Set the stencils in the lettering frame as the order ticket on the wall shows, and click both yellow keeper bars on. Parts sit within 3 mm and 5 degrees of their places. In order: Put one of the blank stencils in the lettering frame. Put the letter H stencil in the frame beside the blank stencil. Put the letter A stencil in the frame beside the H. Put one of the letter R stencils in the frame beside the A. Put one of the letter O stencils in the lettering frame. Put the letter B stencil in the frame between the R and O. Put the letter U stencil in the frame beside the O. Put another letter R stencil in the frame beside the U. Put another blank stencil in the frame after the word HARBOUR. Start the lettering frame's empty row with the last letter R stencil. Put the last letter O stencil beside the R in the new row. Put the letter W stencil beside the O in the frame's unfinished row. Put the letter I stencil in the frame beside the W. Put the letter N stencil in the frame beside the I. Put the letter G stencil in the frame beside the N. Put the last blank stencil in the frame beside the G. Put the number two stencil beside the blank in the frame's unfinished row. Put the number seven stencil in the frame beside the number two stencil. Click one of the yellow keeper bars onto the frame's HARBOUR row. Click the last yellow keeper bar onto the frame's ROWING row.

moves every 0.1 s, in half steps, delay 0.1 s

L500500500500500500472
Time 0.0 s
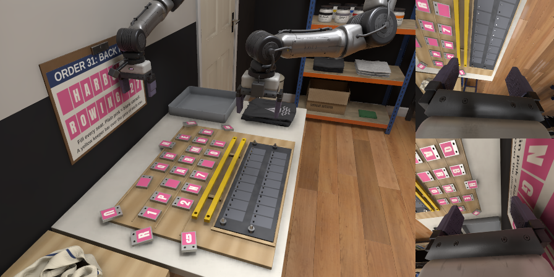C533 R439606490500600500405500532094e466533563 L536598435500600500595500468094e613547461

R504500498 L516500498
R513500495 L541498493
R523500491498498498500 L576498486
R527498489 L607496480
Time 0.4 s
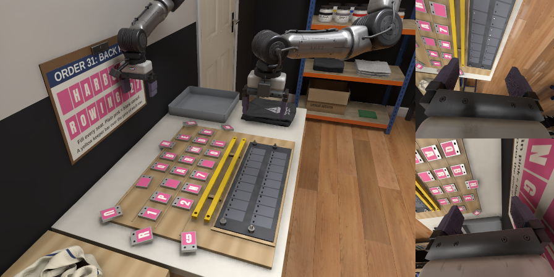C533 R440606490500600500405500532094e466534563 L541598434500600500595500468088e617549460

R532498487498498498500 L625496478
R540498484498496498500 L631496477
R548494481498496498500 L631496477e623500496
R553492480496496498500 L631496477
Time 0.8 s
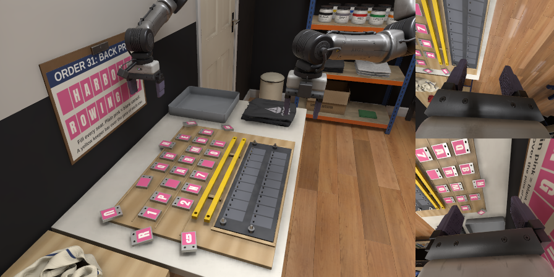C533 R448605487502600498404502529094e468535563 L568597429500600500595500468066e640553460

R557490480496496498500 L633494477
R554488484496498498500 L631494477
R554486484496498500500 L631496477
R554484486496496500500 L631496477
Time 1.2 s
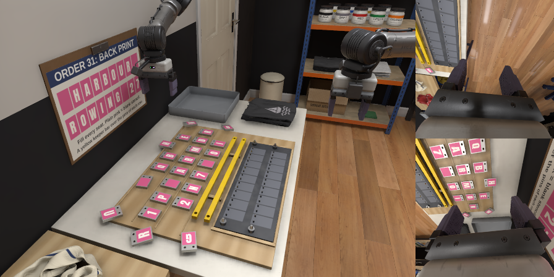C533 R460602483503600496404504527094e470537563 L596595424500600500595500468066e666550461

R552480488496496500500 L633494477
R549476491496496502500 L631494477
R541474497496496502500 L629496476
R532476502498496502500 L627496478
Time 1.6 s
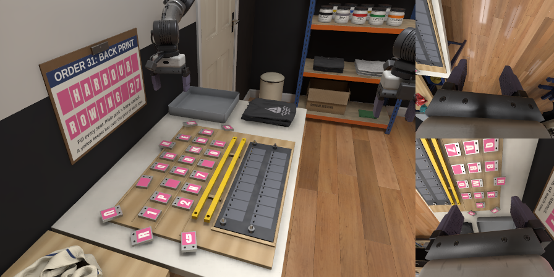C533 R471598480502600493403504524094e473539564 L625594419500600500595500468066e690541464

R520480504500496502500 L611494480
R511484505500496502500 L586496484e555450508
R504488504 L551498492
L523500497
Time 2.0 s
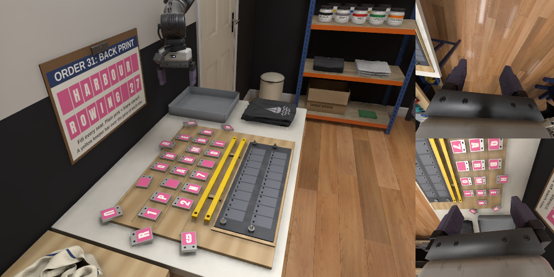C533 R475594481501600492402503521094e473538566 L646593415500600500595500468066e705530467

R500500502
hold
hold
B500500498
B501500493
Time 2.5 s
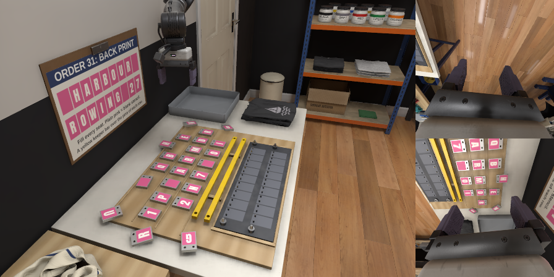C533 R475593482501600492402503521094e472538567 L648593415500600500595500468066e707528468

B502500486
B502500478
B503500470
B504500463
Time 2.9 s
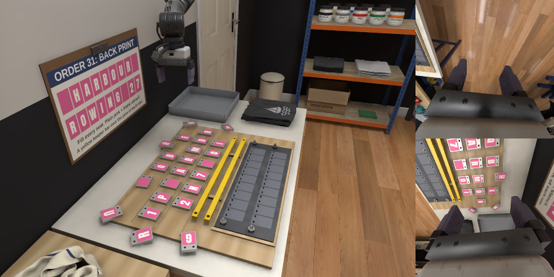C533 R473593485501600492403503525094e474538571 L643593412500600500594500465066e704528463

B505500457
B505500451
B506501445
B507501439
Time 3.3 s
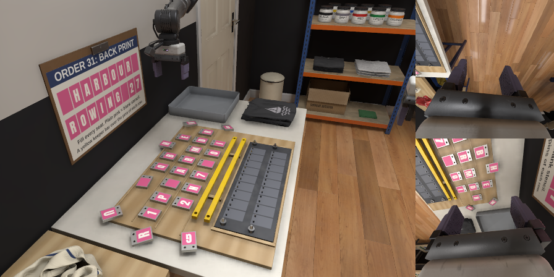C533 R467593499500600492407503537094e479538583 L627593405500600500588500453066e694528447

B508501434
B508502430
B508503426
B509503422
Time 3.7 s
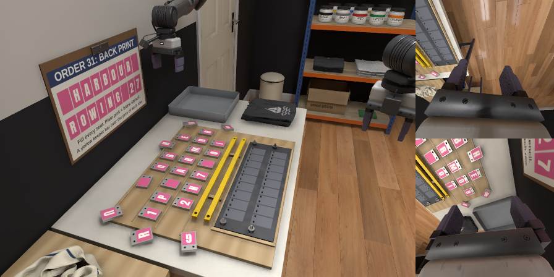C533 R462593520498600492416503554094e490538601 L601593397500600500578500437066e675528425

B510504420
B509505418
L502498499 B509505416
B509506415
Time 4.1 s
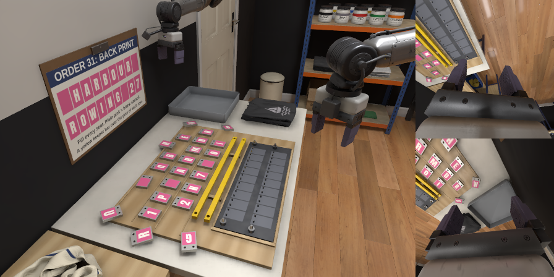C533 R463593546497600492431503573094e509538618 L568593394500600500560500420066e647528404

B509507415
B509507416
B508507417
B506508418
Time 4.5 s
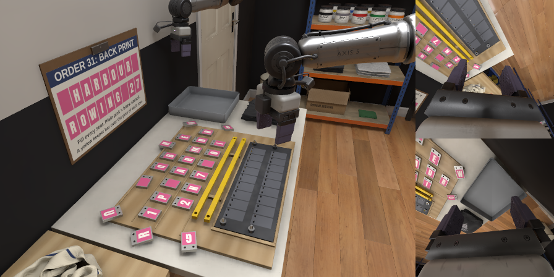C533 R471593572495600493452503588094e534538630 L535593398500600500538500408066e613528388

B505508421
B506507424
B505507428
B503507432
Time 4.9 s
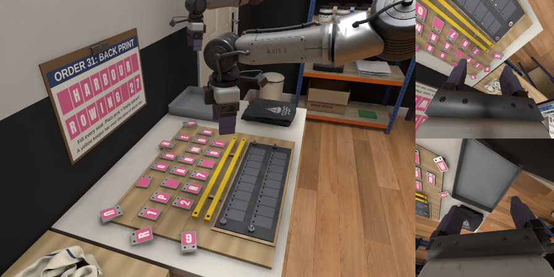C533 R486593594493600495474503597094e560538635 L506593410500600500515500401066e580528381

B503507437
B503506442
B502505447
B501505453
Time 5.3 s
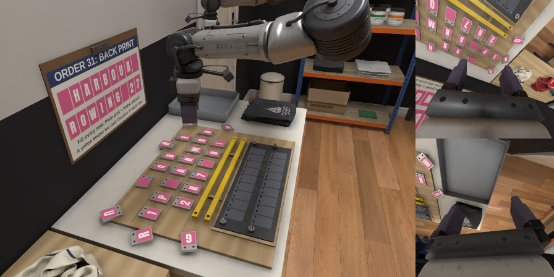C533 R502593608492600496493503600094e583538635 L486593424500600500496500400066e554528382

B501504460
B501503467
B501502474
B500502482
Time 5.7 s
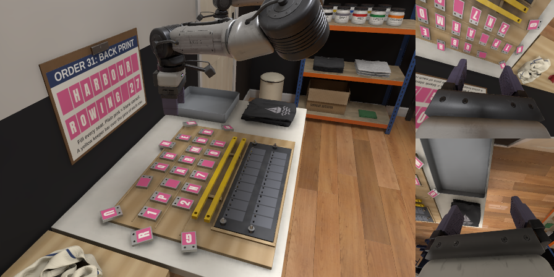C533 R514593616492600497506503600094e598538632 L476593435500600500484500401066e537528385

B500501489
hold
hold
hold
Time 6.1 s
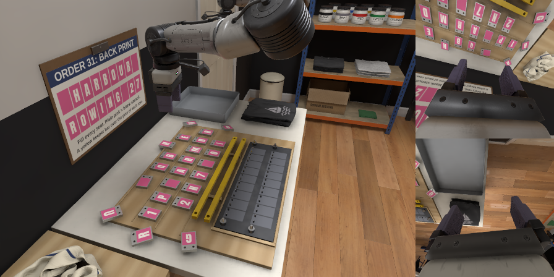C533 R518593618492600498509503600094e602538631 L473593439500600500480500402066e532528386

hold
hold
hold
hold
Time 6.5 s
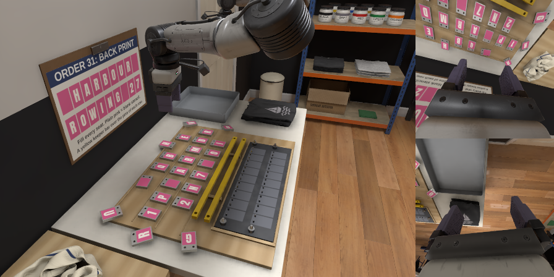C533 R518593618492600498509503600094e602538631 L473593438500600500480500402066e533528386

R500502500 L500502500
R500512500e500512500 L500512500e500512500
R500524500e500524500 L500524500e500524500
R500534500e500534500 L500534500e500534500
R500540500e500538500 L500540500e500540500
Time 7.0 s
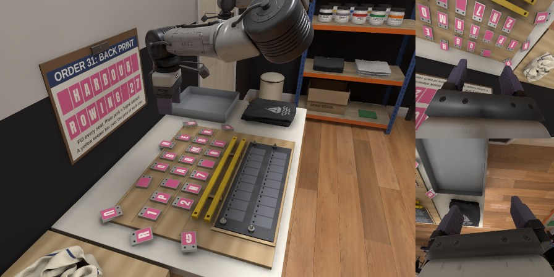C533 R518596618492600498509503600094e602540631 L473596438500600500480500402066e533530386

R500550500e500544498 L500550500e501546502
R500550500e500544498 L502550500e501546502
R500544500e500542498 L500544500e500542500
R500540500e500540500 L500540502e500540500
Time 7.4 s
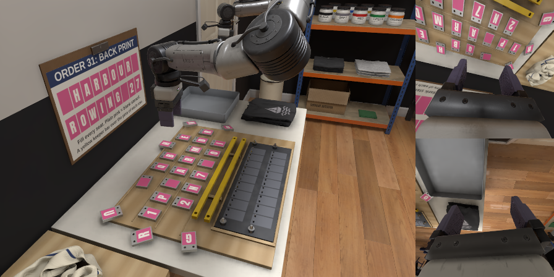C533 R518606618492600498509503600094e602549631 L473606438500600500480500402066e533540386

R500542500e500540500 L500542500e500540500
R500540500e500540500 L500540500e500540500
R500540500e500540500 L500540500e500540500
R500538500e500540500 L500538500e500540500
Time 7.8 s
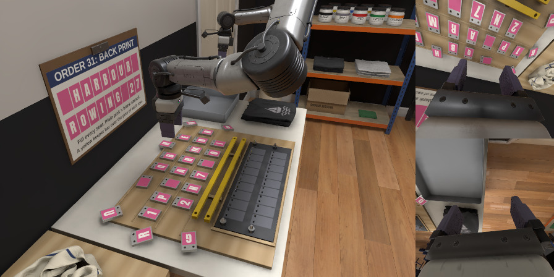C533 R518615618492600498509503600094e602558630 L473615438500600500480500402066e533548386

R502538500e502540500 L500538500e500540500
R500538500e500540500 L500538500e500540500
R500542500e500540500 L500542500e500540500
R500540500e500540500 L500540500e500540500
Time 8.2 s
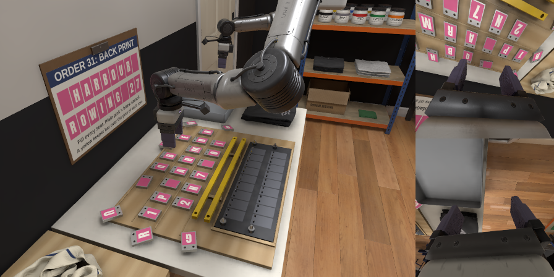C533 R518624618492600498509503600094e602567630 L473623438500600500480500402066e533557386

R500538500e500540500 L500538500e500540500
R500540500e500540500 L500540500e500540500
R500538500e500540502 L500538500e498540500
R500542500e500542500 L500542500e500542500
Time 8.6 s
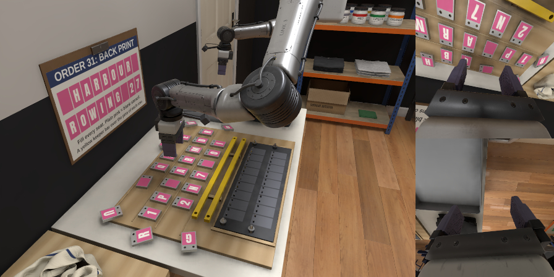C533 R518632618492600498509503600094e602575630 L473632438500600500480500402066e533566386

R500542500e500542500 L500542500e500542500
R500538500e500540500 L500538500e500540500
R500530500e501538504 L500530500e499536498
R500520500e501530504 L500520500e499528496
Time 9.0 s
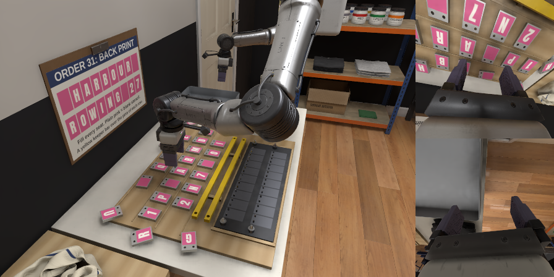C533 R518641618492600498509503600094e602584631 L473641438500600500480500402066e533574386

R500510500 L500510500
hold
hold
hold
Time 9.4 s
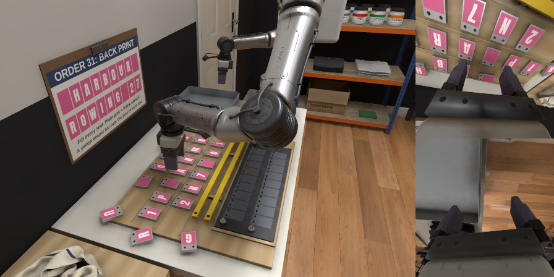C533 R518643618492600498509503600094e602588631 L473643438500600500480500402066e533578386

hold
E501500
E509500
E527501
E551502
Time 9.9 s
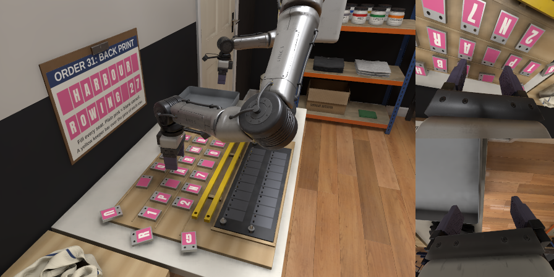C533 R518644618492600498509503600094e602588631 L473643438500600500480500402066e533578386

E578504
E603505
E626506
E645507
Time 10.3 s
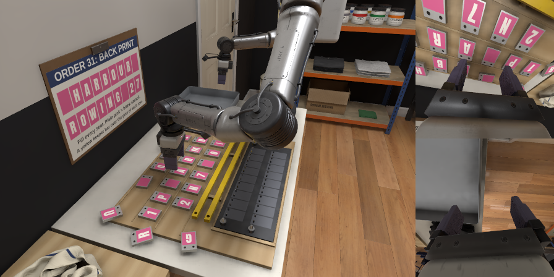C533 R518644618492600498509503600094e602588631 L473643438500600500480500402066e533578386

E661507
E672508
E677508
E678508
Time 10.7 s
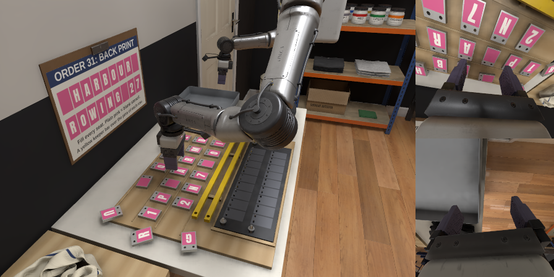C533 R518644618492600498509503600094e602588631 L473643438500600500480500402066e533578386

E674508
E664508
E650507
E632506
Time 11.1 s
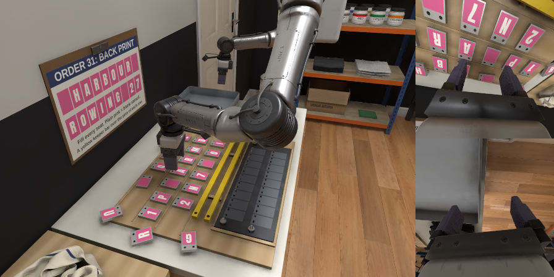C533 R518644618492600498509503600094e602588631 L473643438500600500480500402066e533578386

E610505
E585504
E558503
hold
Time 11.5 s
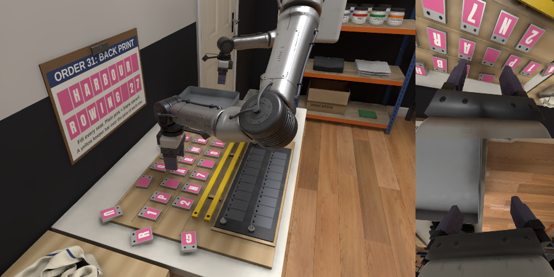C533 R518644618492600498509503600094e602588631 L473643438500600500480500402066e533578386

hold
hold
hold
hold
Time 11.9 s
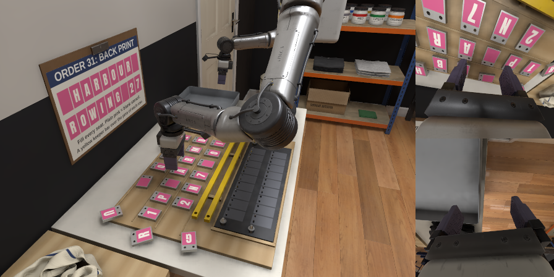C533 R518644618492600498509503600094e602588631 L473643438500600500480500402066e533578386

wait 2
L483508499
L466516498501500502500
L442526499500500504500
L425536498502498506500
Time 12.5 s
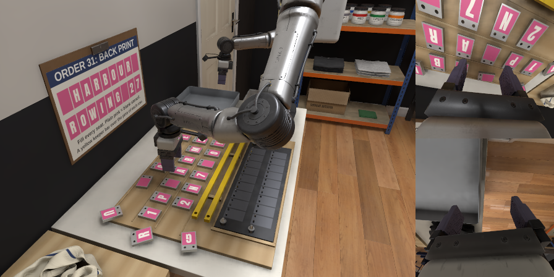C533 R518644618492600498509503600094e602588631 L469645438500600500480500402066e531579388

L416540499502498506500
L420538497502498506500
L434530497
L454522499500500504500
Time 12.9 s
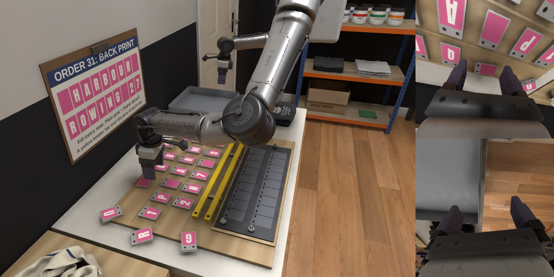C533 R518644618492600498509503600094e602588631 L453653438496600501481501402066e523585398

L476514499
L492510498
L499506498498500501500
L500504500
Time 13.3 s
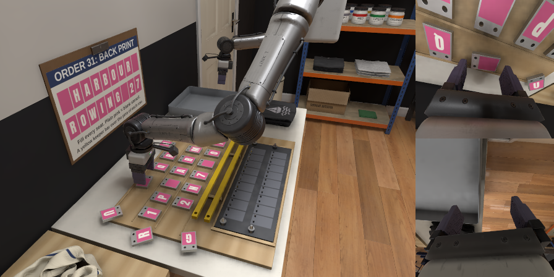C533 R518644618492600498509503600094e602588631 L446657437494600502481501402066e519586402

hold
hold
hold
L498504501498500494500
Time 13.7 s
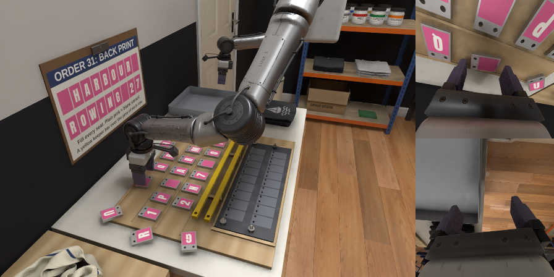C533 R518644618492600498509503600094e602588631 L446657437494600501481500402066e519586402

L499510503497500488500
L498516504498500489500
L500522500
L502524499
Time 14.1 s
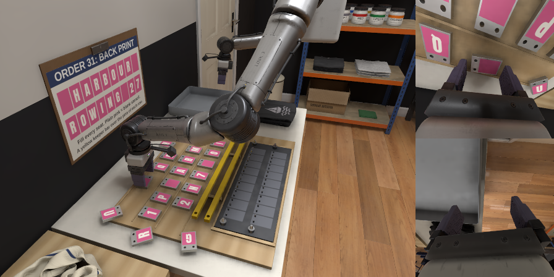C533 R518644618492600498509503600094e602588631 L446660438500600500481500402066e517587405

L500522500500500500489
L498512501
L499506498501500502483
hold
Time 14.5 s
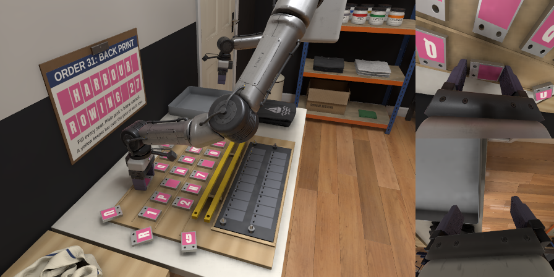C533 R518644618492600498509503600094e602588631 L446663438500600500481500402066e516588408

hold
hold
L501496502
L500478500
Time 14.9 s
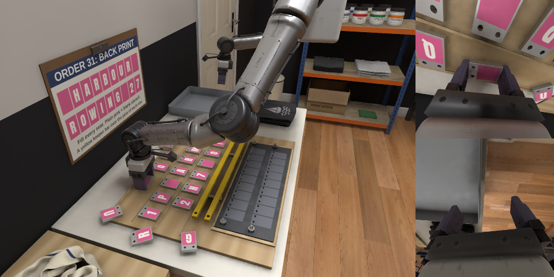C533 R518644618492600498509503600094e602588631 L446664438500600500481500402057e516588407

L507458496499498498500
L531448482499486498500
L562454467500472500500
L585472458500460500500
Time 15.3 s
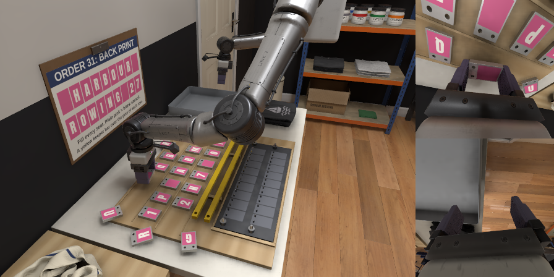C533 R518643618492600498509503600094e602588631 L450655435500600500488500401057e519586402

L593490452502452499500
L593498452502446499500
L595500451500444500500
L595502451500446500500e573464446
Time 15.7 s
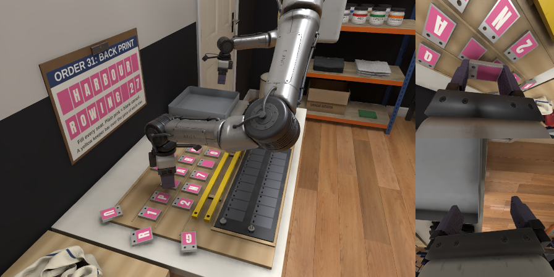C533 R518644618492600498509503600094e602588631 L470652425500600500525500403057e535582388

L593502452500446500500
L592500451502444499500
L593500452502444499500
L593500452499446498500
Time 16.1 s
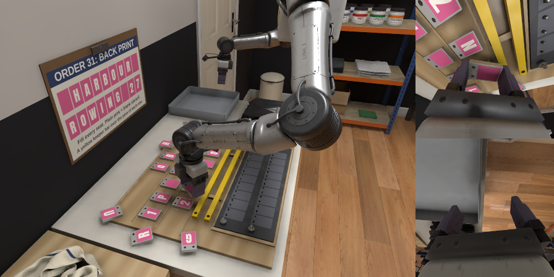C533 R518644618492600498509503600094e602588631 L490652415500600500562500421057e552573377

L593502452499446498500
L593504452500446500500
L590506454500448500500
L572514464500460500500
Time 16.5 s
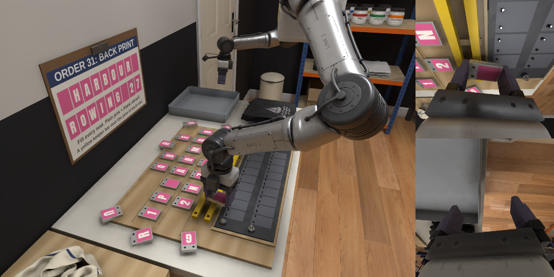C533 R518644618492600498509503600094e602588631 L510653405500600500588500452057e568563371

L548522474500474500500
L523520488
L508514497
L500506500
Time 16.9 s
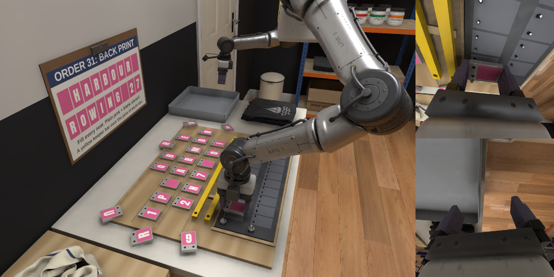C533 R518644618492600498509503600094e602588631 L519657400500600500594500467057e578561371

L500502500
hold
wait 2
L497504499
L496508498
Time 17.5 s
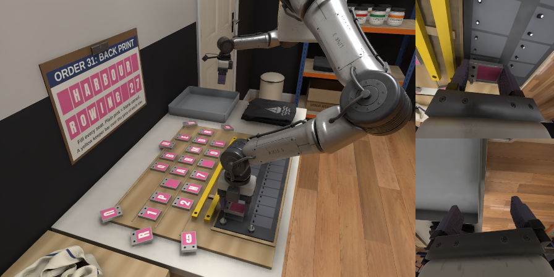C533 R518644618492600498509503600094e602588631 L519657400500600500594500466057e578562372

L496510498
L499510498
L500512500
L500514500
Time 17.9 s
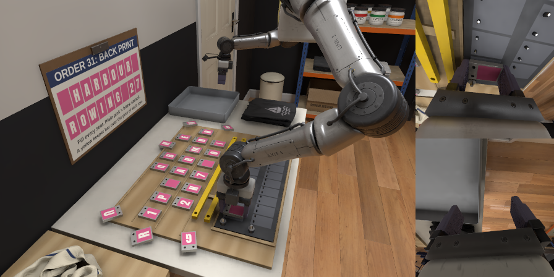C533 R518644618492600498509503600094e602588631 L518659400500600500594500466057e578564372

L500512500
L500510500500500500510
L500506500500500500508
hold
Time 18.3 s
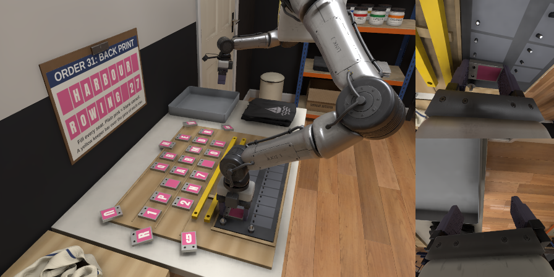C533 R518644618492600498509503600094e602588631 L518662399500600500594500466057e578566373

hold
hold
hold
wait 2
L498478504
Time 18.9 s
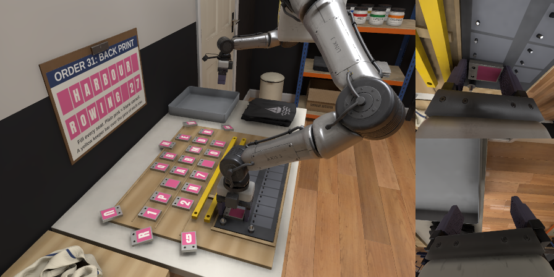C533 R518644618492600498509503600094e602588631 L518662400500600500594500466065e578566374

L491460515
L472462542
L454476572
L441488590
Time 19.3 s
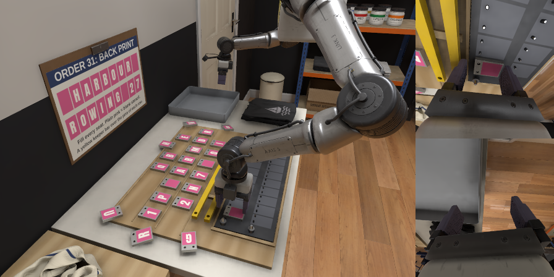C533 R518644618492600498509503600094e602588631 L516656403500600500594500466065e577565373

L441496593
L441498590
L441500590
L441500590
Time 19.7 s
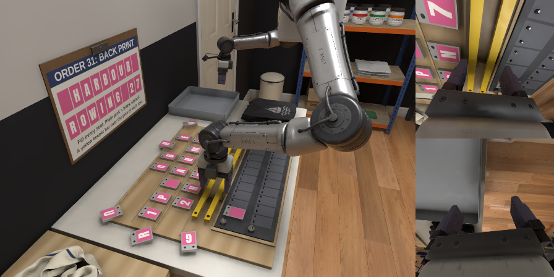C533 R518644618492600498509503600094e602588631 L503654423500600500594500466065e568579381

L441500590
L441500590
L442500592
L442500592
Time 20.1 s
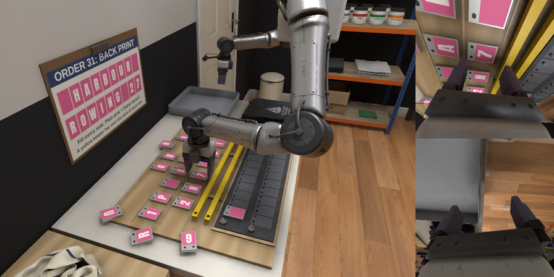C533 R518644618492600498509503600094e602588631 L491654442500600500594500466065e556593395

L443500589e435536573
L443500589500502500500
L441498590
L442500592
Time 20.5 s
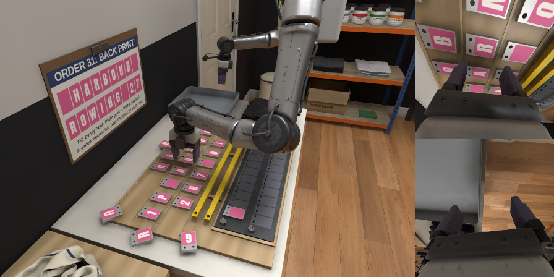C533 R518644618492600498509503600094e602588631 L478654462500600500594500466065e542602411

L441500590
L441500590
L444500586
L454504572
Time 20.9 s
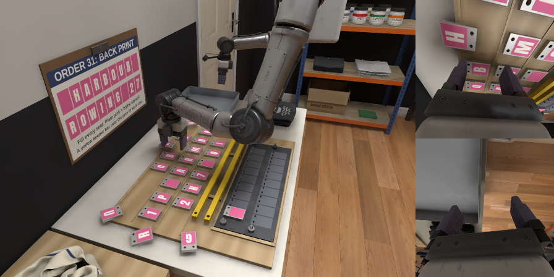C533 R518644618492600498509503600094e602588631 L466655481500600500594500466065e529605430

L467508552
L484510527
L495510508
hold
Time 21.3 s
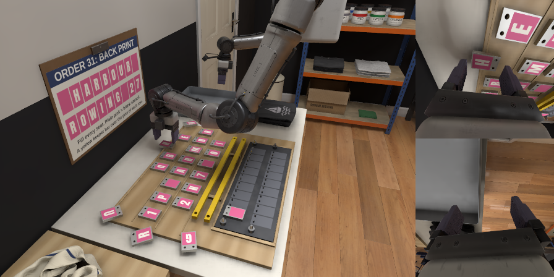C533 R518644618492600498509503600094e602588631 L458656493500600500594500466065e522604442

hold
L500500500
L500502500
hold
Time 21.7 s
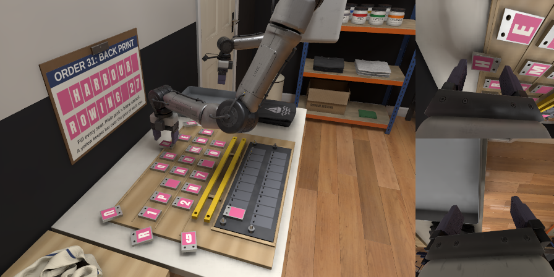C533 R518644618492600498509503600094e602588631 L458657493500600500594500466065e522604442

hold
hold
L501512502
L503526501
L503528501e498498501
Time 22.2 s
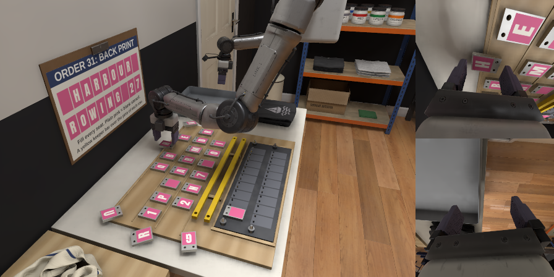C533 R518644618492600498509503600094e602588631 L458658493500600500594500466065e522605442

L503522501500500500489
L497512499
L500506500500500500483
hold
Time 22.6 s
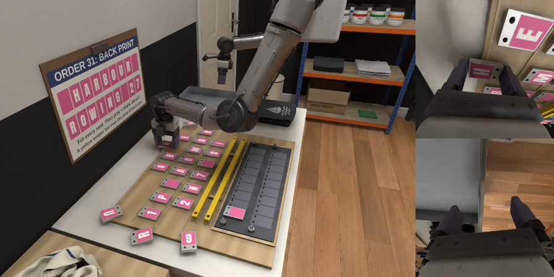C533 R518644618492600498509503600094e602588631 L458663493500600500594500466065e522604443

hold
hold
L500496500
L502478499
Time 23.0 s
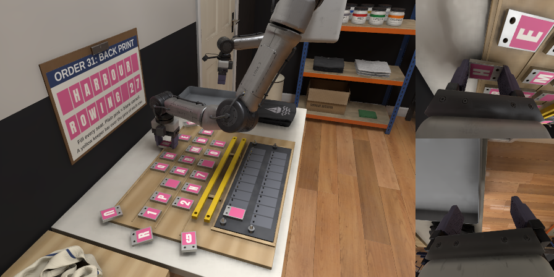C533 R518644618492600498509503600094e602588631 L459663493500600500594500466057e522604443

L505458492500504500500
L523452466500526500500
L545458438500552500500
L559476422499570498500
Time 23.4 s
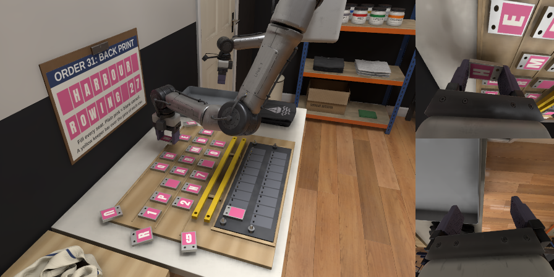C533 R518643619492600498509503600094e602588631 L462654489499600500589501454057e523604437

L561492421499578498500
L558500424500582500500e520462390
L558502424500582500500
L557502423499582498500
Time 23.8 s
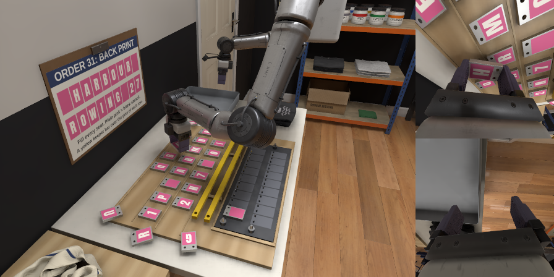C533 R518644618492600498509503600094e602588631 L474652472499600500549500413057e529599414

L556500424499582498500
L555500427501582497500
L553500428501582497500
L553500428500582500500
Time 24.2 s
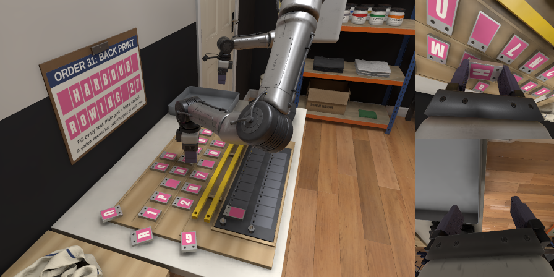C533 R518644618492600498509503600094e602588631 L487652456500600500489500401057e533587394

L555500429500582500500
L556500428500582500500
L553500428500582500500
L553500428500582500500
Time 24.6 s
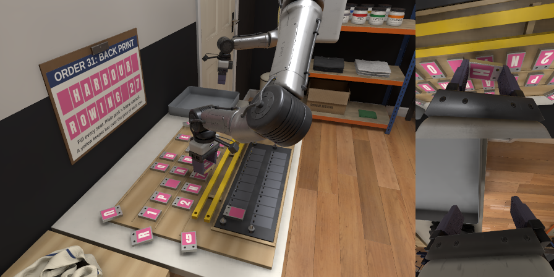C533 R518644618492600498509503600094e602588631 L498652441499600500434500425057e536572380

L553500428500582500500
L555500427499582498500
L555500427499582498500
L555502427500580500500
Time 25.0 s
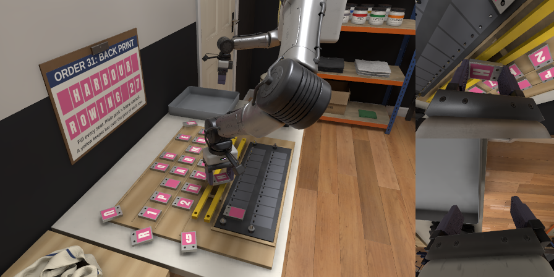C533 R518644618492600498509503600094e602588631 L510652425500600500403500477057e538556370

L555506429500578500500
L545514440500562500500
L532520458500542500500
L516518478500522500500
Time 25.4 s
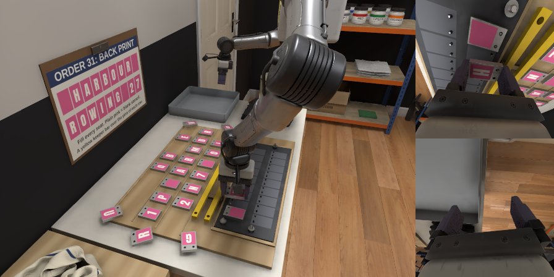C533 R518644618492600498509503600094e602588631 L520654411500600500404500527057e540544365

L506512494
L500506500
hold
hold
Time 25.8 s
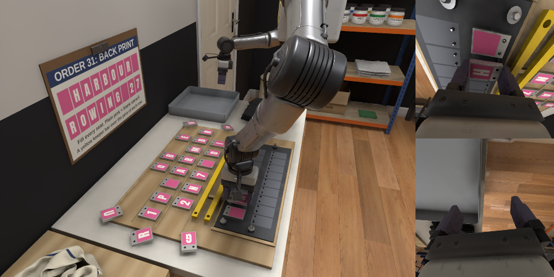C533 R518644618492600498509503600094e602588631 L522657410500600500406500533057e541544365

hold
L498502501
hold
L500500500
hold
L500500500
L499508498
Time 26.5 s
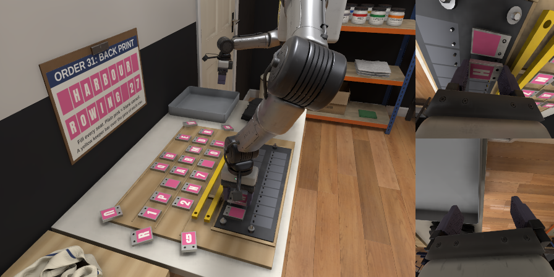C533 R518644618492600498509503600094e602588631 L522657410500600500406500533057e541545366

L498514497
L499516498
L500516500
L500514500
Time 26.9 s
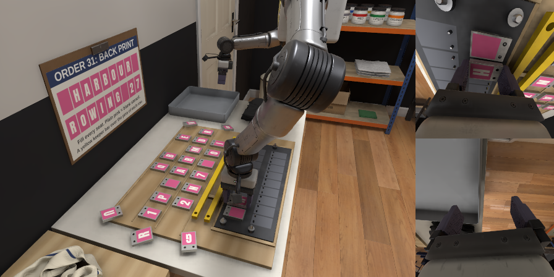C533 R518644618492600498509503600094e602588631 L522659409500600500406500533057e541546366

L500510500500500500510
L500506500500500500508
hold
hold
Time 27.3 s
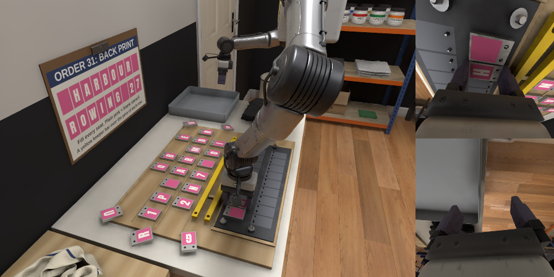C533 R518644618492600498509503600094e602588631 L522661409500600500406500533057e541548367

hold
hold
hold
hold
L497478502
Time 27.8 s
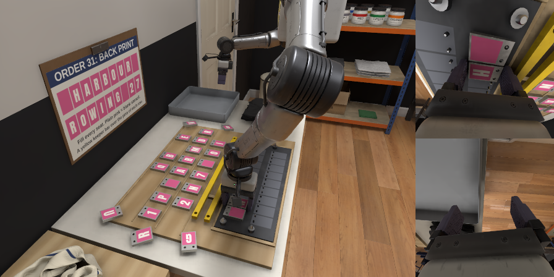C533 R518644618492600498509503600094e602588631 L522662409500600500406500533065e541549367

L488460510
L461462532
L437476554
L423490569
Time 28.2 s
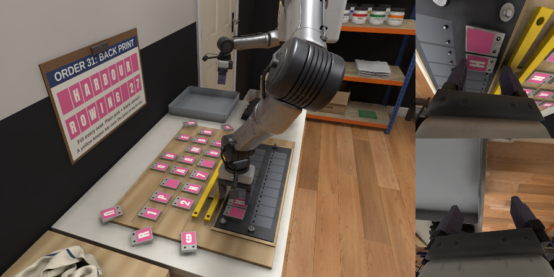C533 R518644618492600498509503600094e602588631 L518656412500600500406500533065e540546366

L419498571
L419500571
L421500570
L420500568
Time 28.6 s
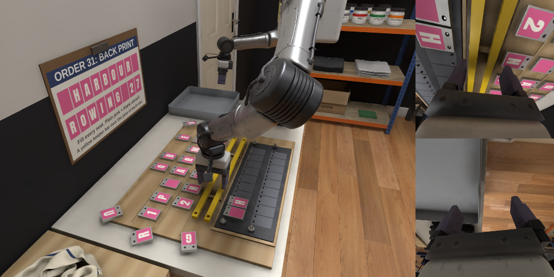C533 R518644618492600498509503600094e602588631 L501654427500600500406500533065e534558372

L420500568
L418500569
L423502569e447544558
L437508557
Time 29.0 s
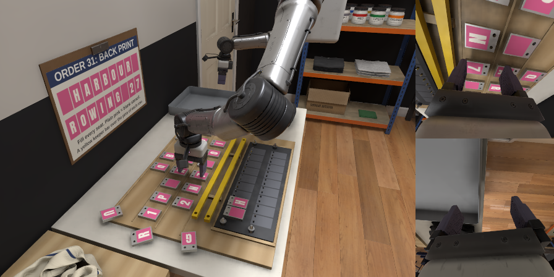C533 R518644618492600498509503600094e602588631 L484655442500600500406500533065e525570383

L454512539
L479514518
L493510504
L500506500
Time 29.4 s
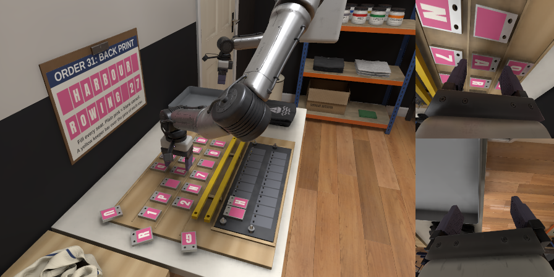C533 R518644618492600498509503600094e602588631 L474657451500600500406500533065e518576392

hold
hold
hold
hold
L500514500
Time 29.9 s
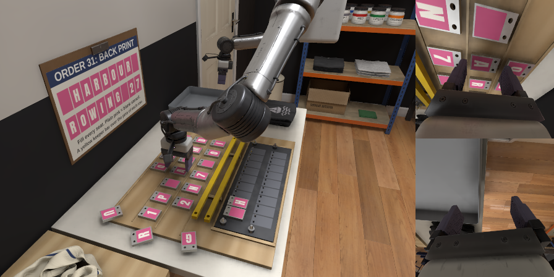C533 R518644618492600498509503600094e602588631 L474657451500600500406500533065e518576392

L501528502500502500500
L504528502
L503520501500500500489
L500512500
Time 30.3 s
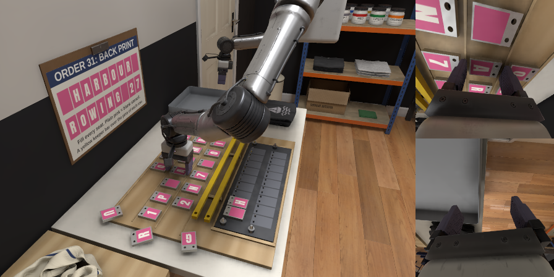C533 R518644618492600498509503600094e602588631 L474662451500600500406500534065e519578394

L500508500
hold
hold
L500500500500500500490
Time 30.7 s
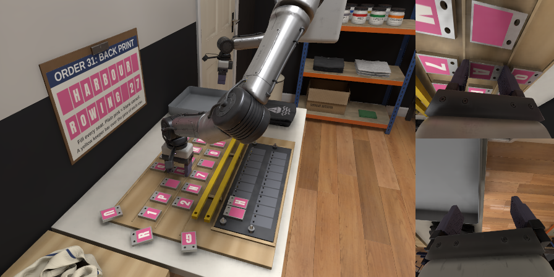C533 R518644618492600498509503600094e602588631 L474664451500600500406500533058e519579394

hold
L500496500
L502478499
L506458494
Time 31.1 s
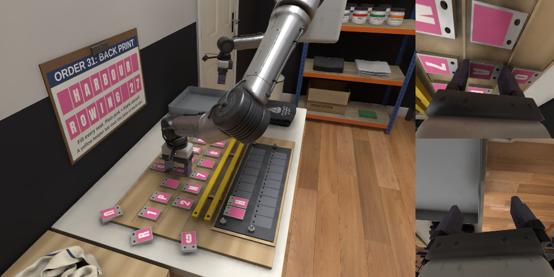C533 R518644618492600498509503600094e602588631 L474663451500600500406500534057e519579394

L531448478
L561452461
L582472450
L590490447
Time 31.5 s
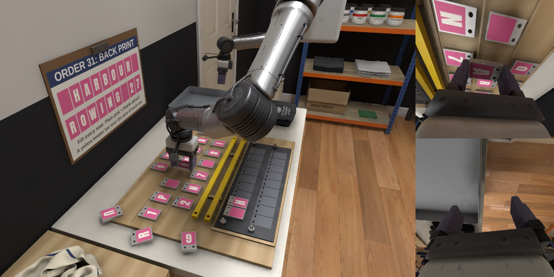C533 R518644618492600498509503600094e602588631 L480654447499600500406499533057e522572386

L590500447
L590500444
L589500443
L590500444
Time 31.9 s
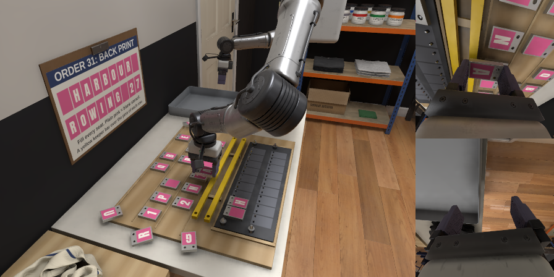C533 R518644618492600498509503600094e602588631 L500652435500600500406500534057e532561375

L590502444
L587506447
L570514457
L548522471
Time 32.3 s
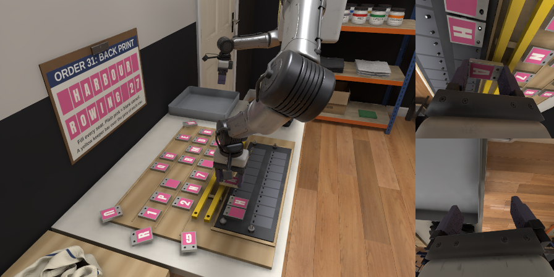C533 R518644618492600498509503600094e602588631 L519653423500600500406500533057e539550368

L524520485
L507512496
L500506500
hold
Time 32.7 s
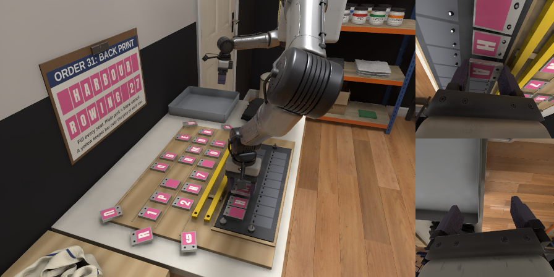C533 R518644618492600498509503600094e602588631 L525657419500600500406500534057e541549367

hold
hold
L500500500
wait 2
L500508500
L501516502
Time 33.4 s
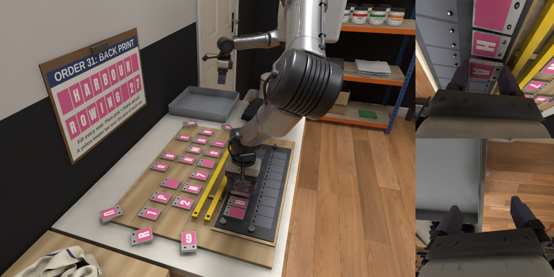C533 R518644618492600498509503600094e602588631 L525657419500600500406500533057e541550367

L501518502
L500516500
L499512498
L500510500500500500510
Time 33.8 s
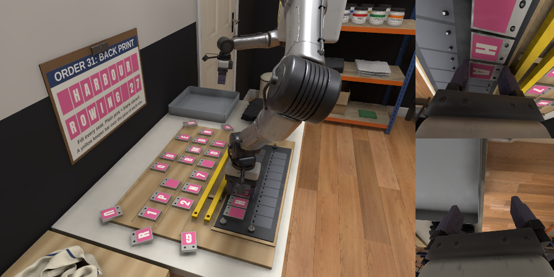C533 R518644618492600498509503600094e602588631 L525661419500600500406500533057e542553368

L500506500500500500508
L500502500
hold
hold
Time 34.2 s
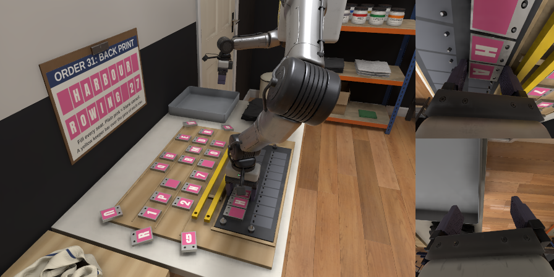C533 R518644618492600498509503600094e602588631 L525662419500600500406500533065e542554368

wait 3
L497478499
L492456495500494500500
L469452482498468501500
L447462470497440502500
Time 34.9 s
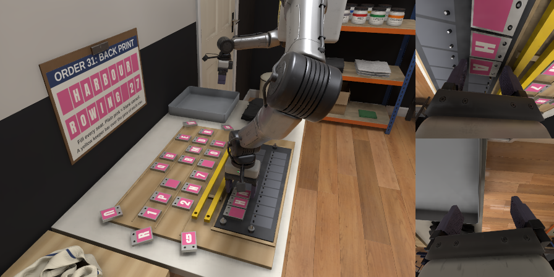C533 R518644618492600498509503600094e602588631 L525657419500600500405500532065e541550367

L439478468497424502500
L442492468497420502500
L446498468497418502500
L446500468494418502500
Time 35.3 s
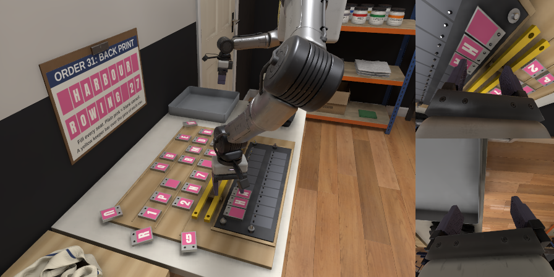C533 R518644618492600498509503600094e602588631 L513652412499600497402499481065e540545366

L447500470494420502500
L448500471496420500500
L450500470494420499500
L448500471496420498500
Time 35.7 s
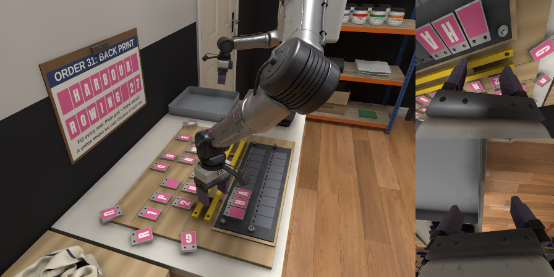C533 R518644618492600498509503600094e602588631 L502652406501600493430496428065e539547367

L448500471496420498500
L450500470496420498500
L451500472496420498500
L449498473496420498500
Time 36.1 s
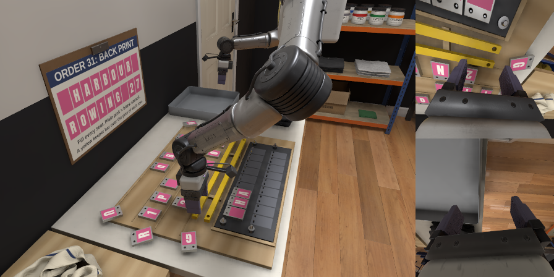C533 R518644618492600498509503600094e602588631 L491652399508599493483495402065e537551368

L451500475497418495500
L449500473498418497500
L451500472500420496500
L449500473500420496500e479522518
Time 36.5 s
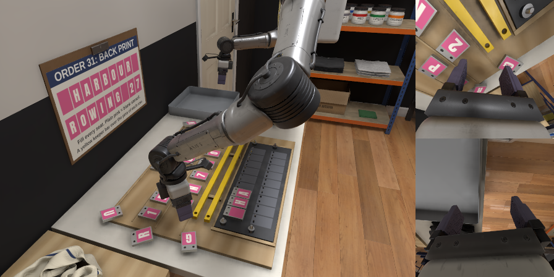C533 R518644618492600498509503600094e602588631 L480652394513599498543492410065e534556371

L448500474500420496500
L449500476500420496500
L451500475502420496500
L447502472503420498500
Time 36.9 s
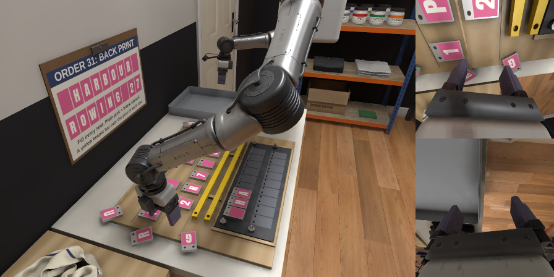C533 R518644618492600498509503600094e602588631 L469652388516598507586490450065e530562376

L444506472503420498500
L446514475501424497500
L457526480502440499500
L469534484500460500500
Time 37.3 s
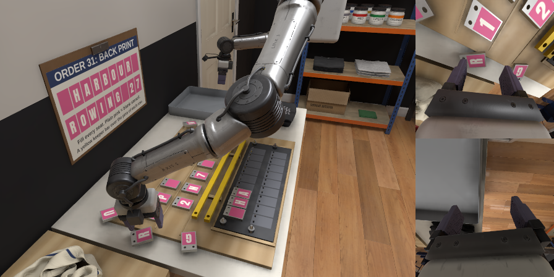C533 R518644618492600498509503600094e602588631 L457653382511598518599488507065e523568383

L485528491500482500500
L494514499
L500506500498500501500
hold
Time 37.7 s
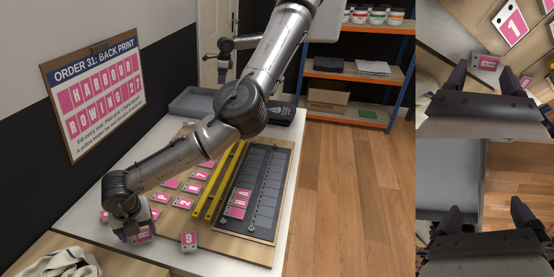C533 R518644618492600498509503600094e602588631 L453659380508597521596487525065e518573389

hold
hold
hold
L502514503
L503526508502500499500
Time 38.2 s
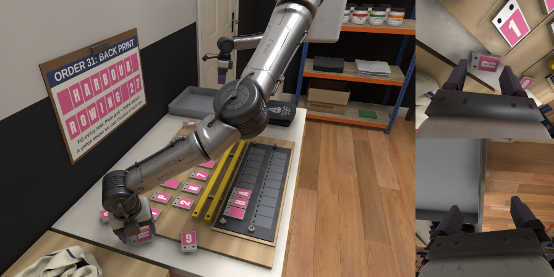C533 R518644618492600498509503600094e602588631 L453659380507598520596487525065e518573389

L502528511
L500520507500500500489
L501512502
L502506499
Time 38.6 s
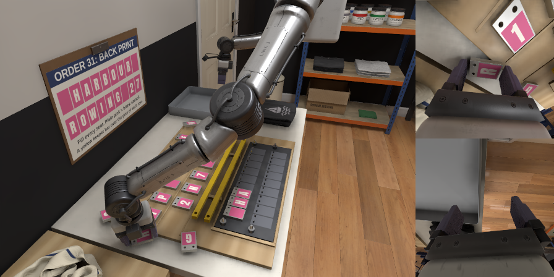C533 R518644618492600498509503600094e602588631 L454664382508597521596487525065e516575393

hold
L500502500
L500502500500500500490
hold
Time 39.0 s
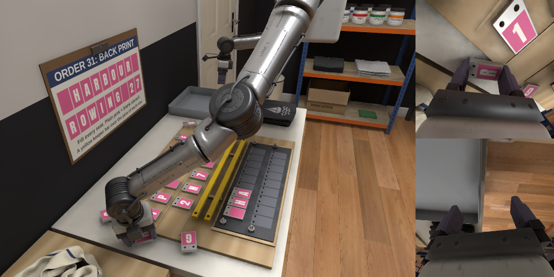C533 R518644618492600498509503600094e602588631 L454665382508598521596487525058e516576393

hold
hold
L500490500
L501470497
L513452501500502500500
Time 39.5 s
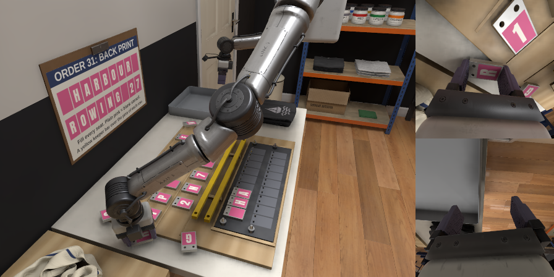C533 R518644618492600498509503600094e602588631 L454664382508598521596487525057e517576393

L535444518498506501500e557454430
L559452536497512502500
L577474550497516502500
L586490556497518502500
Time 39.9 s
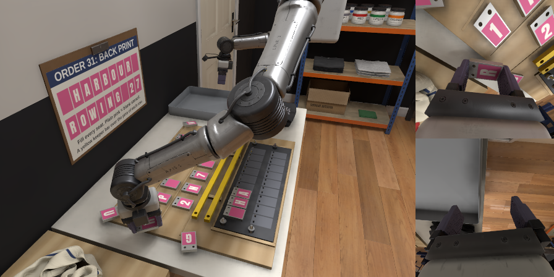C533 R518644618492600498509503600094e602588631 L460653385507598518597489521057e527567380

L590498559496520500500
L589500557495520503500
L588502555495520503500
L588500555495522503500
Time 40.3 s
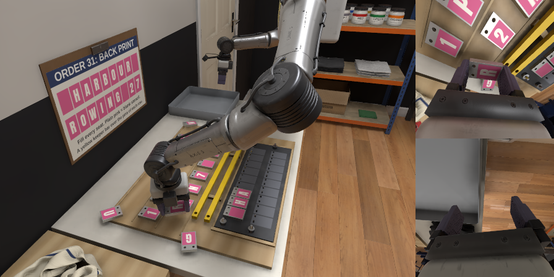C533 R518644618492600498509503600094e602588631 L479652397507599512599492508057e537557371

L586500556495522503500
L585500555495522503500
L587502554495520503500
L587500554496520505500
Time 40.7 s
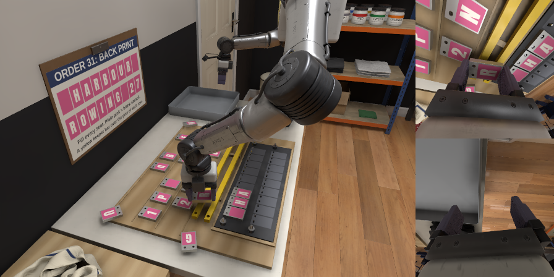C533 R518644618492600498509503600094e602588631 L497652409506600507600495492057e542552368

L588500555496522505500
L585502555494522506500
L583504556494520506500
L576510551496516505500
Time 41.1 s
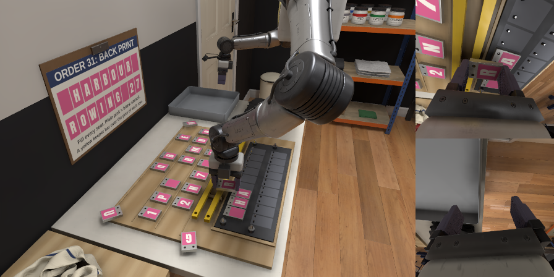C533 R518644618492600498509503600094e602588631 L516652421503600502597498476057e547552367

L557518537498512504500
L536520522498508501500
L515514509
L503510501
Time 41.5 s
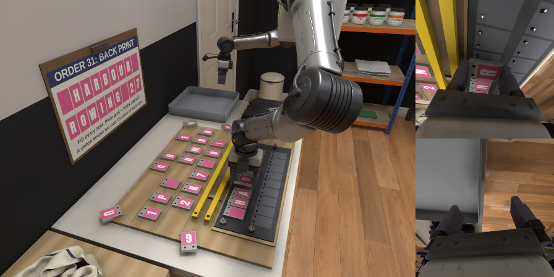C533 R518644618492600498509503600094e602588631 L529656429500600500594500467057e552559369

hold
hold
L500500500
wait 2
L500508500
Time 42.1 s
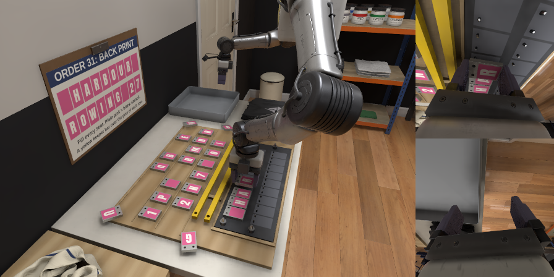C533 R518644618492600498509503600094e602588631 L529657429500600500594500467057e553560370

L500514500
L500516500e496510505
L500516500
L498514501
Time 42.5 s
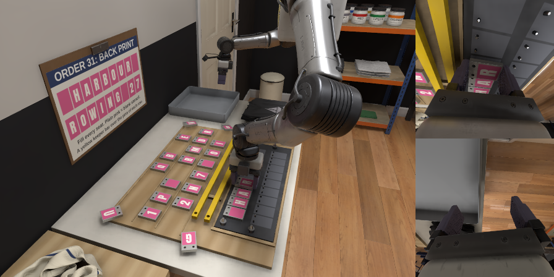C533 R518644618492600498509503600094e602588631 L529659429500600500594500467057e553562370

L501510502500500500510
L500506500500500500508
hold
hold
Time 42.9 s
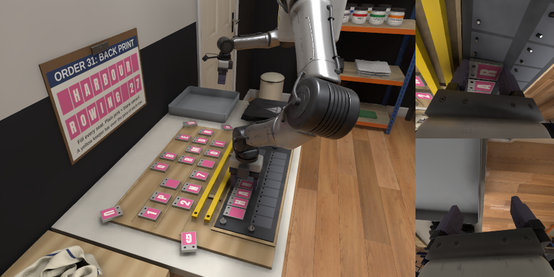C533 R518644618492600498509503600094e602588631 L529661429500600500594500467057e553563371

hold
hold
hold
hold
L500478507500502500500
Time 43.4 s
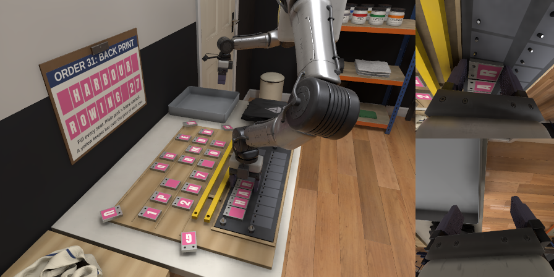C533 R518644618492600498509503600094e602588631 L529662429500600500594500467065e553564371

L499458520500508500500
L496462553502530499500
L495478589502554496483
L495492610503570493500
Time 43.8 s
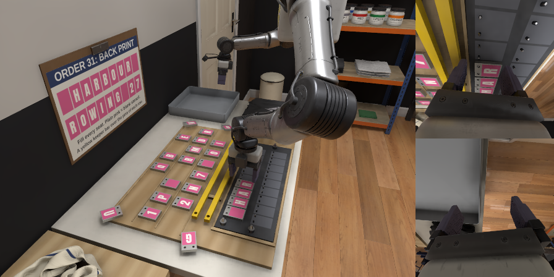C533 R518644618492600498509503600094e602588631 L528655437501600500588499453065e552563371

L493498611503578493500
L492500610500580493500e454580572
L494500609500580493500
L492498610500582493500
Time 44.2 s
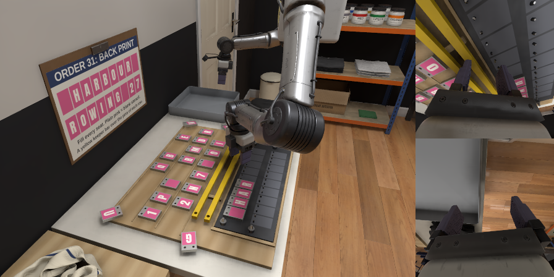C533 R518644618492600498509503600094e602588631 L527654461506600499548496412048e545581384

L493500607497582492500
L491500605496582493500
L491500605497584495500
L491498605495584496500e429532612
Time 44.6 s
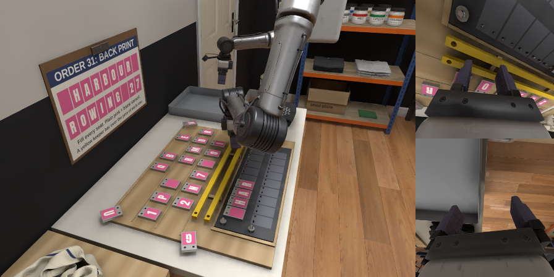C533 R518644618492600498509503600094e602588631 L525654484509599492488493401048e533594404

L491500605495582496500e429522619
L490500606493582497500e436514622
L491500605493582497500e442506625
L490500606493582497500
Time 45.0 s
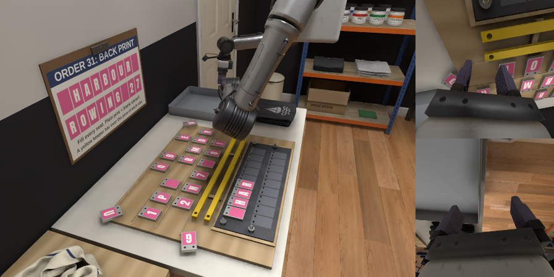C533 R518644618492600498509503600094e602588631 L523655507503599484432490427048e518600430

L489504602494578499500
L490512585496560500500
L496518560497540502500
L499516529498520501500
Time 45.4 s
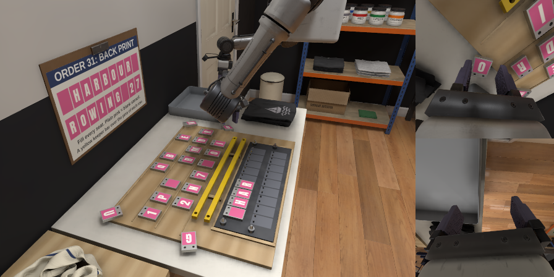C533 R518644618492600498509503600094e602588631 L521656527495598480405488470048e510598454

L498512508
hold
L499502498
hold
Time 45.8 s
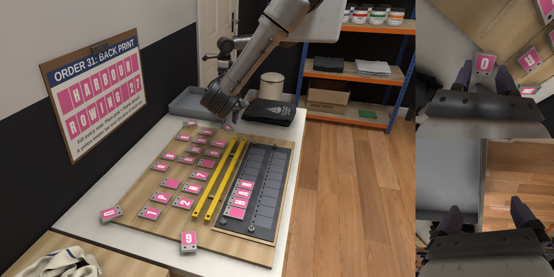C533 R518644618492600498509503600094e602588631 L521659529493598480404488475048e509598459

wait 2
L501514497
L501526494
L501528494
L500520496501500502489
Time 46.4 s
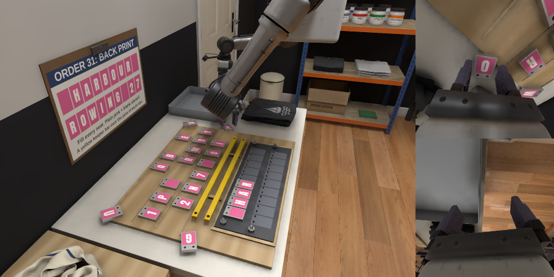C533 R518644618492600498509503600094e602588631 L521661528493598480404488475048e510599459

L499512498
L499506498
hold
hold
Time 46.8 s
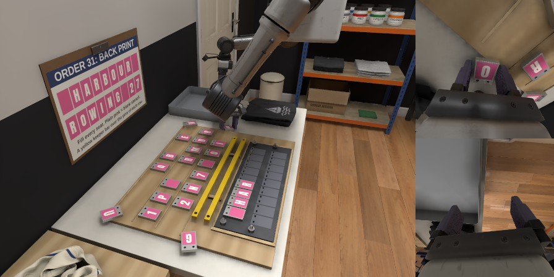C533 R518644618492600498509503600094e602588631 L521664528492598480404487475046e511599459

L500500500499500498490
hold
L500500500500500500500
hold
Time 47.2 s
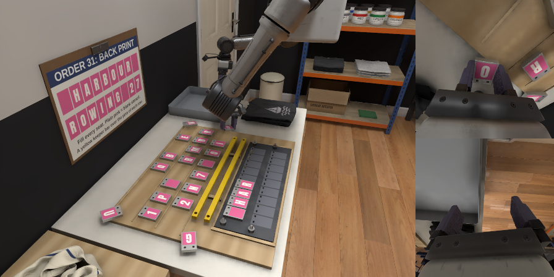C533 R518644618492600498509503600094e602588631 L521664528493598480404488475039e511599459

L500488500
L501466502
L506450484502494499500e483490478
L513444449503484498500
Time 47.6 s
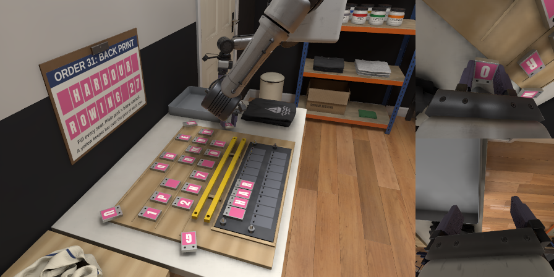C533 R518644618492600498509503600094e602588631 L521660528493598480404488474039e510599458

L516456418504476500500
L520480402506470498500
L521496396506464498500
L521500396506462498500
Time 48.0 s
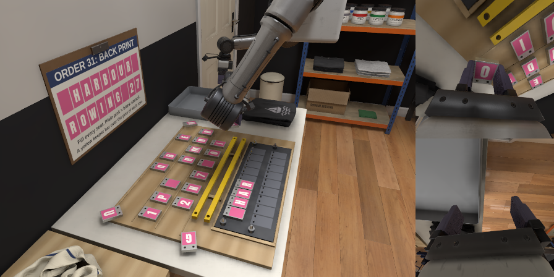C533 R518644618492600498509503600094e602588631 L525652510497599484411491456039e510598441

L522500398507464500500
L522502401507464500500
L520502402508464502500e539464390
L520500402508464502500e538454392
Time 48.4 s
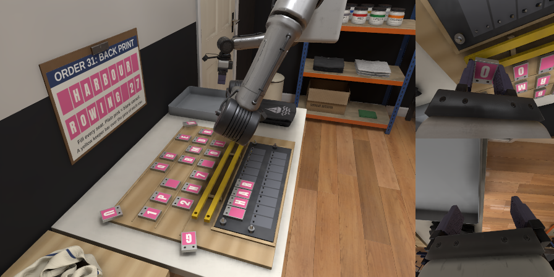C533 R518644618492600498509503600094e602588631 L530652488502599489426494433039e519595416

L519500400508464502500e542448395
L519500400508464502500e545440400
L520502402507464503500
L520504402507464503500
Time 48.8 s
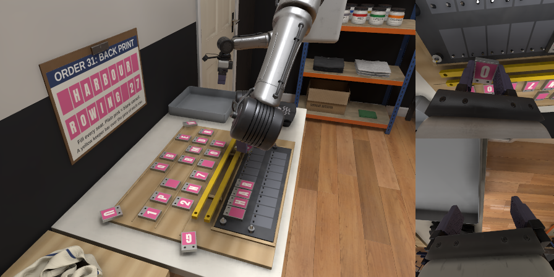C533 R518644618492600498509503600094e602588631 L534652467502600496447497415039e528584393

L517510411507468503500
L512518430504476502500
L507522460501486502500
L503516486
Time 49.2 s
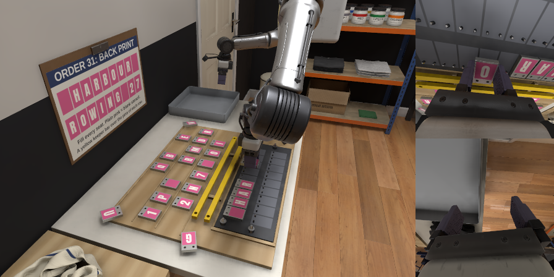C533 R518644618492600498509503600094e602588631 L537655450500600499466500406039e536570379

L501508497
L500504500
hold
hold
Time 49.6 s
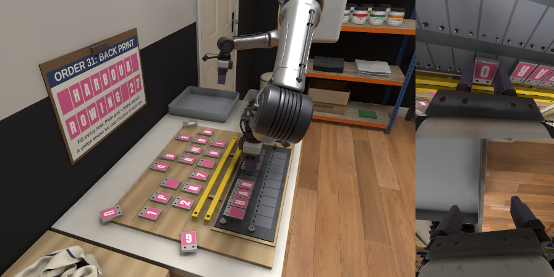C533 R518644618492600498509503600094e602588631 L537657449500600499467500406039e537570378

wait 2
L500508500
L500514500
L500516500
L500516500
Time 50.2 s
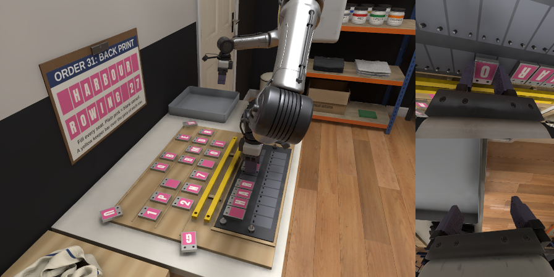C533 R518644618492600498509503600094e602588631 L537659449500600499467499406039e537571379

L500514500
L500510500502500499510
L500504500500500500509
hold
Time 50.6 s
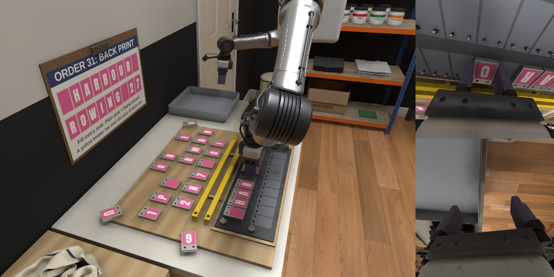C533 R518644618492600498509503600094e602588631 L537661449500600500467500406039e537572380

L500502500500500500500
hold
hold
hold
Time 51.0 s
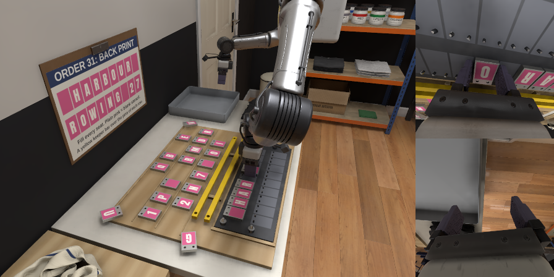C533 R518644618492600498509503600094e602588631 L537662449500600500467500406048e537572380

hold
L494478502
L481460507500494500500
L447462517500474500500
L414478529500454500518e468506516
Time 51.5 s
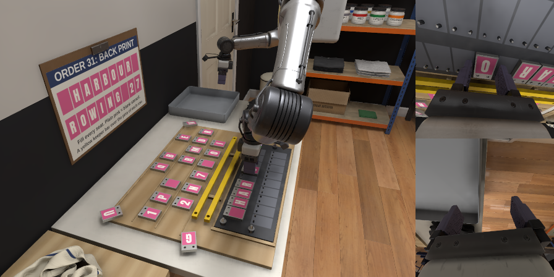C533 R518644618492600498509503600094e602588631 L535657449500600500468500405048e537570379

L397490535500442500500e463516524
L392498536500436500500
L396500534500434500500
L396500534500434500500
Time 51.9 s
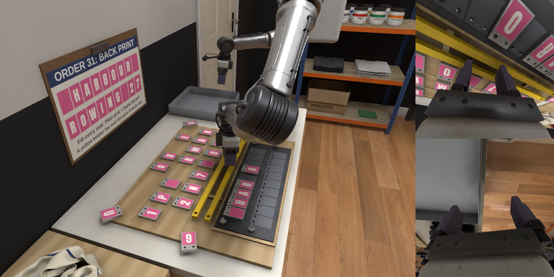C533 R518644618492600498509503600094e602588631 L515654456500600500508500400050e530574384

L394500535501434502500
L394500535501434502500e466530548
L396500534498434501500
L394500535498434501500
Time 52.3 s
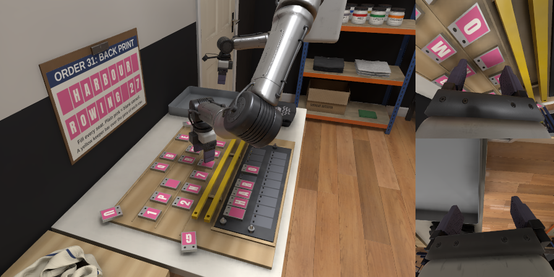C533 R518644618492600498509503600094e602588631 L493655463500600500555500416066e524581393

L394500535500434500500
L397502533501438502500
L416508528501450502500
L439512520498464501500e473512546
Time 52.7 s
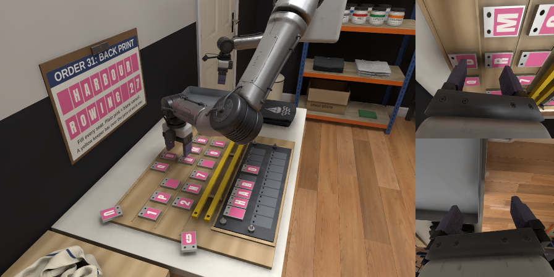C533 R518644618492600498509503600094e602588631 L470655471501600500588500452066e516588407

L468514509498482501500
L489510502
L500506500
hold
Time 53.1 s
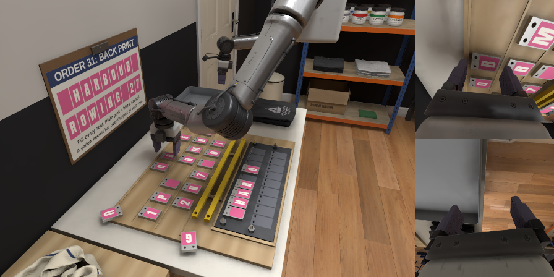C533 R518644618492600498509503600094e602588631 L461657473500600500595500468066e513590413

hold
hold
hold
L500514500
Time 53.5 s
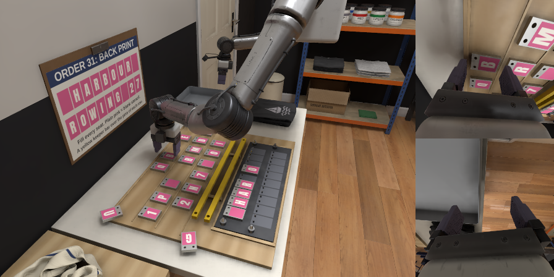C533 R518644618492600498509503600094e602588631 L461657474500600500594500467066e513590414

L500528500
L501528502
L501522502500500500489
L500514500
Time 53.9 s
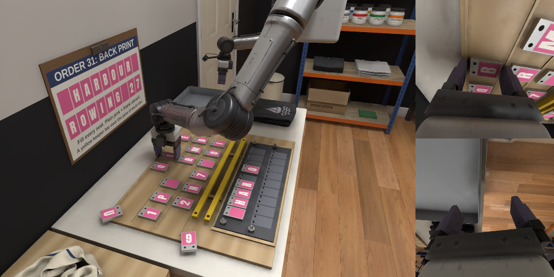C533 R518644618492600498509503600094e602588631 L461662474500600500594500467066e513591415

hold
L500502500
hold
hold
hold
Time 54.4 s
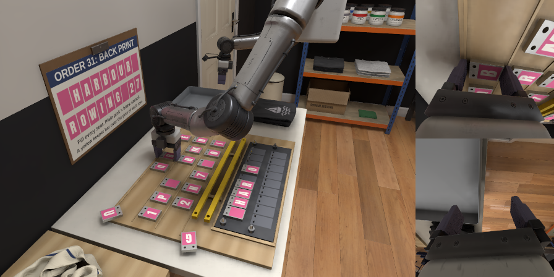C533 R518644618492600498509503600094e602588631 L461664474500600500594500467065e513592416

L500500500500500500487
hold
hold
L500496500
L502478499
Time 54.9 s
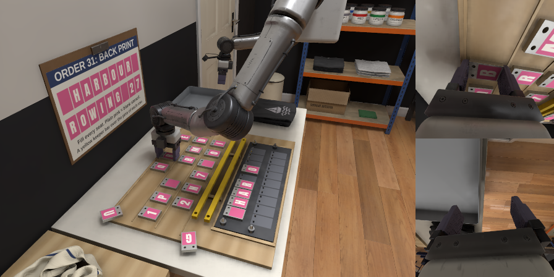C533 R518644618492600498509503600094e602588631 L461664474500600500594500467057e513592416

L507460496
L530450483
L558452472
L579470461e541478431
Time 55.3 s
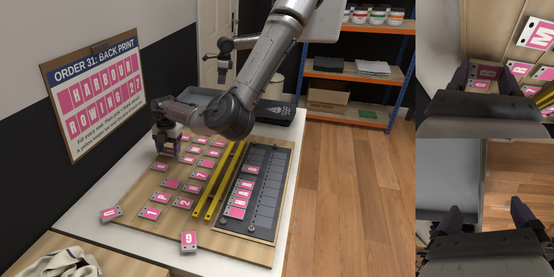C533 R518644618492600498509503600094e602588631 L464656472500600500594500467057e515590411

L591490456e547478432
L592500455
L592500455
L591500456
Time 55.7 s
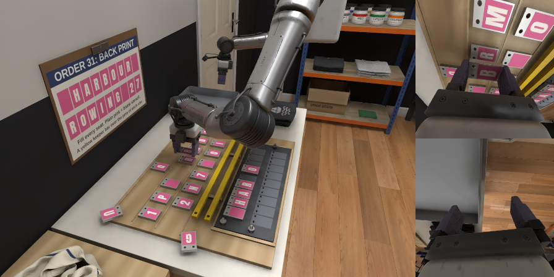C533 R518644618492600498509503600094e602588631 L482652464500600500594500467057e525585397

L591500456
L591500456
L592500455e543456449
L592500455
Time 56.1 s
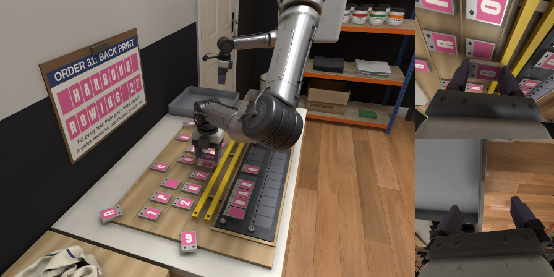C533 R518644618492600498509503600094e602588631 L502652454500600500594500467057e536579385

L591500456
L591504456
L587508458
L569514467
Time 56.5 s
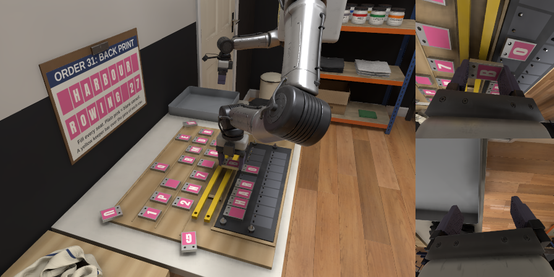C533 R518644618492600498509503600094e602588631 L521653445500600500594500467057e545569376

L547520477
L521518489
L505512497
L500506500
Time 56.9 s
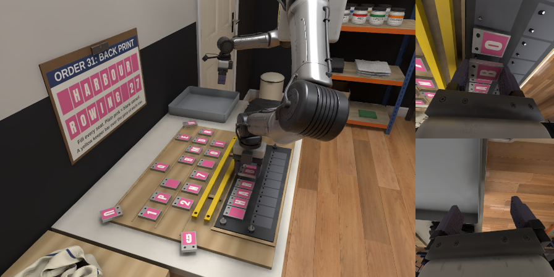C533 R518644618492600498509503600094e602588631 L532656439500600500594500467057e550566373

hold
hold
L500500500
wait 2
L500508500
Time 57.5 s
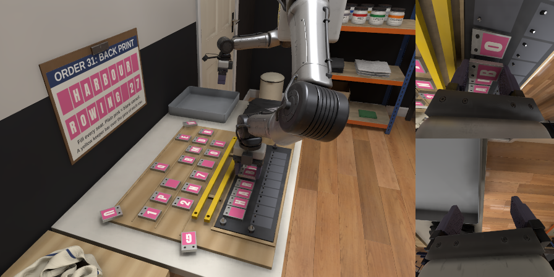C533 R518644618492600498509503600094e602588631 L532657439500600500594500467057e550566373

L500516500
L501518502
L499516503
L500514500
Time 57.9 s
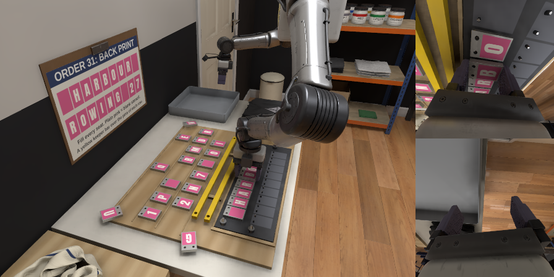C533 R518644618492600498509503600094e602588631 L533660439500600500594500467057e550568374

L500510500500500500510
L500506500500500500508
Le492498498
hold
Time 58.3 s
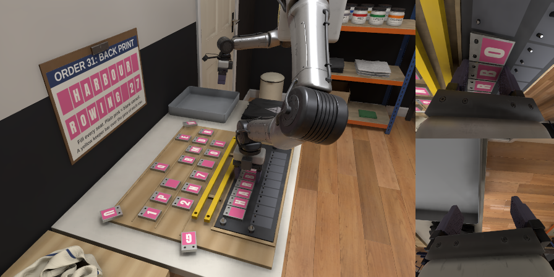C533 R518644618492600498509503600094e602588631 L533662439500600500594500467059e551569375

hold
hold
hold
hold
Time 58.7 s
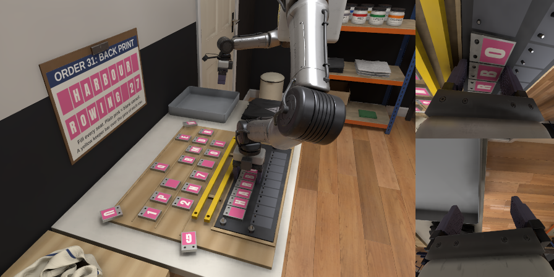C533 R518644618492600498509503600094e602588631 L532662439500600500594500467065e550569375

L496478498
L484460494
L450462482502492499500
L417476470503484501500
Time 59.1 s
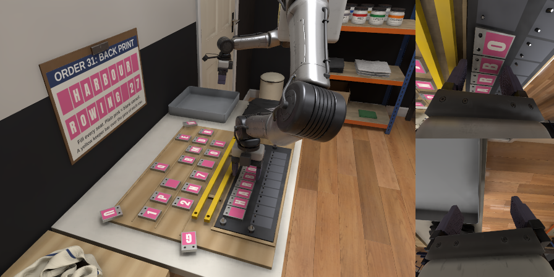C533 R518644618492600498509503600094e602588631 L530657438500600500595500467065e549566373

L401488464503480501500
L400496462502478499500
L400500462502478499500
L398500463503476501500
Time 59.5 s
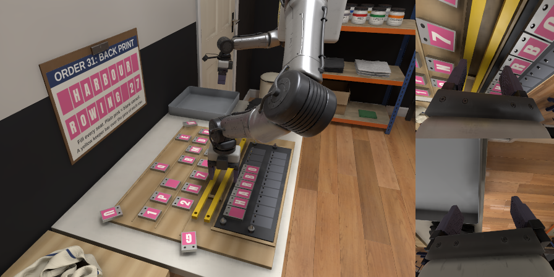C533 R518644618492600498509503600094e602588631 L509655431501600501598500482065e543561372

L398500463503476501500
L400500462503476501500
L400500462503476501500
L401500464503476501500e467514519
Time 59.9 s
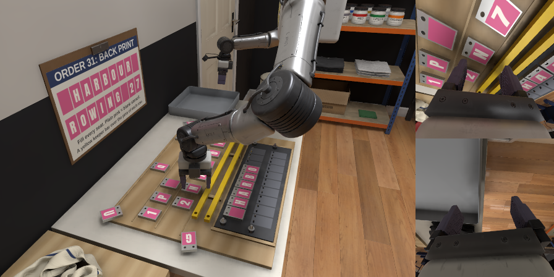C533 R518644618492600498509503600094e602588631 L487655422500600504600500500065e537562374

L400498462503476501500
L398498463503476501500
L400500462501476502500
L401500464501476502500
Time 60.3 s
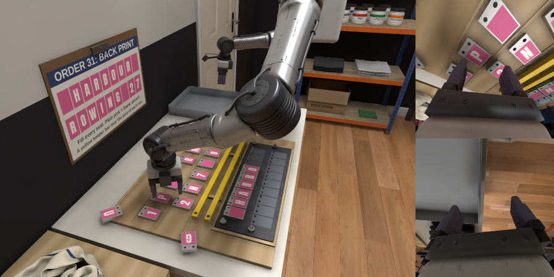C533 R518644618492600498509503600094e602588631 L466654414499600506598499519065e530566378

L400500462501476502500
L398500463501476502500
L398500463501476502500
L401502464501478502500
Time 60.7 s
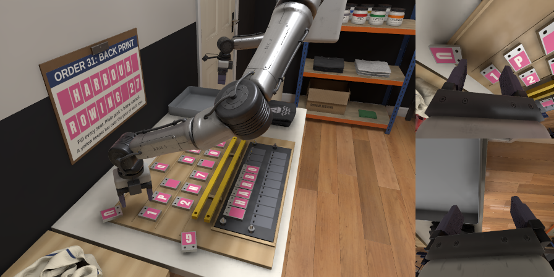C533 R518644618492600498509503600094e602588631 L444654406498600508593499536065e519572388

L418506469501482502500
L441512478498488501500
L469514489498494501500
L491510497
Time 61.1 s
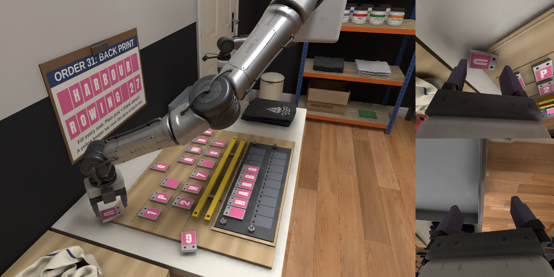C533 R518644618492600498509503600094e602588631 L428656401496600509588499547065e505575403

L501506497
L501504497
hold
hold
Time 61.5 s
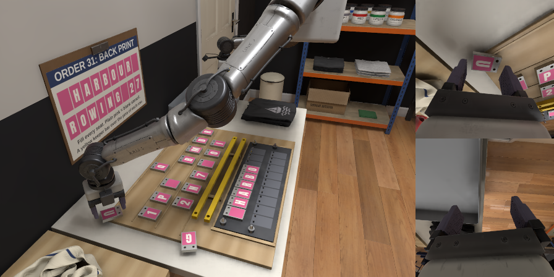C533 R518644618492600498509503600094e602588631 L428657400496600508588500547065e503575405

hold
hold
hold
L502504503494500502500
L505510504488500503500
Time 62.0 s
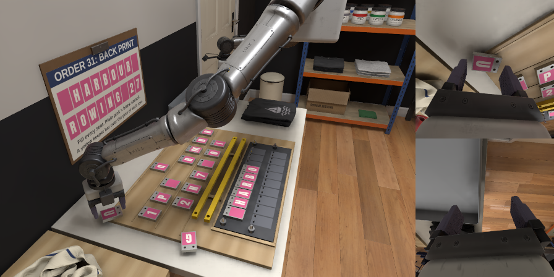C533 R518644618492600498509503600094e602588631 L428657400496600508588500547065e502575405

L504516502
L499518503
L497518502
L498518501500500500489
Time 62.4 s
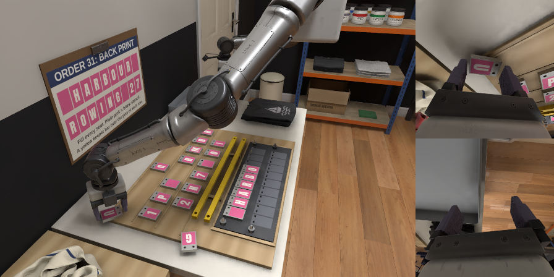C533 R518644618492600498509503600094e602588631 L428661401495600503588504547065e503576406

L500514500
L500506500498500501483
hold
L500502500500500500500
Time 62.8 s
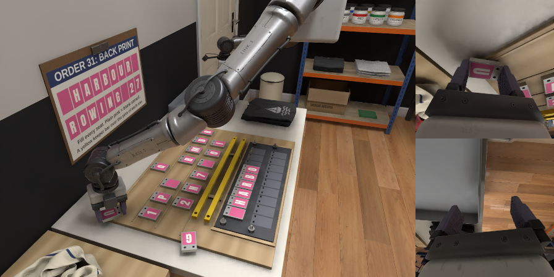C533 R518644618492600498509503600094e602588631 L428663401494600502588504547058e502577409

hold
L500498500
L503478501
L509458503500504500500e526482448
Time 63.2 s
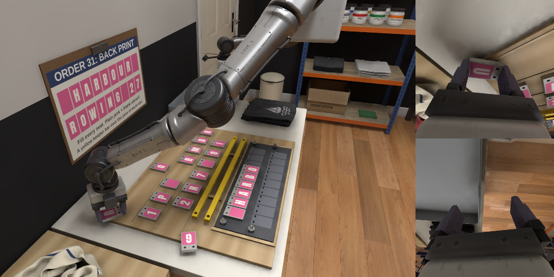C533 R518644618492600498509503600094e602588631 L428662401494600502588504547057e502577409

L535452513500524500500
L562458529502546499500
L581474541501564497500
L584490546501576497500
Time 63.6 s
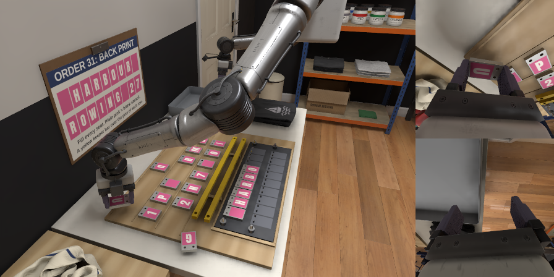C533 R518644618492600498509503600094e602588631 L437653405495600503597504525057e511573395

L581498545501582497500
L582500543499582498500
L581502541499582498500
L578502540502582499500
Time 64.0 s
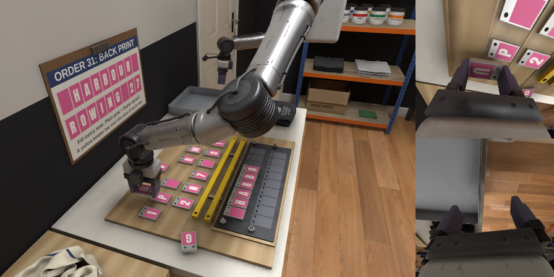C533 R518644618492600498509503600094e602588631 L455652415498600504594503467057e521569384

L576500541502582499500e517476475
L578500540499582498500e513476480
L575500540497580499500
L574500538500580500500
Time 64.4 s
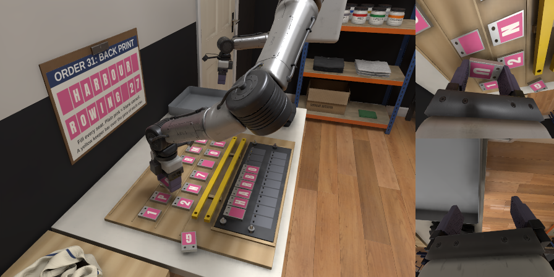C533 R518644618492600498509503600094e602588631 L471652423501600504558502419057e525564379

L575500540500580500500
L574500538500580500500
L573500539500580500500
L574500538498580501500
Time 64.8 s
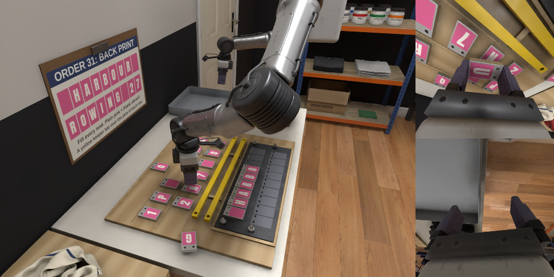C533 R518644618492600498509503600094e602588631 L487652432502600502502502400057e528562377

L574500538498580501500
L574500538500580500500
L573500539500580500500
L573500539500580500500
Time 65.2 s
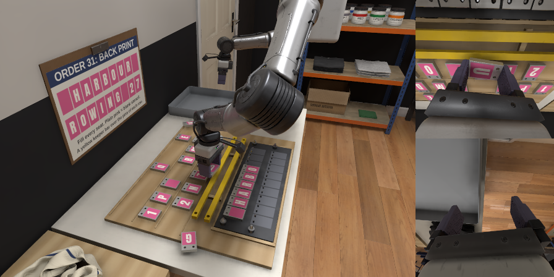C533 R518644618492600498509503600094e602588631 L503652440502600500445501416057e530562376

L574500538500580500500e497514509
L573500539501580502500
L573500539501580502500
L575500540500578500500
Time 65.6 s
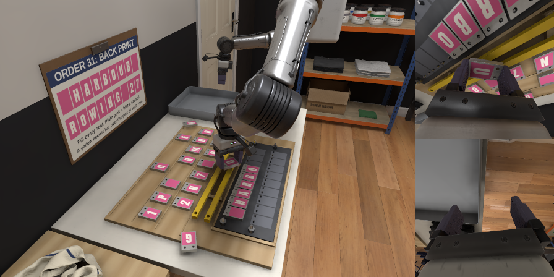C533 R518644618492600498509503600094e602588631 L519652448501600500407500463057e530565378

L576504541500578500500
L575506540502578499500
L562514534502562499500
L547520525500542500500
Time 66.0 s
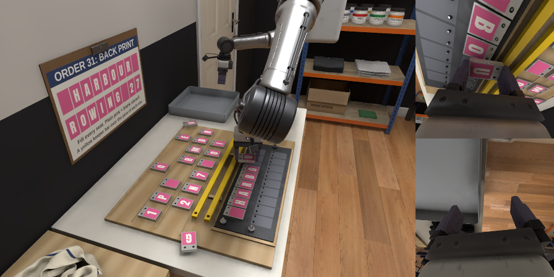C533 R518644618492600498509503600094e602588631 L535653457500600500402500519057e530572382

L528518513500522500500
L509512503
L500506500
L498502501500500500500
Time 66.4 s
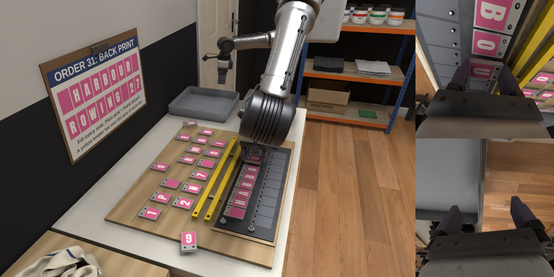C533 R518644618492600498509503600094e602588631 L540657459500600500406500533057e531577385

L500502500
hold
hold
hold
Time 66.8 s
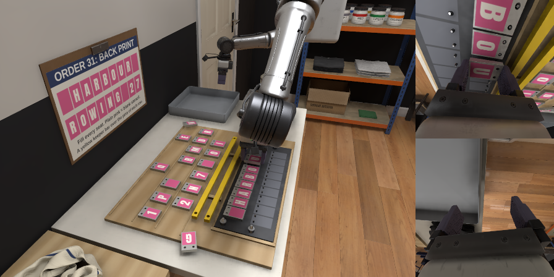C533 R518644618492600498509503600094e602588631 L540657459500600500406500533057e531577386

hold
L499506503
L499514503
L501516502
L500516500
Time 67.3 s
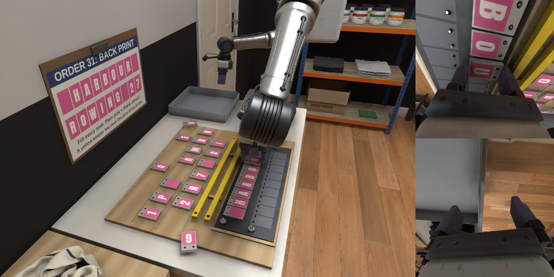C533 R518644618492600498509503600094e602588631 L539659460500600500406500533057e531578386

L500512500
L500510500500500500510
L500506500500500500508
hold
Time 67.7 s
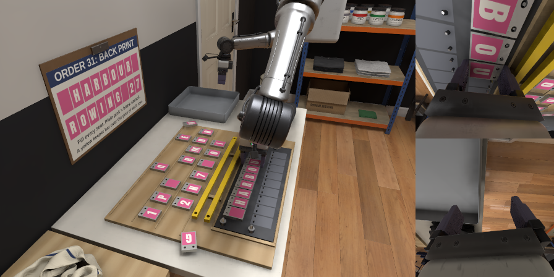C533 R518644618492600498509503600094e602588631 L540661460500600500406500533057e531579387

hold
hold
hold
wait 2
L497480502e491492497
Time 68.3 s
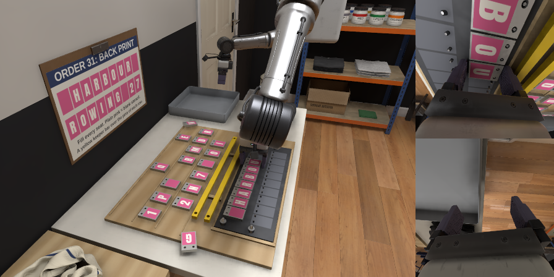C533 R518644618492600498509503600094e602588631 L540662460500600500406500533065e531579387

L492462510e485490498
L472464534
L455476562
L443488582
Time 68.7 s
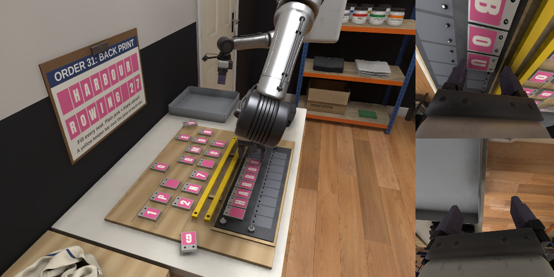C533 R518644618492600498509503600094e602588631 L537656462500600500406500533065e528578388

L440496584
L439500582
L440500581
L439500582
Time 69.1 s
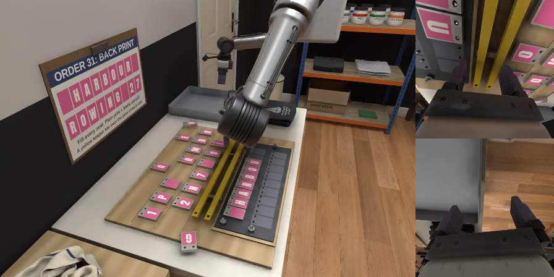C533 R518644618492600498509503600094e602588631 L524654480500600500406500533065e520586402

L439500582
L440500581
L440500581
L440500581
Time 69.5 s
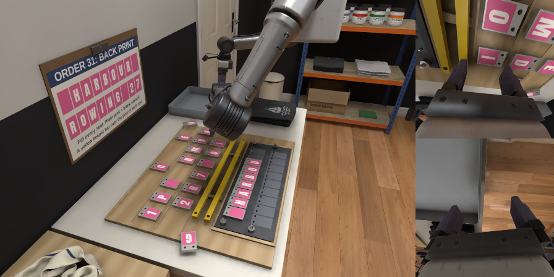C533 R518644618492600498509503600094e602588631 L511655498500600500406501533065e511591418

L442502580
L453508564
L469512544
L484512522501500502500
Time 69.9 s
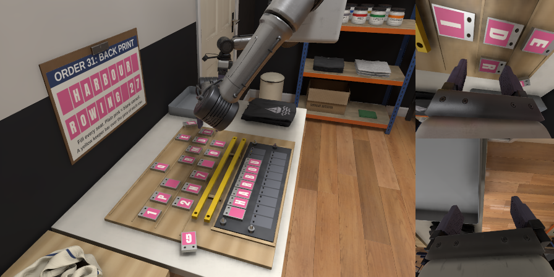C533 R518644618492600498509503600094e602588631 L500655514501600500406501533065e506593434

L495510508
L500506500
hold
hold
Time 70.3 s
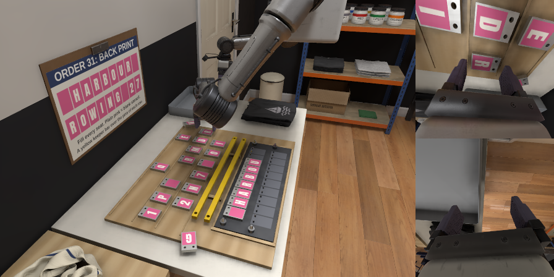C533 R518644618492600498509503600094e602588631 L497657517500600500406500533065e505594437

hold
hold
L500514500
L499528498
L500528500
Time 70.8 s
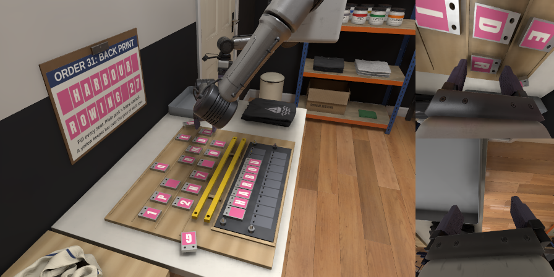C533 R518644618492600498509503600094e602588631 L497659517500600500406500533065e505594438

L500520500500500500489
L498512501
L500506500
L500502500
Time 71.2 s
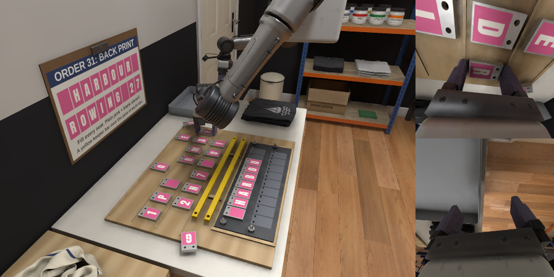C533 R518644618492600498509503600094e602588631 L497663517500600500406500533062e507595439

hold
L499500498500500500490
hold
L500496500e493494500
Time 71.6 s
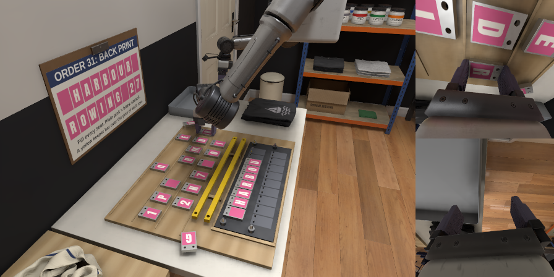C533 R518644618492600498509503600094e602588631 L497663517500600500406500533058e507595439

L502476499
L507454493
L531448466
L557456440
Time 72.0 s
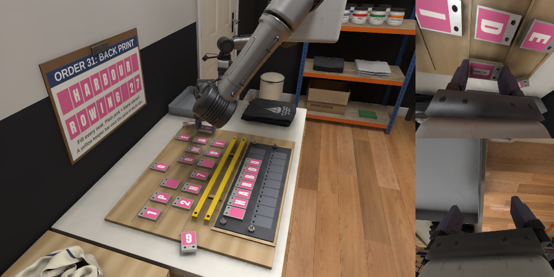C533 R518644618492600498509503600094e602588631 L498657516500600500406500533057e505593437

L575476424
L580492420
L581500419
L580502418
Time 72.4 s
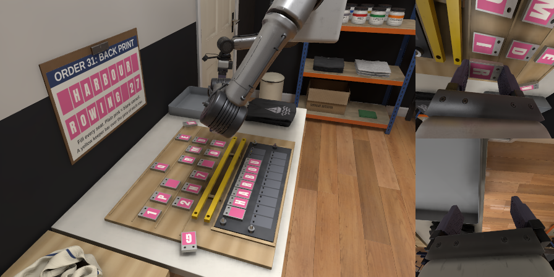C533 R518644618492600498509503600094e602588631 L514652500500600500406500533057e510592421

L580502418
L580500418
L579502419
L577506420
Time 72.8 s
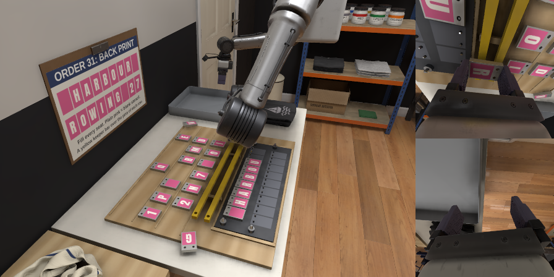C533 R518644618492600498509503600094e602588631 L531652482500600500406500533057e520589405

L563514436
L545522455
L522520479
L506512494
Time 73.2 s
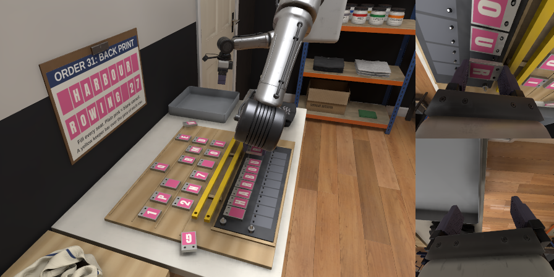C533 R518644618492600498509503600094e602588631 L543656470500600500406500533057e529584393

L500506500
hold
hold
hold
L498500501
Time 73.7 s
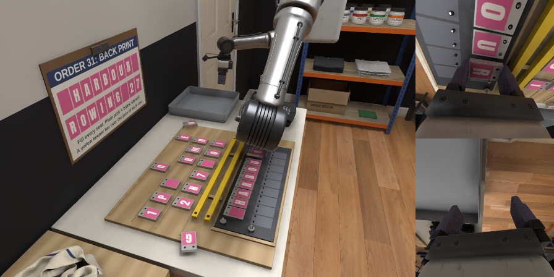C533 R518644618492600498509503600094e602588631 L543657469500600500406500533057e530584393

hold
hold
hold
L500508500
L500516500
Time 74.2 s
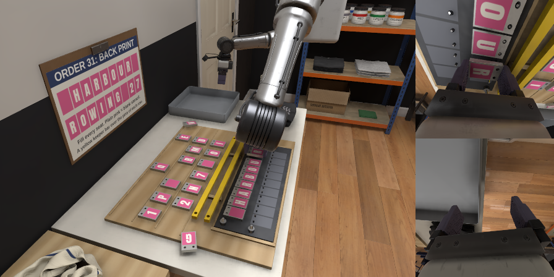C533 R518644618492600498509503600094e602588631 L543657469500600500406500533057e530585393

L500518500e495504508
L501516502
L498512501
L500510500500500500510
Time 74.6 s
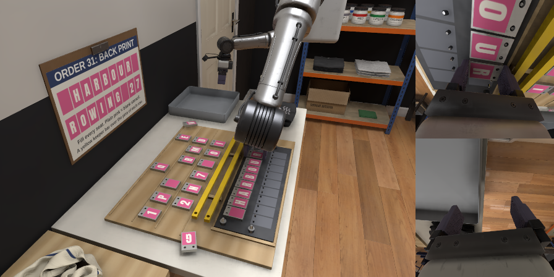C533 R518644618492600498509503600094e602588631 L543661470500600500406500533057e530585394

L502506499500500500508
hold
hold
hold
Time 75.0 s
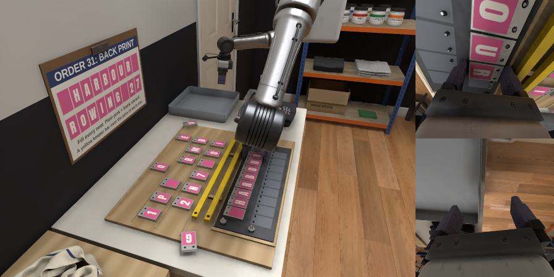C533 R518644618492600498509503600094e602588631 L543662470500600500406500533067e530586395

hold
hold
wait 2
L497482499
L489464498
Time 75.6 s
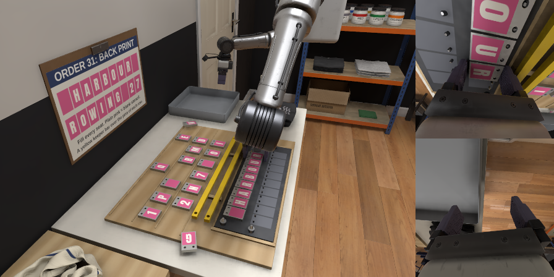C533 R518644618492600498509503600094e602588631 L543662470500600500406500533065e530586395

L460462493
L428474487
L408486483
L405494482
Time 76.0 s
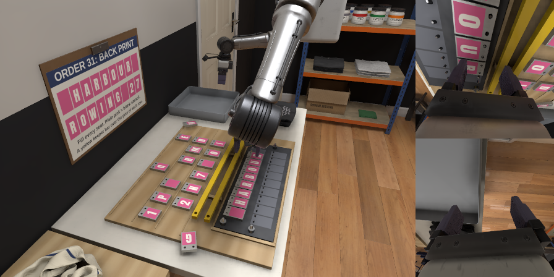C533 R518644618492600498509503600094e602588631 L533655468500600500406500533065e526581392

L405500482
L404500483
L403500482
L408502483
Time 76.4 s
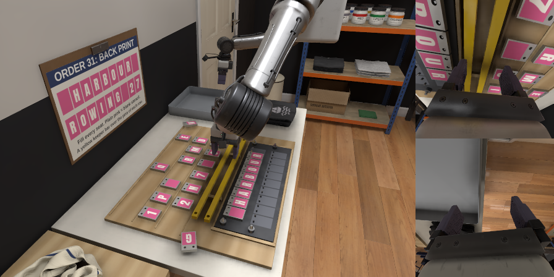C533 R518644618492600498509503600094e602588631 L512654464500600500406500533065e519574390

L426508485
L449512490
L475512495
L493510500e492498505
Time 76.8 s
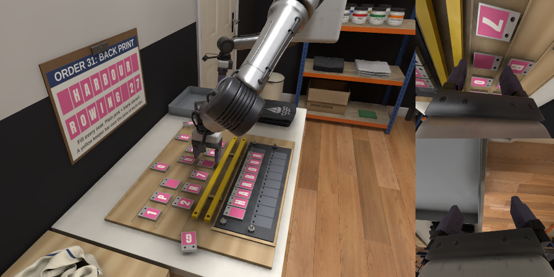C533 R518644618492600498509503600094e602588631 L498656461500600500406500533065e515571391

hold
hold
hold
hold
hold
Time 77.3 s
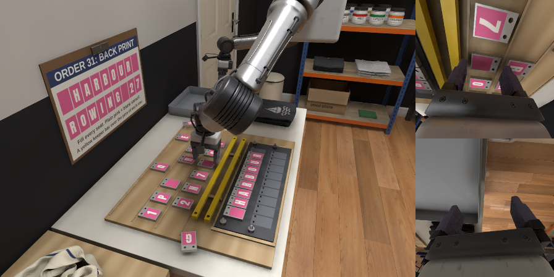C533 R518644618492600498509503600094e602588631 L498657461500600500406500533065e513571391

L500514500
L500528500
L503528501
L502522499500500500489
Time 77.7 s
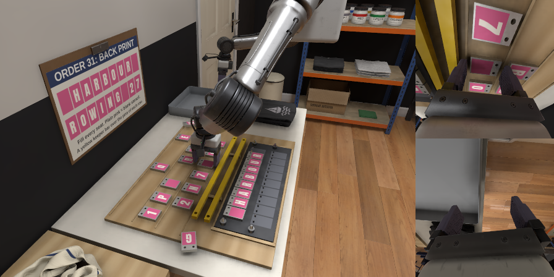C533 R518644618492600498509503600094e602588631 L498661461500600500406500533065e514572392

L500514500
hold
hold
hold
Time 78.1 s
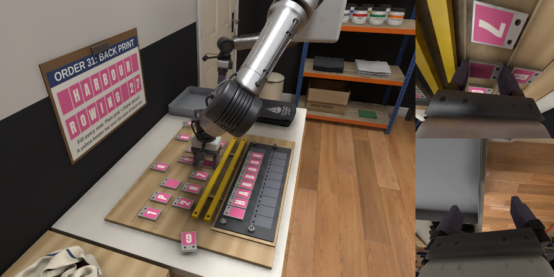C533 R518644618492600498509503600094e602588631 L498663461500600500406500533058e514574393

L499500498500500500490
hold
hold
hold
L501488502
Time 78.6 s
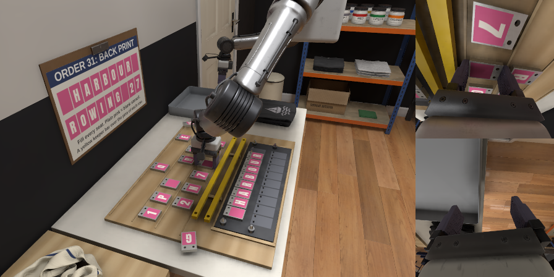C533 R518644618492600498509503600094e602588631 L498663461500600500406500533057e514574393

L503464501
L523450509
L558452520
L588466534
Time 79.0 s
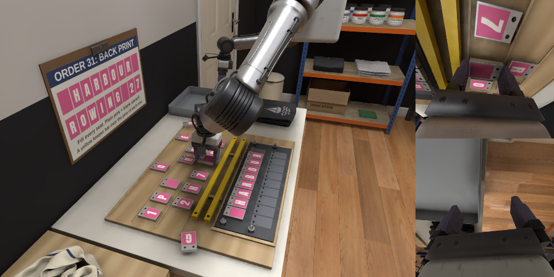C533 R518644618492600498509503600094e602588631 L499657462500600500406500533057e514572391

L601484540
L604496540
L603500538
L606502539
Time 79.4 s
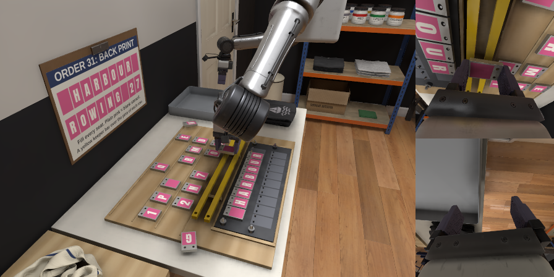C533 R518644618492600498509503600094e602588631 L520652469500600500406500533057e519577393

L604504540
L592508536
L569518527e524538530
L543520515
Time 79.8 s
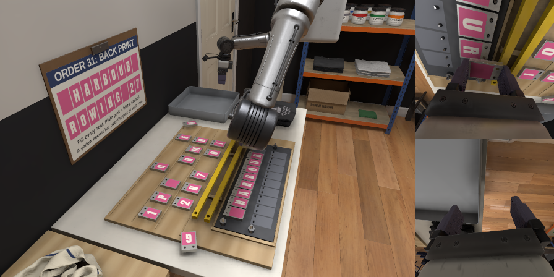C533 R518644618492600498509503600094e602588631 L541653477500600500406500533057e527588399

L516516506
L503508501
L499504498
hold
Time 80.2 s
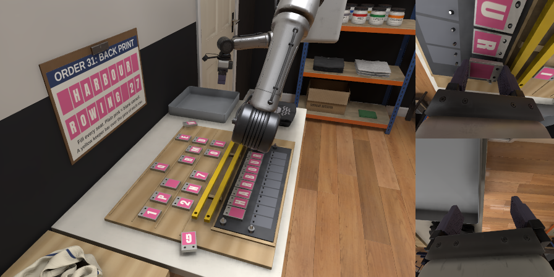C533 R518644618492600498509503600094e602588631 L547657480500600500406500533057e529591402

hold
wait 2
L500508500
L500516500
L501518502
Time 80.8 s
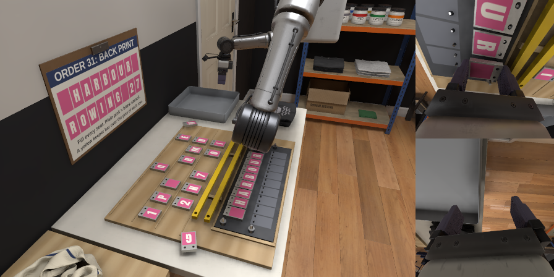C533 R518644618492600498509503600094e602588631 L547657479500600500406500533057e529591402

L501516502
L500512500
L500510500500500500510
L500506500500500500508
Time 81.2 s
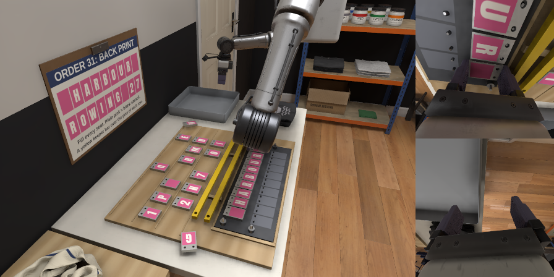C533 R518644618492600498509503600094e602588631 L547661479500600500406500533057e529592403

hold
hold
hold
hold
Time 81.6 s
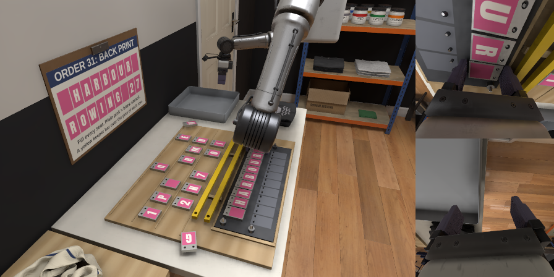C533 R518644618492600498509503600094e602588631 L547662479500600500406500533067e530592403

hold
hold
L493478500
L479460497
L443464489
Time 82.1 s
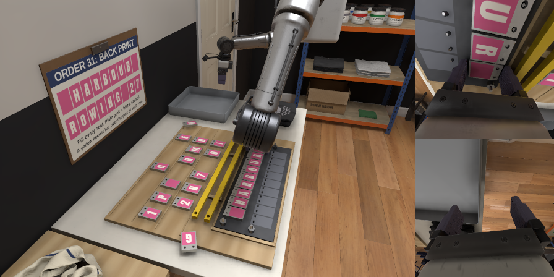C533 R518644618492600498509503600094e602588631 L546660480500600500406500533065e529592402

L408478483
L391490482
L390498480
L392500479
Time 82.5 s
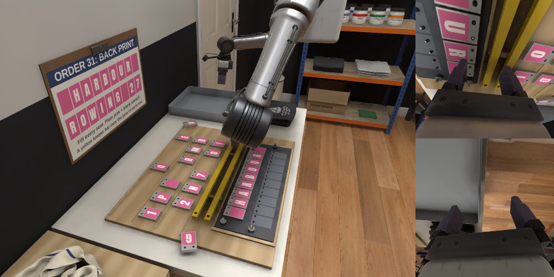C533 R518644618492600498509503600094e602588631 L529654477500600500406500533065e522585399

L392500479
L390500480
L390500480e461468502
L390500480
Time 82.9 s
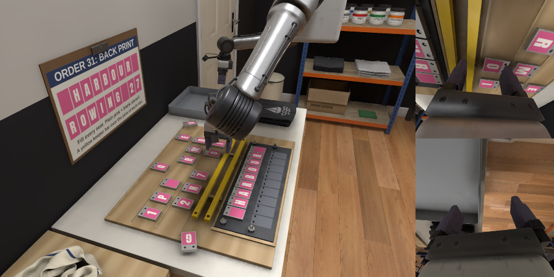C533 R518644618492600498509503600094e602588631 L506654472500600500406500533065e514578397

L393502481
L414508484
L438512488
L466512496
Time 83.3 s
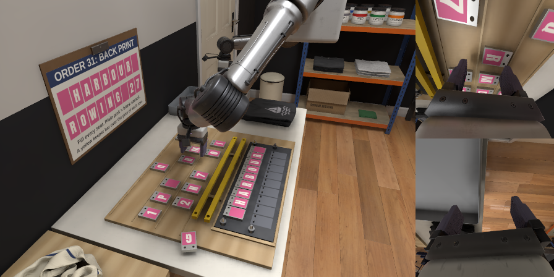C533 R518644618492600498509503600094e602588631 L484655468500600500406500533065e507573398

L490510499
L500508500
hold
hold
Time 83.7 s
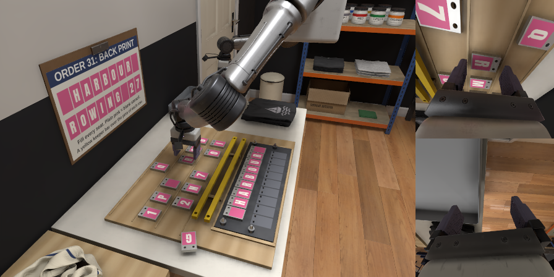C533 R518644618492600498509503600094e602588631 L480657468500600500406500533065e506573400

hold
hold
L500514500
L499526498
L500528500
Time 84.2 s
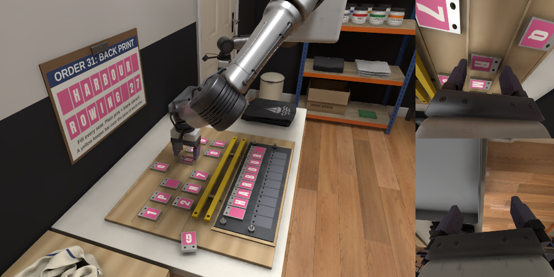C533 R518644618492600498509503600094e602588631 L480659467500600500406500533065e506574400

L500520500500500500489
L500512500
L499506498
hold
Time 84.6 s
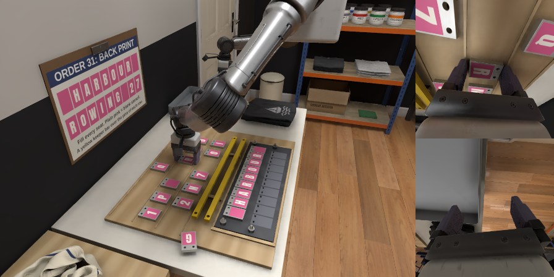C533 R518644618492600498509503600094e602588631 L480663467500600500406500533065e506576402

hold
L498500501500500500490
hold
L500496500
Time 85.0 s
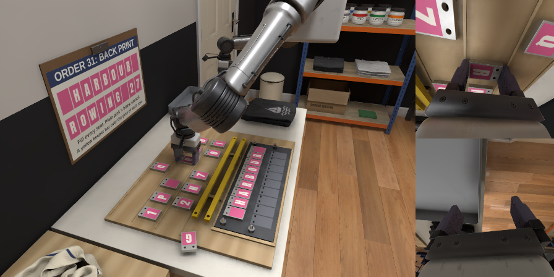C533 R518644618492600498509503600094e602588631 L480664467500600500406500533058e506576402

L502478499
L506458494
L521450470
L543454444
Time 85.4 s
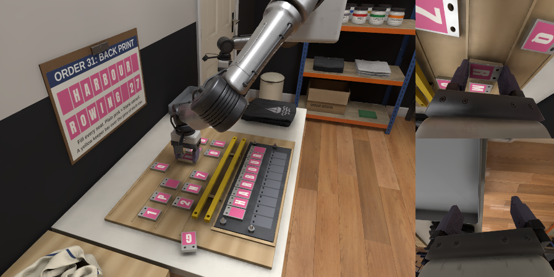C533 R518644618492600498509503600094e602588631 L480659467500600500406500533057e506574400

L560472423
L565490416
L565498416
L564500418
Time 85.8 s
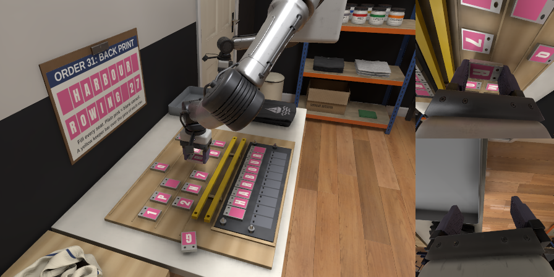C533 R518644618492600498509503600094e602588631 L491652452500600500406500533057e515565386

L566500417
L565500416
L565500416
L563500417
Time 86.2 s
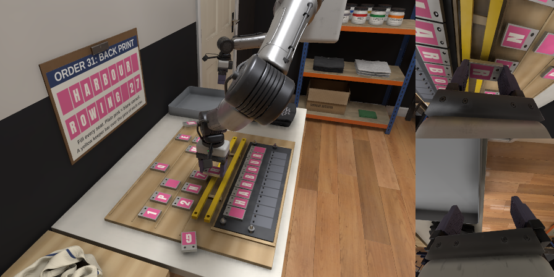C533 R518644618492600498509503600094e602588631 L505652434500600500406500533057e525555374

L565500416
L565500416
L565500416
L563500417
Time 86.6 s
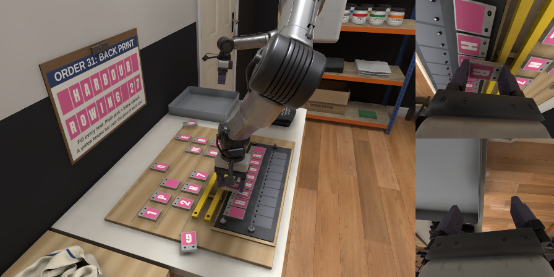C533 R518644618492600498509503600094e602588631 L519652416500600500406500533057e534543367

L565502416
L562506420
L550514437
L534520457
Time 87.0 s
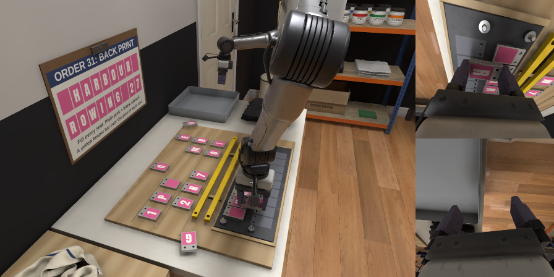C533 R518644618492600498509503600094e602588631 L533653398500600500406500533057e540533363

L518520479
L506512494
L500506500
hold
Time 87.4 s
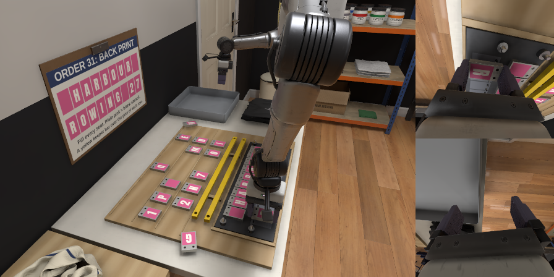C533 R518644618492600498509503600094e602588631 L537657393500600500406500533057e541534363

hold
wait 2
L497508499
L499516498
L500518500
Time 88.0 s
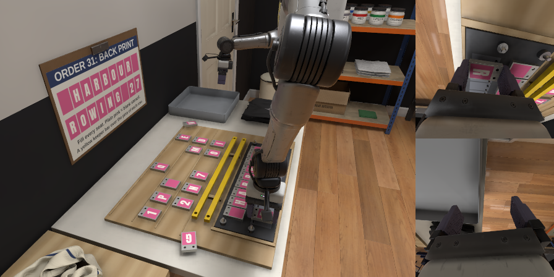C533 R518644618492600498509503600094e602588631 L537657392500600500406500533057e540535363

L500516500
L500514500
L500510500500500500510
L500506500500500500508
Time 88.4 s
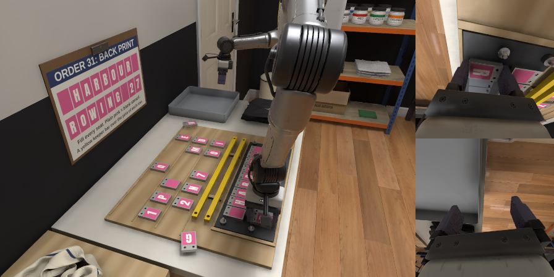C533 R518644618492600498509503600094e602588631 L537661392500600500406500533057e540538364

hold
hold
hold
hold
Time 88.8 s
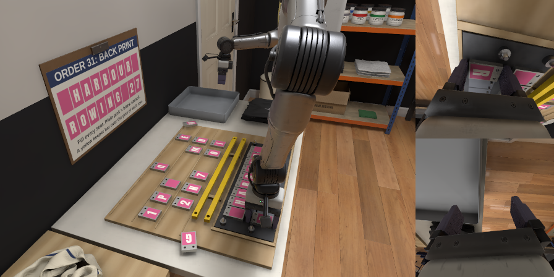C533 R518644618492600498509503600094e602588631 L537662392500600500406500533065e540539364

hold
hold
L497478507
L493458519
L479460549
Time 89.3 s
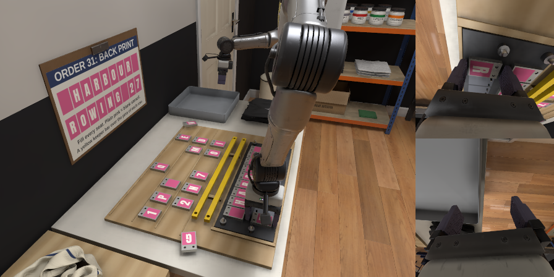C533 R518644618492600498509503600094e602588631 L537659394500600500406500533065e540538364

L466478584
L460492604
L459498607e470552519
L459500602
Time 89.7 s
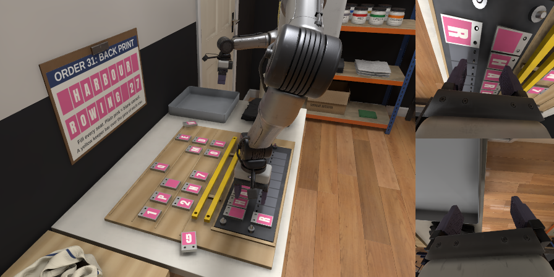C533 R518644618492600498509503600094e602588631 L530654411500600500406500533065e538539365

L457500604
L460500604
L460500604
L459500602
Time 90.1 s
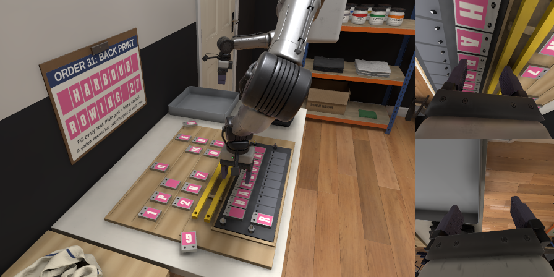C533 R518644618492600498509503600094e602588631 L521654433500600500406500533065e531553371

L459500602
L458500605
L458502605
L457502604
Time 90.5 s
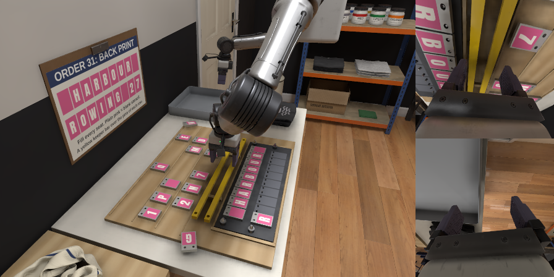C533 R518644618492600498509503600094e602588631 L512654456500600500406500533065e522567383

L461502599
L467508583
L475512561
L487514532
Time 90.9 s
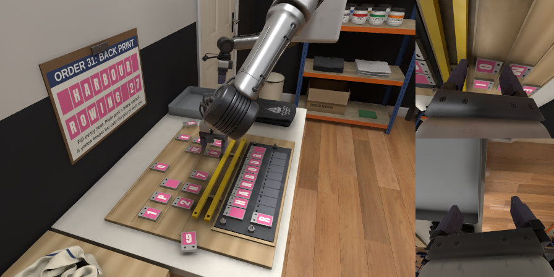C533 R518644618492600498509503600094e602588631 L504656475500600500406500533065e513579398

L497510509
L502506499
hold
hold
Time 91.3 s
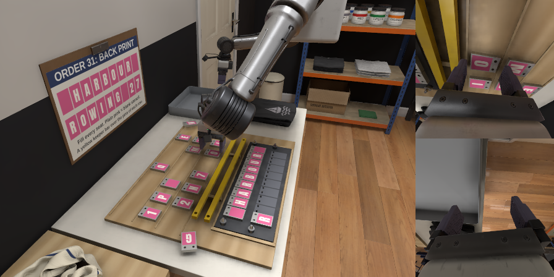C533 R518644618492600498509503600094e602588631 L503657478500600500406500533065e512581402

hold
hold
L500514500
L498528501
L500528500e499506510
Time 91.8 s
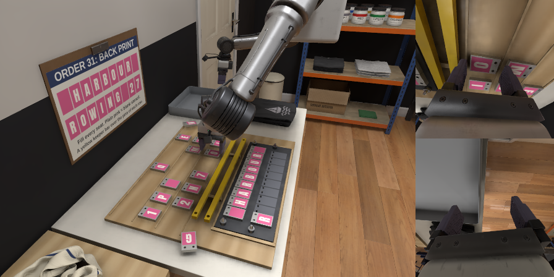C533 R518644618492600498509503600094e602588631 L503659478500600500406500533065e512582402

L500520500500500500489
L497512499
L500506500
L503502501
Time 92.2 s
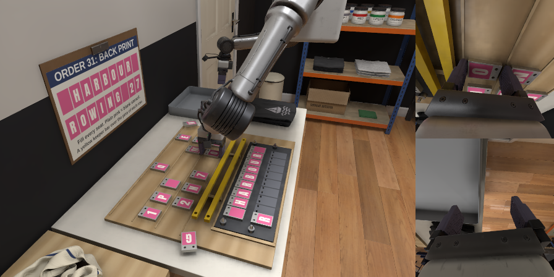C533 R518644618492600498509503600094e602588631 L503663478500600500406500533065e512583404

hold
L500500500500500500491
hold
hold
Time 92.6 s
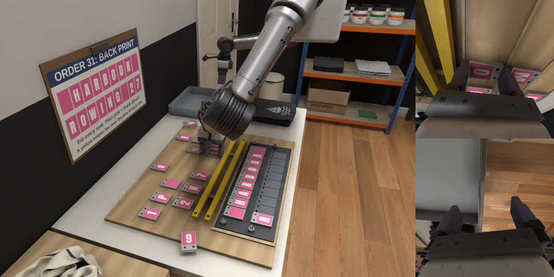C533 R518644618492600498509503600094e602588631 L503663478500600500406500533058e512583404

L500496500
L500478500
L503458493
L515450464
L531454433
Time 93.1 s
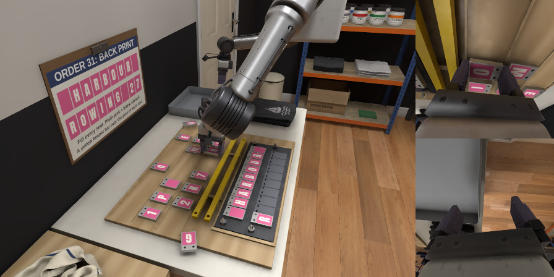C533 R518644618492600498509503600094e602588631 L503659477500600500406500533057e512581402

L544472413
L548490408
L548498405
L548500405
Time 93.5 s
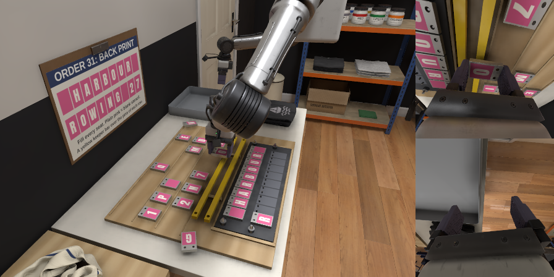C533 R518644618492600498509503600094e602588631 L511652461500600500406500533057e519571387

L547500403
L546500404
L547500406
L548500405
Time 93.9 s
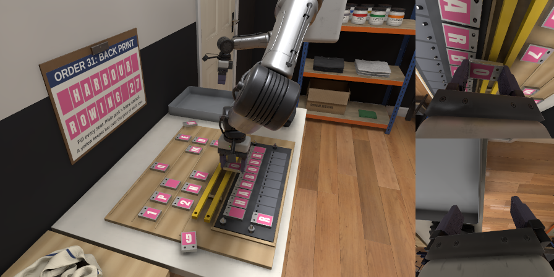C533 R518644618492600498509503600094e602588631 L522652440500600500406500533057e529558374

L548500405
L547500403
L547502406
L546506409
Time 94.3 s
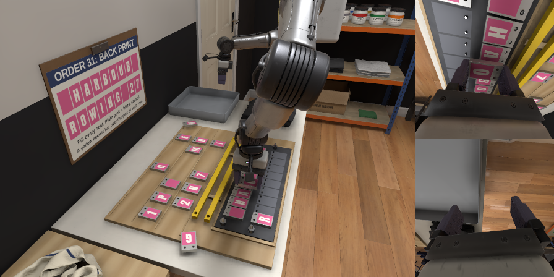C533 R518644618492600498509503600094e602588631 L532652420500600500406500533057e537544367

L536514427
L526520448
L513518475
L505512492
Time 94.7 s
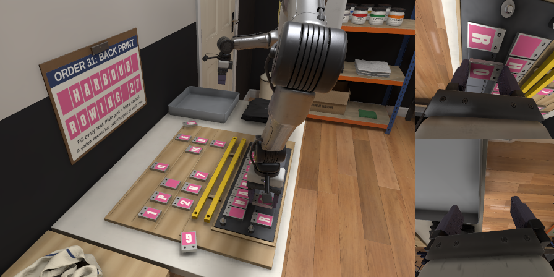C533 R518644618492600498509503600094e602588631 L540655404500600500406500533057e540537364

L498506501
hold
hold
L500500500
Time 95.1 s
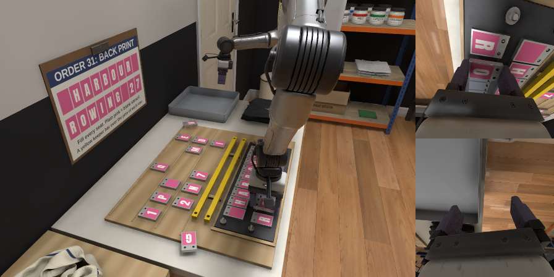C533 R518644618492600498509503600094e602588631 L540657403500600500406500533057e540538364

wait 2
L502508499
L502516499
L503518501
L500516500
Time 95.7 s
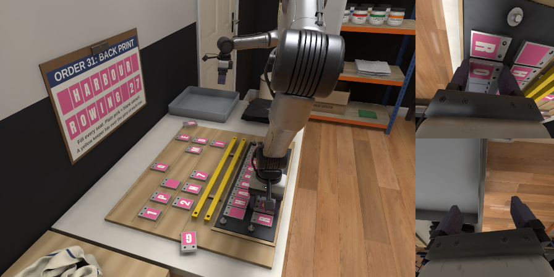C533 R518644618492600498509503600094e602588631 L541659403500600500406500533057e540540365

L500514500
L500510500500500500510
L500506500500500500508
hold
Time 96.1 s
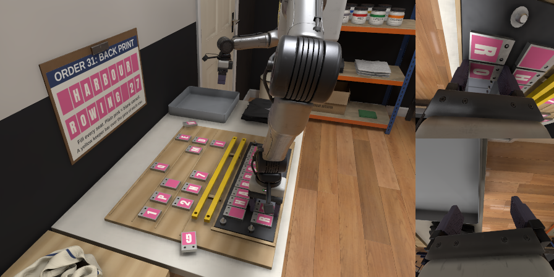C533 R518644618492600498509503600094e602588631 L541662403500600500406500533057e540543365

hold
hold
hold
hold
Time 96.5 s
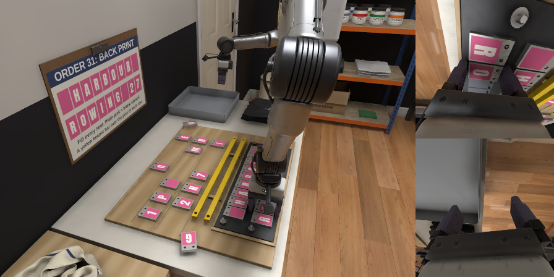C533 R518644618492600498509503600094e602588631 L540662403500600500406500533065e540543365

hold
L499478506
L494460516
L477462546500496500500
L462476581499490503500
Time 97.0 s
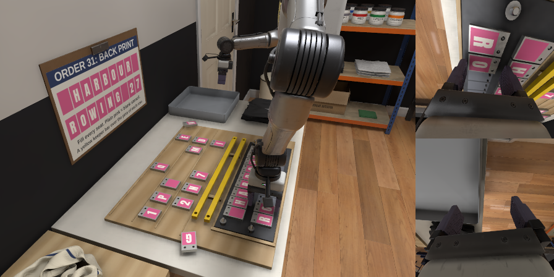C533 R518644618492600498509503600094e602588631 L540656405500600500406500533065e540540365

L455490600499488503500
L455498600498486501500e468558525
L454500598498484501500
L452500600499486503500
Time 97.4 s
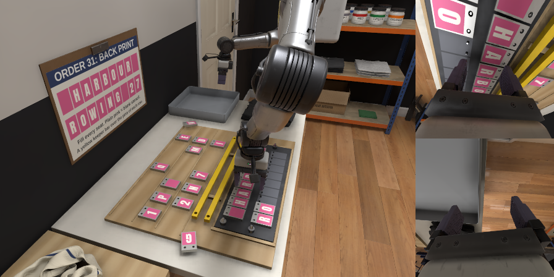C533 R518644618492600498509503600094e602588631 L530654425499600499403499524065e536548368

L457500599499486503500
L457500599498484501500
L454500598498484501500
L452500600498484504500
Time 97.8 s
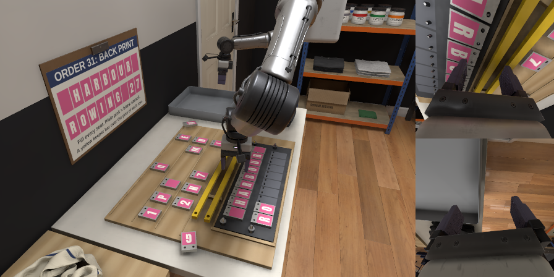C533 R518644618492600498509503600094e602588631 L520654447498600498401498512065e528563377

L454500598498486504500
L457500599498486501500e456558576
L456500597498484501500
L454500598498484501500
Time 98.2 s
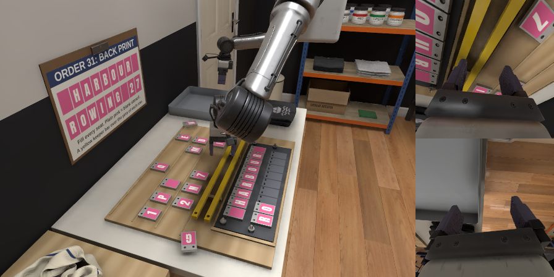C533 R518644618492600498509503600094e602588631 L511654468497600496400497501065e520577392

L456500597498484501500
L456500597498484504500
L454500598498484504500
L455500600498486501500
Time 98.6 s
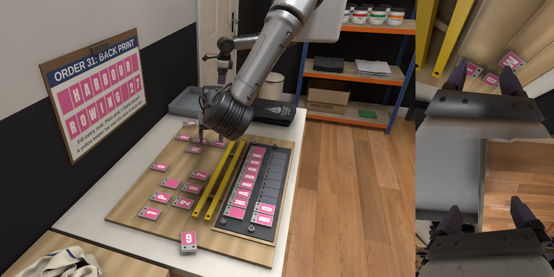C533 R518644618492600498509503600094e602588631 L501654489496600493401495489065e512588411

L455500600498486501500
L456500597498484501500
L456498597498484501500
L456498597498486501500
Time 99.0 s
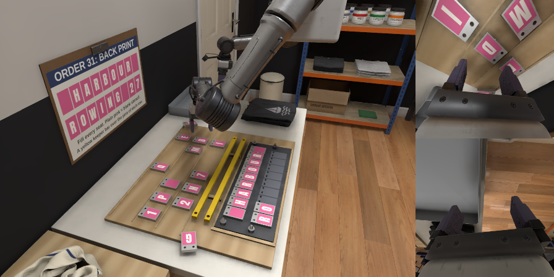C533 R518644618492600498509503600094e602588631 L491655510496600491403494478065e507593432

L456500597498486504500
L456502595498486504500e483492606
L465508579498488501500e487490591
L473510558500492500500
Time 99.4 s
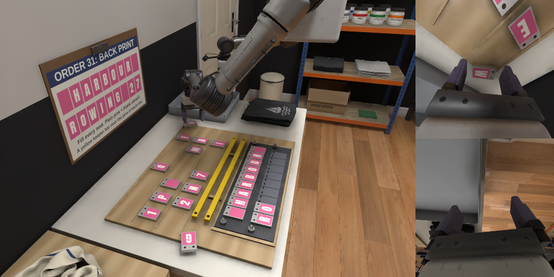C533 R518644618492600498509503600094e602588631 L482655531496599489406493468065e503594455

L487512528
L495510508
hold
hold
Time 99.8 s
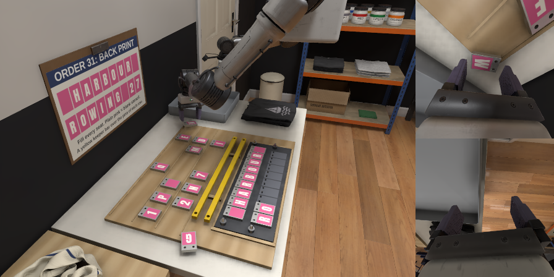C533 R518644618492600498509503600094e602588631 L479657537497599489406493466065e503593465

L500502500
hold
hold
hold
L500504500495498503500
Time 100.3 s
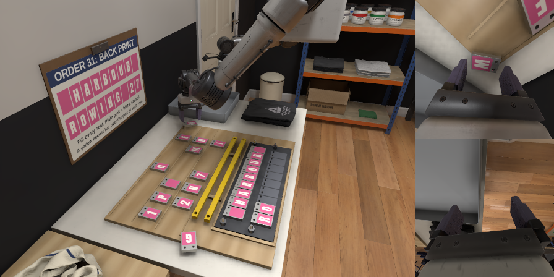C533 R518644618492600498509503600094e602588631 L479657537496599489406493466065e503593465

L501508497491498504500
L502514499
L499520498
L500522496
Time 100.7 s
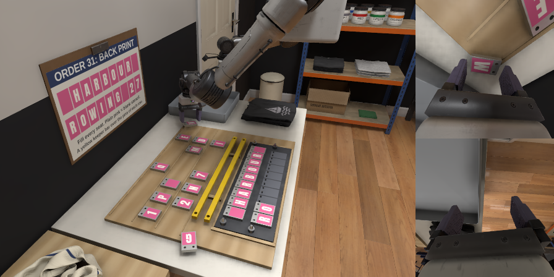C533 R518644618492600498509503600094e602588631 L479660536495599485407490465065e503593467

L500520496500500500489
L499514498
hold
hold
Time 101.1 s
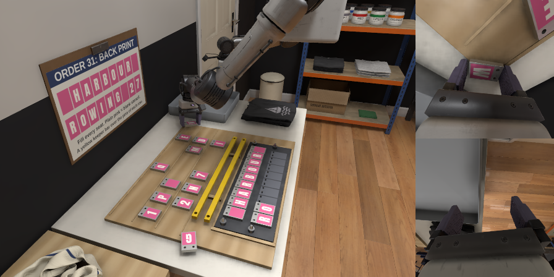C533 R518644618492600498509503600094e602588631 L479663536495599485407490465059e504594468

L500500500500500500490
hold
L500496500
L500478500
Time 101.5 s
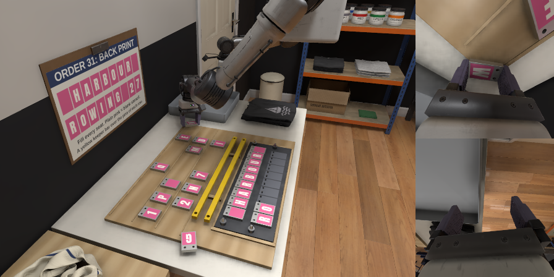C533 R518644618492600498509503600094e602588631 L479663536495599485407490465057e504594468

L504458495
L518450469500502500500
L534456438502506499500
L545474414502512499500
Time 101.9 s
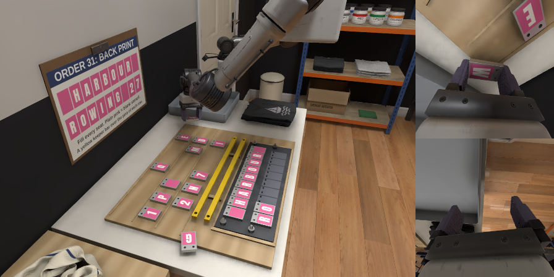C533 R518643619492600498509503600094e602588631 L482655532494599485406490466057e503593463

L549490407502514499500
L551500405501514497500e513496394
L551502405502516496500
L548502405502516496500
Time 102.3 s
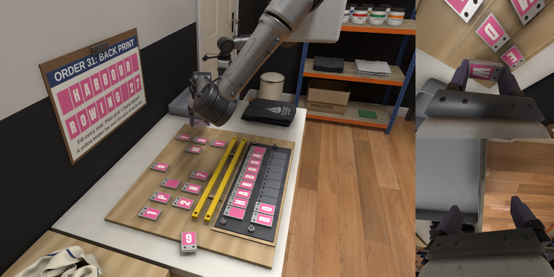C533 R518644618492600498509503600094e602588631 L492652512494599488403491476057e505594440

L548500405503516498500
L551500405503516498500
L550502408503516498500
L549502407502516496500
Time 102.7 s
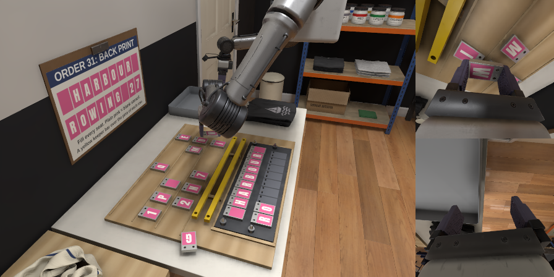C533 R518644618492600498509503600094e602588631 L502652492494599491401493488057e510590419

L549500407502516496500
L549500407503516498500
L549500407503516498500
L549500407501516497500
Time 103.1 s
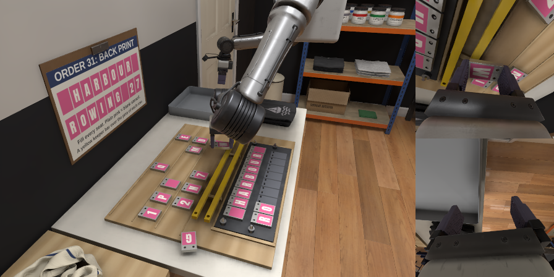C533 R518644618492600498509503600094e602588631 L513652472495600494400495500057e517582399

L548500408501516497500
L548502408502516496500
L549500407502516496500
L549500407503516498500
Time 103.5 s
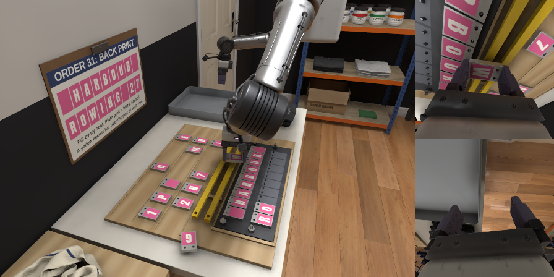C533 R518644618492600498509503600094e602588631 L524652452497600496401497512057e526570383

L549500407503516498500
L549500407502516496500
L549500407502516496500
L549502407502514496500
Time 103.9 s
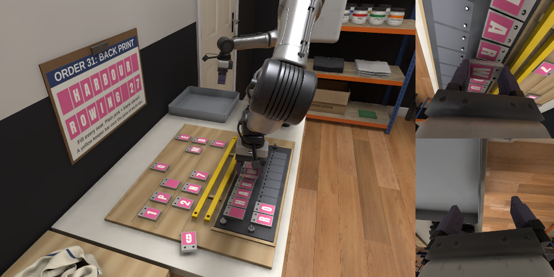C533 R518644618492600498509503600094e602588631 L534652432498600499403499524057e534555371

L547506410501514497500
L537514429501512497500
L525520451
L513518475500502500500
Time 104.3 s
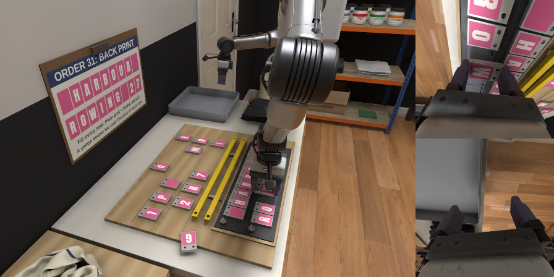C533 R518644618492600498509503600094e602588631 L543655415500600500406500533057e539543366

L505512492
L500506500
L498504501
hold
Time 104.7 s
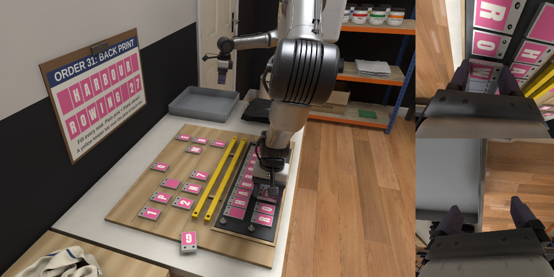C533 R518644618492600498509503600094e602588631 L544657413500600500406500533057e539544366

hold
hold
L500508500
L500518500
L500520500
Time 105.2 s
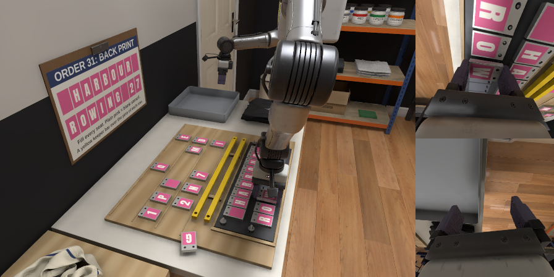C533 R518644618492600498509503600094e602588631 L544658413500600500406500533057e539545366

L500516500
L500512500
L500510500500500500510
L500506500500500500508
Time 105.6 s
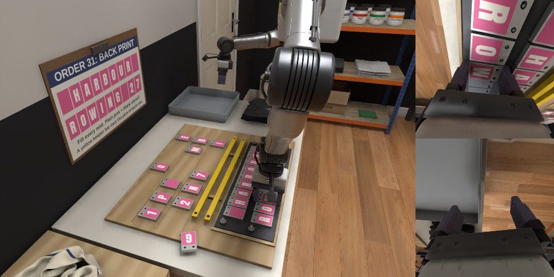C533 R518644618492600498509503600094e602588631 L544662413500600500406500533057e539548367

hold
hold
hold
hold
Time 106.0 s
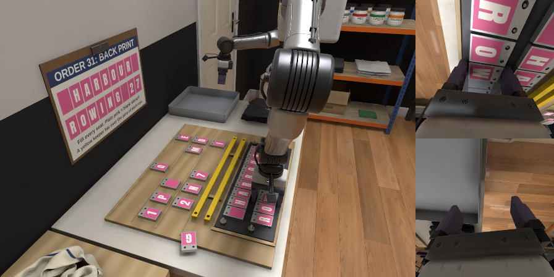C533 R518644618492600498509503600094e602588631 L544662413500600500406500533065e539548367

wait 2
L499478506
L494458516
L478460547e483496504
L465476579
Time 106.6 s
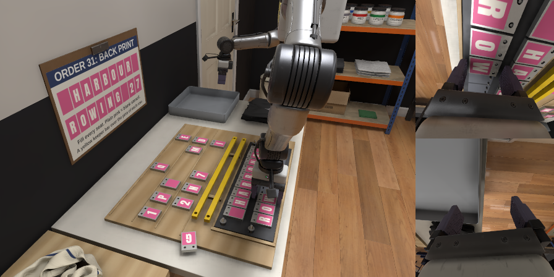C533 R518644618492600498509503600094e602588631 L544658414500600500406500533065e539545366

L457490599
L458496601
L458500601
L458500601
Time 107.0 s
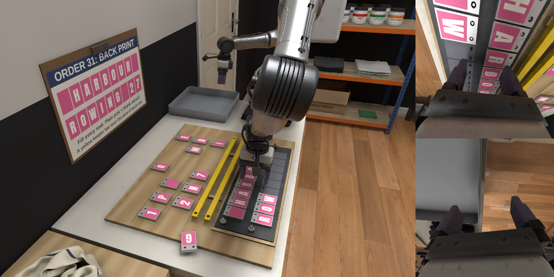C533 R518644618492600498509503600094e602588631 L535654433500600500406500533065e533555371

L458500601
L457500599
L457500599
L457500599
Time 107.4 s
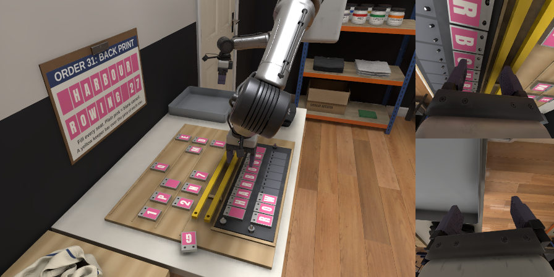C533 R518644618492600498509503600094e602588631 L526654454500600500406500533065e525569383

L458500601
L457500599e454546580
L457500599e454540584
L459502595
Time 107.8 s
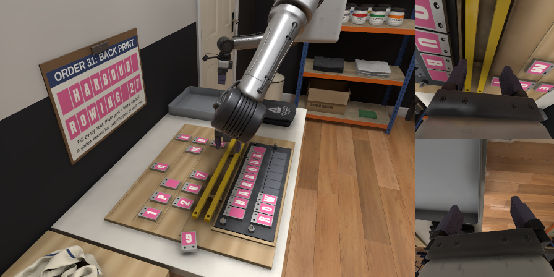C533 R518644618492600498509503600094e602588631 L517654476500600500406500533065e516581399

L468508580
L476512558
L486512530
L495508508
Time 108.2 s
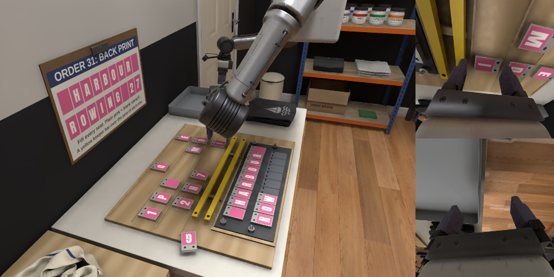C533 R518644618492600498509503600094e602588631 L510656493500600499406500533065e510588414

L501506497
L501504497
hold
L500500500500502500500
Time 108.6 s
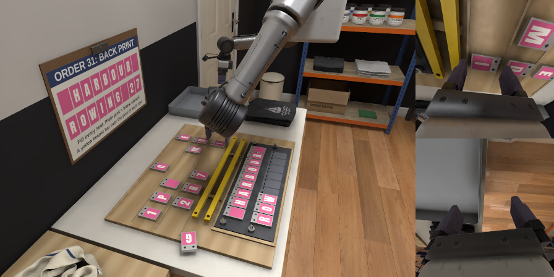C533 R518644618492600498509503600094e602588631 L509657494500600500406500533065e509588416

L500500500
hold
hold
L498514501
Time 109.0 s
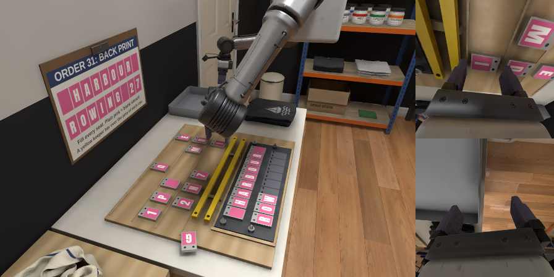C533 R518644618492600498509503600094e602588631 L509657494500600500406500534065e509588416

L497528499
L500528500
L500522500500502500489
L500514500
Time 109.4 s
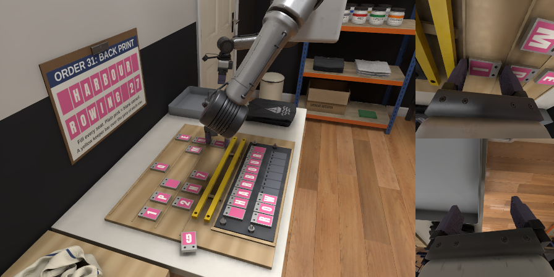C533 R518644618492600498509503600094e602588631 L509662494500600500406500534065e510590417

hold
hold
L502500499502498499485
hold
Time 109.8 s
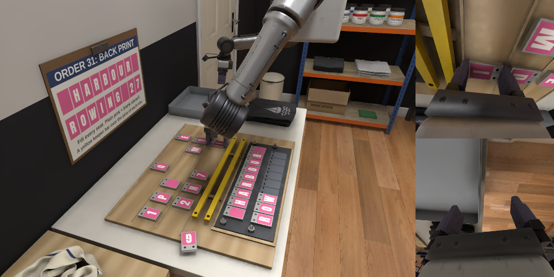C533 R518644618492600498509503600094e602588631 L509663494500600500406500535058e510590417

L500498500500500500500
L502480499
L504458495
L516448469
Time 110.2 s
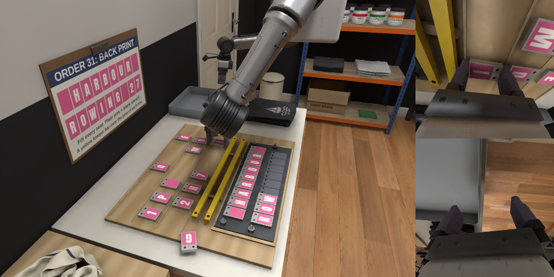C533 R518644618492600498509503600094e602588631 L509660494500600500406500534057e510590416

L531454437
L544472417
L550490411
L549498409
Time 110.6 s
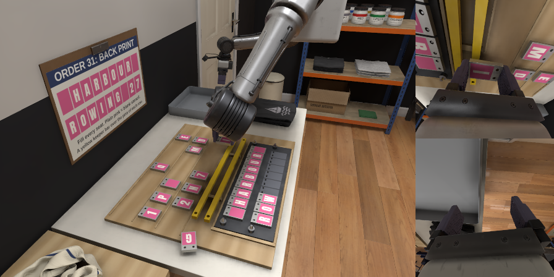C533 R518644618492600498509503600094e602588631 L516652480500600500406500534057e513584404

L549500409
L549500407
L550500408
L550500408500498500500
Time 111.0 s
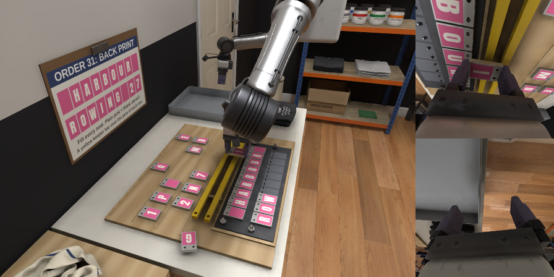C533 R518644618492600498509503600094e602588631 L527652461500600500406500534057e522574388

L549500409
L549500409
L549500409
L549502409
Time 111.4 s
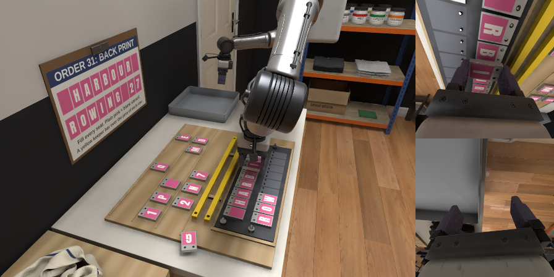C533 R518644618492600498509503600094e602588631 L538652441500600500406500533057e532562375

L546506413
L538514430
L526522452
L511520476
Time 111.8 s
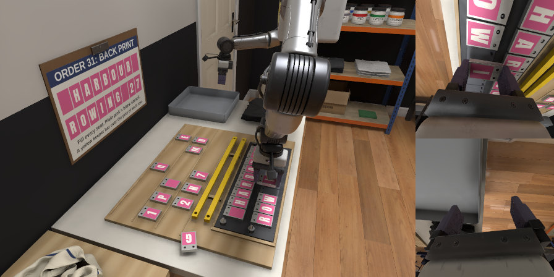C533 R518644618492600498509503600094e602588631 L547654424500600500406500533057e538550368

L503512493
hold
L500502500
hold
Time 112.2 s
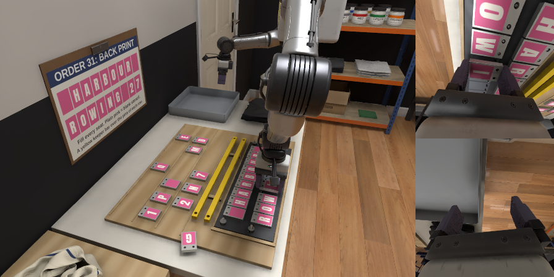C533 R518644618492600498509503600094e602588631 L547657423500600500406500533057e539550368

hold
hold
L500508500
L502516499
L502518499e493512507
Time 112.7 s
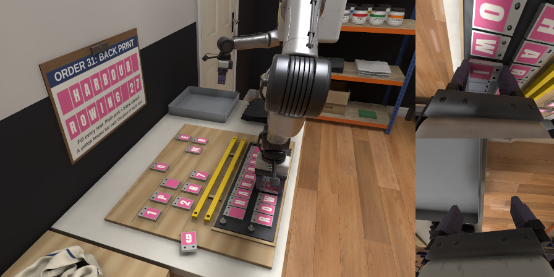C533 R518644618492600498509503600094e602588631 L547658423500600500406500533057e539551368

L500516500
L497514499
L500510500500500500510
L502506499500500500508
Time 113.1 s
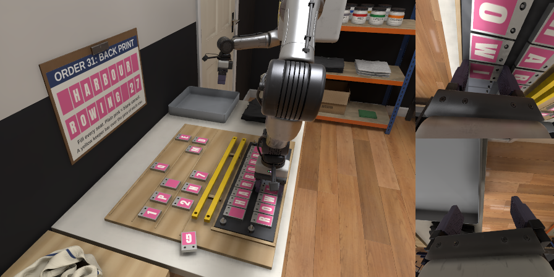C533 R518644618492600498509503600094e602588631 L547661423500600500406500533057e538554369

hold
hold
L500502500
hold
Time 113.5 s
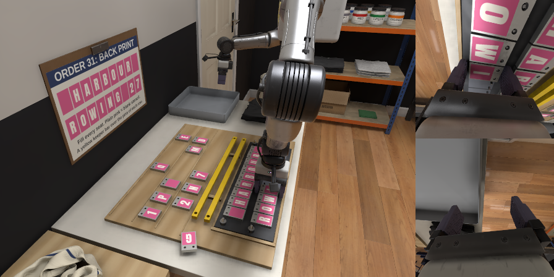C533 R518644618492600498509503600094e602588631 L548662422500600500406500533065e538554370

hold
hold
L497480499
L487462501
L452462502
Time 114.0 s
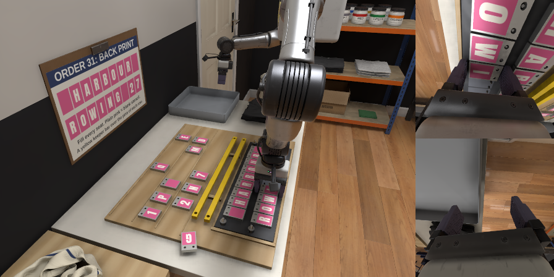C533 R518644618492600498509503600094e602588631 L547660423500600500406500533065e538553369

L416474506
L398488511
L397498509
L397500509
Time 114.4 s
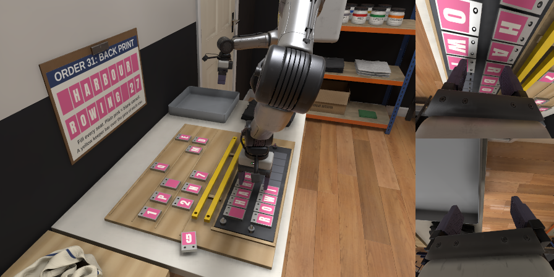C533 R518644618492600498509503600094e602588631 L532654424500600500406500533065e534548368

L397500509
L395500510
L397500509
L397500509
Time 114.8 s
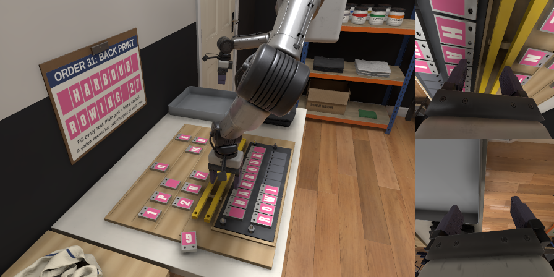C533 R518644618492600498509503600094e602588631 L510654426500600500406500533065e528550371

L400502507
L417508508e463514524
L442514506
L471514502
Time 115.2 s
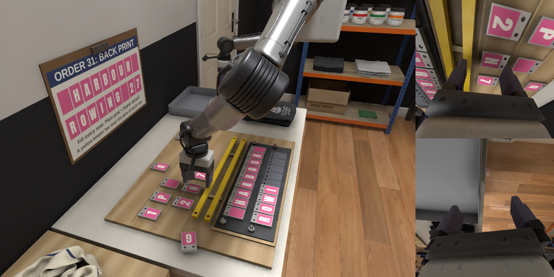C533 R518644618492600498509503600094e602588631 L489655428500600500406500533065e520553376

L492510498
hold
L500502500
hold
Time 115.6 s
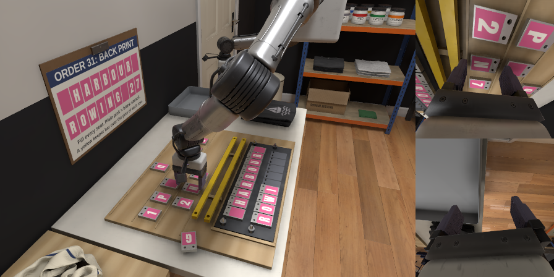C533 R518644618492600498509503600094e602588631 L485657428500600500406500533065e518555378

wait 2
L501514502
L502528503
L502528503
L500520500500500500489
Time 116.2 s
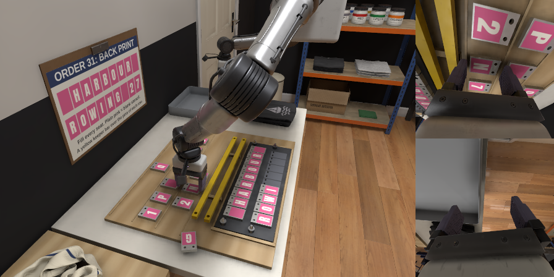C533 R518644618492600498509503600094e602588631 L486660428500600500406500533065e517557379

L499512498
L500506500
hold
L500502500500500500490
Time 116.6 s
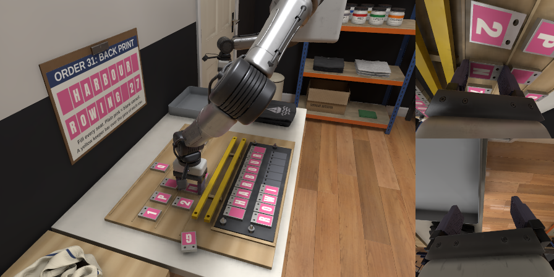C533 R518644618492600498509503600094e602588631 L486663428500600500406500533058e517559381

hold
L502498499
L503478501
L512454500
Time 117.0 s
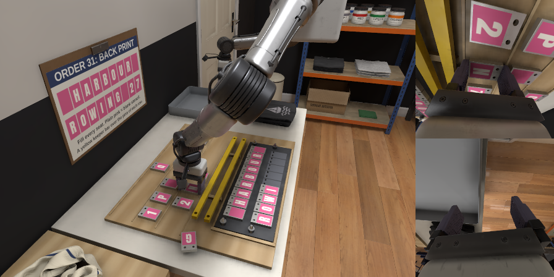C533 R518644618492600498509503600094e602588631 L486663428500600500406500533057e517558380

L542446502
L580456506
L605476509
L612492509
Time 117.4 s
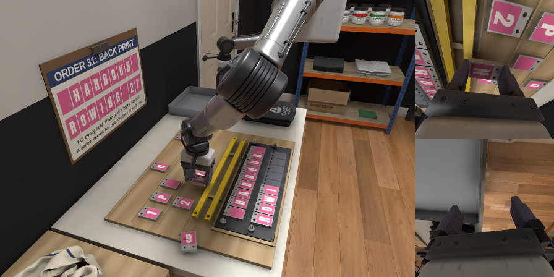C533 R518644618492600498509503600094e602588631 L494653429500600500406500533057e522552375

L612498509
L612500509
L614500508
L614502508
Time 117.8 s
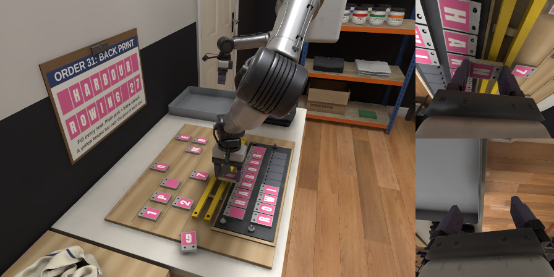C533 R518644618492600498509503600094e602588631 L519652431500600500406500533057e529551371

L611502507e526512495
L607506507e522520500
L588514508
L563522505
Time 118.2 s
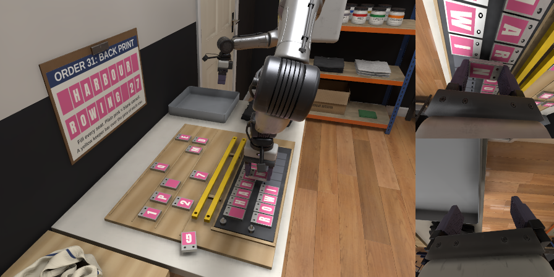C533 R518644618492600498509503600094e602588631 L543653432500600500406500533057e535554370

L533520503
L510512501
L499506498
hold
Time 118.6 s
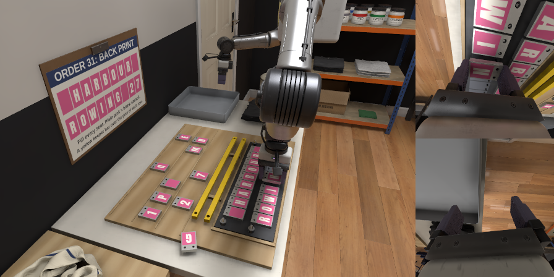C533 R518644618492600498509503600094e602588631 L551657433500600500406500533057e538558371

L500500500
hold
hold
L500508500
L500514500
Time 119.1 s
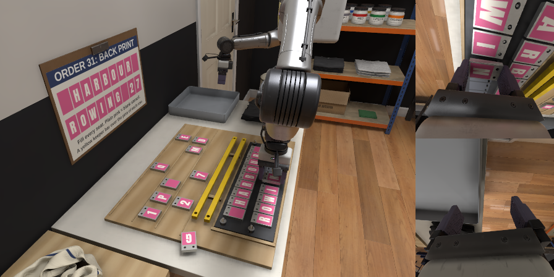C533 R518644618492600498509503600094e602588631 L551657433500600500406500533057e538558371

L499516503
L500514500
L500512500
L500512500500500500510
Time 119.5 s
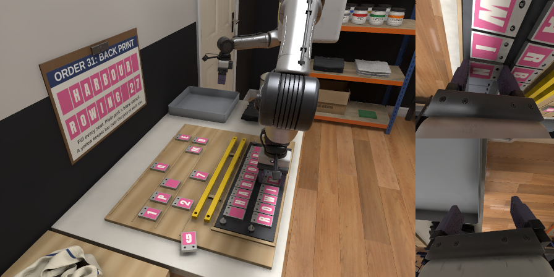C533 R518644618492600498509503600094e602588631 L551660433500600500406500533057e537560372

L500506500500500500508
L500502500
hold
hold
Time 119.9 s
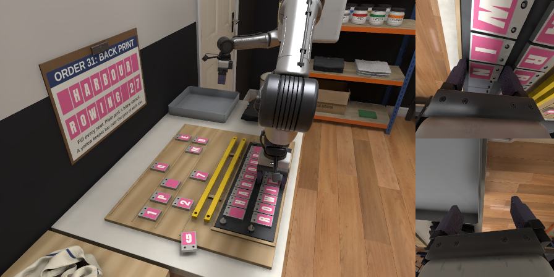C533 R518644618492600498509503600094e602588631 L551662433500600500406500533067e538561373

hold
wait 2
L498476497
L489454490500494500500
L463452464496474498500
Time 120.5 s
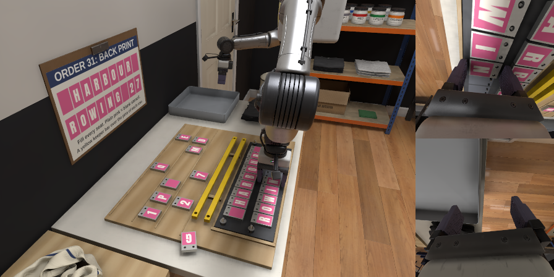C533 R518644618492600498509503600094e602588631 L551658433500600500406500533065e538560372

L437464438494452494500
L422480426495438492500
L420494423495430489500
L419500426497426488500
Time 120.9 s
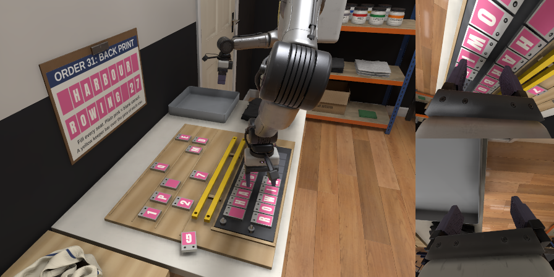C533 R518644618492600498509503600094e602588631 L538652420506600497400506496065e537546367

L419500426497426488500
L419500426500424488500
L419500426501424487500
L419500426502424489500
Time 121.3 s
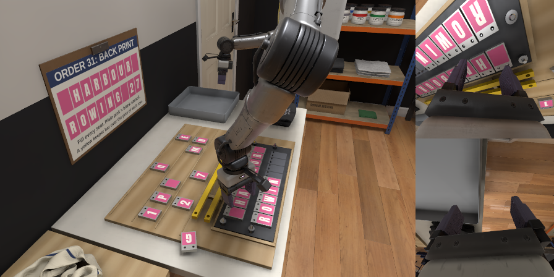C533 R518644618492600498509503600094e602588631 L520652403515599502419514443065e536538365

L419498429504424488500
L419498429507422488500
L417500430508422490500
L417504430509424492500
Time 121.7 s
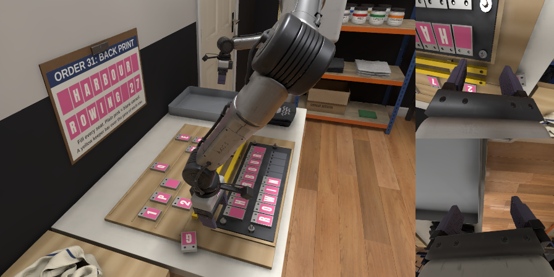C533 R518644618492600498509503600094e602588631 L502652388519597516464522409065e534537365

L419508433510428494500
L436520448507446496500
L458532468503468498500e476544522
L481528486502484499500e482530516
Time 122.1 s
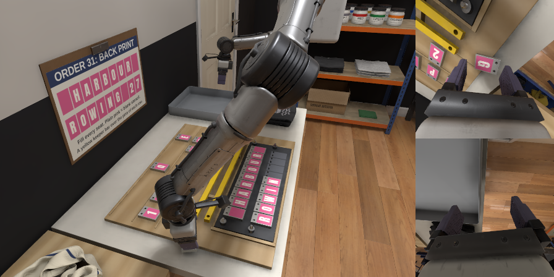C533 R518644618492600498509503600094e602588631 L487655375513595530508529405065e531544368

L495516496
L502508499
hold
hold
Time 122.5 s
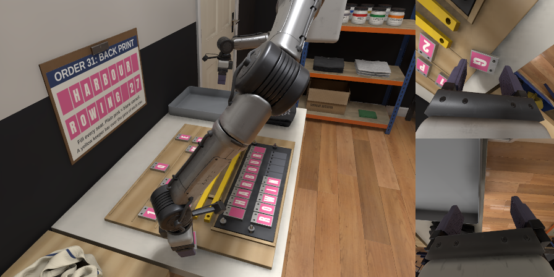C533 R518644618492600498509503600094e602588631 L485658374511595531513529405065e528549371

hold
hold
L502502503489502505500
L503504508477502508500
L503504508472502511500
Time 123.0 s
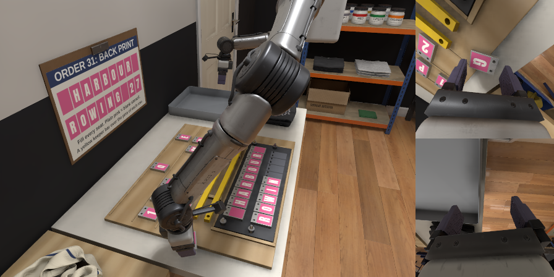C533 R518644618492600498509503600094e602588631 L486658374510596527512526404065e528548370

L503504508472502511500
L503504508473500510500
L501504509476500511500
L499508506485502507500
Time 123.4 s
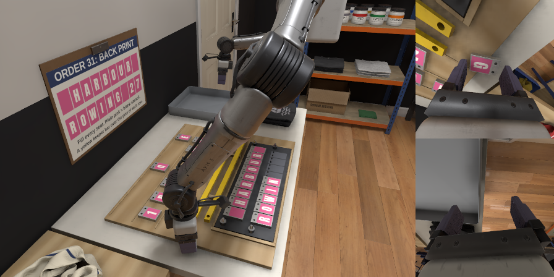C533 R518644618492600498509503600094e602588631 L486659376503600507510507401065e529544369

L499514503
L500518500498500501500
L502518499500498500489
L502514499
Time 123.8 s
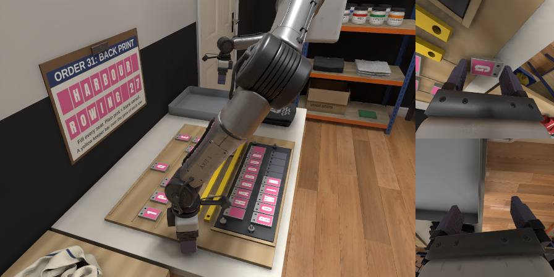C533 R518644618492600498509503600094e602588631 L486662377500600500509500400065e528546370

L500506500500500500483
hold
hold
hold
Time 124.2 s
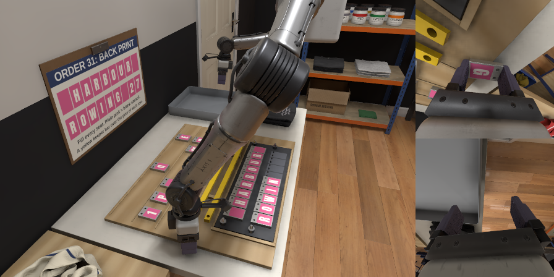C533 R518644618492600498509503600094e602588631 L486663377500600500509500400058e528547370

L500496500
L500478500
L506458506500504500500
L528450525500518500500
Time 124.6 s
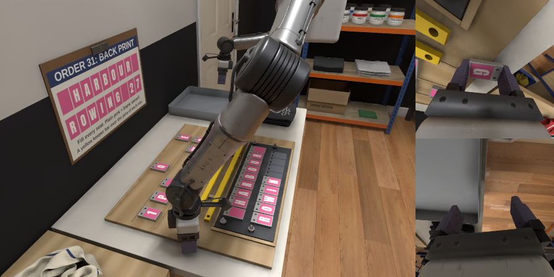C533 R518644618492600498509503600094e602588631 L486662377500600500509500400057e528545370

L551454550500534500500
L569472567500548500500
L575490573502558499500
L576500575501564497500
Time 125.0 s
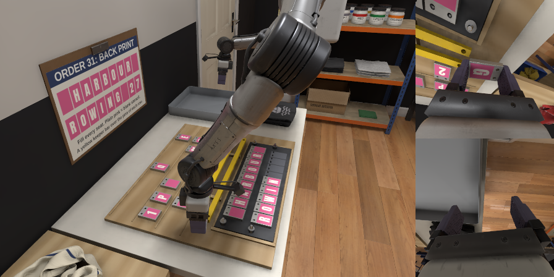C533 R518644618492600498509503600094e602588631 L496652386499600500486499401057e533536366

L576500575499566498500
L576500575500566500500
L578502574502568499500
L576502575502568499500
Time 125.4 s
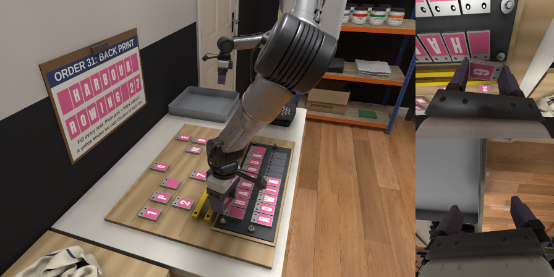C533 R518644618492600498509503600094e602588631 L512652402500600499441499419057e535537365

L576500575500568500500
L578500574500568500500e490534511
L576500575500568500500
L574500574500568500500
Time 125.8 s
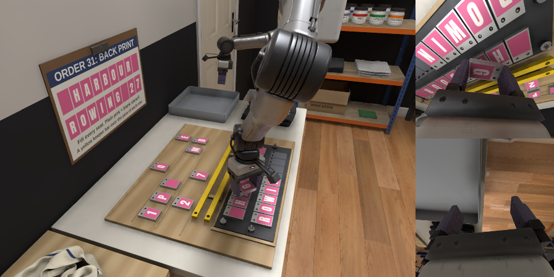C533 R518644618492600498509503600094e602588631 L529652418500600500409500458057e535543367

L578500574500566500500
L578502574500566500500
L573506570499562498500
L557516556501548497500
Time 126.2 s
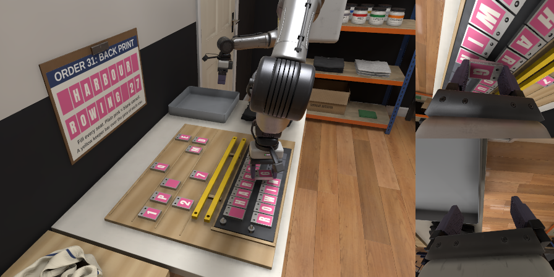C533 R518644618492600498509503600094e602588631 L546652434499600500400499508057e533555371

L540522541502530499500
L520518520500514500500
L508512505
hold
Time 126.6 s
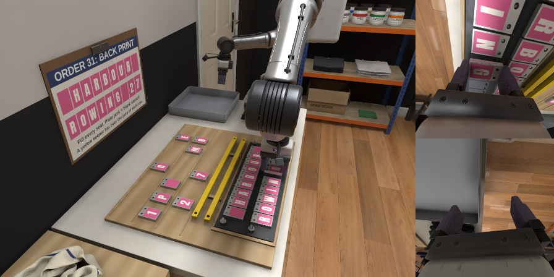C533 R518644618492600498509503600094e602588631 L555656443500600500406500533057e532566377

L499502498500500500500
hold
hold
hold
L500508500
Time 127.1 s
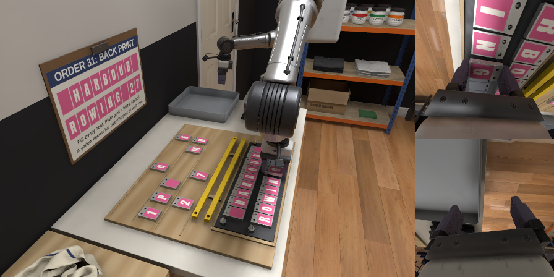C533 R518644618492600498509503600094e602588631 L555657443500600500406500533057e532567378

L500516500
L498518501
L500516500
L500514500
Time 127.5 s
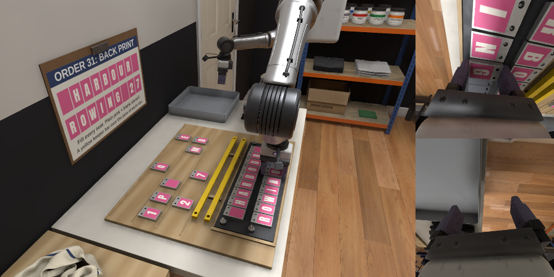C533 R518644618492600498509503600094e602588631 L555660443500600500406500533057e532568378

L500510500500500500510
L500504500500500500508
hold
hold
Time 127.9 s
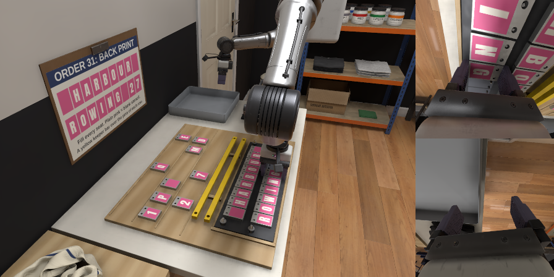C533 R518644618492600498509503600094e602588631 L555662443500600500406500533063e533569379

hold
hold
hold
hold
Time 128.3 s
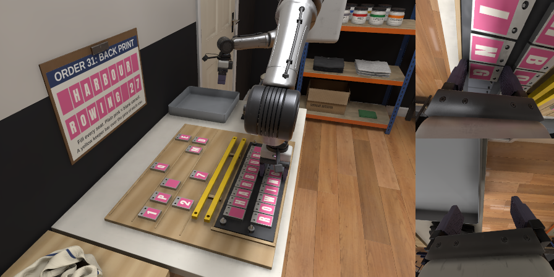C533 R518644618492600498509503600094e602588631 L555662443500600500406500533065e533569379

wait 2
L494480499
L483462499
L449462495e477462486
L415476490e467458490
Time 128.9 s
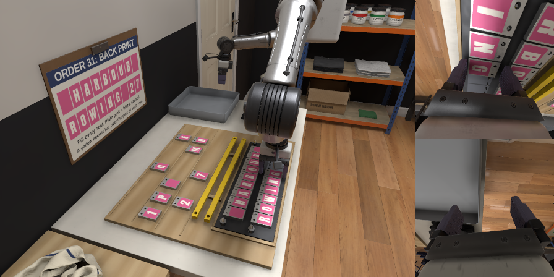C533 R518644618492600498509503600094e602588631 L553658443500600500406500533065e532567378

L394488490e465460494
L394496490
L394500490
L394500490
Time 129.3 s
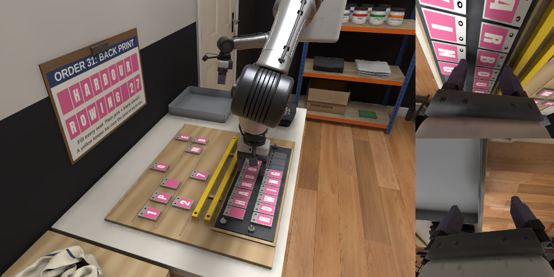C533 R518644618492600498509503600094e602588631 L533654441500600500406500533065e525558376

L394500490
L394500490
L394500490
L394500490
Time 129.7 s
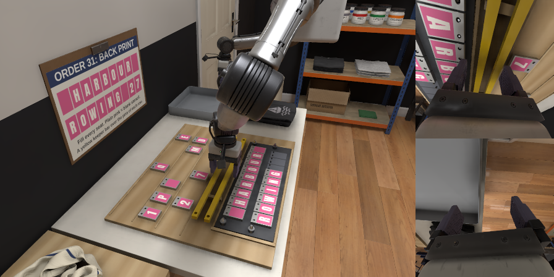C533 R518644618492600498509503600094e602588631 L510654438500600500406500533065e519555377

L394500490e462492519
L394500490
L394500490
L399502491
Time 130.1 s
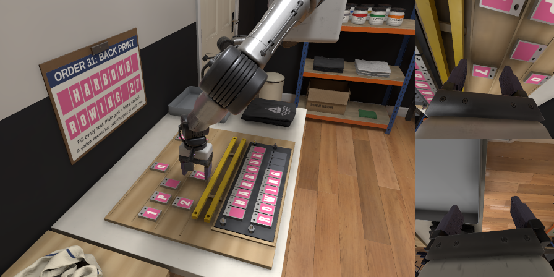C533 R518644618492600498509503600094e602588631 L487655436500600500406500533065e511553381

L416508492
L439512494
L469512496
L490510499
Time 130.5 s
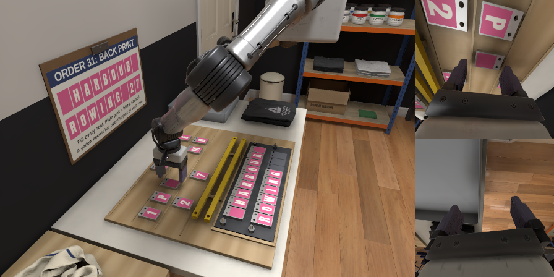C533 R518644618492600498509503600094e602588631 L469656434500600500406500533065e505554387

L500506500
L502504499
hold
hold
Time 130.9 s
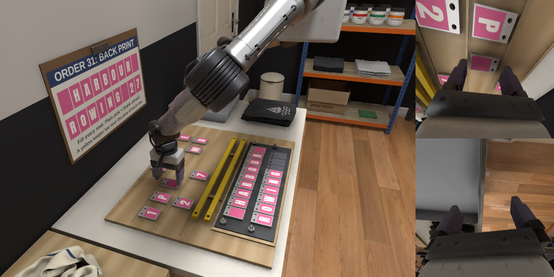C533 R518644618492600498509503600094e602588631 L468657434500600500406500533065e505555388

hold
L502514499
L502526499
L503528501
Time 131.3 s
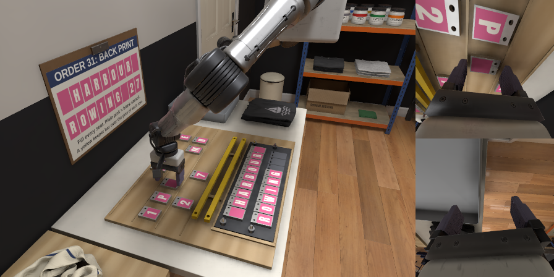C533 R518644618492600498509503600094e602588631 L468659434500600500406500533065e505556388

L501522502500500500489
L500512500
L500506500
hold
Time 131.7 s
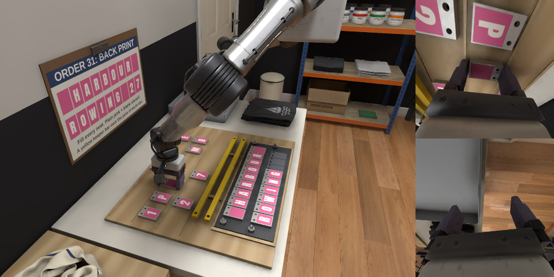C533 R518644618492600498509503600094e602588631 L468663434500600500406500533058e504559390

L500502500500500500490
hold
L500498500
L501480502
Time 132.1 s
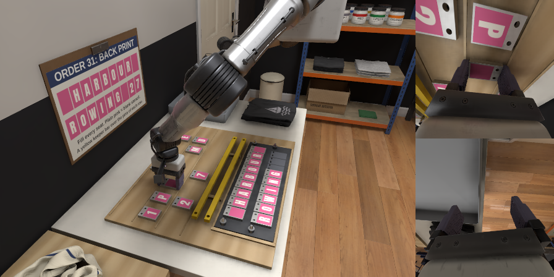C533 R518644618492600498509503600094e602588631 L468663434500600500406500533057e504559390

L508460502
L535450506e514466470
L565452513e522470467
L590470518e530482469
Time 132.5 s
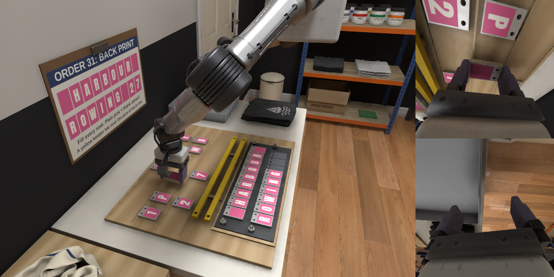C533 R518644618492600498509503600094e602588631 L473655435500600500406500533057e506554386

L599488522e530496476
L602500522e527506483
L601502521e526510485
L603500520e527512490
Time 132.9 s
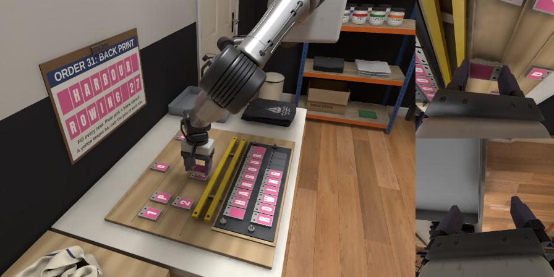C533 R518644618492600498509503600094e602588631 L494652440500600500406500533057e512553381

L601500521e526516493
L601500521e523520495
L602500522
L601500521
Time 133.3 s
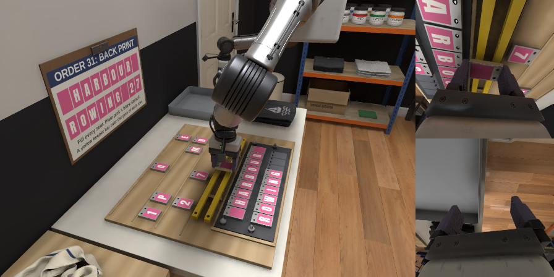C533 R518644618492600498509503600094e602588631 L516652444500600500406500533057e518556379

L601500521
L601502521
L602502522
L601502521
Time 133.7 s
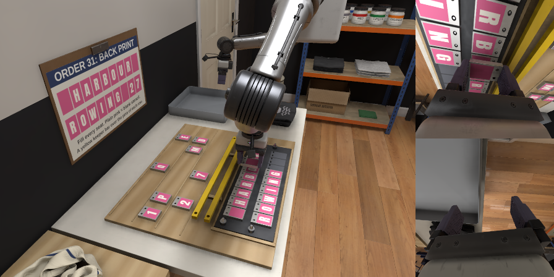C533 R518644618492600498509503600094e602588631 L538652448500600500406500533057e523563380

L597506521
L577514517e522540519
L554522510e515532519
L525520505
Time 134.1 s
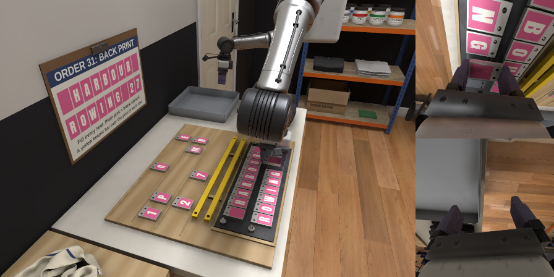C533 R518644618492600498509503600094e602588631 L556655453500600500406500533057e529573383

L508512502
L499504498
L499502498
hold
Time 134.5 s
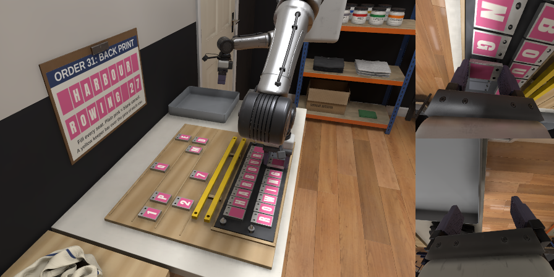C533 R518644618492600498509503600094e602588631 L558657453500600500406500533057e531575385

hold
hold
L499508498
L499514498
L499516498
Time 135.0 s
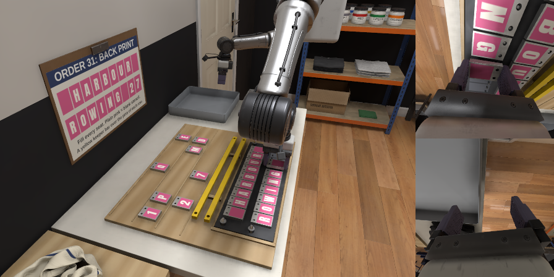C533 R518644618492600498509503600094e602588631 L558658452500600500406500533057e531575385

L500516500
L500514500
L500510500500500500510
L500506500500500500508
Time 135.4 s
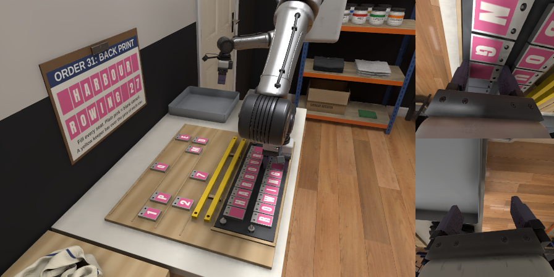C533 R518644618492600498509503600094e602588631 L558661452500600500406500533057e531577386

hold
hold
hold
hold
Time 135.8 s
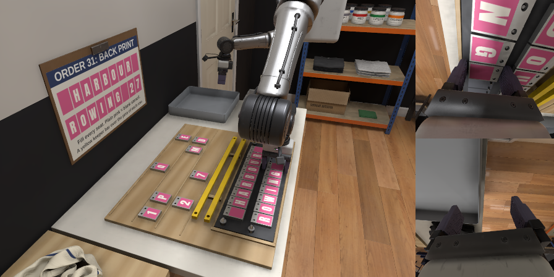C533 R518644618492600498509503600094e602588631 L558662453500600500406500533065e531577386

hold
hold
L495478496
L483460492
L453462475
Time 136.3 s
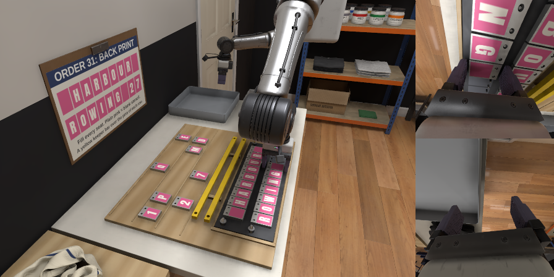C533 R518644618492600498509503600094e602588631 L557659452500600500406500533065e531576385

L422476460
L407488451
L404496450
L405500452
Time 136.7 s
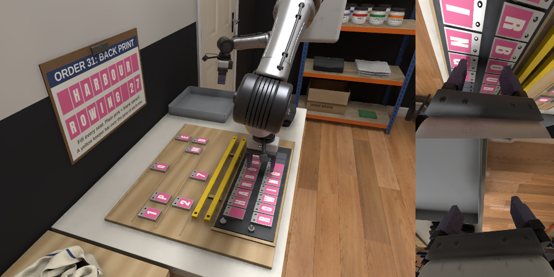C533 R518644618492600498509503600094e602588631 L541654443500600500406500533065e527564378

L404500450
L404500450
L404500450e482458490
L404500450
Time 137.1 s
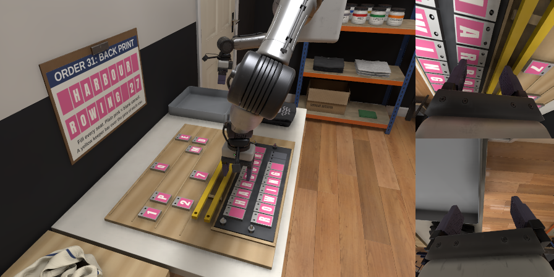C533 R518644618492600498509503600094e602588631 L521654433500600500406500533065e524553374

L402500451
L407500451
L407500451
L404500450
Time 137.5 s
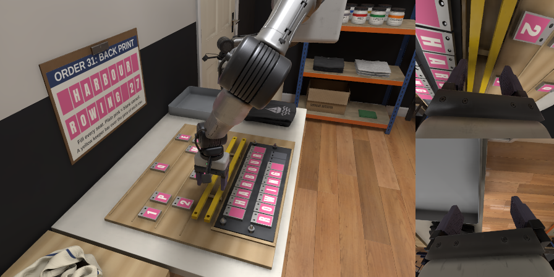C533 R518644618492600498509503600094e602588631 L500654422500600500406500533065e521547373

L405502452
L423508461
L447514472
L471514485
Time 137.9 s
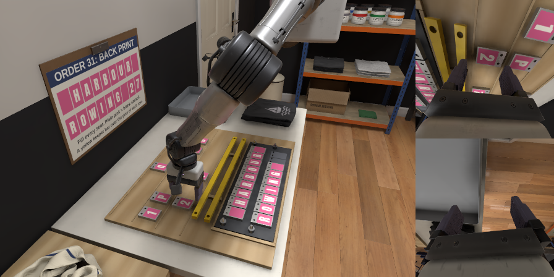C533 R518644618492600498509503600094e602588631 L482656413500600500406500533065e517545375

L492510495
L502506499
hold
hold
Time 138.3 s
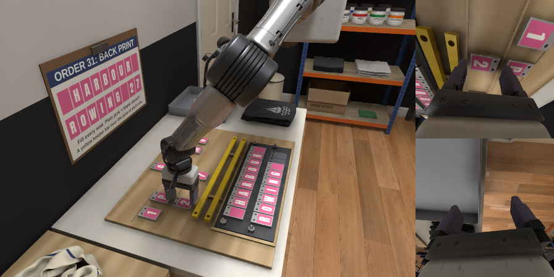C533 R518644618492600498509503600094e602588631 L480657412500600500406500533065e516547376

L500500500
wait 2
L500514500
L498526501
L499528503
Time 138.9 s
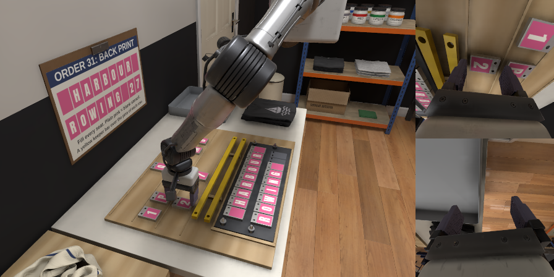C533 R518644618492600498509503600094e602588631 L480659411500600500406500533065e515548377

L501522502500500500489
L501514497
hold
hold
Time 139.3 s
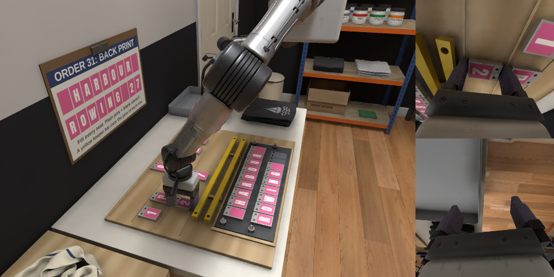C533 R518644618492600498509503600094e602588631 L480663412500600500406500533065e514551379

hold
L500500500501500502491
hold
hold
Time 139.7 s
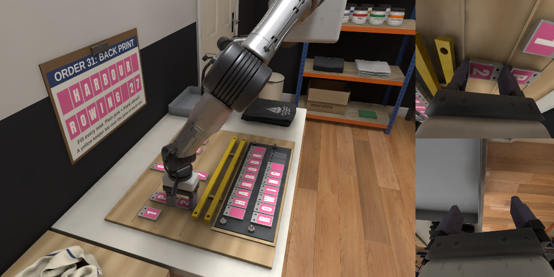C533 R518644618492600498509503600094e602588631 L480663412500600500406500533058e514551379

L500498500
L501478502
L508456505
L534448519
L563456538
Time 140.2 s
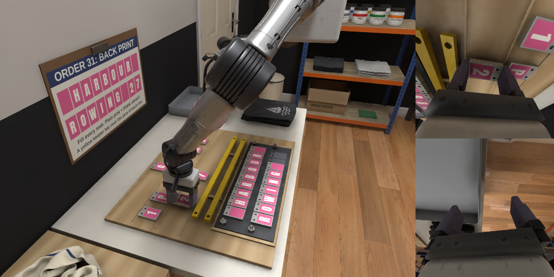C533 R518644618492600498509503600094e602588631 L480659412499600500406499533057e516548376

L582474554
L590490559e509502496
L592498558
L591500556
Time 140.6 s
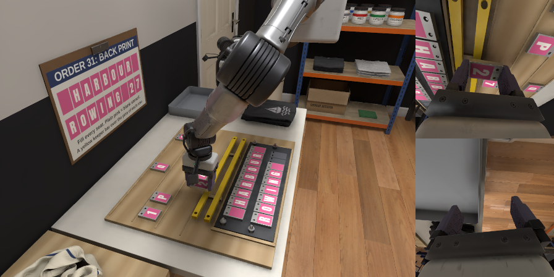C533 R518644618492600498509503600094e602588631 L496652422499600500406499533057e520545373

L593502557
L592500558
L592500558
L591500556
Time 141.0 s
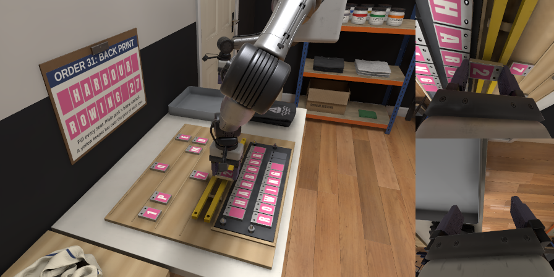C533 R518644618492600498509503600094e602588631 L516652434499600500406499533057e522551374

L592500558
L592500558499502498500
L592502558
L591502556e509568537
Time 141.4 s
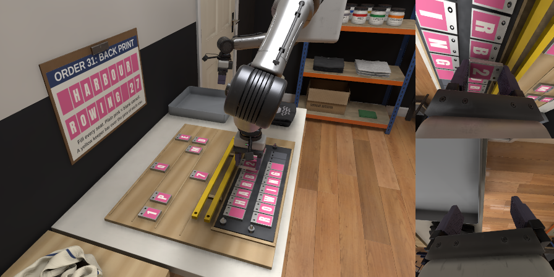C533 R518644618492600498509503600094e602588631 L535652447500600500406500533057e523562379

L591502556e514570544
L588504555e520572546
L571514545
L550522530
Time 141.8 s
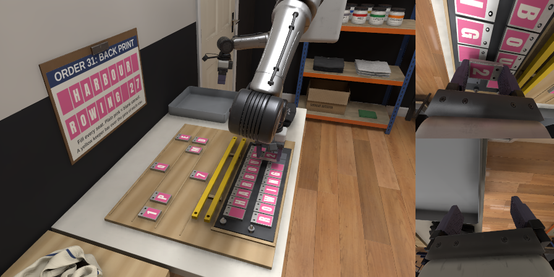C533 R518644618492600498509503600094e602588631 L555653459500600500406500534057e527577388

L526520514502500499500
L508512505
L499506498
hold
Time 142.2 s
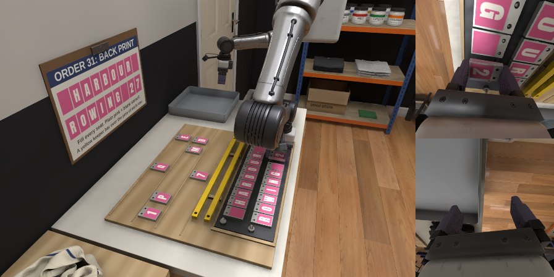C533 R518644618492600498509503600094e602588631 L562657463500600500406500533057e530584392

hold
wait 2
L500508500
L502516499
L503518501
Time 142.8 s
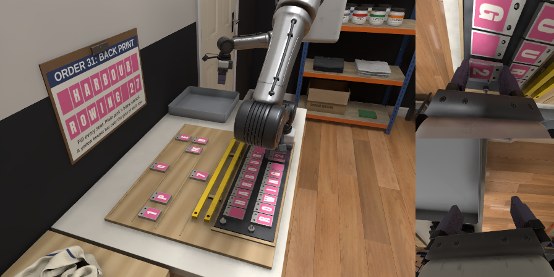C533 R518644618492600498509503600094e602588631 L561658463500600500406500534057e530584393

L500516500
L500512500
L500510500500500500510
L500506500498500501508
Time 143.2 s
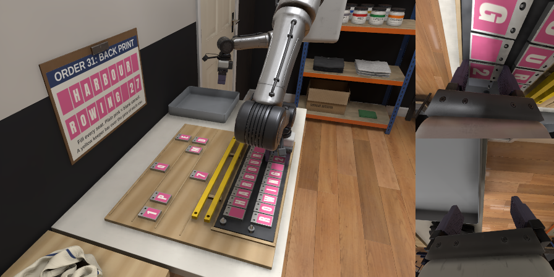C533 R518644618492600498509503600094e602588631 L562661463500600500406500534057e530585393

hold
hold
hold
hold
L497480499
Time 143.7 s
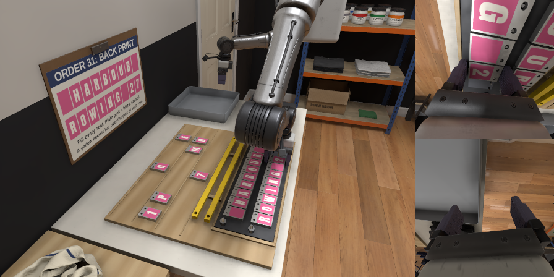C533 R518644618492600498509503600094e602588631 L562662463500600500406500534065e530585394

L486462497
L454462487
L420476480e461450473
L401488475e455444474
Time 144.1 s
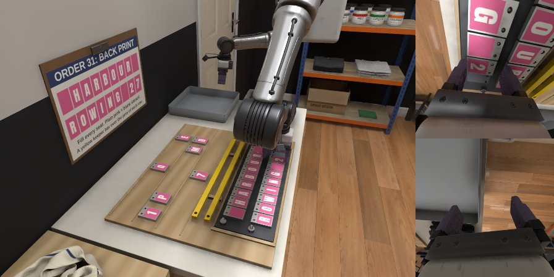C533 R518644618492600498509503600094e602588631 L558656462500600500406500534065e528581391

L398496475e462446477
L401500475e468452480
L401500475e470454483
L400500474e472456487
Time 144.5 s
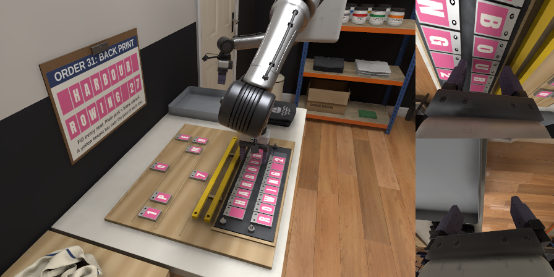C533 R518644618492600498509503600094e602588631 L536655456500600500406500534065e520570386

L400498474
L400500474
L401500475
L401500475
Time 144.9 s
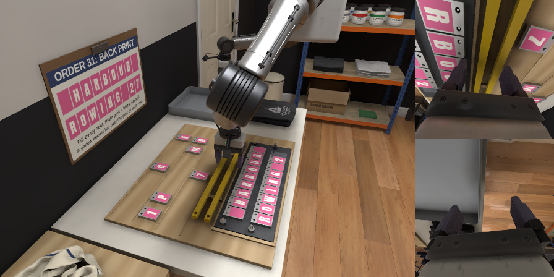C533 R518644618492600498509503600094e602588631 L515654451500600500406500534065e514561384

L404502476
L420508480
L444514486
L472514494
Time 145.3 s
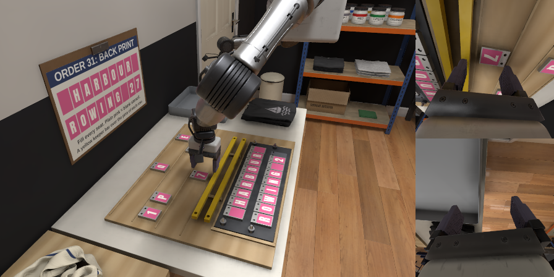C533 R518644618492600498509503600094e602588631 L495655446500600500406500533065e510557384

L492510498
hold
L500502500
hold
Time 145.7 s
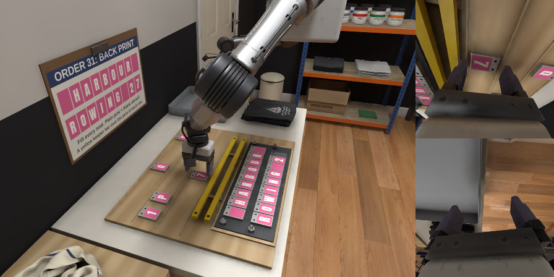C533 R518644618492600498509503600094e602588631 L491657445500600500406500534065e509558386

hold
hold
L502514499
L501526497
L500528500
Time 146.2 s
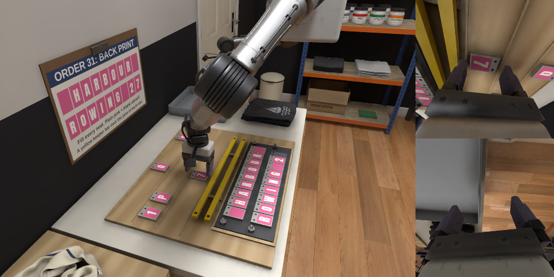C533 R518644618492600498509503600094e602588631 L491658445500600500406500533065e509558386

L500522500500500500489
L500514500
L500506500
hold
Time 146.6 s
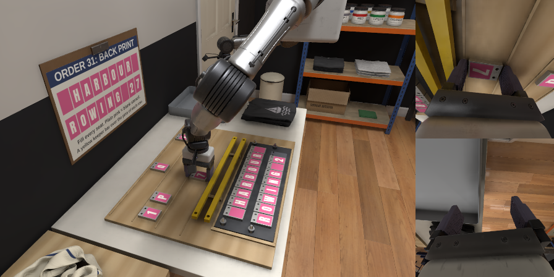C533 R518644618492600498509503600094e602588631 L491663445500600499406500533065e509561388

hold
L500500500500500500490
hold
hold
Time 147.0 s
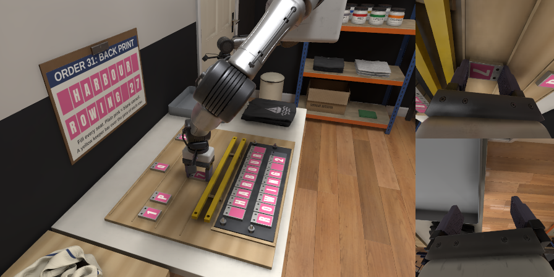C533 R518644618492600498509503600094e602588631 L491664445500600499406500533058e509561388

hold
L500488500
L500470500e497478488
L518454505
L547448517
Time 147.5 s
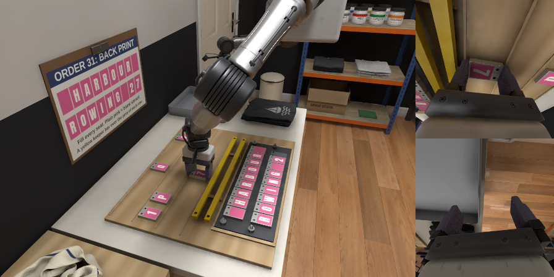C533 R518644618492600498509503600094e602588631 L492661445500600500406500534057e509559387

L575460528
L590482533
L595496537
L596500538
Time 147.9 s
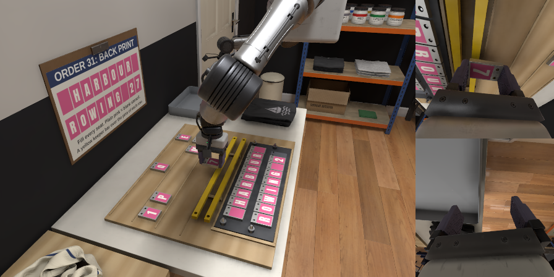C533 R518644618492600498509503600094e602588631 L505652450500600499406500533057e512559384

L595500537
L596500536502500499500
L596500536e516544521
L595500537
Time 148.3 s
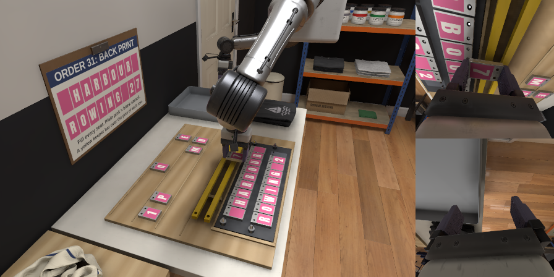C533 R518644618492600498509503600094e602588631 L526652458500600500406500533057e516567387

L593500538
L596500536
L596502536
L595504537
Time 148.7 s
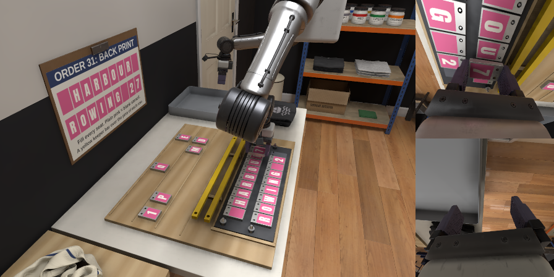C533 R518644618492600498509503600094e602588631 L546652465500600500406500533057e521579393

L582510531e533554541
L562518522
L535520513
L515516505
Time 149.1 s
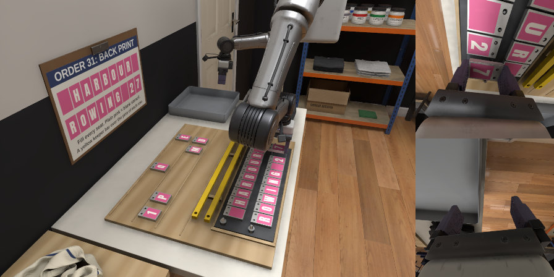C533 R518644618492600498509503600094e602588631 L564655472500600500406500533057e528590401

L503508501
L499504498
hold
hold
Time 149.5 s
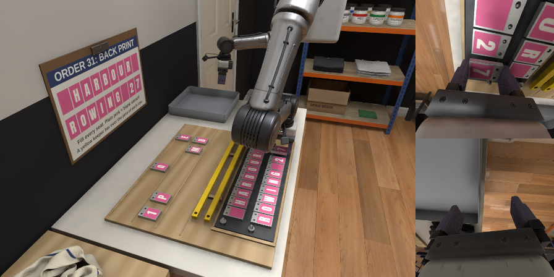C533 R518644618492600498509503600094e602588631 L565657473500600500406500533057e529592402

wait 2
L500508500
L498516501
L499518503
L501516502
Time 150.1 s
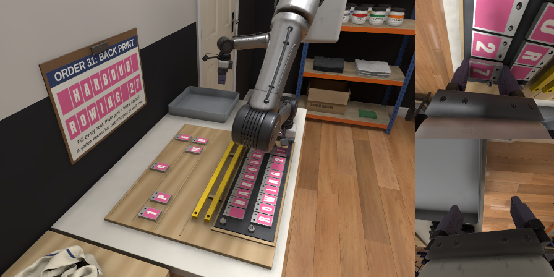C533 R518644618492600498509503600094e602588631 L565659473500600500406500533057e529592402

L502514499
L500510500500500500510
L498506501500500500508
hold
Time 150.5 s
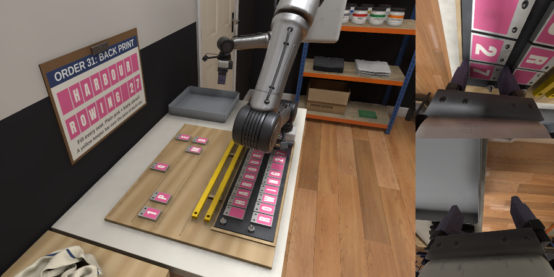C533 R518644618492600498509503600094e602588631 L565662473500600500406500534057e530592403

hold
hold
L500500500
hold
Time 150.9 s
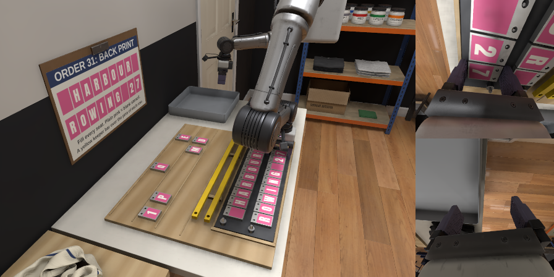C533 R518644618492600498509503600094e602588631 L565662473500600500406500533065e530593403

hold
hold
L495478496
L485458491
L454462473
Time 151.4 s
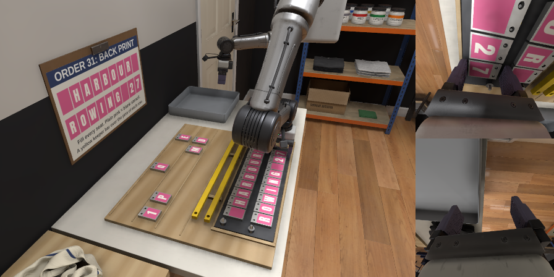C533 R518644618492600498509503600094e602588631 L565659472500600500406500534065e530592402

L423478454500500500463
L403490446e457426447
L401496442e461424451
L402500444e471426455
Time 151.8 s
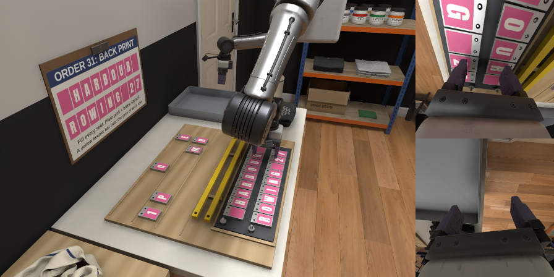C533 R518644618492600498509503600094e602588631 L548654463500600500406500534065e523580393

L405500444
L405500444499500503500
L406500446
L420498454
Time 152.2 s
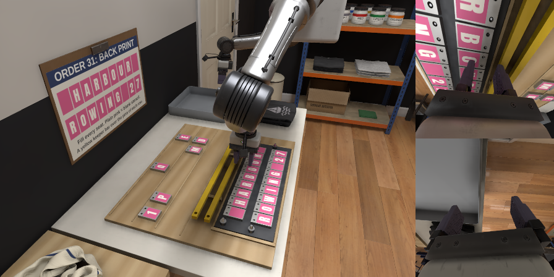C533 R518644618492600498509503600094e602588631 L528654451499600500406499534034e518565384

L441496467
L469502482
L490506495
L500506500
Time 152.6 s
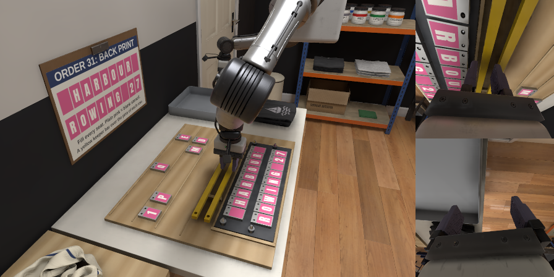C533 R518644618492600498509503600094e602588631 L517654445499600500406499534028e517558380

hold
hold
hold
hold
L500514500
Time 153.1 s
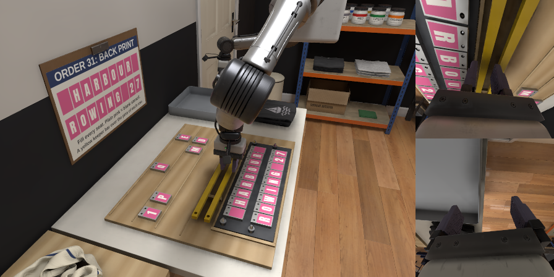C533 R518644618492600498509503600094e602588631 L517655445499600500406499534028e517558380

L500528500
L501528502
L501522502500500500484
L500514500
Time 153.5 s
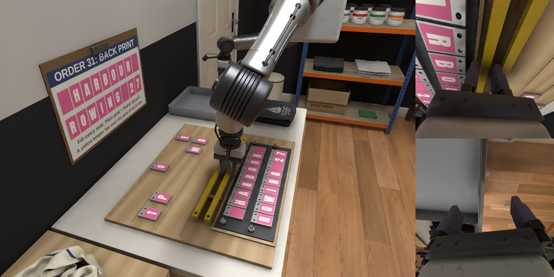C533 R518644618492600498509503600094e602588631 L517660445499600500406499534028e517561382

L499506498
hold
L500500500500500500481
hold
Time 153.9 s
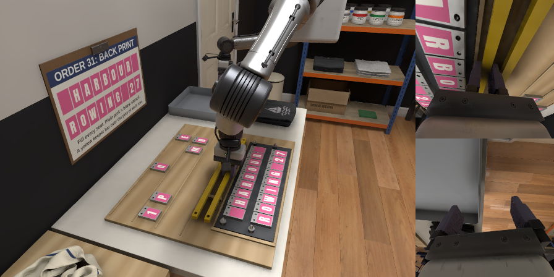C533 R518644618492600498509503600094e602588631 L517661445499600500406499534016e517562383

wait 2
L500498500
L500484500
L503468498
L522458490
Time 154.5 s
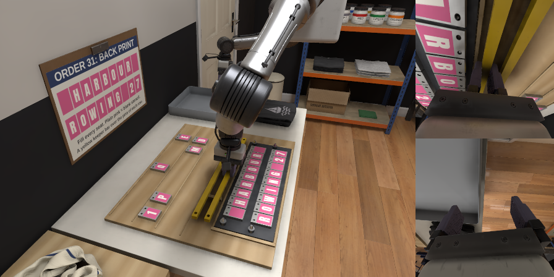C533 R518644618492600498509503600094e602588631 L517660445499600500406499534015e517561382

L544460484
L550478482
L541498486501500497500e511492491
L523508492
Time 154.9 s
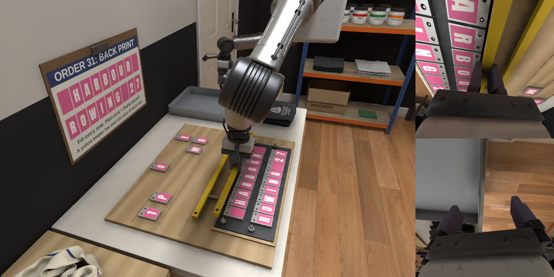C533 R518644618492600498509503600094e602588631 L524653442499600500406499534015e521557377

L506508498
L503506501
hold
hold
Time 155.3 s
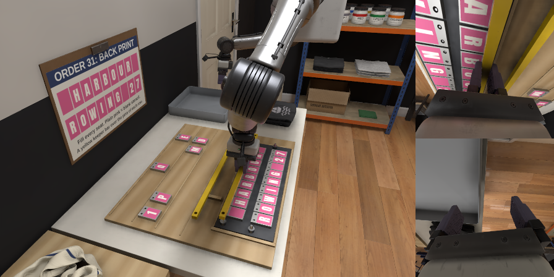C533 R518644618492600498509503600094e602588631 L527654441500600500406500534015e521557377

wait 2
L499506498
L499512498
L500516500
L500514500
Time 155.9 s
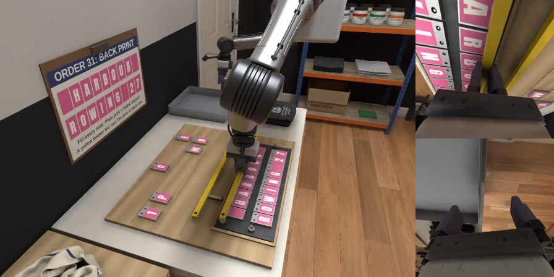C533 R518644618492600498509503600094e602588631 L527656441500600500406500534015e521558378

L500512500
L500508500
hold
hold
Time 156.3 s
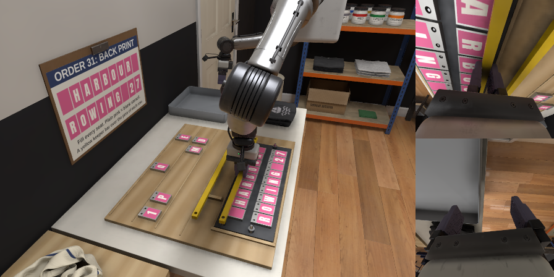C533 R518644618492600498509503600094e602588631 L527658441500600500406500534015e521559379

L500500500
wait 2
L500506500
L500514500
L500518500
L500522500500500500500
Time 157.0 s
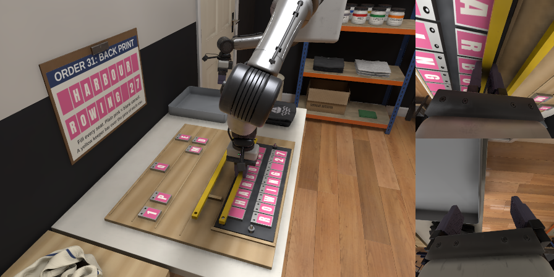C533 R518644618492600498509503600094e602588631 L527659441500600500406500534015e521560379

L500522500
hold
hold
L500512500
L500502500
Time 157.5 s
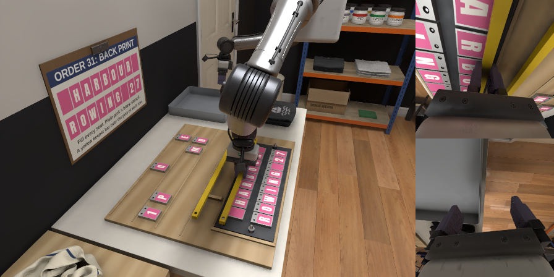C533 R518644618492600498509503600094e602588631 L527659441500600500406500534015e521560379

L500496500
L500494500
hold
hold
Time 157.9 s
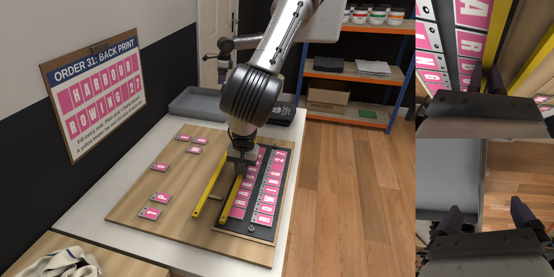C533 R518644618492600498509503600094e602588631 L527659441500600500406500534015e521560379

L500494500500500500513
hold
hold
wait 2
L499498498
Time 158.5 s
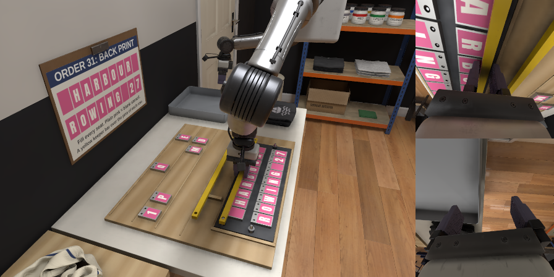C533 R518644618492600498509503600094e602588631 L527658441500600500406500534027e521560379

L498498501
L491486504
L477476508
L444480520
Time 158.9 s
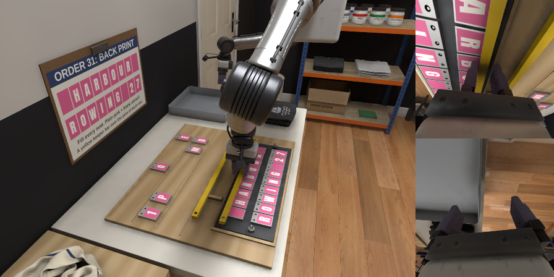C533 R518644618492600498509503600094e602588631 L526656442500600500406500533028e521559378

L417492530
L417496530
L437498521
L467502512
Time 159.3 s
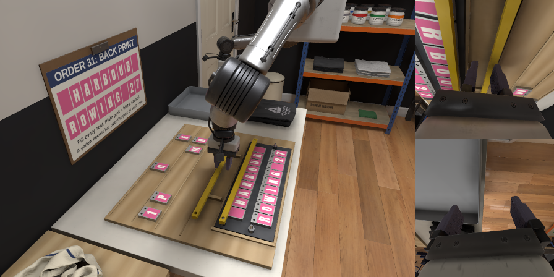C533 R518644618492600498509503600094e602588631 L511654447500600500406500534028e515558382

L489506505
L500506500
Le495498503
hold
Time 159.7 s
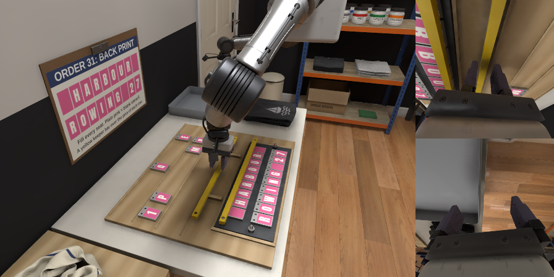C533 R518644618492600498509503600094e602588631 L508655448500600500406500534028e513559383

hold
hold
hold
L498514501
L497526502
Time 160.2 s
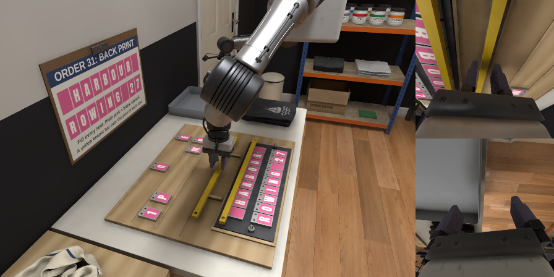C533 R518644618492600498509503600094e602588631 L508655448500600500406500533028e512558384

L499528503
L500522500500500500485
L500512500
L500506500
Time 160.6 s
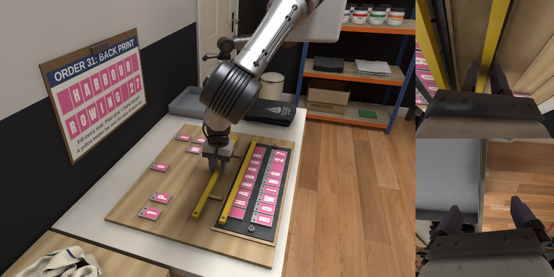C533 R518644618492600498509503600094e602588631 L508660448500600500406500533028e512561386

L500502500
hold
L500500500501500502488
hold
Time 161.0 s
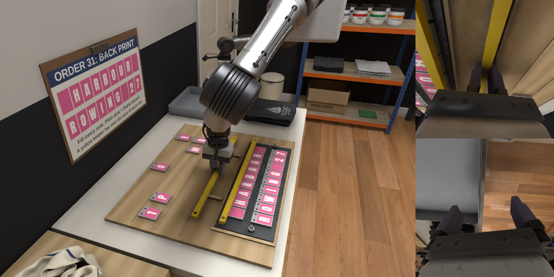C533 R518644618492600498509503600094e602588631 L508661448500600500406500534016e512562386

L500496500500500500500
L502478499
L511458495
L541458483
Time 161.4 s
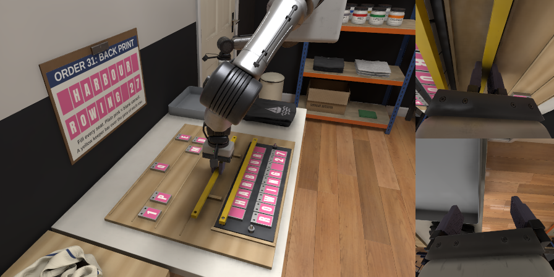C533 R518644618492600498509503600094e602588631 L508659448500600500406500534015e512561385

L577468472
L599484465
L602494466
L601500464
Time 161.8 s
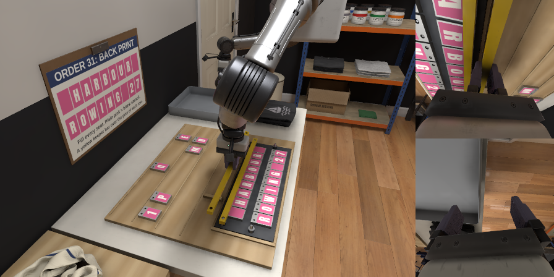C533 R518644618492600498509503600094e602588631 L522652443499600500406499534015e520557378

L599502465e536494479
L583504470
L560504478
L531506489
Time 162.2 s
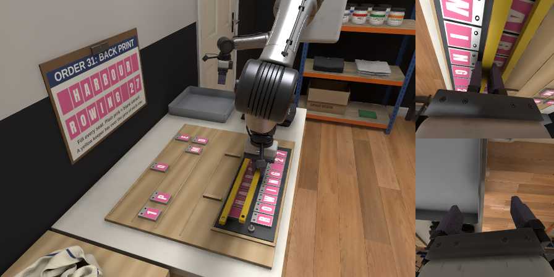C533 R518644618492600498509503600094e602588631 L542653436499600500406499534015e528556374

L509508496
L500506500
hold
hold
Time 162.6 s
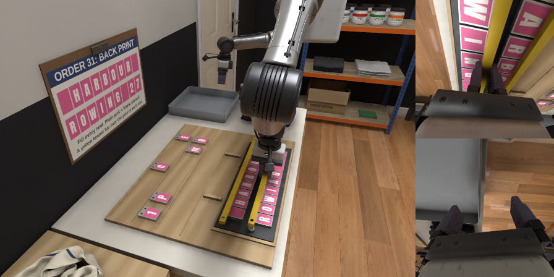C533 R518644618492600498509503600094e602588631 L546654434500600500406500534015e529556373

L500500500
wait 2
L500506500
L500512500
L500514500
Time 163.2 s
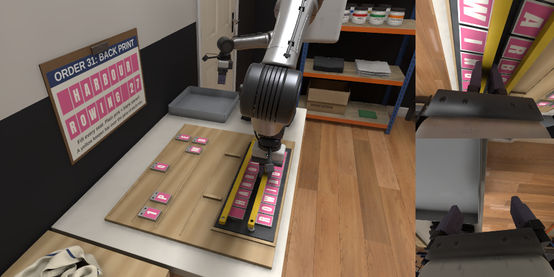C533 R518644618492600498509503600094e602588631 L546655434500600500406500534015e529557373

L500514500
L498512501
L498508501
L500504500
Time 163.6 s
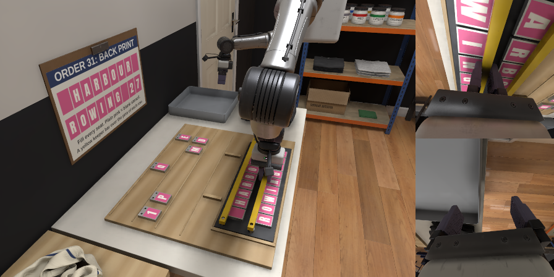C533 R518644618492600498509503600094e602588631 L546658435500600500406500533015e529559375

hold
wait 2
L500506500
L500514500
L498518501
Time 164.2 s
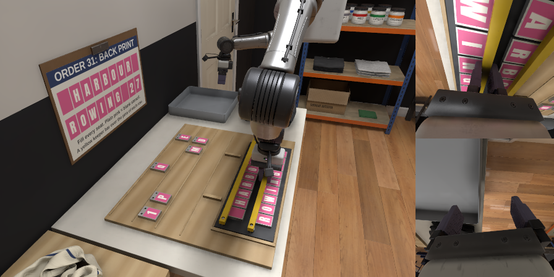C533 R518644618492600498509503600094e602588631 L546659434500600500406500533015e529559375

L498524501
hold
hold
hold
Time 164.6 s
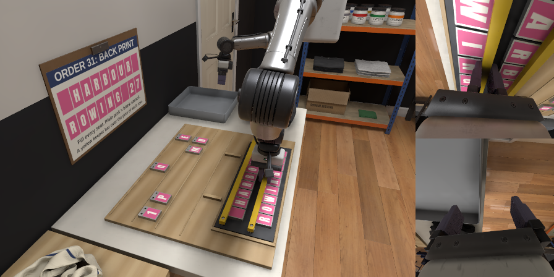C533 R518644618492600498509503600094e602588631 L546659434500600500406500533015e529560375

L498512501
L498502501
L498498501
L498494501
hold
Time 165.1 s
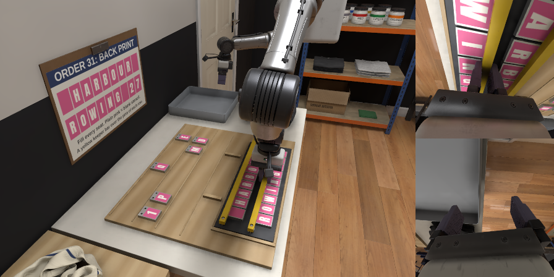C533 R518644618492600498509503600094e602588631 L546659434500600500406500533015e529560375

hold
hold
L498494501500500500513
hold
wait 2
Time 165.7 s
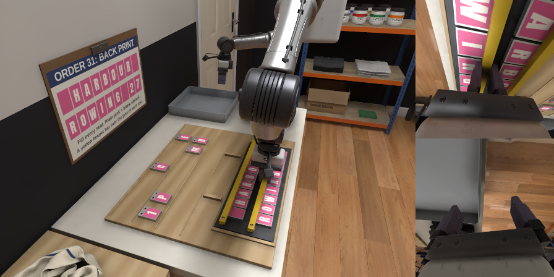C533 R518644618492600498509503600094e602588631 L546659435500600500406500534019e529559375

hold
hold
L501494497
L501480497
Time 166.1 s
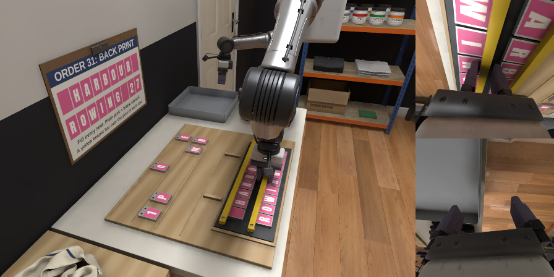C533 R518644618492600498509503600094e602588631 L546658435500600500406500533028e529559375

L500456500
L500428500
L499412498500500500538
L499408498
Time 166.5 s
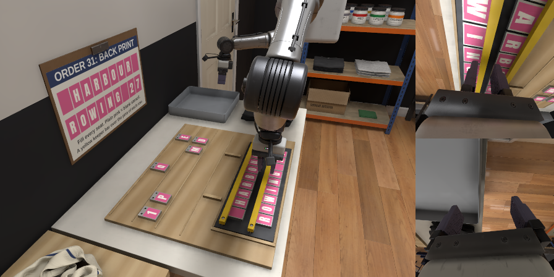C533 R518644618492600498509503600094e602588631 L546646434500600500406500533028e531553371

L501422502
L501448502
L498476501
hold
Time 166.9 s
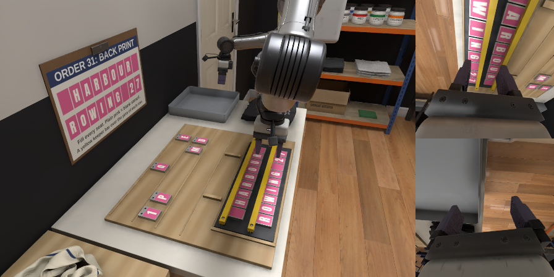C533 R518644618492600498509503600094e602588631 L546632434500600500406500534056e534542367

hold
hold
hold
hold
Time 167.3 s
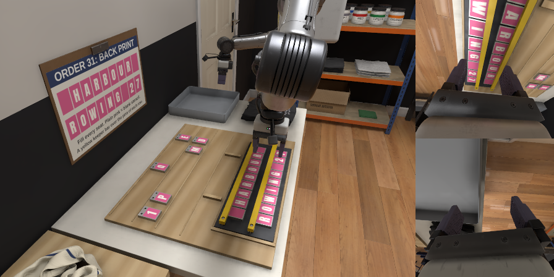C533 R518644618492600498509503600094e602588631 L546632434500600500406500534066e534542366

hold
hold
hold
hold
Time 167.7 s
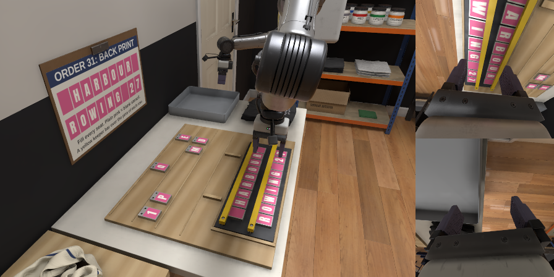C533 R518644618492600498509503600094e602588631 L546632434500600500406500534066e534542366

done
